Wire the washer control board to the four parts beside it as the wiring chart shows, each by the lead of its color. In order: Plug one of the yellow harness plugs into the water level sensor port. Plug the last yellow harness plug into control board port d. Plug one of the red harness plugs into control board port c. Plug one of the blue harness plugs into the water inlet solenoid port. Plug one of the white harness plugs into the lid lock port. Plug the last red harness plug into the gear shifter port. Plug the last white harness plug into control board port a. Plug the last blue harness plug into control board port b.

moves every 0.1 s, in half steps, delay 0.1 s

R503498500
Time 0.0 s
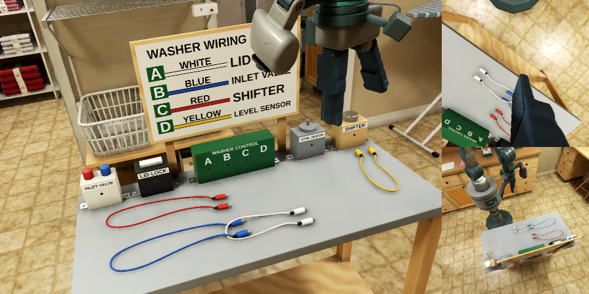C530 R539563379500600500420501440090e608452333

E510502
E534507
E563513
E582517
E578517
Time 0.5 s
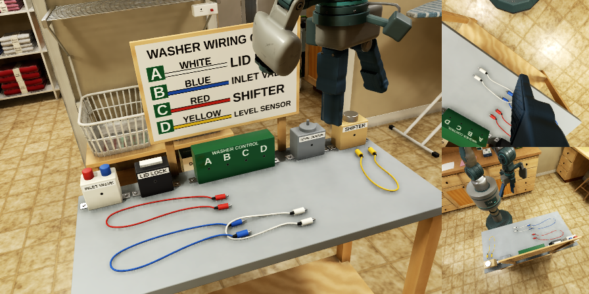C530 R539563379501600500420501440090e607452333

E554512
hold
hold
hold
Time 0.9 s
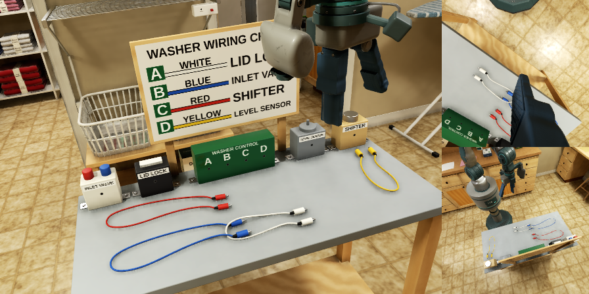C530 R539563379501600500420501440090e607452333

hold
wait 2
B501501500
B508504500
R501498498 B520509500
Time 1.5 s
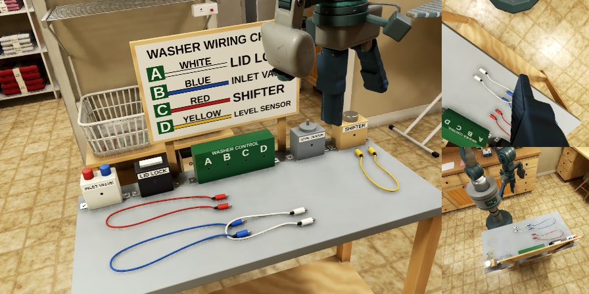C530 R539563379500600500420500440090e607452333

B534515500
B545520500
B553525501
B558527501
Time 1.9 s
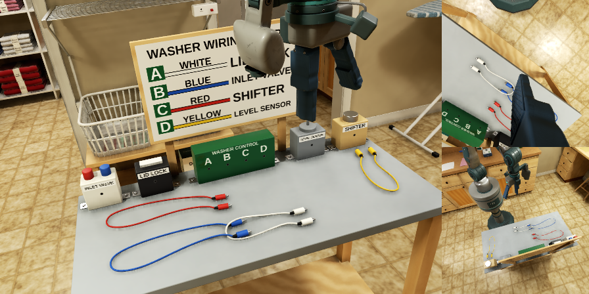C530 R528563385500600500420500440090e596452339

B560527501
B557526500
B550523500
B539518500
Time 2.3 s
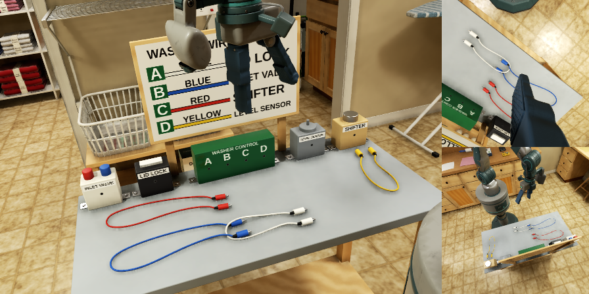C530 R505563398501600500420501440090e574452351

B527512501
B513506500
hold
hold
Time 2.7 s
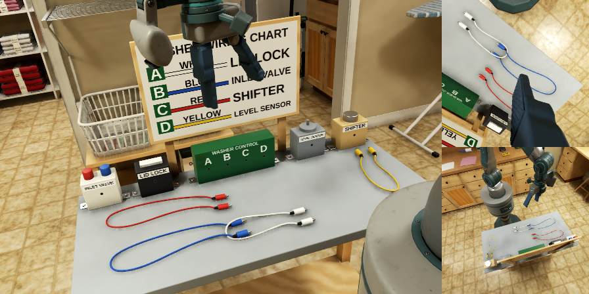C530 R494563403501600500420501440090e563452357

hold
hold
hold
hold
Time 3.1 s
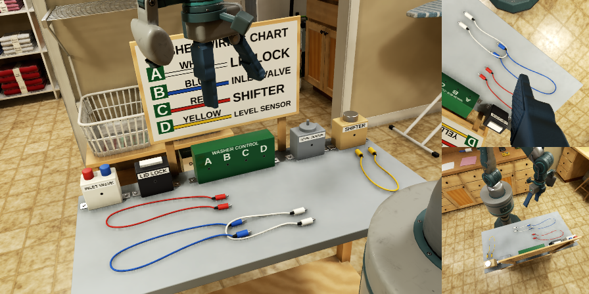C530 R494563403500600500420501440090e562452357

hold
R514500511508502509500
R529502524518506519489
R552504541529512532500
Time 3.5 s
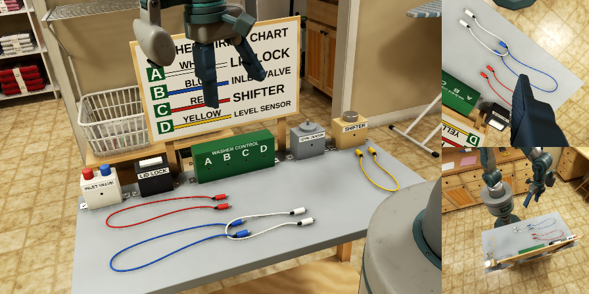C530 R494563404499600502420500440090e564452357

R570504553536516539470
R586508566539518539500
R593508573538520533472
R599512576531522522500
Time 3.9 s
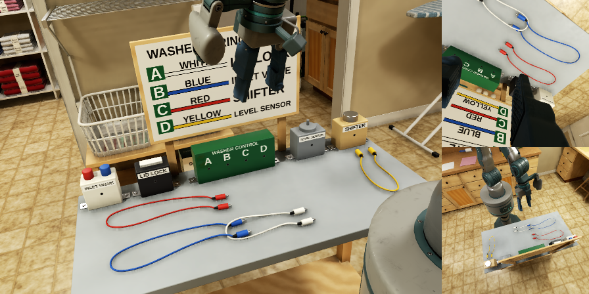C530 R509565416474593527415492448055e579449347

R604512574521522511476
R608514572510524498500
R609514571502524490495
R610516571497524484500
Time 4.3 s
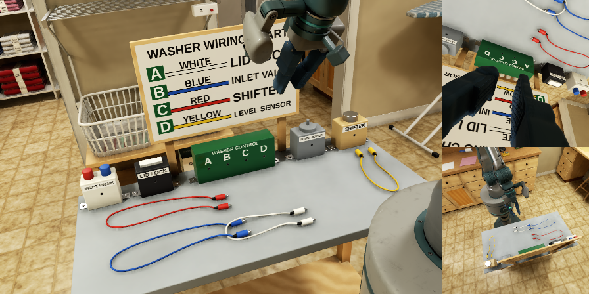C530 R528568430474587542409491461018e583449343

R611516570496526482500
R612516569497526484500
R610514567499524489500
R600512562503520495500
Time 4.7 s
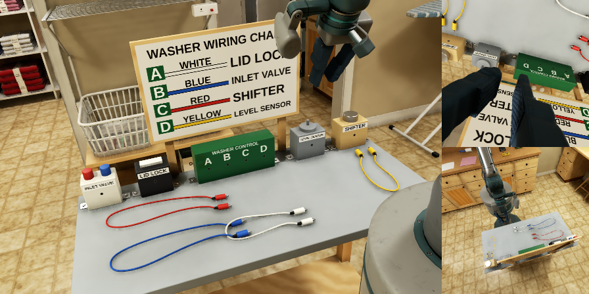C530 R549572444489590542403499476018e580449350

R586510556508518500500
R563506541508514502500
R543504525506510501500
R523498511
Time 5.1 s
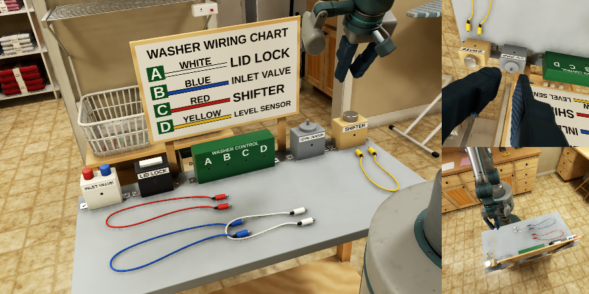C530 R564574454493589546401499486018e580450358

hold
R504498498502500500500
hold
hold
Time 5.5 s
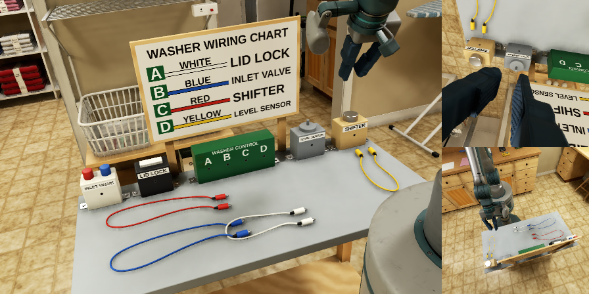C530 R566574455493588547401499487018e580450359

hold
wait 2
R500496496
hold
R500496496
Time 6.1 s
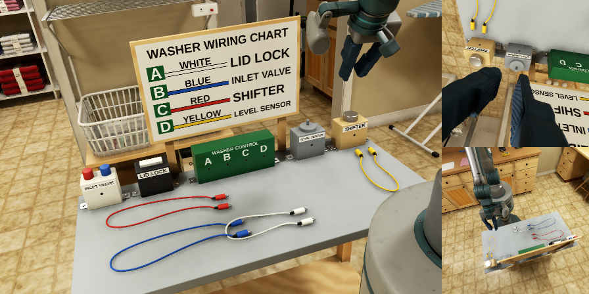C530 R566574455493588547401499487018e580450359

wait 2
R500500498
R500506498e500510500
R500518496e500522500
R500532496e500536498
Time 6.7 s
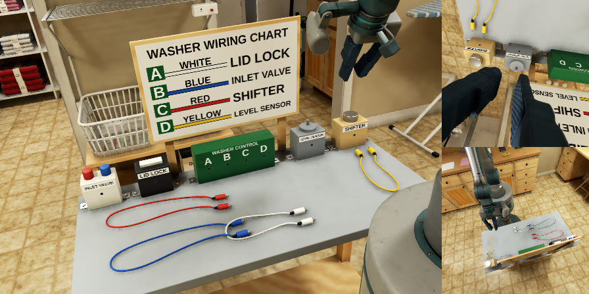C530 R566575455493588547401499487018e580451359

R500542498e500544502
R500552498e499548508
R500552498e499548510
R500548496e499546506
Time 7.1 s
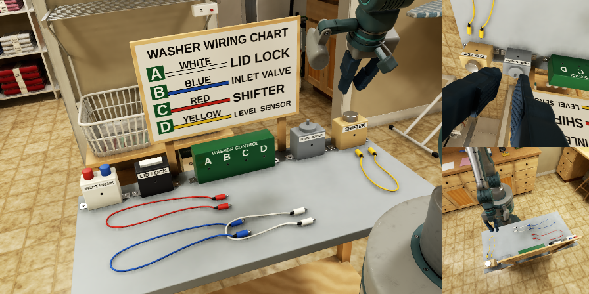C530 R566582455493588547401499487018e580459359

R500542498e500546502
R500542498e500546500
R500542498e500546500
R500544498e500546502
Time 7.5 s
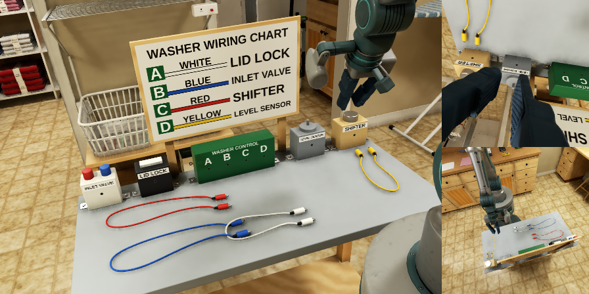C530 R566593455493588547401499487018e580468360

R500544498e500546502
R500546498e500546502
R500544496e500546502
R500540496e500544500
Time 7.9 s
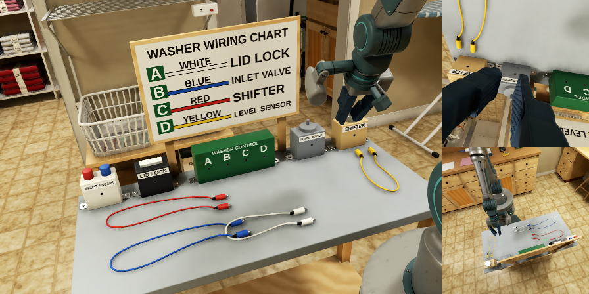C530 R566603455493588547401499487018e580477360

R500538498e500544500
R500542498e500544502
R500542498e500544500
R500542498e500546500
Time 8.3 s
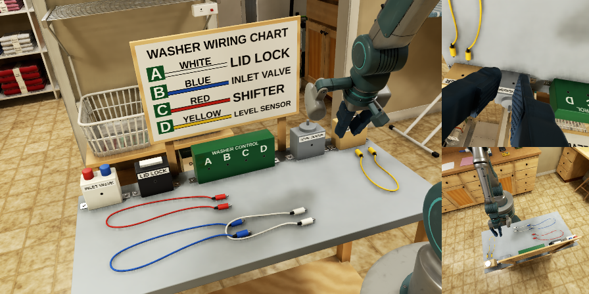C530 R566611455493588547401499487018e580486360

R500540498e500546500
R500542498e500544500
R500536498e501544494
R500526498e501538490
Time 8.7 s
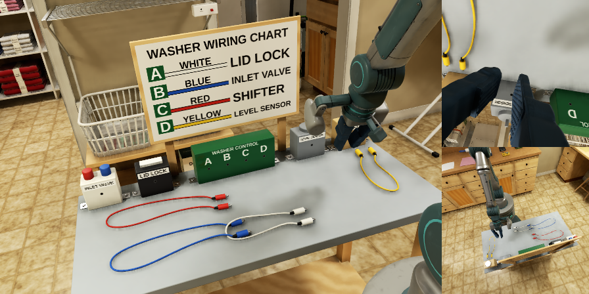C530 R566620455493588547401499487018e580495360

Re501522492
hold
hold
hold
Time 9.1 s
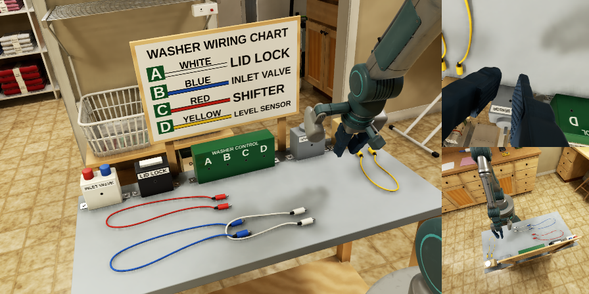C530 R566623455493588547401499487018e580500358

hold
hold
R516506516496500500500
R534512536492500499500
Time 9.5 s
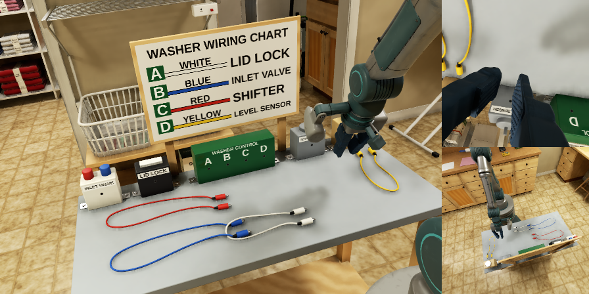C530 R566624455493588547401499487018e580500358

R555516565496502496500
R569518581503502490500
R578522590501502490500
R581526591493502493500
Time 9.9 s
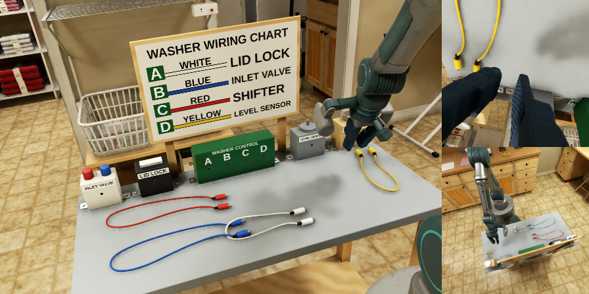C530 R577627468497589545401502488018e581502370

R572532578471500504500
R556538560452496514500
R536540537445496521500
R520538518447496520500
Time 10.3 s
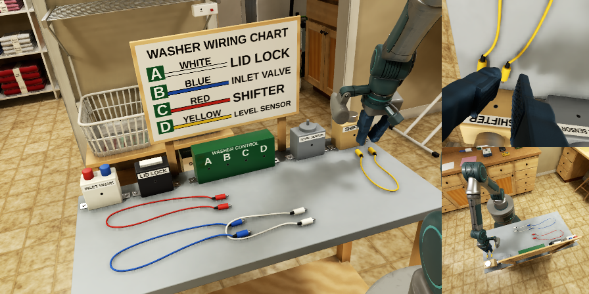C530 R590634483491597523401494487018e586511392

R508528503460496516500
R502518498475498510500
R499508494489498505500
R498500496496500502500
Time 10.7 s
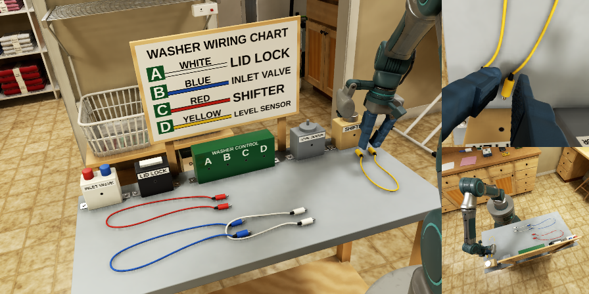C530 R592640485481598499402481488018e592522408

hold
hold
hold
R493514507
R488530515
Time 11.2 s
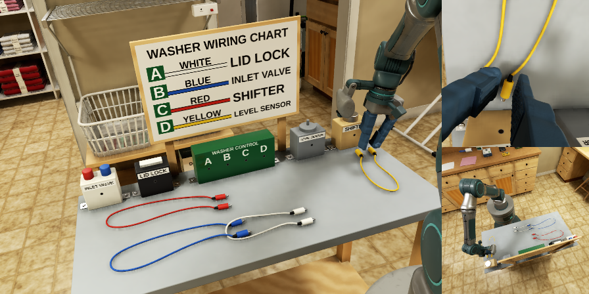C530 R592640485481598497403481488018e592523409

R486540517
R489534509
R492526501
R496518500
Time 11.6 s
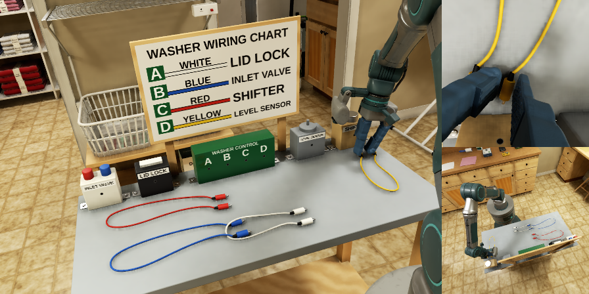C530 R589647488481598497403481488018e591527414

R498508498
hold
hold
R498500498500500500482
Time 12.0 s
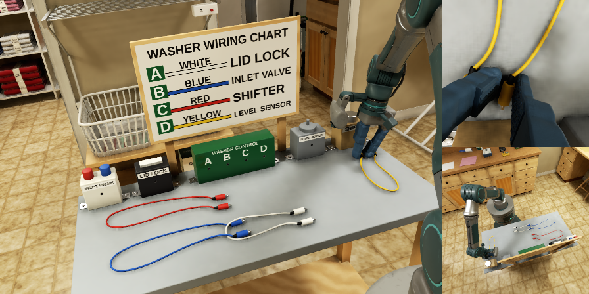C530 R589649488481598498403481488018e591528415

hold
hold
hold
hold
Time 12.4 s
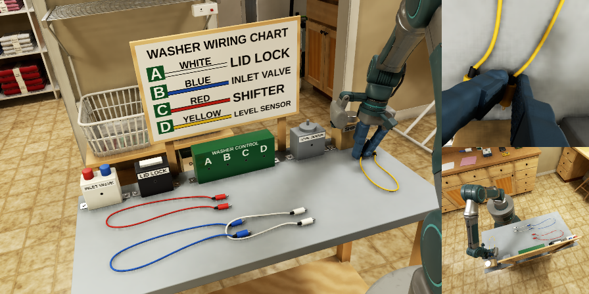C530 R589649488481598498403481488010e591528415

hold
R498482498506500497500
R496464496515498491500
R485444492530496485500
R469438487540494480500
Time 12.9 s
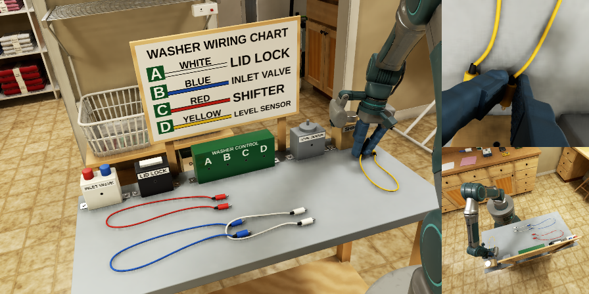C530 R588647488483599502402484487010e590525412

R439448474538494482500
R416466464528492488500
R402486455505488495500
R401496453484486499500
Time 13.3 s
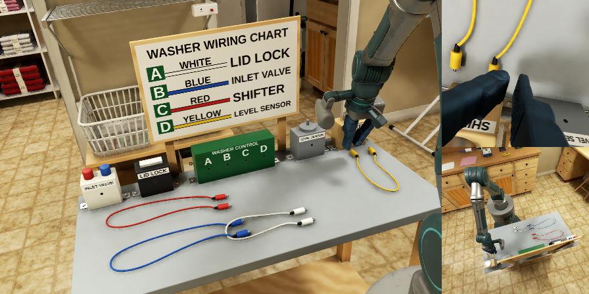C530 R580638485494597523402498482009e582513396

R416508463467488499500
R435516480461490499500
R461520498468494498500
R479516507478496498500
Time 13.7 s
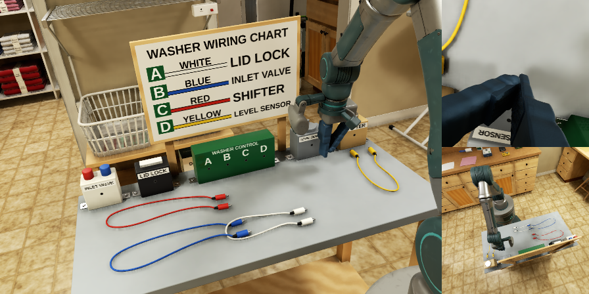C530 R561639477495599509404498473000e574515399

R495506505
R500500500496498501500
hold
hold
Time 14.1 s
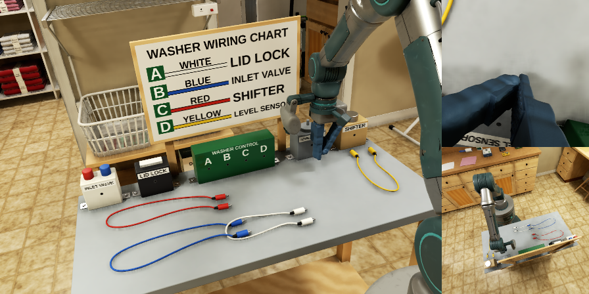C530 R559641478496600498404496472000e573519405

R504488499511500499500
R510478501523502499514
R522462502537504501507
R534454504546504501514
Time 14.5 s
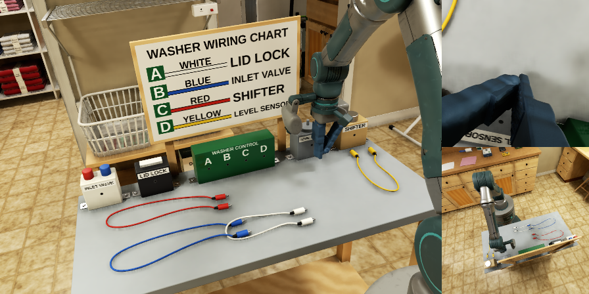C530 R560639478496600505404498471000e573517401

R560448503548506499500
R579450500545506496513
R597458496531508492500
R599468495519508491500
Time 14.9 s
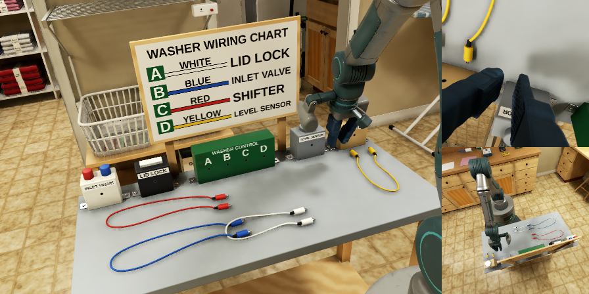C530 R570631479497594535403506475017e578508386

R593476495512508493500
R578478495514506494500
R555482495514504496500
R536486497511502497500
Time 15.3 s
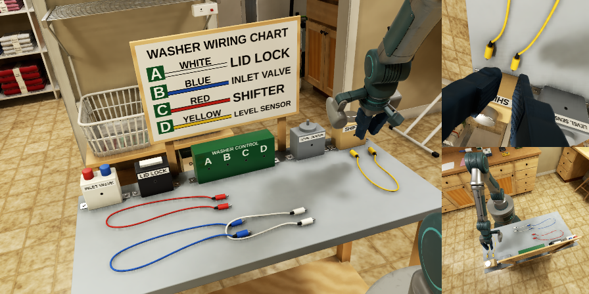C530 R587626479502589545403512481017e583505379

R519492499507502498500
hold
hold
hold
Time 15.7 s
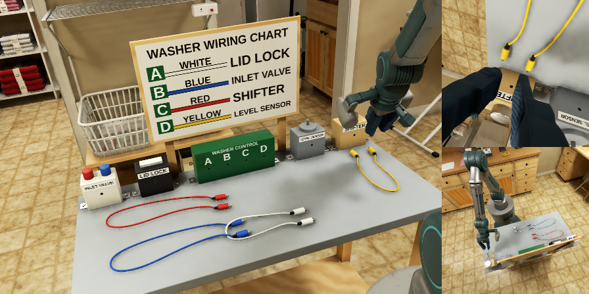C530 R593624479504586551403515483017e584504376

R498510501486498504500
R491526508472496511500
R487542517456494517500
R483550518445494521500
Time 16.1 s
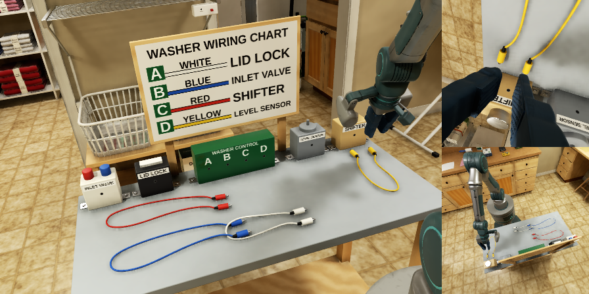C530 R592626479502590543402511481017e585506381

R483550519443494523500
R484546515448494521500
R488534510462494516500
R491520504475496511500
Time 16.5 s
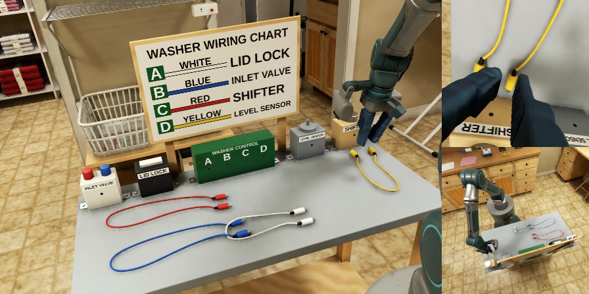C530 R589636484487599508403489477017e589517402

R496506499489498506500
R498500498
hold
R498498498500500500500
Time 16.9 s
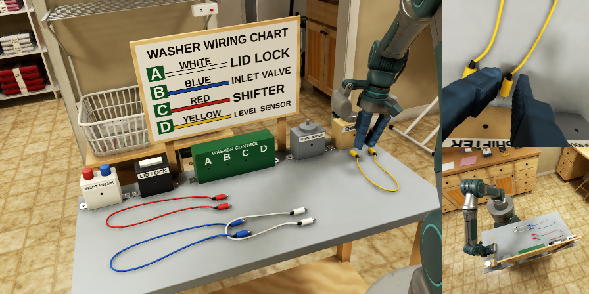C530 R588639484482598496405481477017e590523409

hold
hold
R494514507
R489532514
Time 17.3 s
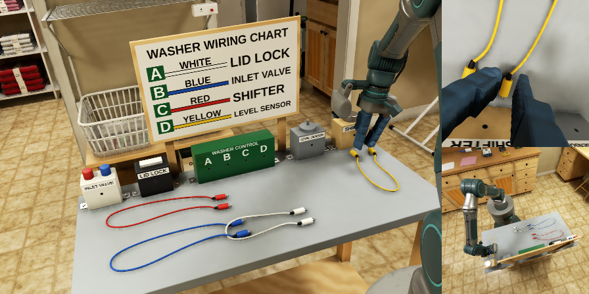C530 R588639484482598495405481477017e590523410

R485542513
R488536508
R492528500
R495520497
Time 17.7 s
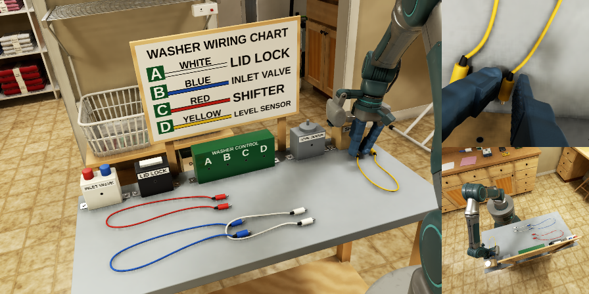C530 R586647487482598495405481477017e589527414

R497510497
hold
hold
R500500498500498500482
hold
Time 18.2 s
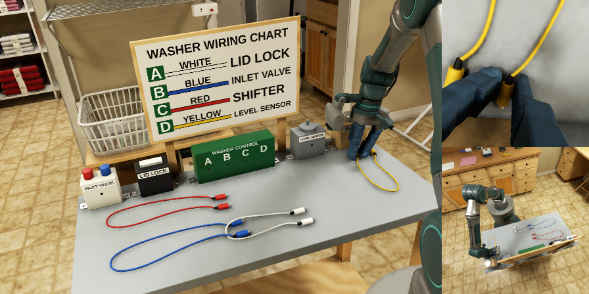C530 R585649487482598495405481477017e589528415

hold
hold
hold
hold
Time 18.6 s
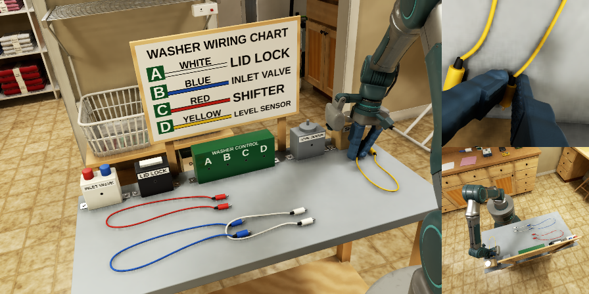C530 R585649487482598495405481476010e589528416

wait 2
R499478498509502496500
R495456495519502490500
R473434486532500485500
R448432476539498482500
R417450460528498486500
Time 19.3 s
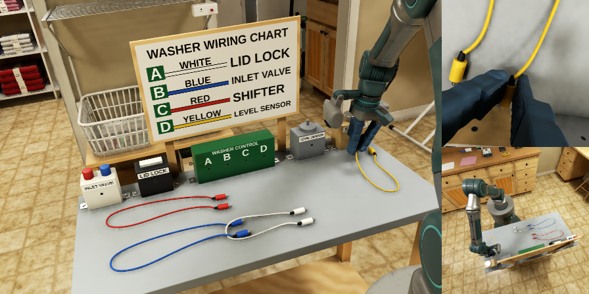C530 R584643486487599507404489475010e586521407

R401476450508496494500
R402502455484496498500
R417512469469494498500
R445518489470496498500
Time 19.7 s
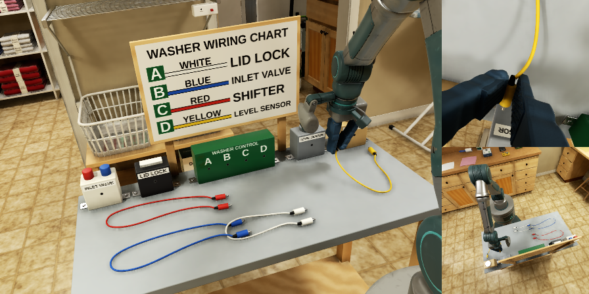C530 R566637478494599516404499472010e577513396

R471518506476498497500
R491510508487500500500
R499502504
hold
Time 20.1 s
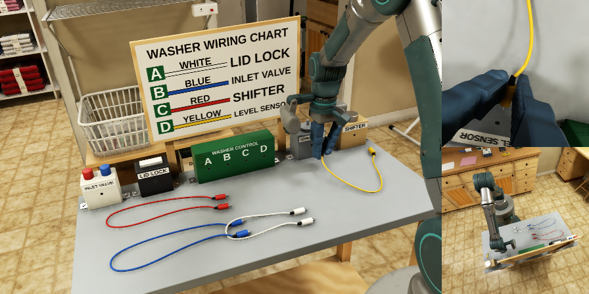C530 R558641478496600498404496471010e573519404

hold
hold
R499496504
R497494510
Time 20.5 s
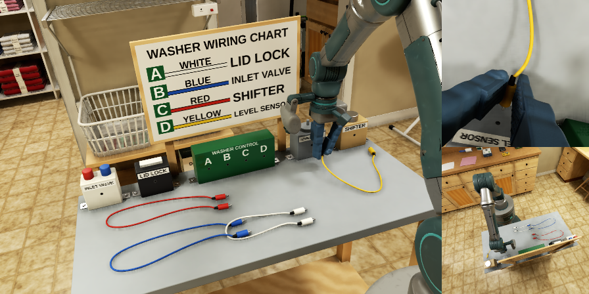C530 R558641478495600499404495471010e573519404

R495496515
R495496515
R495498515
R494496515
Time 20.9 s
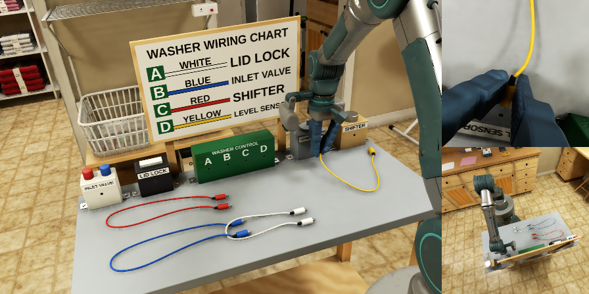C530 R558640482495600499404495471010e572520406

R494498513
R495496511
R497496512
R494496513
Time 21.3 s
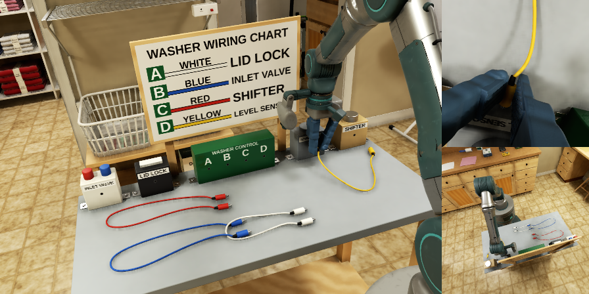C530 R557640484496600498404495471010e572522408

R494496515
R494496515
hold
hold
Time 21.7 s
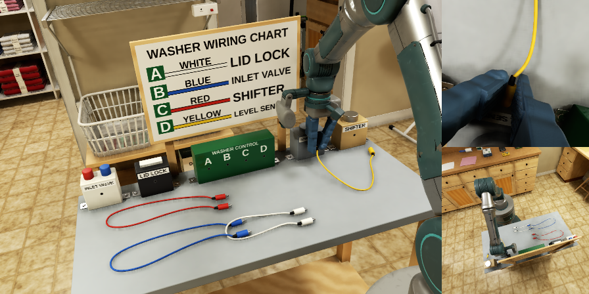C530 R556640485496600498404495471010e572523409

R499496502
R501496496
hold
R500496494
hold
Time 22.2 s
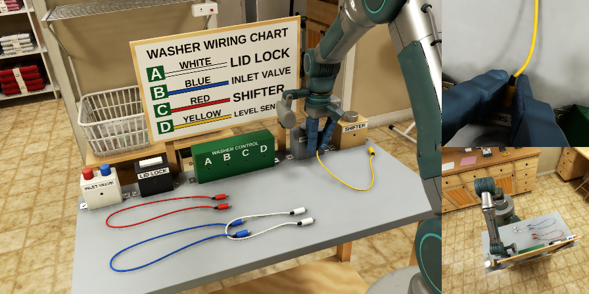C530 R556640485495600499404495471010e572522409

hold
R499496496500500500514
R497496497500500500507
hold
hold
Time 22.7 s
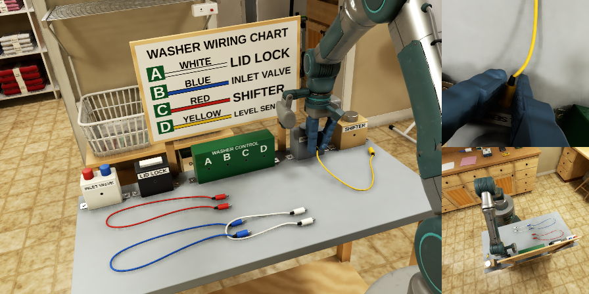C530 R556640485495600499404495471020e572522409

hold
hold
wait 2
R499476496
R499456496502500499500
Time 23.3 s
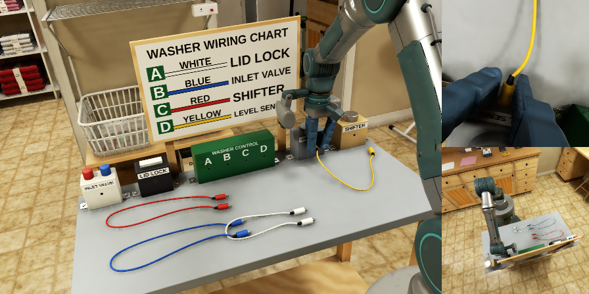C530 R556640485495600499404495471017e572522409

R503446497512502501500
R513456500526504504500
R540466506544506505500
R570476510557508504500
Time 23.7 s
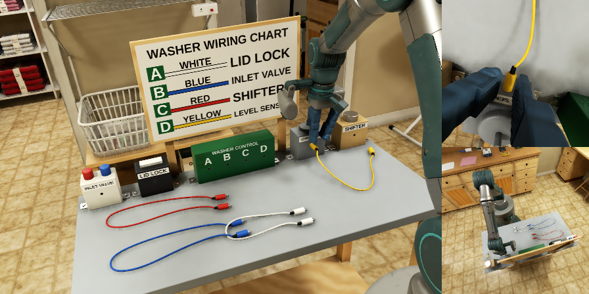C530 R558631485494599510404497472017e573517402

R601486511561510498500
R619492511552514491500
R628500507523514492500
R629508503490512499500
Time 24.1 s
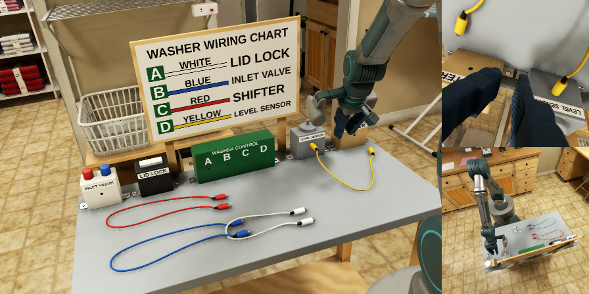C530 R578629488498589546402508480017e580509388

R615520499460508511500
R591530495446504523500
R561536491442500528500
R540536490449498529500
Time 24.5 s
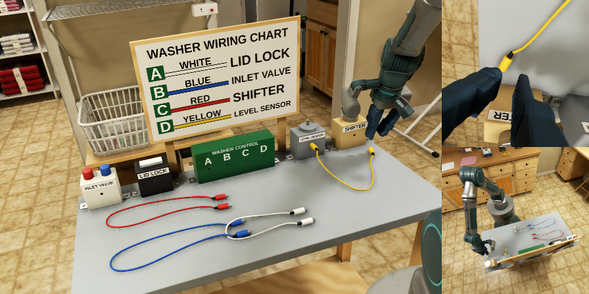C530 R598634488490597521401493484017e590514397

R519530490463498524500
R507520493476500517500
R499510494
hold
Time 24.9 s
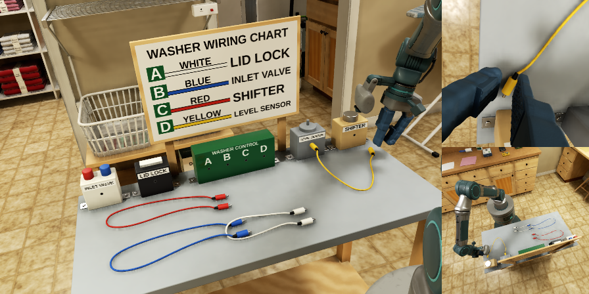C530 R602639486475597497404475487017e598525410

R498498498500500500500
hold
hold
R496504502500508500500
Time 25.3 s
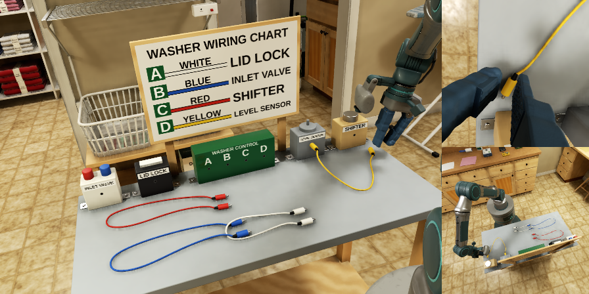C530 R602640487475597497404475487017e599526411

R489512505500516500500
R483522509500522500500
R484528509500526500500
R484528508500522500500
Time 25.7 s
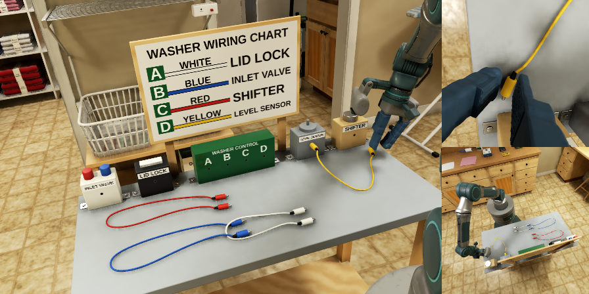C530 R600643488475597499403475498017e598527412

R488524504502514500500
R492520501502506500500
R494516499
R496508498
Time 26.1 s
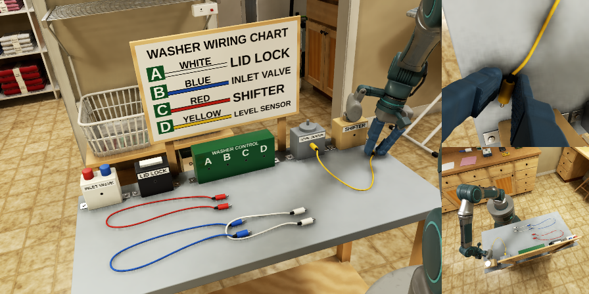C530 R598648489475597502404475507017e598528414

hold
R500498498500500500483
hold
hold
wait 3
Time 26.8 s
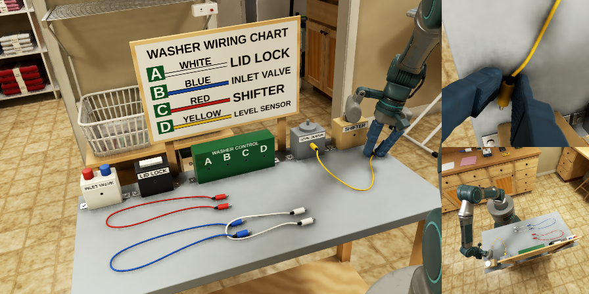C530 R597649489474597502404474507017e598529415

hold
hold
hold
hold
R496476498507500493500
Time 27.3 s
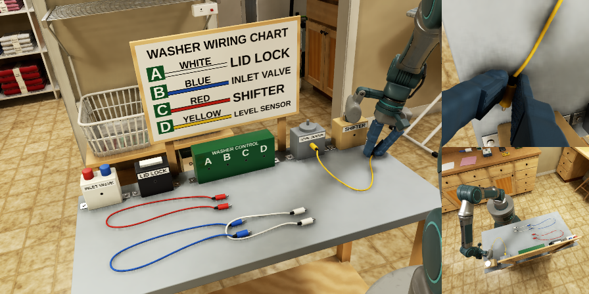C530 R597649489474597502404474507010e598529415

R490452497517498486500
R467428491532496477500
R442426483544494472500
R416436477548492472500
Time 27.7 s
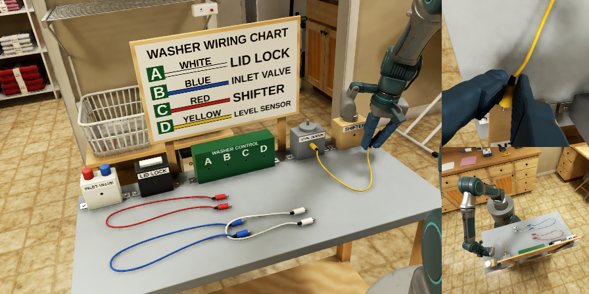C530 R593640489485598516401484502010e593521407

R400452471547492479500
R389468469538490487500
R384476463528488494500
R381486462512486500500
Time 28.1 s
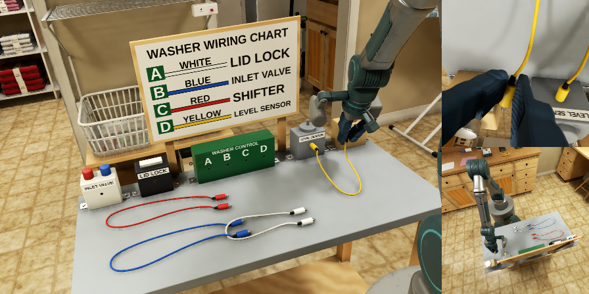C530 R576632484496591541400498495010e581509389

R380494458500484506500
R379500457483482509500
R378506454471482509500
R379512454459482509500
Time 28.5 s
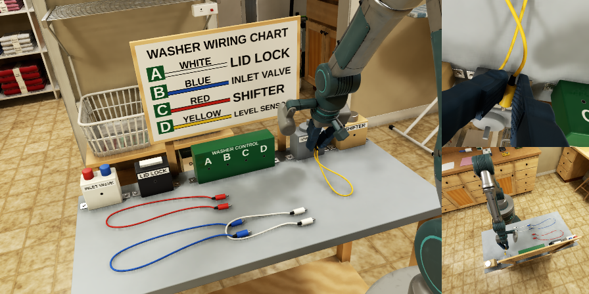C530 R550631475489591540401496483010e574507383

R382520454452482507500
R395526462451482504500
R413532475453484501500
R444530494463488500500
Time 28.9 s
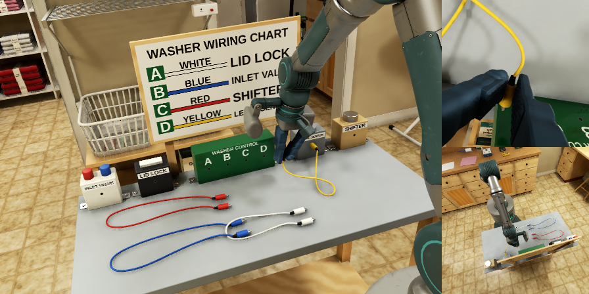C530 R528636468485598510404488475010e565512391

R470524507475492500500
R490512508
R497504503496500501500
hold
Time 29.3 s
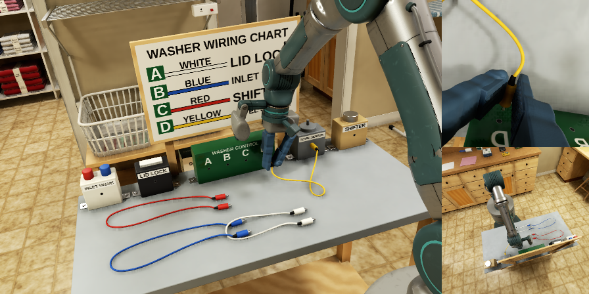C530 R522640469485599494405484472010e560519401

hold
R499498504500498500500
R498498508
R497498512
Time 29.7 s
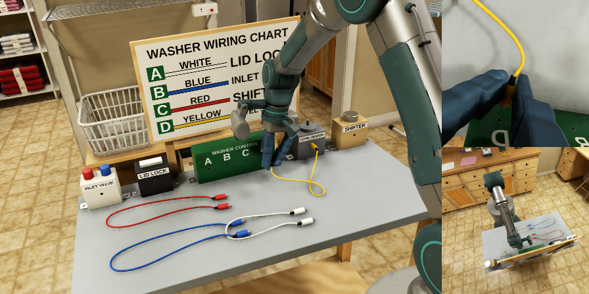C530 R522640469485599494405484472010e559520402

R497498512
R496496513
R497496512
R497498512
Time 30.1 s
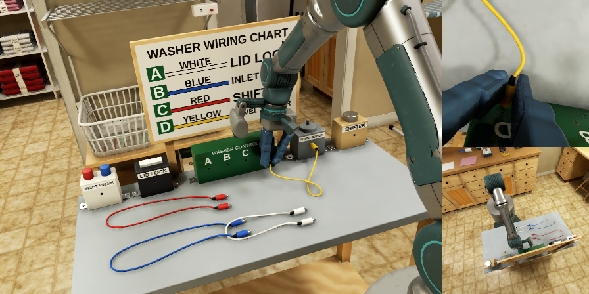C530 R521640472485599494405484472010e559521404

R495498511
R497498512502500501500
R496498513
R496498515
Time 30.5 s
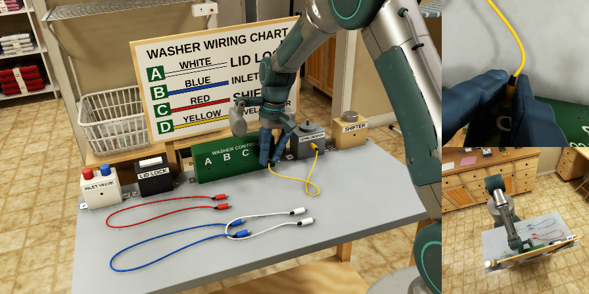C530 R521640474485599494405484472010e558523405

R496498515
hold
hold
R499498502
R501498496
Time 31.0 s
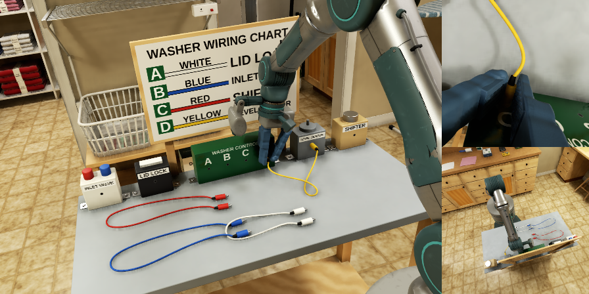C530 R520640475485599494405484472010e558523406

hold
hold
R499498496500500500514
R499498498500500500507
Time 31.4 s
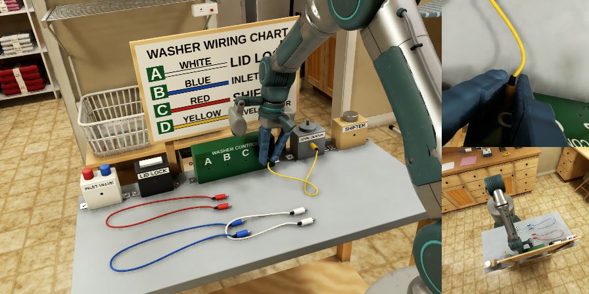C530 R520640475485599494405484472010e558523406

hold
hold
hold
hold
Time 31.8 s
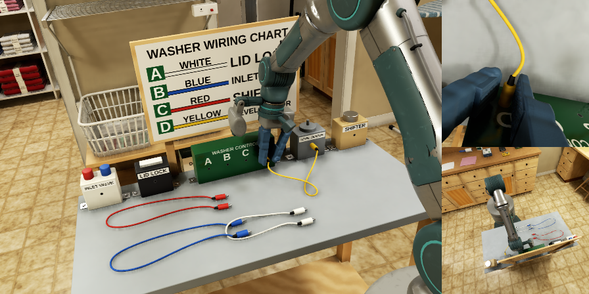C530 R520640475485599494405484472017e558523406

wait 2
R501476496
R501458496
R501450498508508500500
R499462498515518500500
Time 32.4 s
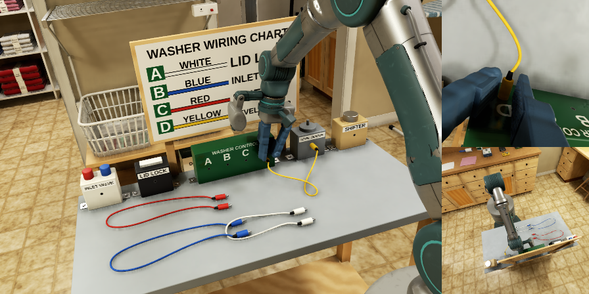C530 R520635475485599495405484472017e559521404

R486470490526530505500
R475476484531540507500
R461482475534550514500
R454490472532554521500
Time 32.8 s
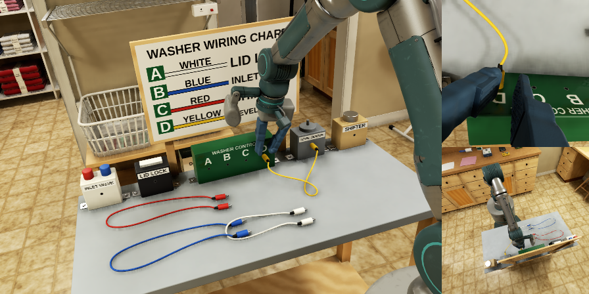C530 R517630473483597516402484491017e560514394

R450494467524554528500
R445496464516554530500
R444496462504556534500
R442500459494556534500
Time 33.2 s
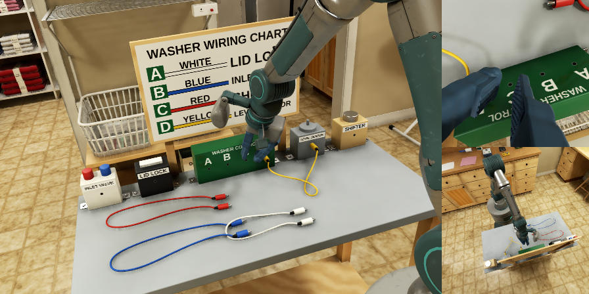C530 R507630467476589538409465524017e559509383

R444500457482556531500
R444504456474554527500
R445506455470554520500
R448510456466554511500
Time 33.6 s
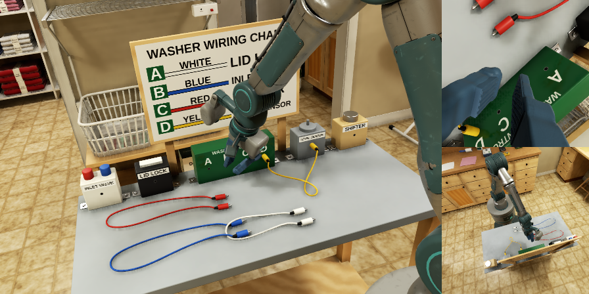C530 R495630459473589537434455560017e556509379

R452516457465556502500
R457524460466556493500
R468530468473552487500
R478532475482544487500
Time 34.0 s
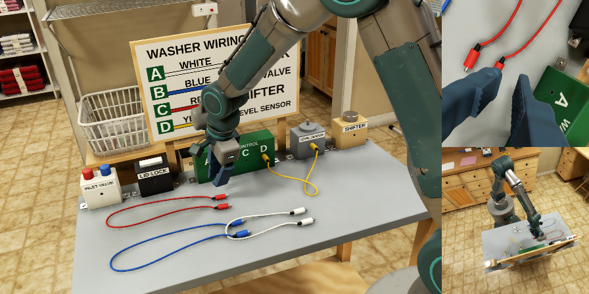C530 R487634451483595526460469586017e548512381

R490526486489534490500
R498518493494522492500
R502508498499510496500
R502502498500504498500
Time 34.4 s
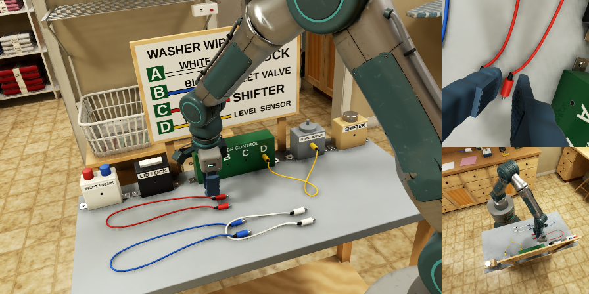C530 R484640448497598519482481596017e540517385

hold
hold
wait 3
R504498501
hold
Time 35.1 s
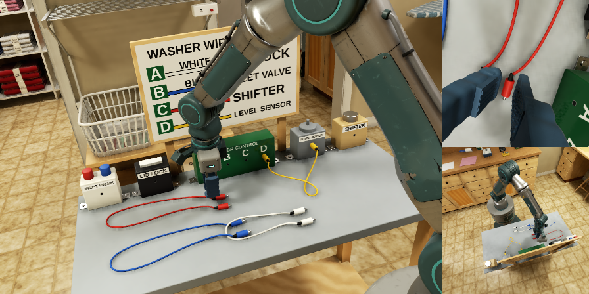C530 R484640448498598519483481597017e539518385

hold
hold
R519502505500500502505
R539506512
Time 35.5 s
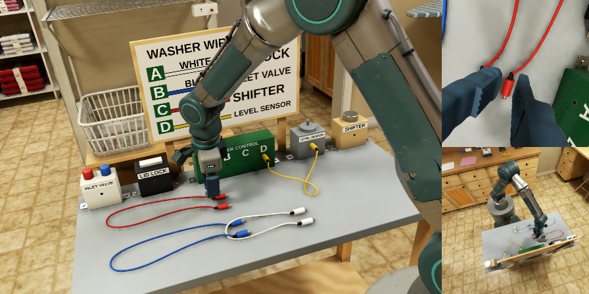C530 R484640448498598519483481597017e539518385

R558514519
R561520522500498500500
R551526520
R536528516
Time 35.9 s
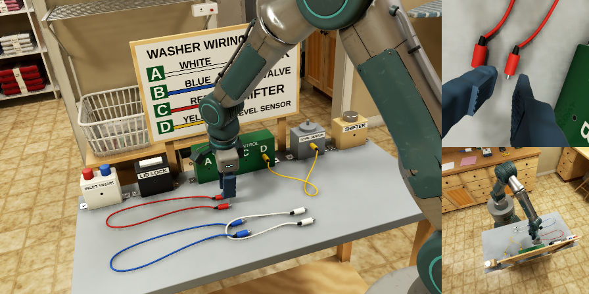C530 R495644452497598519482481597022e543517387

R517526509
R504520503
R490512498
R482504497
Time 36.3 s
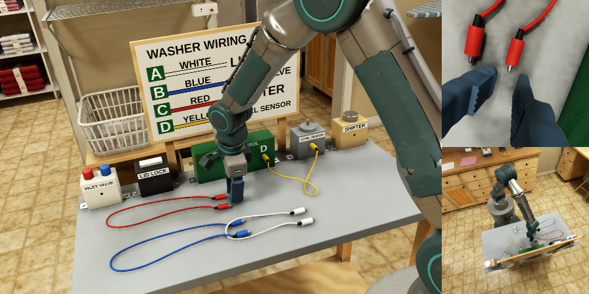C530 R498649454497598519482481597022e543519390

R479500494
R479500494
R477500494
R477500494
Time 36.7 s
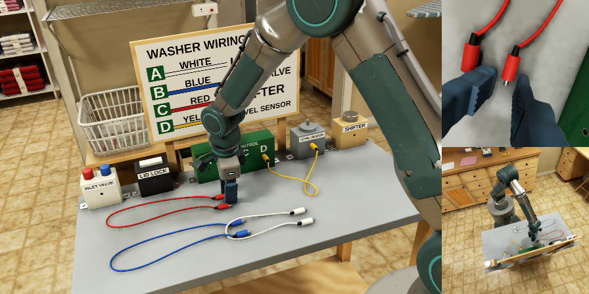C530 R493649454497598519482481596022e541520391

R475500494
R477500494
R476500496
R476500496
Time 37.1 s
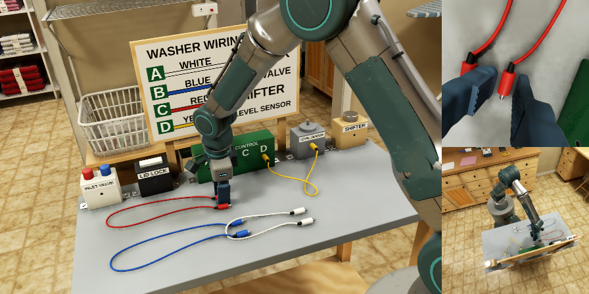C530 R490649453497598519482481596022e538521390

R479500494
R479500494
hold
R494500499
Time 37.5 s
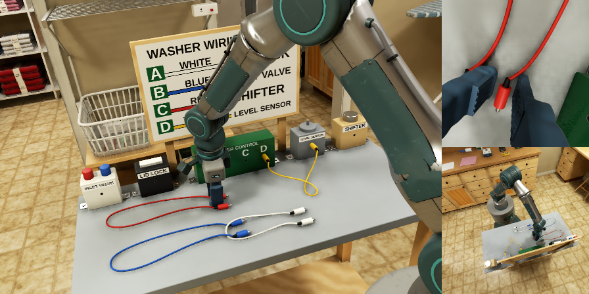C530 R485649452497598519482481596022e536522390

hold
hold
R507500497500502500500
R513500496
R515500496500502500500
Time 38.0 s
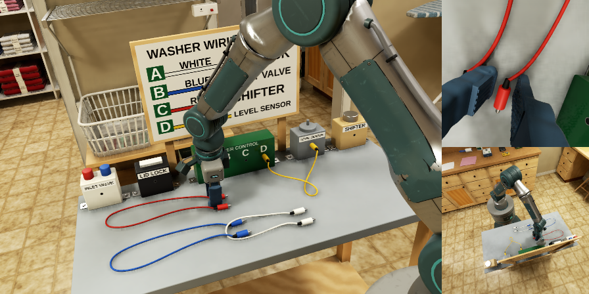C530 R484649452497598519482481597022e536522390

hold
R508502499
R506504501
hold
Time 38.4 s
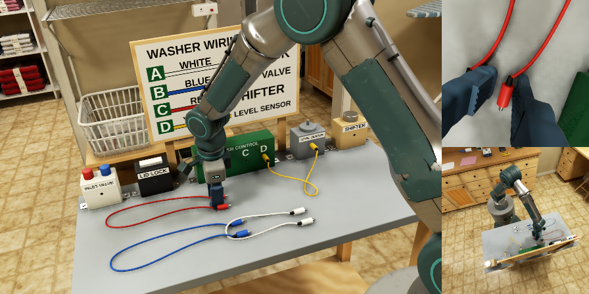C530 R485649451497598519483481597022e537522390

R506504501500500498490
R506504501500500500490
R506504501500500500490
R506504501500502500487
hold
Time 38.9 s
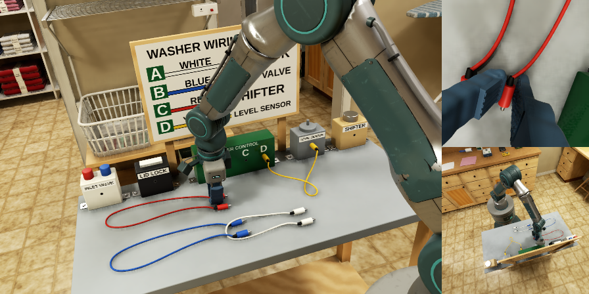C530 R486649451497598519483481597012e537522390

hold
hold
hold
hold
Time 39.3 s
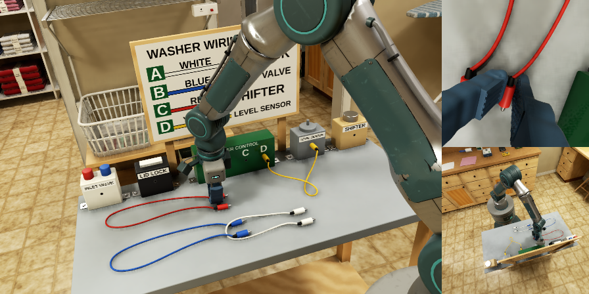C530 R486649451497598519484481597010e537522390

hold
hold
hold
R506488501500490500500
R506470501502478502500
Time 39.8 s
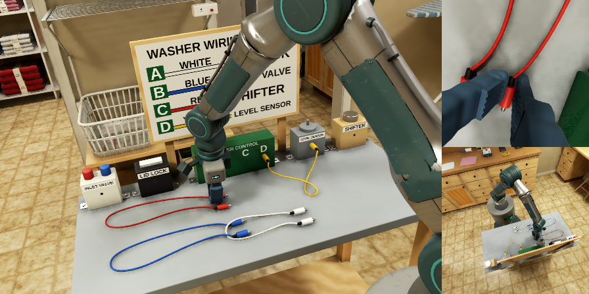C530 R486649451497598519483481597010e536522390

R506452503503462505500
R510444502507448506500
R517444507509438505500
R523444512514436503500
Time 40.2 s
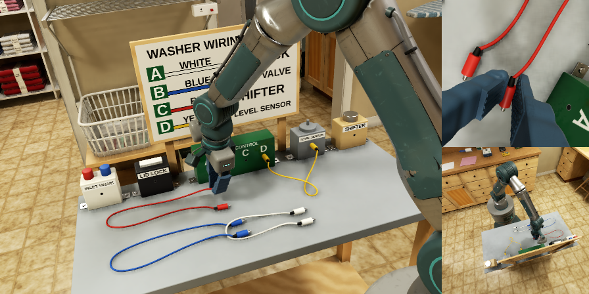C530 R487641452489597520457477587010e542517387

R535454515514434499500
R544464518515434496500
R552476519511434491500
R557486521509434486500
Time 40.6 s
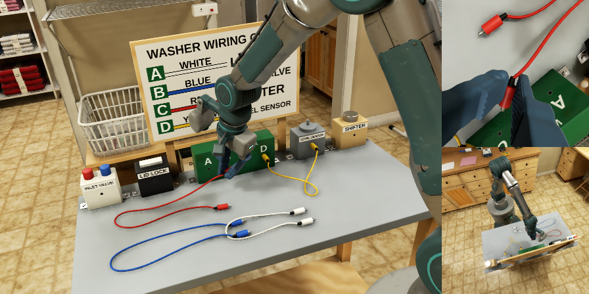C530 R494633455480596522423471557010e551512383

R558498519504434485500
R556508519499434487500
R551518518493434488500
R544526517489436491500
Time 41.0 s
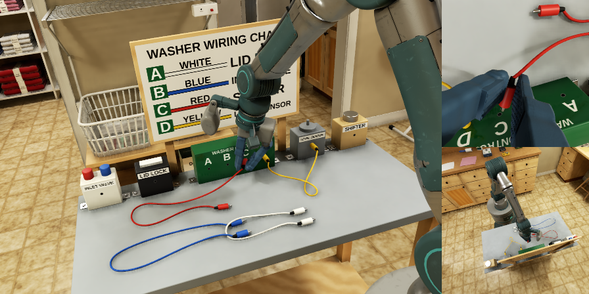C530 R504633459480597516405477521010e556511386

R527528520487440494500
R513528520486448499500
R503520516488462501500
R498512510491476503500
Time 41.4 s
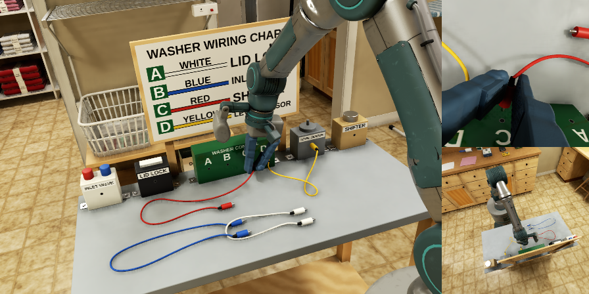C530 R510639463481598498404481479010e556517396

R499502506498488502500
hold
R501498498
R501498496500500500500
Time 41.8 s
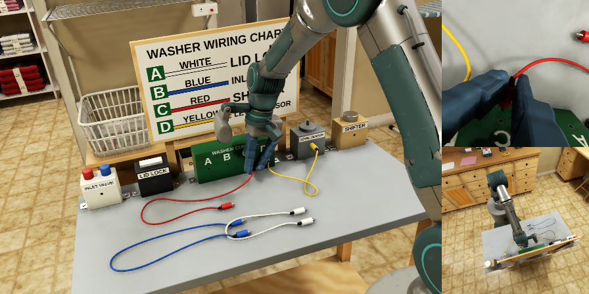C530 R510640465481598494406480472010e555520400

hold
R498498499
R496498505500498500500
R495498509498498499500
R497496512
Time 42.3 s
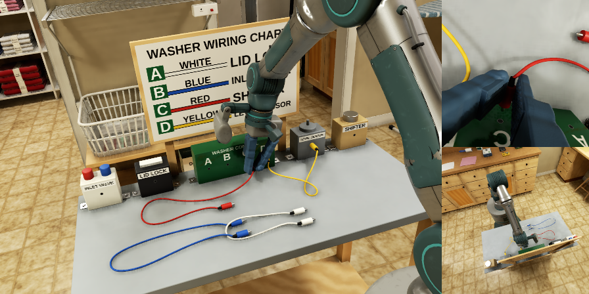C530 R509640465481598494406480472010e555520401

R497496512500500500500
R497498512
R497498512
R497498512
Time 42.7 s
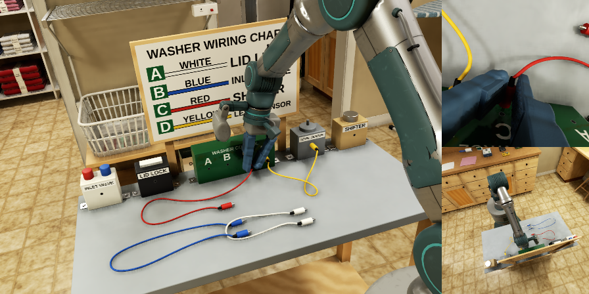C530 R509640468481598493406480471010e554522403

R497498512
R496498513
R496498513
R496498515
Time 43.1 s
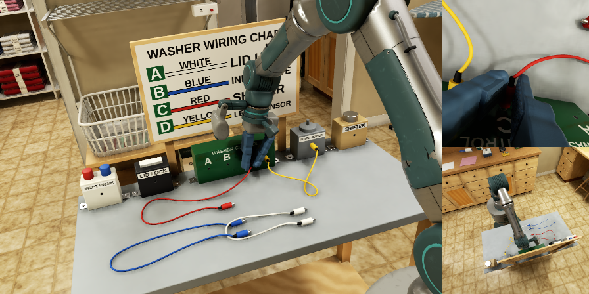C530 R508640469481598492406480472010e554523404

hold
hold
hold
R499498502
R501498496
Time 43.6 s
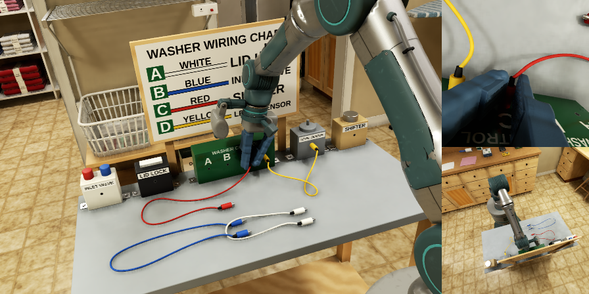C530 R508640471481598492406480472010e553524405

hold
hold
hold
hold
R501498496
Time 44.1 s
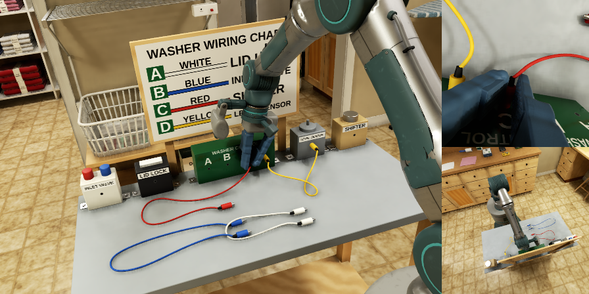C530 R508640471481598493406480472010e554523404

R500498494
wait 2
R499498496500500500514
R497498495500500500508
hold
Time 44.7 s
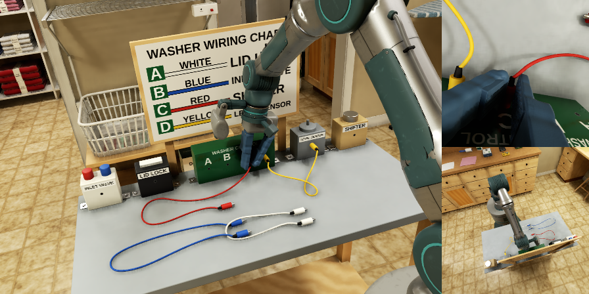C530 R508640471481598493406480472010e554523404

hold
hold
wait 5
R500496500
hold
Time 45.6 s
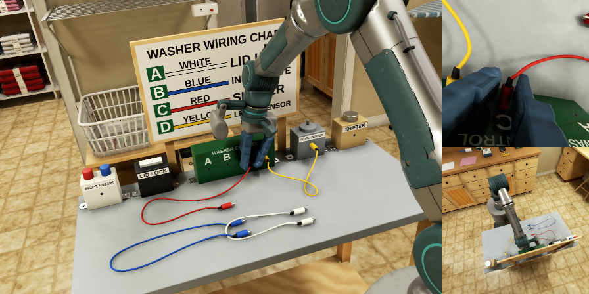C530 R507640470481598493406480472018e553523404

hold
hold
R502478499
R505458497
R505448495508508500500
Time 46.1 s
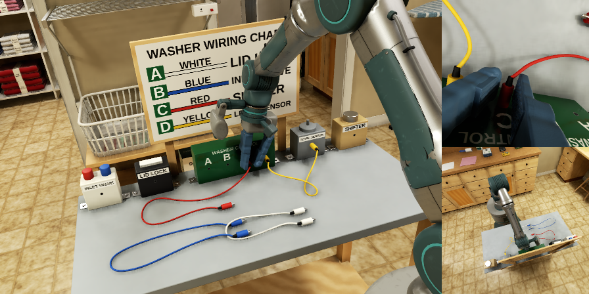C530 R507639470481598493406480472018e554523404

R503458488516518500500
R496470470526532505500
R488478452533544509500
R484486433532554515500
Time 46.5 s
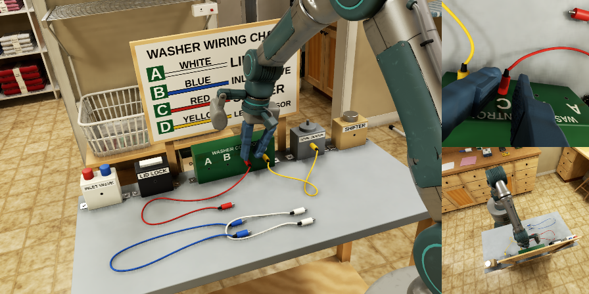C530 R508631468480598505404481481018e557516394

R484490423529558520500
R481496415517558525500
R478496408505558530500
R477500403487560528500
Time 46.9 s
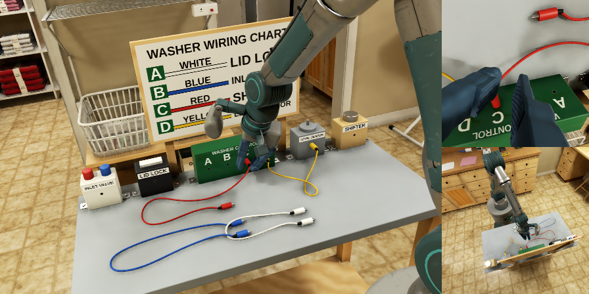C530 R504630454475591532406469513018e560506376

R479502401476558525500
R480506401468558520500
R483508402465558512500
R484514404462558501500
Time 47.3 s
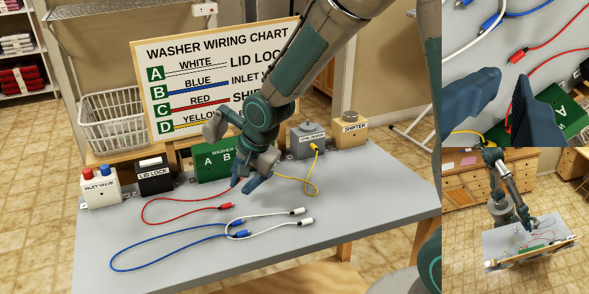C530 R500630435472591532426459553018e562503366

R485520407465558493500
R489530422472554487500
R494534436479548484500
R498532461487536486500
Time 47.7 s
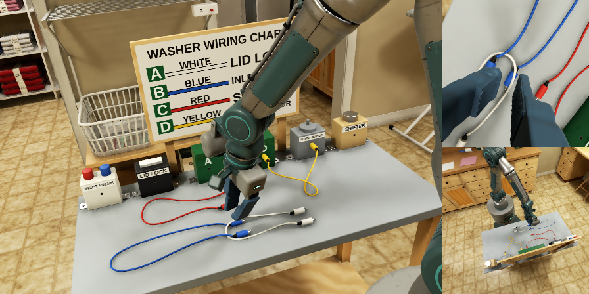C530 R497635417484597520453475585018e558504363

R500526480493524490500
R502514494498512495500
hold
R503498499
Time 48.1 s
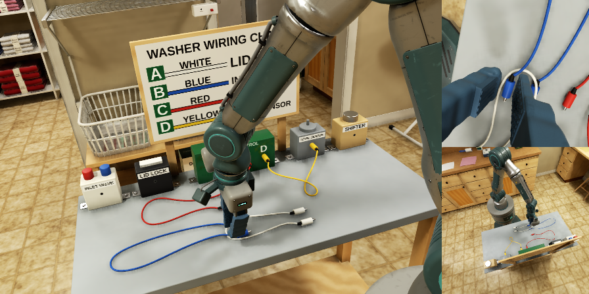C530 R496640412495598517468483593018e551506365

hold
hold
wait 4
R510514509
R517528518
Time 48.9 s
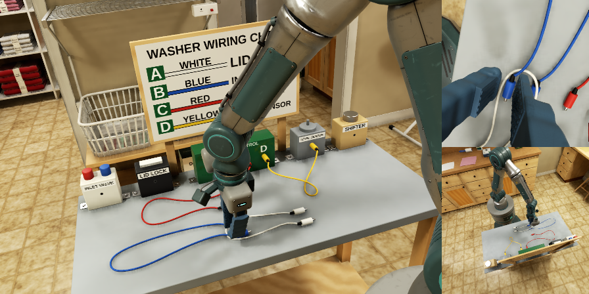C530 R496640412495599517468483593018e551506365

R517538520
R510534514
R504528508
R503520503
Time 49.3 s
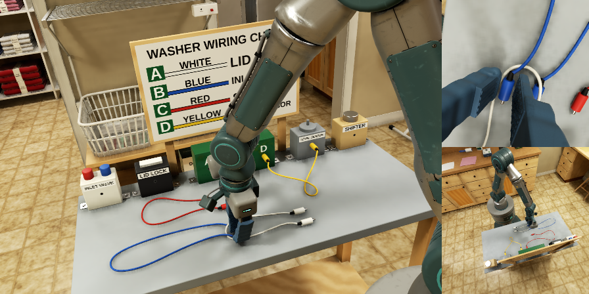C530 R499648415495599516468483593018e548508370

R502510501
hold
hold
R502502501500500500482
hold
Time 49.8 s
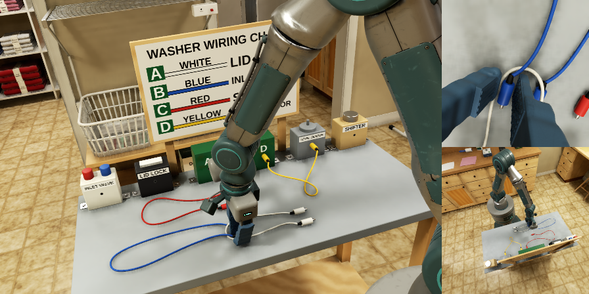C530 R499650416495599516468483593018e546509372

hold
hold
hold
hold
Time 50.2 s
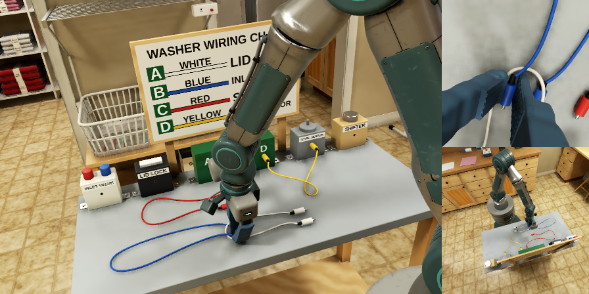C530 R499650416495599516468483593010e546509372

hold
hold
R497480501501494503500
R487458502503484505500
R462436506506470513500
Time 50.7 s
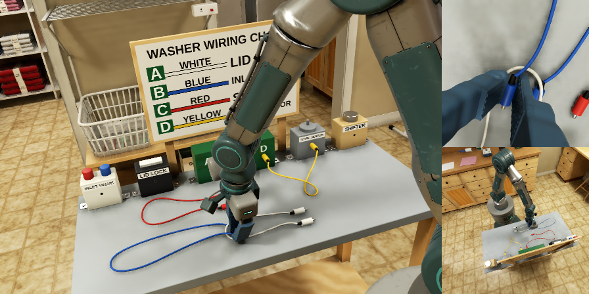C530 R498648416494598517466482592010e547509371

R436430513511458517500
R410438522517450521500
R392454524523446521500
R383470526526446519500
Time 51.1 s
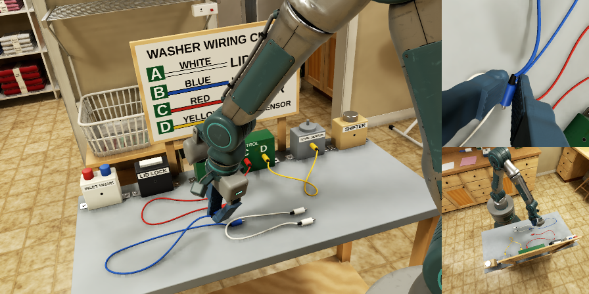C530 R484636419478595521443470577010e552506367

R382478527528448517500
R382486525529450511500
R384490525528450507500
R382496523524450499500
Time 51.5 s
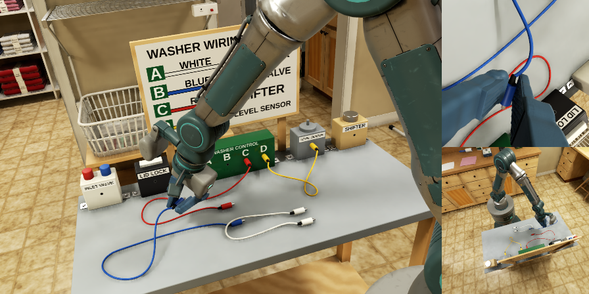C530 R464632424463589526426454550010e545509369

R384500522519450493500
R385504521513450486500
R388508522506448483500
R391516520497448478500
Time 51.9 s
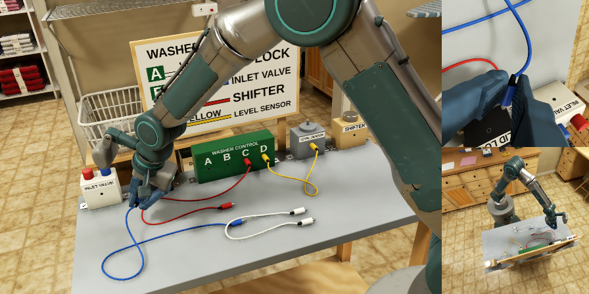C530 R437632429459588523411456511010e531518375

R396524521489446476500
R414530522484452477500
R436530525482458482500
R463524522485470488500
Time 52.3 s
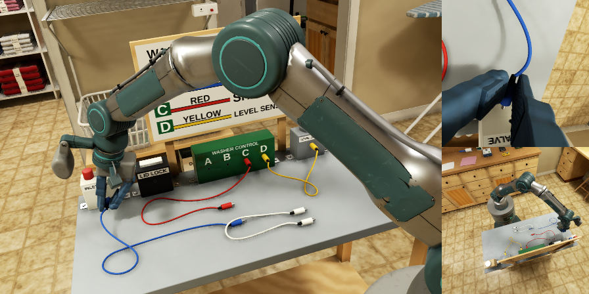C530 R418638434471596503406472481010e514537385

R485516518489480492500
R498506510495490497500
R501500504
hold
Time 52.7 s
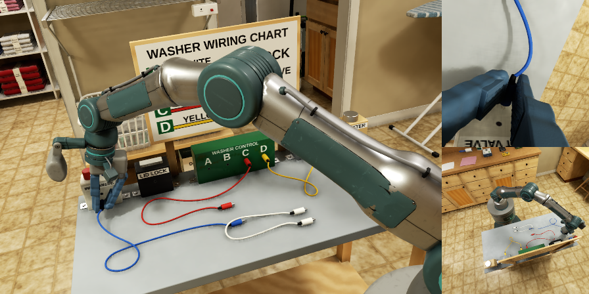C530 R414641437476597493408475471010e507551392

hold
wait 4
R504496499
hold
hold
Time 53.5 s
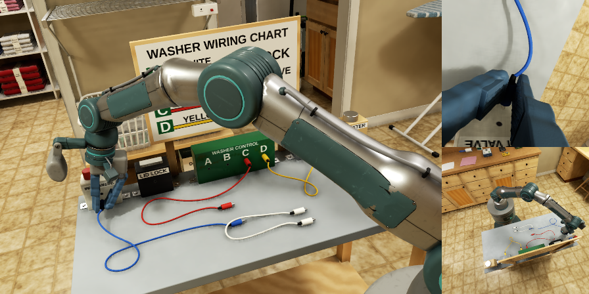C530 R414641437476597493408475471010e507552392

hold
R501494504500502500500
R499490510
R498490516500502500500
R500494516
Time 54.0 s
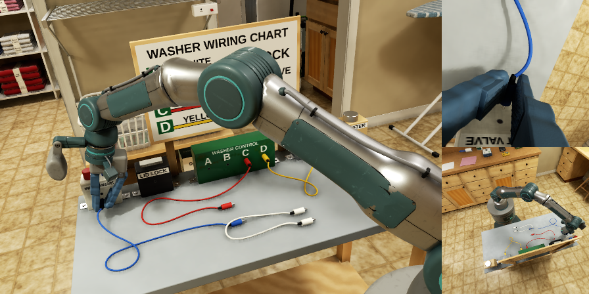C530 R414641437476597494407475472010e507552393

R498496514
R499496512
R499496512499500502500
R499496512
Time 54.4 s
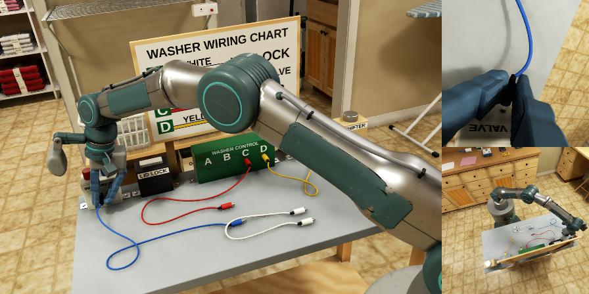C530 R413640441476597494407475472010e506555394

R498498514
R498498516
R498498516
R498498514
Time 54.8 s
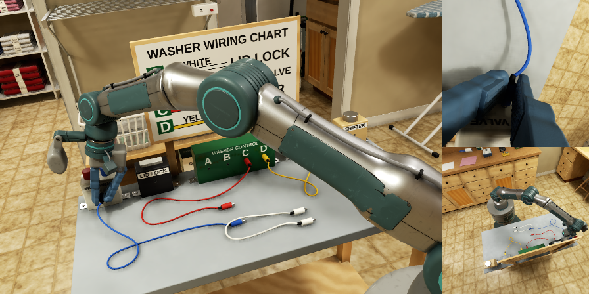C530 R412640442476597493407475472010e505558396

R499498510
hold
hold
R501498502
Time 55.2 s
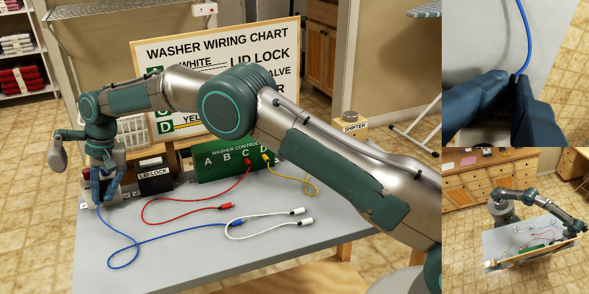C530 R412640443476597493407475473010e505559396

R505498497
R505498495
hold
R505498497
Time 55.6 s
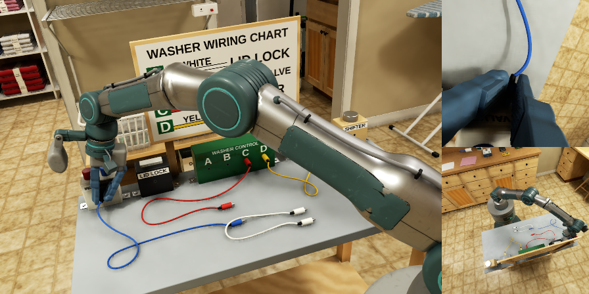C530 R412640443475597493407474472010e505557396

hold
hold
R503498497500502500514
R502498499500502500508
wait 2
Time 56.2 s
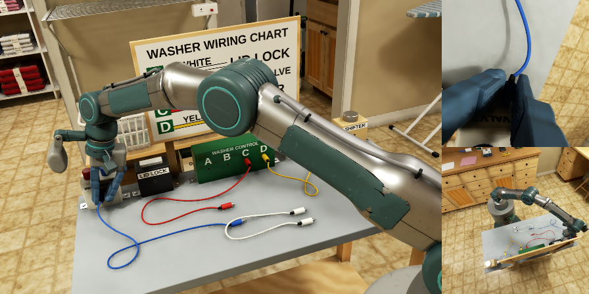C530 R412640443475597494407474473020e505557396

hold
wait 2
R504478499
R509458498
R516446500507508506500
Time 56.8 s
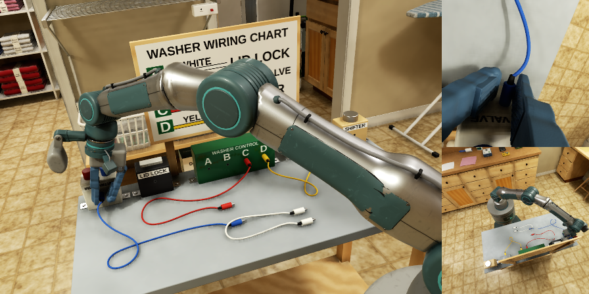C530 R412639443475597493407475473018e505557396

R527454499513518512500
R548462497518530519500
R566470497520536522500
R587478496519542525500
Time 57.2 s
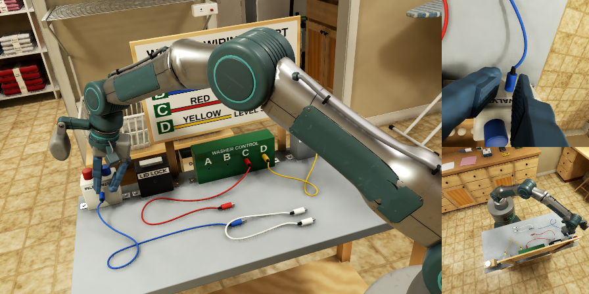C530 R417631443468595504407469481018e513541390

R605484494516548527500
R620488491509552526500
R626490490501552522500
R625492489491550514500
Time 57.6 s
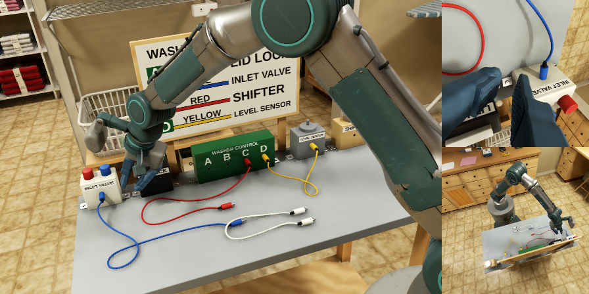C530 R436627442456586526412453506018e530520380

R624494487482548510500
R626494487476548506500
R627494487474550503500
R627494488474550500500
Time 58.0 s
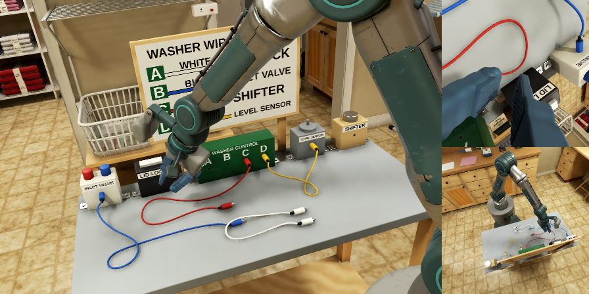C530 R461626439457584532425447539018e545510374

R625494488476550499500
R628496487479550501500
R625494487483552504500
R620494488488550509500
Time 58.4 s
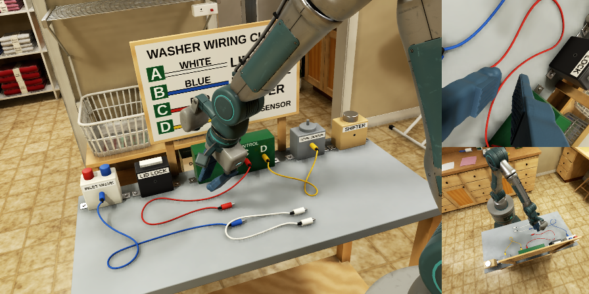C530 R485625437467589531445455570018e558505368

R605494490494544510500
R582496493495534509500
R558496496498522506500
R532496499499512502500
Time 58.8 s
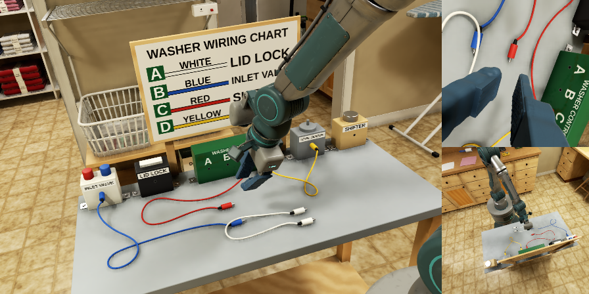C530 R506625434470588536472456585018e569501360

R515498501500506500500
hold
hold
hold
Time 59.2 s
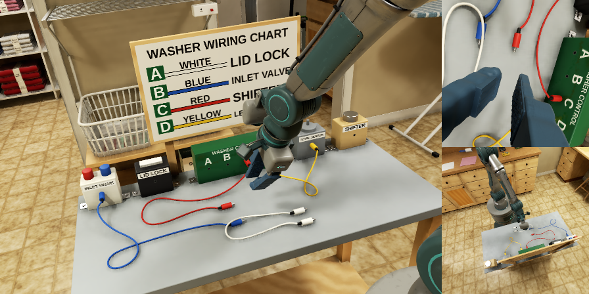C530 R510624434470588537478456587018e571501358

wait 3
R501498498
hold
hold
R505500497
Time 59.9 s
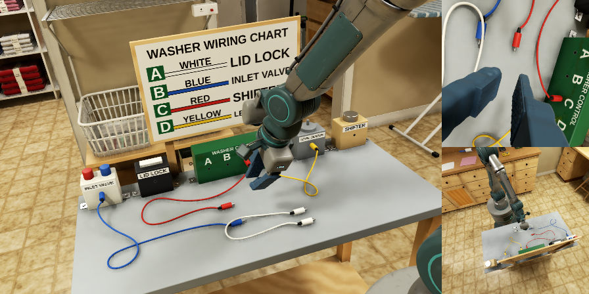C530 R510625434471588537478456587018e571501358

R521506494495500494500
R543514488491500489500
R570524481486502483500
R588534476483502478500
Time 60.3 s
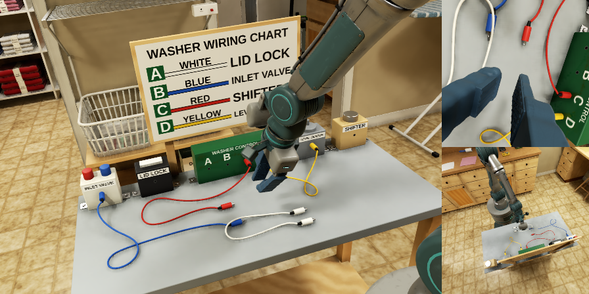C530 R515627433475591534476461589018e571500358

R583544478480502476500
R565552483480502474500
R538548490483502479500
R517534492490502485500
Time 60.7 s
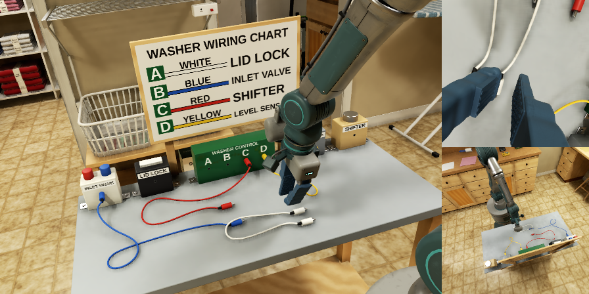C530 R530636429490597522472477593018e570501362

R505516495
R503504497499500498500
hold
hold
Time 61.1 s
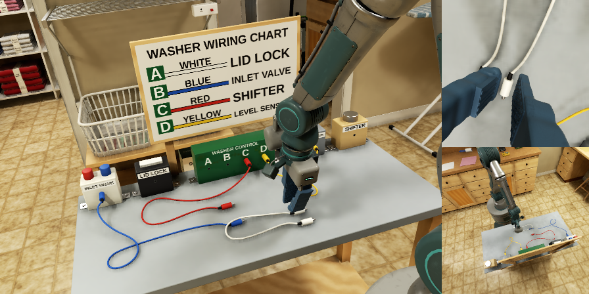C530 R531640429495598518472481594018e567503367

hold
R507516506
R515532513
R517542515
R511538511
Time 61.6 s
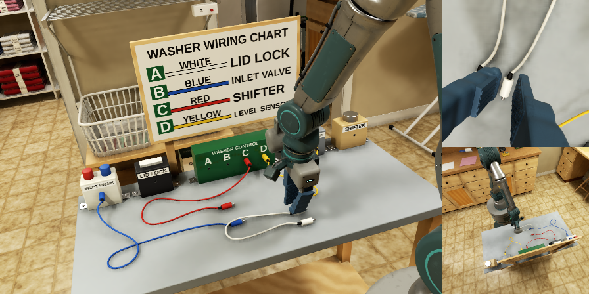C530 R532642429495598518472481594018e566504370

R505530505
R501520502
R500510500
hold
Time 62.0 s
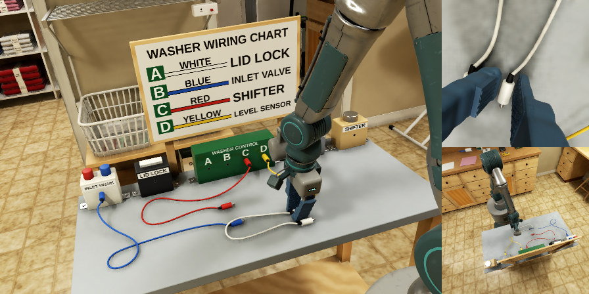C530 R534649432495598518472481594018e563506377

hold
R501500498500500500482
hold
hold
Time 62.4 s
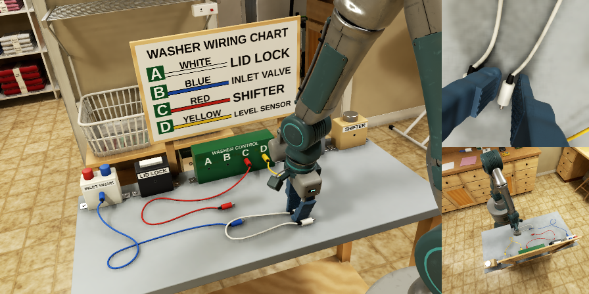C530 R534650432495598518472481594015e563506377

hold
hold
hold
R496478499500494500500
R487456501502484501500
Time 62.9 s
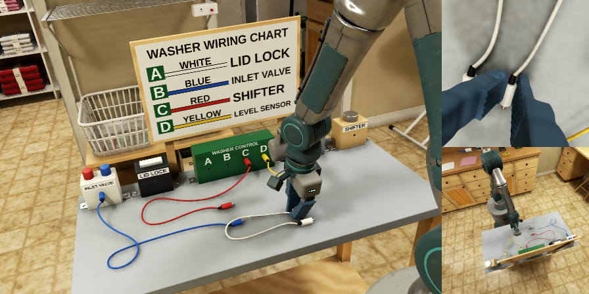C530 R534650432495598518472481594010e563506377

R463434506507470504500
R436432509513458506500
R409440514520448510500
R392454517524446510500
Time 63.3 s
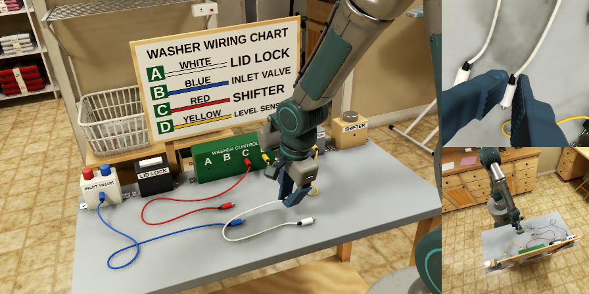C530 R527639433489597521455476586010e566503369

R384468519525446508500
R380478519525448506500
R379486517523448504500
R381492515523448500500
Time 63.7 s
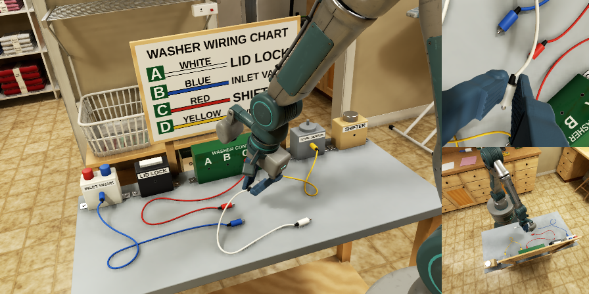C530 R505632437476592530429462559010e562504368

R381496515517448496500
R381500513512448492500
R381504512502446487500
R382508511495446485500
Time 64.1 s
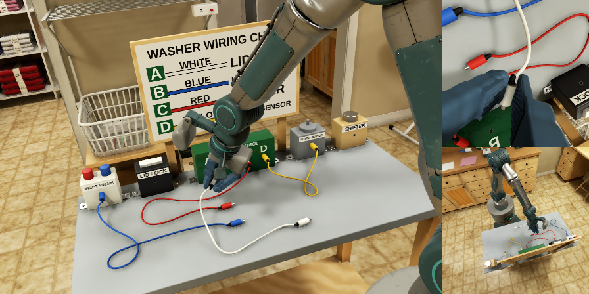C530 R481632440468589531412459526010e551508373

R385514510486444483500
R392522511480444484500
R409528514476450486500
R430532518476458490500
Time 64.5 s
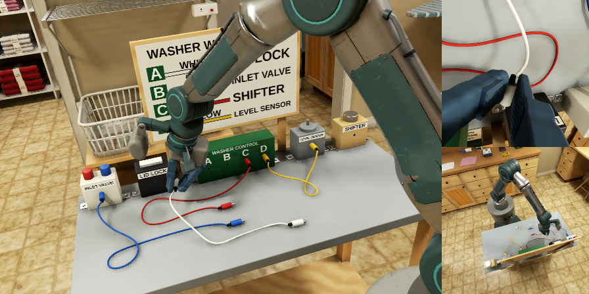C530 R458634443471595512404472493010e536519384

R458526520480470494500
R481518519486480498500
R496508511494490501500
hold
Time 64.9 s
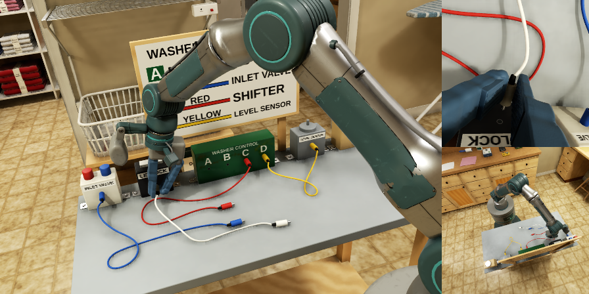C530 R448640446476597493406475475010e526532395

hold
hold
R501496504
R500498508502498501500
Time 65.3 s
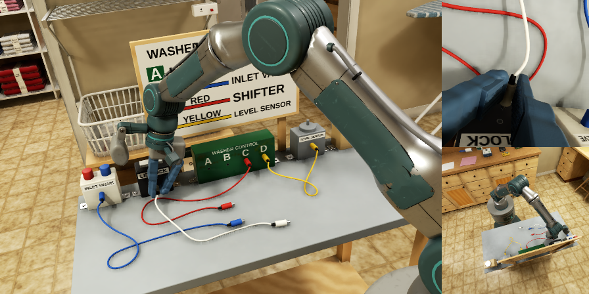C530 R447640447476597492407475473010e525533396

R499498512
R498498514
R498496514
R497498512
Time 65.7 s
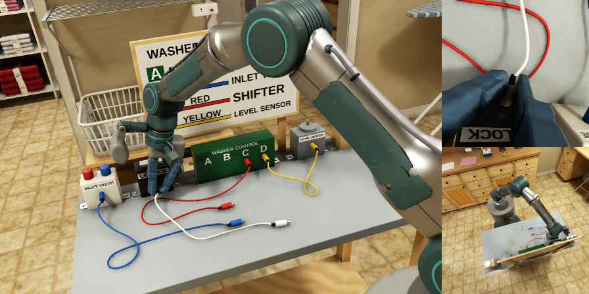C530 R447640449476597492407475472010e525535397

R497498512
R499498512
R498496514
R497496518
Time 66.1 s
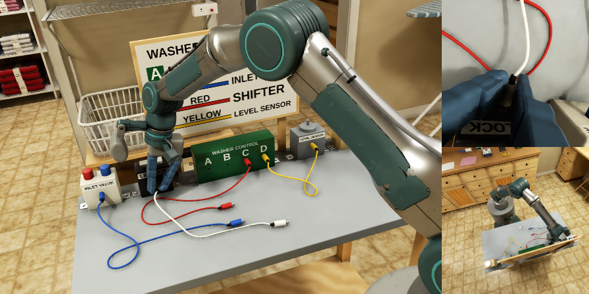C530 R446640451476597492407475472010e524536398

R495500519
R496500515
hold
hold
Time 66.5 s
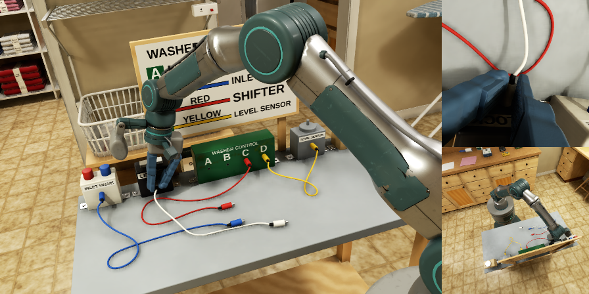C530 R446640453476597492407475473010e524538399

R501500502
R503500497
R503500495
hold
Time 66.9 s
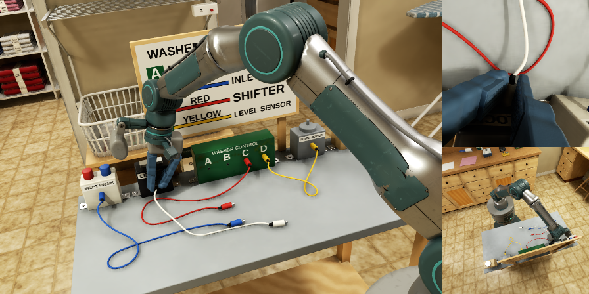C530 R446640453476597492407475472010e524537399

hold
R501500496500500500514
R501498498500500500508
hold
hold
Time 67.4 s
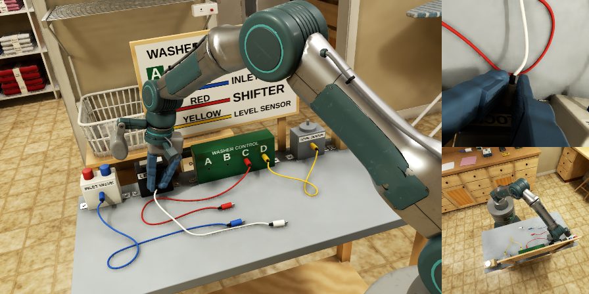C530 R446640453476597493407475472010e524537399

hold
hold
hold
R502498499500500500504
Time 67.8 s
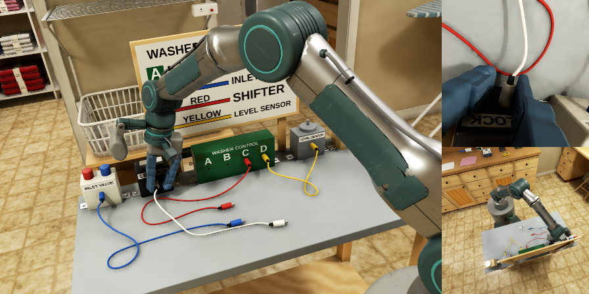C530 R445640453476597493407475472024e524537399

hold
hold
R504476499
R506458500502502501500
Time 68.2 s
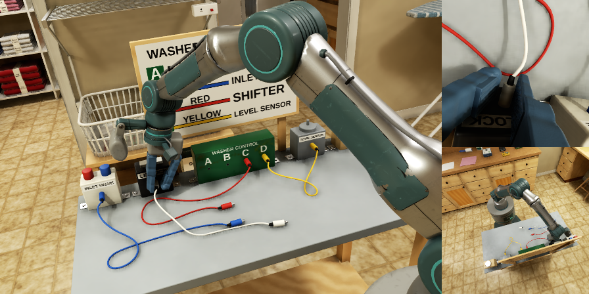C530 R446640453476597493407475472018e524537399

R510450501507508504500
R513462499513518506500
R521470497522532512500
R534474493527544518500
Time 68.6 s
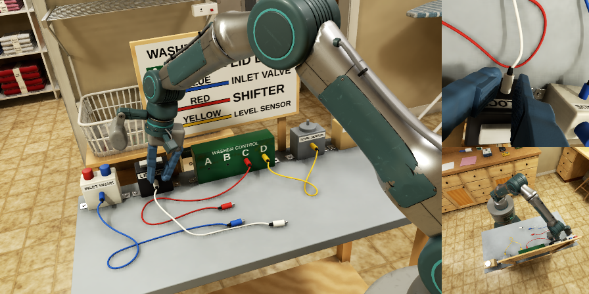C530 R447632453473596501406474479018e527531395

R548480487525552524500
R557488483521556527500
R563496479509558528500
R569496474498560527500
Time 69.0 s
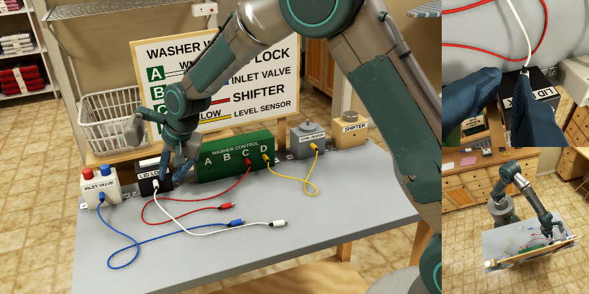C530 R457630450463589527409459507018e537518384

R571498473485560521500
R573502471477560516500
R571506472470558508500
R571508469468558500500
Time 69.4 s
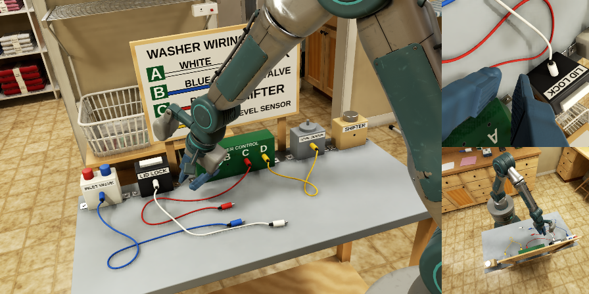C530 R470630445463586534427450547018e546511377

R569514470467558492500
R566522472470558488500
R553530478477554484500
R541534484485548483500
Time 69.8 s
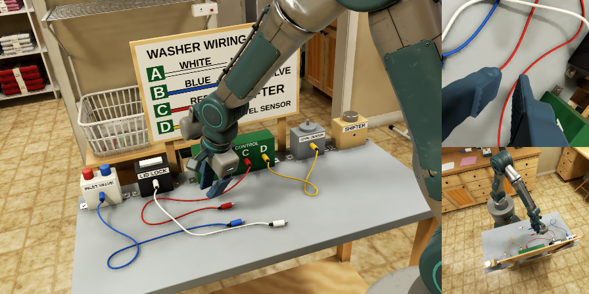C530 R484634439479594526451466581018e549509375

R523530490491536486500
R513522495497524492500
R507510498499512496500
hold
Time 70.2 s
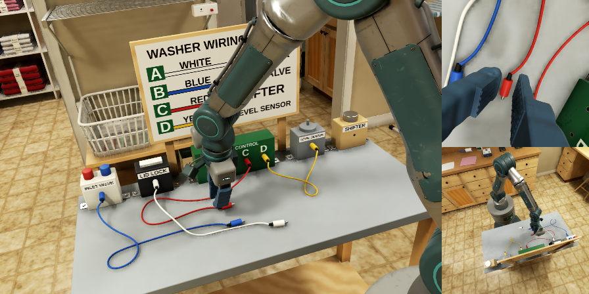C530 R488640438492597524469474591018e545511377

hold
R501498498
hold
R503506503
R511522512
R514536517
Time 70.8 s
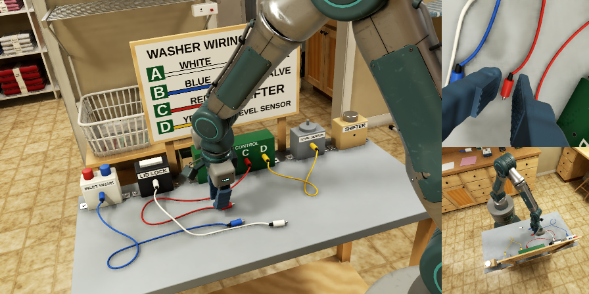C530 R488640438492597525469474592018e544512377

R512540516500498500500
R505532512
R505524506
R501514503
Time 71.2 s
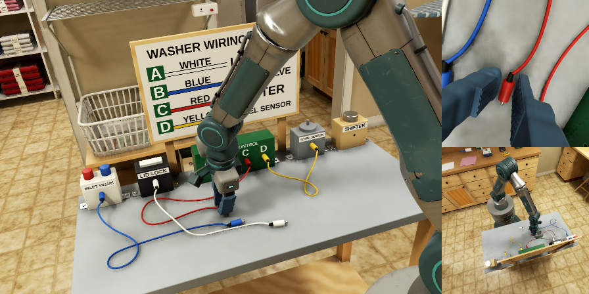C530 R490648441492597524468475591018e541515382

hold
hold
hold
R502502501500500500491
R502502501500500500491
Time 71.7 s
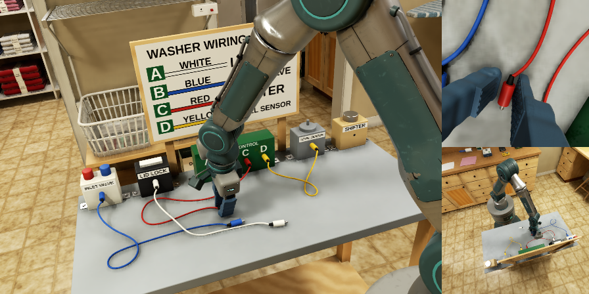C530 R490650441492597524468474591018e541516383

R502502501500500500491
hold
R500502500500500500494
R500502500500500500494
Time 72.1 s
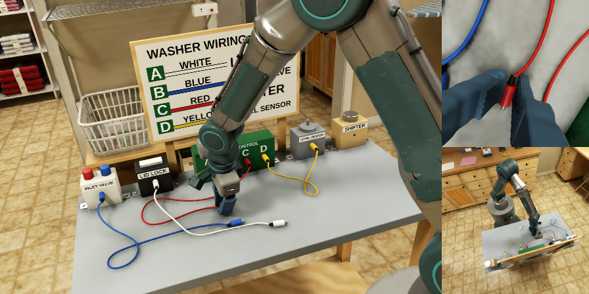C530 R490650441492597524468474591011e541516383

R500502500500500500494
hold
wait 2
R508478502502494501500
R518454508502486501500
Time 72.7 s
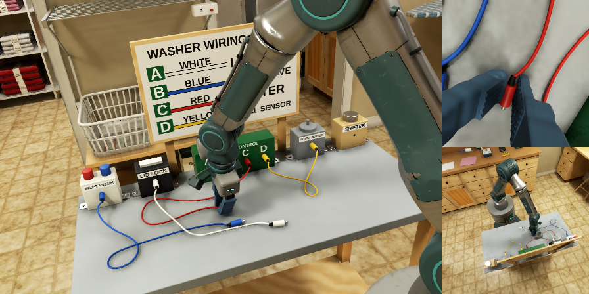C530 R490650441492597524468474591011e541516383

R546432519506472502500
R573432533510462502500
R598442546515458500500
R609456551520458497500
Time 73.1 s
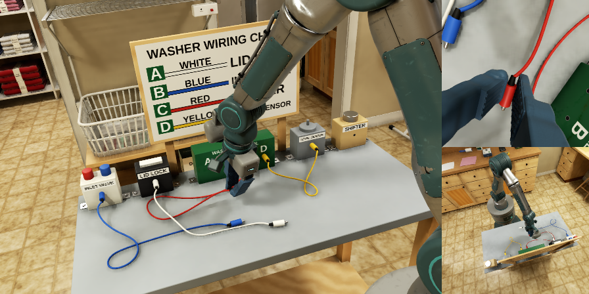C530 R500638446485595527451470581011e551510379

R616470552523458493500
R618478554526458487500
R621484555525458479500
R622488554522460474500
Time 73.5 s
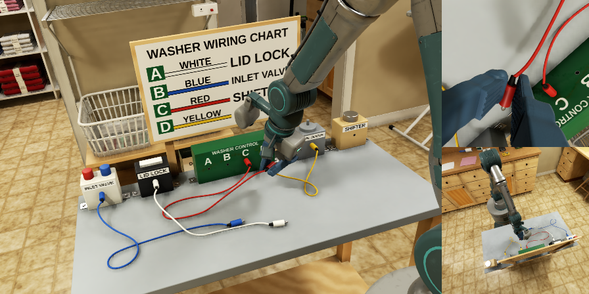C530 R523632457481591536428462558011e564505375

R624492555517460471500
R625496554514462469500
R625498553508462466500
R624502549500460463500
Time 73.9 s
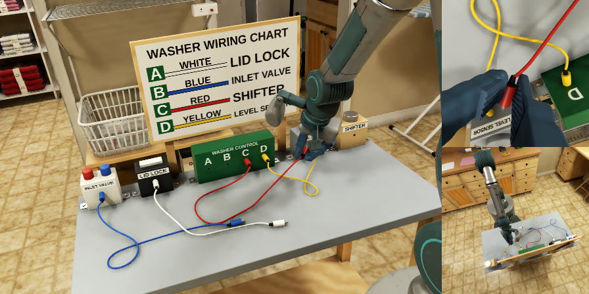C530 R547631468487590542409473531011e572505377

R625504549491460465500
R624508549482460466500
R623512546473458469500
R619518546464458472500
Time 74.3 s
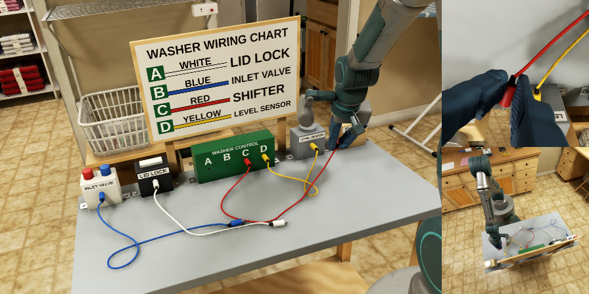C530 R568632476496594535401493509011e578507385

R605526545461460477500
R585532544463464484500
R552530536469472490500
R523524527479482494500
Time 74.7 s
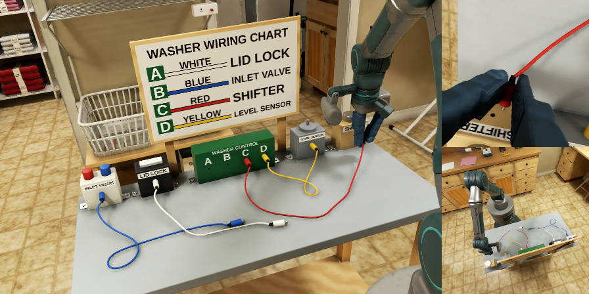C530 R591638486504600508403506478011e584517402

R504512516491490496500
hold
hold
hold
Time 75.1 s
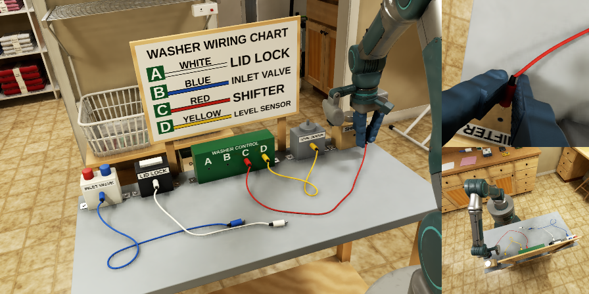C530 R592640489506600502404506472011e585523410

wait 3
R499496498
hold
hold
R498498501
R496498507
R495498511
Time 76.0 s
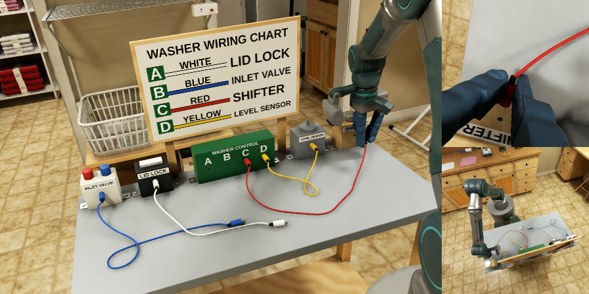C530 R592640490506600502404506472011e585523410

R495498511
R497498511
R497498511
R497496511
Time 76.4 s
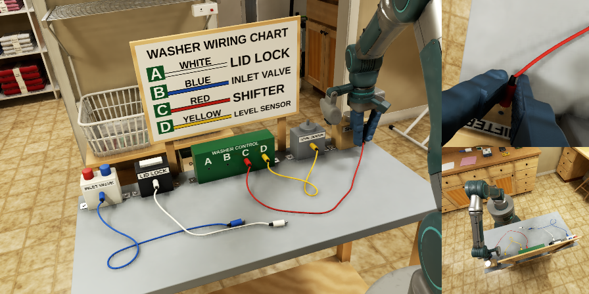C530 R591641492506600502404506472011e584524412

R495496511
R495498511
R494498513502498501500
R494498515
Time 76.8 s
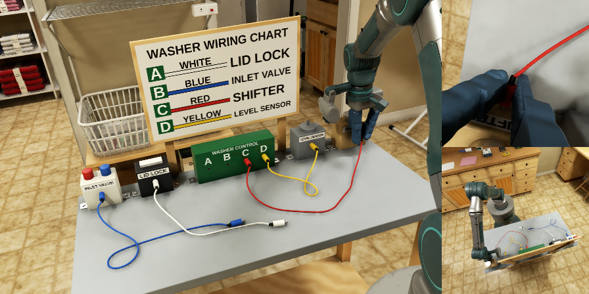C530 R590641494506600501404506472011e584526413

R493498515
hold
hold
R498498501
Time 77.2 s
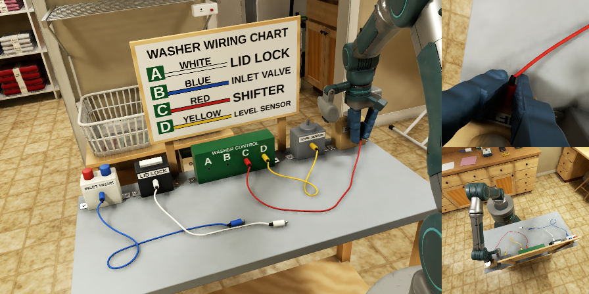C530 R590641495506600501404506471010e584527414

R499498496
hold
hold
R497496495500500500514
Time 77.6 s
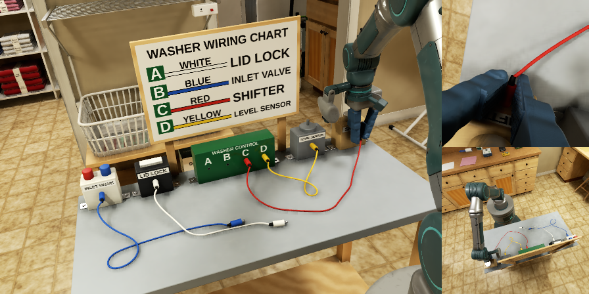C530 R590641495506600502404506471010e584526414

R497496497500500500507
hold
hold
hold
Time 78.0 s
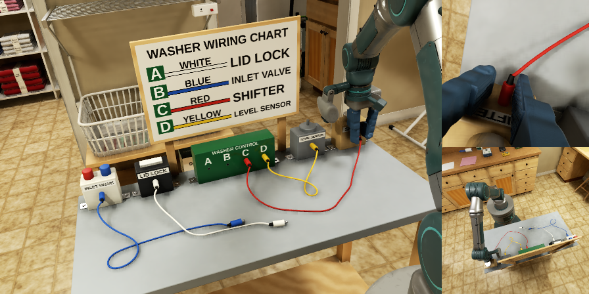C530 R590641495506600502404506471018e584526414

hold
hold
R499498498
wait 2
R497476495
R492458491502502501500
R488446484508510500500
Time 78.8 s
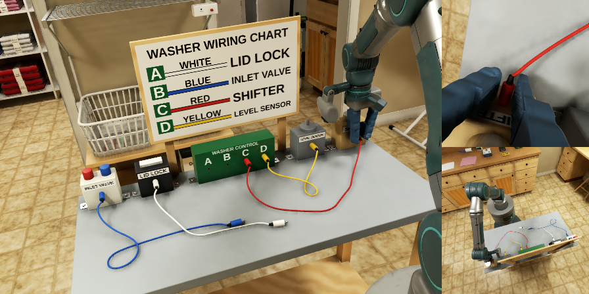C530 R590640495506600502404506471018e584526413

R481452471514520502500
R468460450521532506500
R454466427524540510500
R442476411526548513500
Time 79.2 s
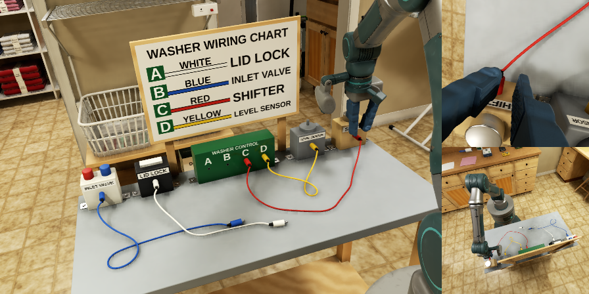C530 R586631490505599510401507484018e582517402

R435482405525550516500
R428490406520550520500
R425490407514550523500
R423494409509550523500
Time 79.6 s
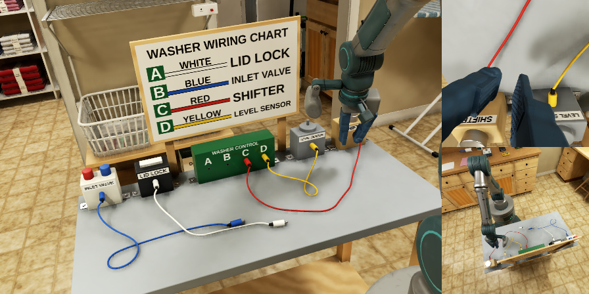C530 R573627472501597526402496518018e579506382

R421496409505550524500
R418498411500550524500
R418500411496550525500
R415502410492548523500
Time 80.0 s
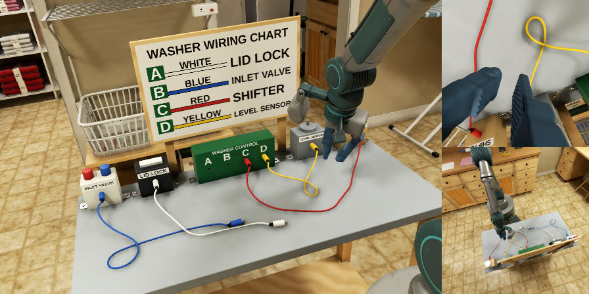C530 R558627454496595532416480550018e577502367

R416504411490548522500
R414506414489550520500
R412510418489550517500
R409518420488550514500
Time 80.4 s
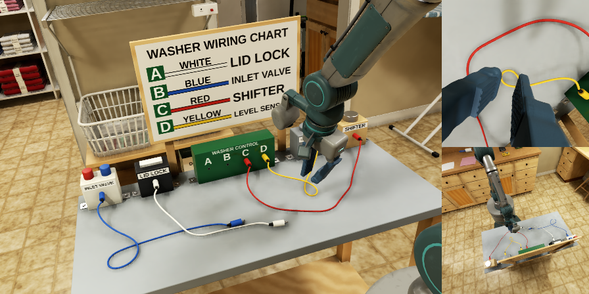C530 R541628437493595529442472576018e575500358

R411524426490550510500
R419534440492546508500
R432540458496540505500
R455540476497530503500
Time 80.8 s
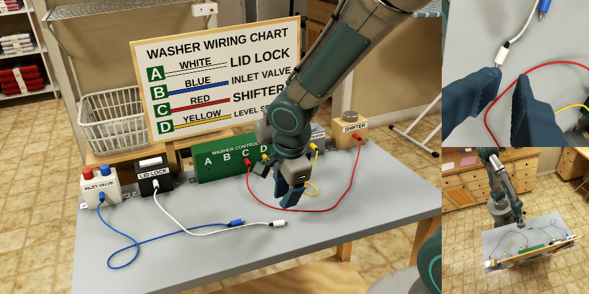C530 R524633423495596526473474593018e569501359

R476532487497520504500
R493516495
R500506498500502502500
hold
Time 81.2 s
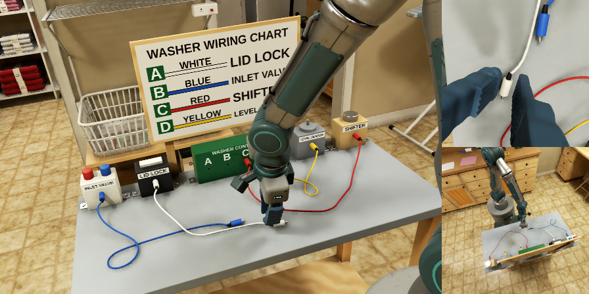C530 R518639420498597526488474596018e562503363

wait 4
R502498500
hold
hold
R502498500
hold
hold
R510514505
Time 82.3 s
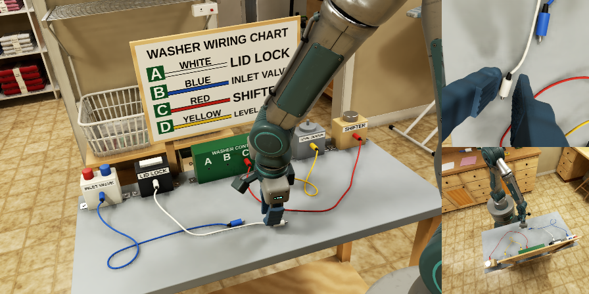C530 R518640420497597526488474596018e562503364

R517530510
R519542514
R513538511
R507530507
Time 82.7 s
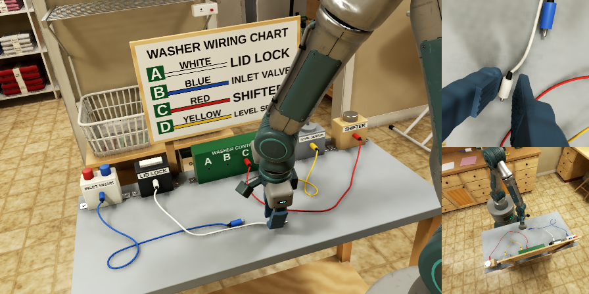C530 R520645422497597526488474596018e559504368

R504520502
hold
R500502500
R502502500
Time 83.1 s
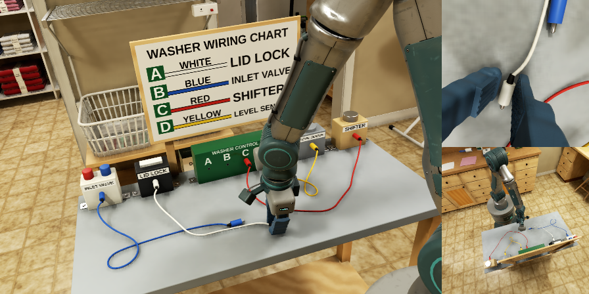C530 R521649423497597526488474596018e556506371

R500500500
hold
hold
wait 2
R500498498500500500482
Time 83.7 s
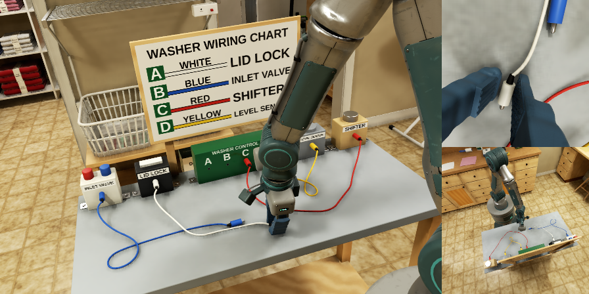C530 R521650423497597526488474596018e556506371

hold
hold
R500498500
hold
hold
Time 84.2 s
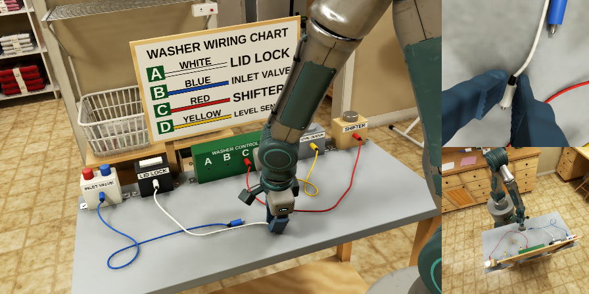C530 R521650423498597526488474596010e556506371

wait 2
R502484498502494500500
R500468496504488500500
R499454492504480498500
R498452488504472497500
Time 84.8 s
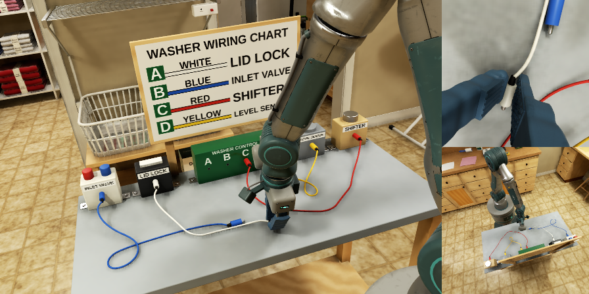C530 R521647423496596527484473595010e558505369

R496450487505466495500
R493448486504464493500
R487448486504462493500
R483450489504462495500
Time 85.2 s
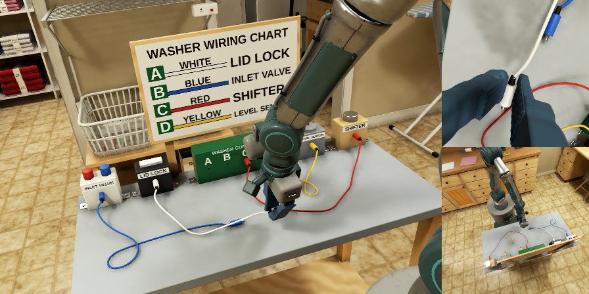C530 R520637421494596529463471588010e565502361

R475456498504462495500
R466460509503462495500
R458472519500462493500
R456480528497462493500
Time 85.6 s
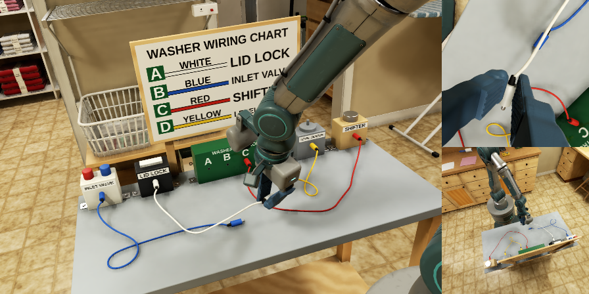C530 R515629420490595529440471575010e570500356

R455490533496464492500
R457494537496464493500
R459498538496464493500
R461502540495462494500
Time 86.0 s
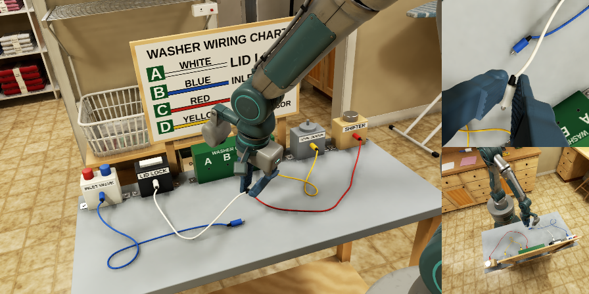C530 R505626426489597524422477558010e564502361

R462506540494462495500
R462510542493462497500
R466512543493462499500
R466514543493462499500
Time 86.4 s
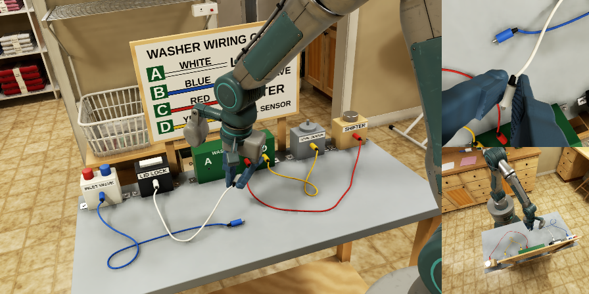C530 R498627433488598517410482539010e557506371

R469518543494462500500
R470520542492464502500
R474522542493464506500
R474522542493464507500
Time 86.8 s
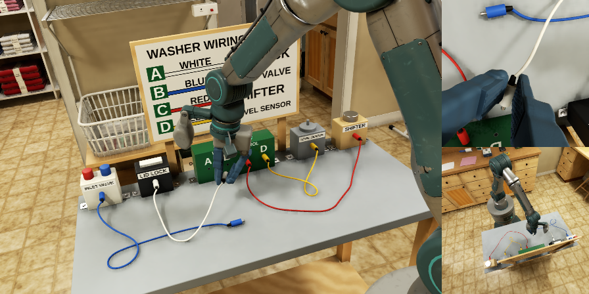C530 R491631443486599507402485512010e550511381

R476524542495462508500
R479524540494464508500
R482522537496468510500
R487518531497472510500
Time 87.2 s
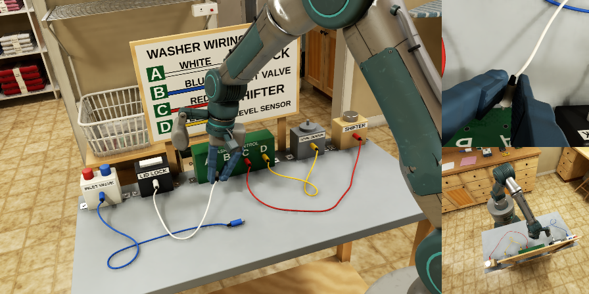C530 R486636452480598498403480488010e545518392

R490514523499480508500
R495508513499486506500
R499502506
R499498502
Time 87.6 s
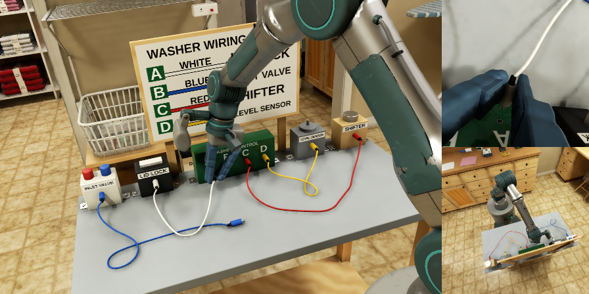C530 R483640457476597492407475473010e544523398

hold
hold
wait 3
R501498496
hold
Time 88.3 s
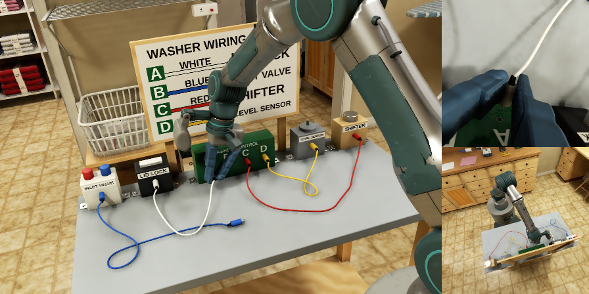C530 R483640458475597492407474473010e544524399

hold
hold
R499498504502498501500
R498498508
R497498512
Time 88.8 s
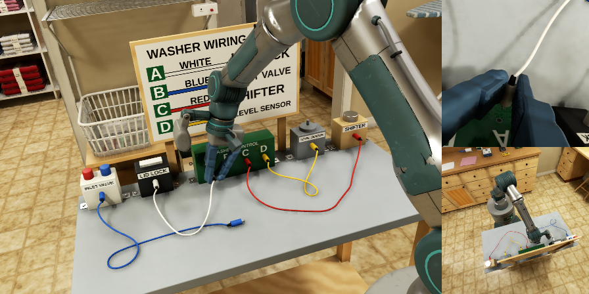C530 R483640458475597492407474472010e544524399

R497496512
R497496512
R497496512
R499498512
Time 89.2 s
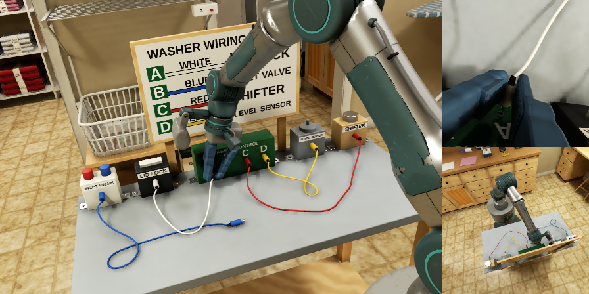C530 R482640460475597493408474472010e543525400

R499498512
R497498512
R496498513
R494498515502500501500
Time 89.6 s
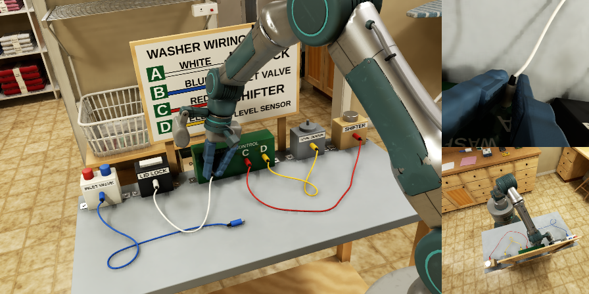C530 R482640462476597492408474472010e543526402

R494498515
hold
hold
R500498500
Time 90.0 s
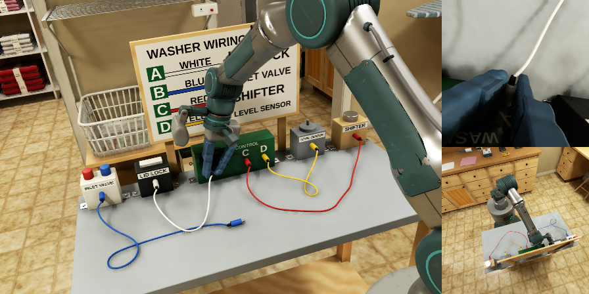C530 R481640463476597492407475472010e542527403

R501498496
R502498494
hold
hold
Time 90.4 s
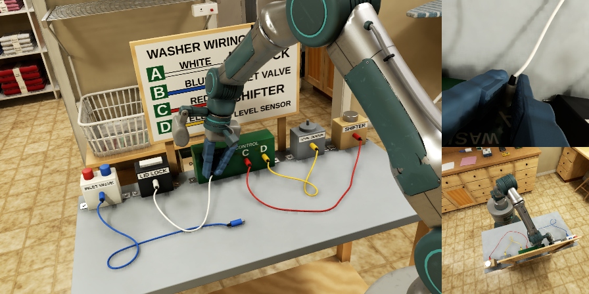C530 R481640463475597493408474472010e543526402

R499498496500500500514
R499498496500500500507
hold
R499498498
hold
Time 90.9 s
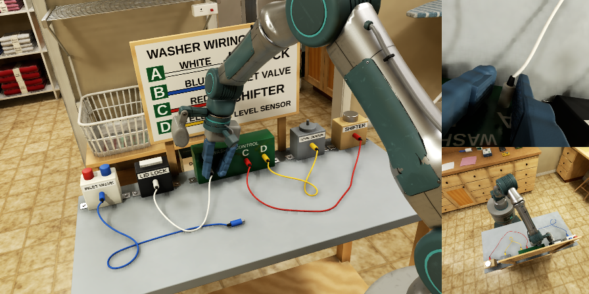C530 R481640463475597493408474472023e542526402

hold
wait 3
R504476499
R507458498
R509450498506508500500
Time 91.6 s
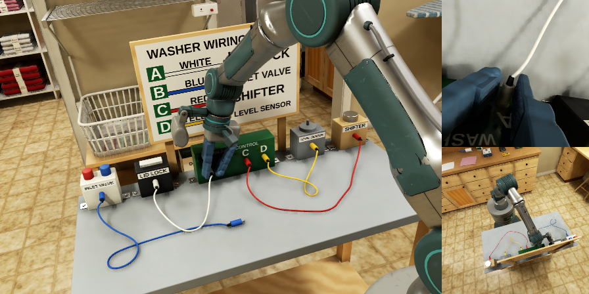C530 R481639463475597493408474472017e543526401

R508462494514518502500
R508470484524532504500
R513474470531544509500
R515482454530552515500
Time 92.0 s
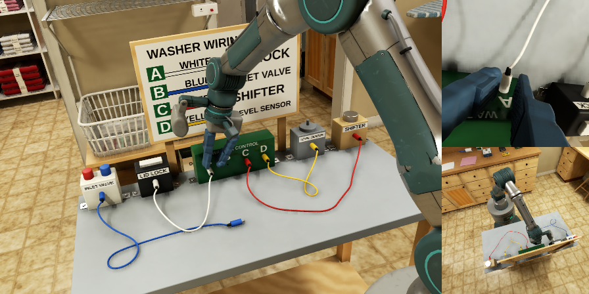C530 R483632462474596504405475480017e546519394

R516490445525558520500
R516496435511560524500
R516496431500560526500
R517498427487558527500
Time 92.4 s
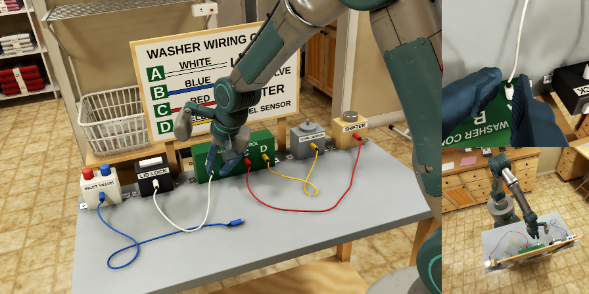C530 R485630452469590531407464512017e552509378

R516502424477558522500
R519506426469558514500
R520508426466558507500
R521514428467558499500
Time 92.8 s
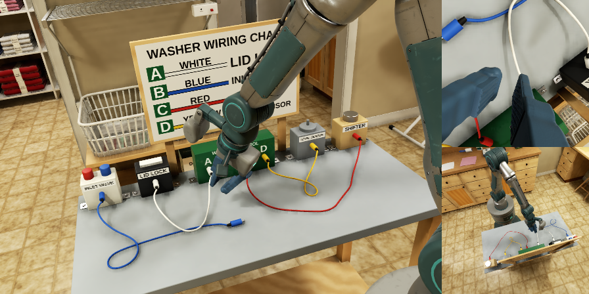C530 R489630437469589532427456552017e557505370

R519520429470558493500
R518530443479556491500
R515534459488550489500
R510530478494538490500
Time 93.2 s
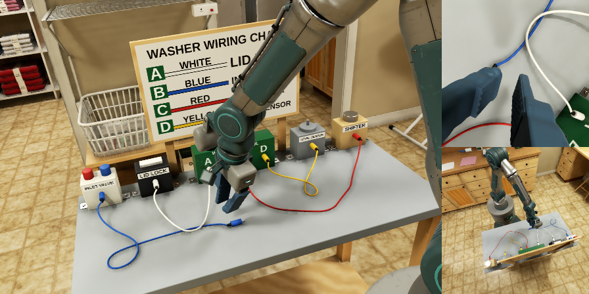C530 R492634424482595524453470583017e555505367

R505522489499524493500
R503510497499512496500
hold
hold
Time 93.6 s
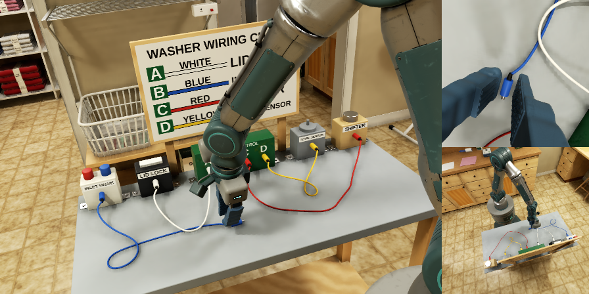C530 R494640421492597525469474591017e550507368

hold
hold
R507510504
R512522510
R512532514
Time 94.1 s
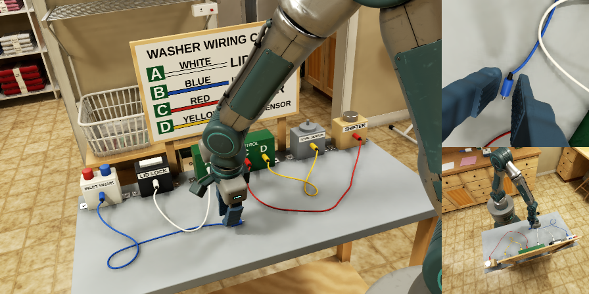C530 R494640422492597525469474592017e550507368

R508532515
R507530511
R504524507
R503514503
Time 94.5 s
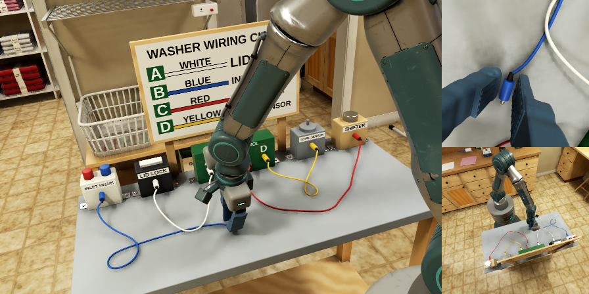C530 R495646424492597524469475592017e546510373

R501506502
R502502501
R502502501
hold
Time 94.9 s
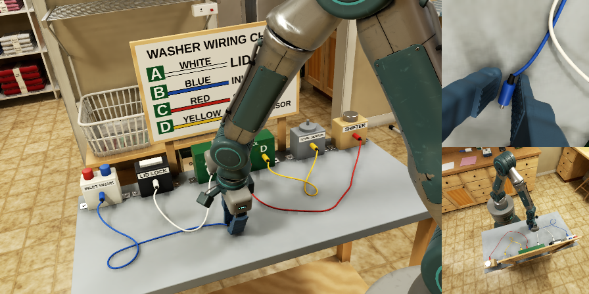C530 R496649425492597524469474592017e545511374

R500500500
R500500500500500500482
hold
hold
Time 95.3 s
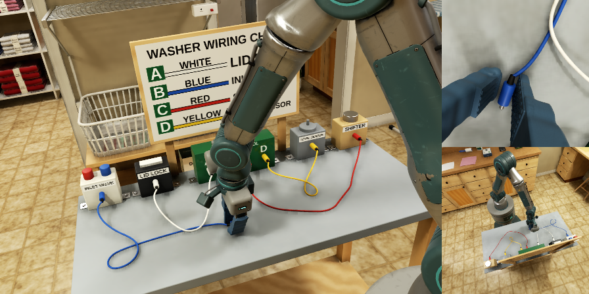C530 R496650425492597524469474592017e544511374

hold
hold
hold
R500482500499492502500
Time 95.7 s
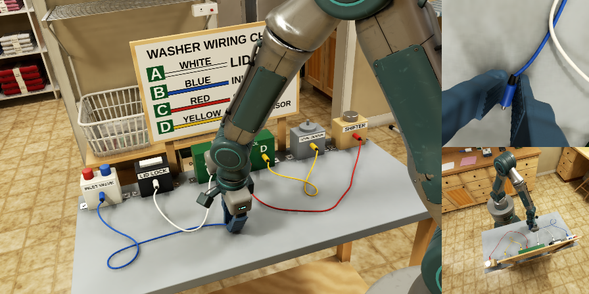C530 R496650425492597524469474592010e544511374

R499464502499482502500
R499446508501466504500
R501440515505452508500
R500440529512442508500
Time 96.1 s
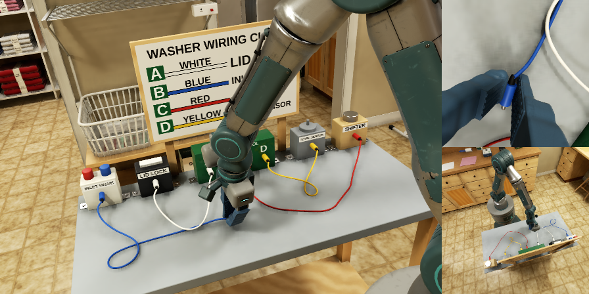C530 R495644426488597523459474587010e549509372

R502444542520440505500
R501456554524440500500
R505468565525442495500
R505482569522442488500
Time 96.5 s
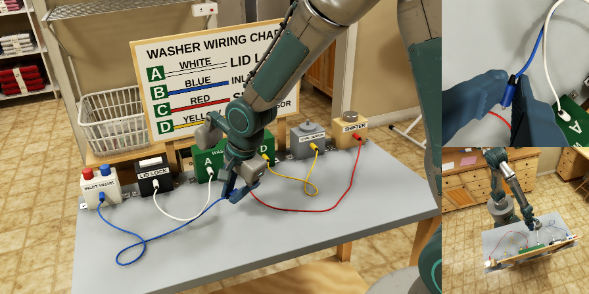C530 R495634433475593526429464561010e557505370

R507492571519440482500
R508502568511440479500
R507510565501440479500
R506520559491440482500
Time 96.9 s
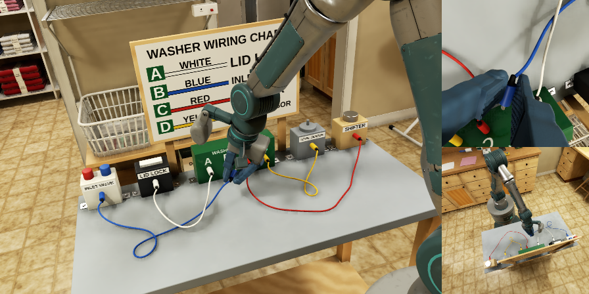C530 R496632447474593527408468523010e556507376

R504528551485440487500
R500530538479448492500
R498526528478456498500
R496518518482468500500
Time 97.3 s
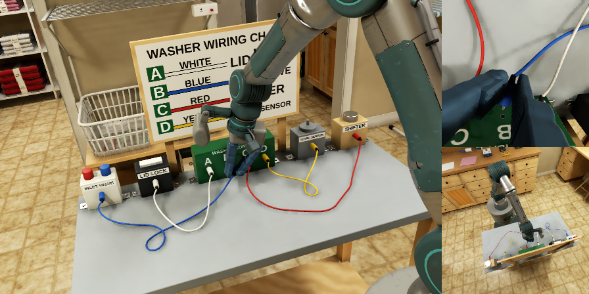C530 R497636457476597510403477490010e552515391

R498510512488480502500
R497502504496490501500
hold
R500496498
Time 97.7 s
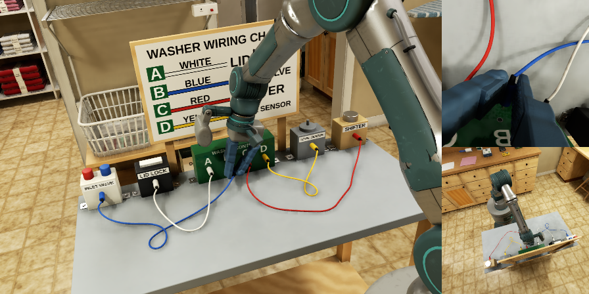C530 R496640461476597494407475474010e550521399

R502498499500500500500
hold
R500498502498500500500
R499498506
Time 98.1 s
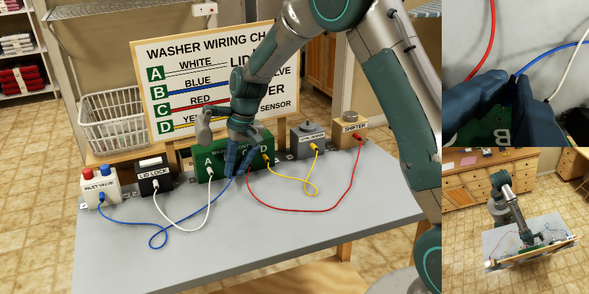C530 R496640461476597494407475473010e550521399

R498500510498498500500
R497500512
R497498512
R497496510
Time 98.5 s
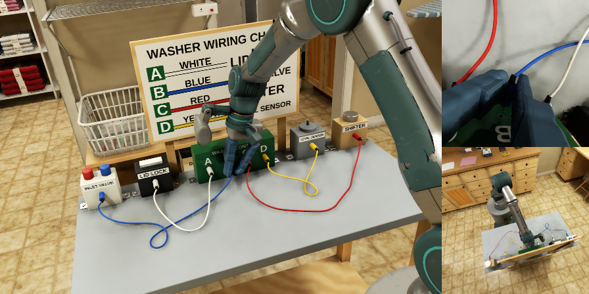C530 R496640463476597493407475473010e549523401

R497496512
R497498512
R497498512
R496498514
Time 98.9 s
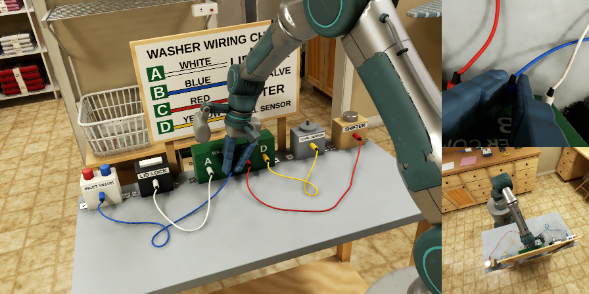C530 R495640466476597492407475473010e549524403

R496498515
R496500514
R497500512
hold
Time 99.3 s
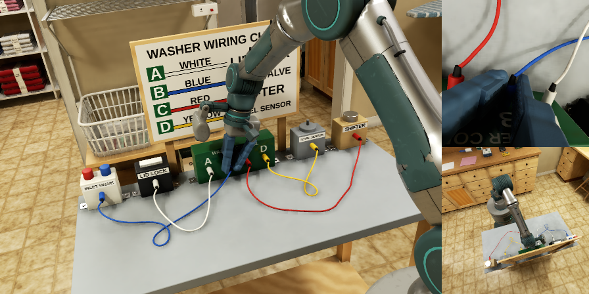C530 R494640467476597492407475473010e548525404

hold
R499498502
R501498496
hold
R502498494
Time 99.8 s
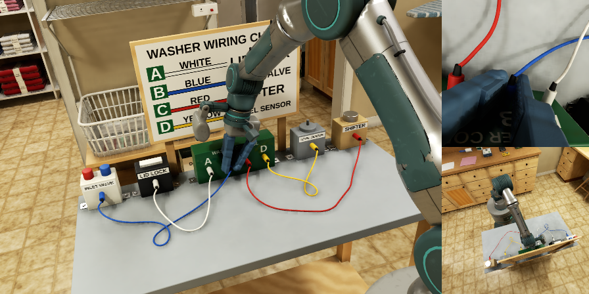C530 R494640467476597493407475473010e548525404

hold
hold
R501498496500500500514
R499498498500500500507
hold
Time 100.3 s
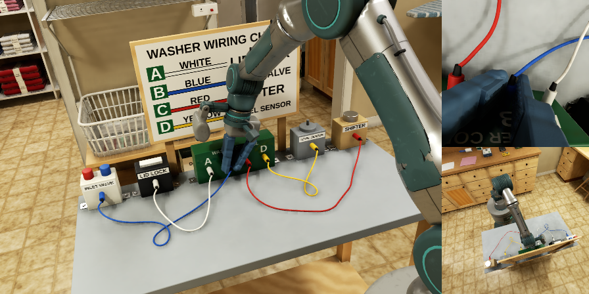C530 R494640467476597493407475473011e549525403

hold
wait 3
R503476497
R507458498
R509448498510502501500
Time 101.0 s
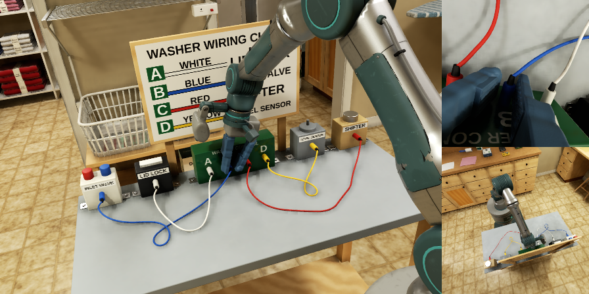C530 R494639467476597493407475473017e549524403

R510456494522504504510
R513450483540504506500
R519442466551506509534
R528432445557506510500
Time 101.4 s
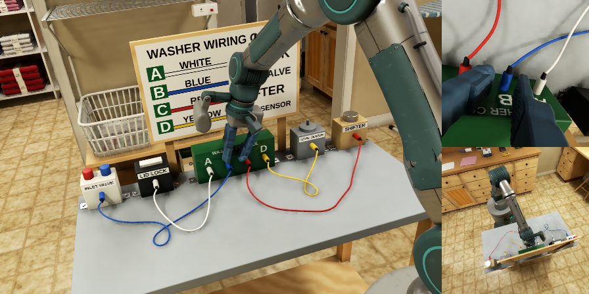C530 R496630466474596507407477471027e553516393

R534430428553506511536
R535428418541504511500
R535428414524502511524
R536428414510500510500
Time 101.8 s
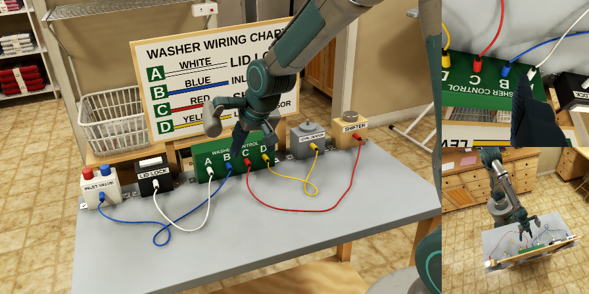C530 R502617453468586540408481467078e566503367

R538430412500498508500
R535432409497498508500
R534432409497498508500
R532438418501500506500
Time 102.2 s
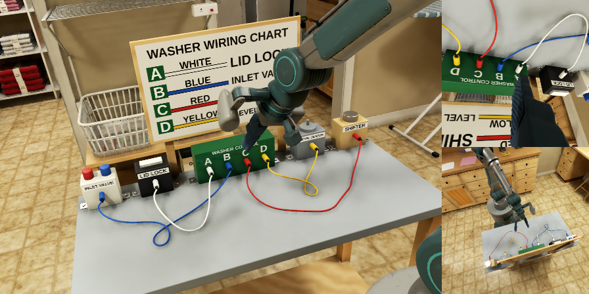C530 R508605438462581544409477466090e582499344

R527444431505500505500
R519460452508500503500
R512472469506500503500
R506486485
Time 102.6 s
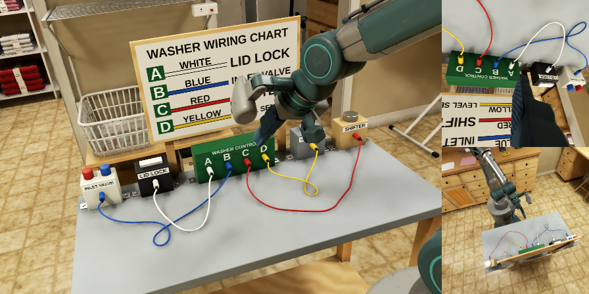C530 R515592422459578547410474465090e597502327

hold
hold
hold
hold
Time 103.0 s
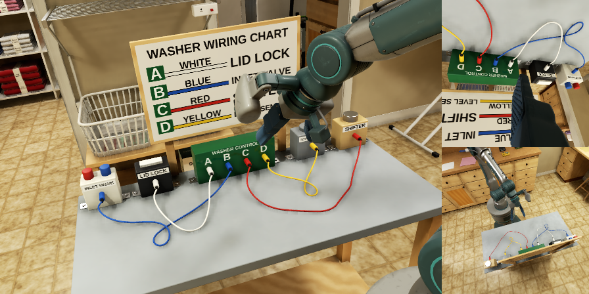C530 R516591420458577548410473465090e600503324

hold
hold
hold
hold
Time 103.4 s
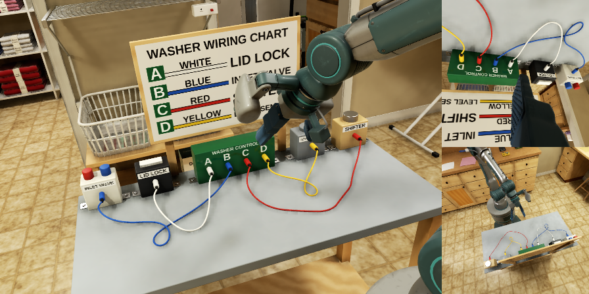C530 R516591420458577548410473465090e600503324

hold
hold
hold
hold
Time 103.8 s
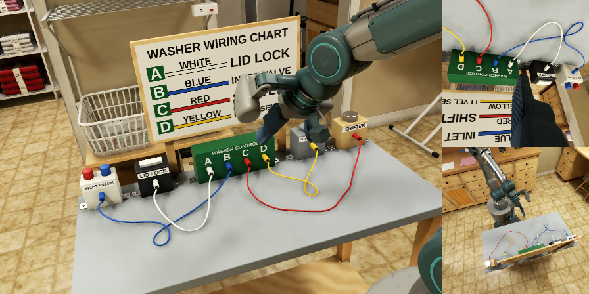C530 R516591420458577548410473465090e600503324

done
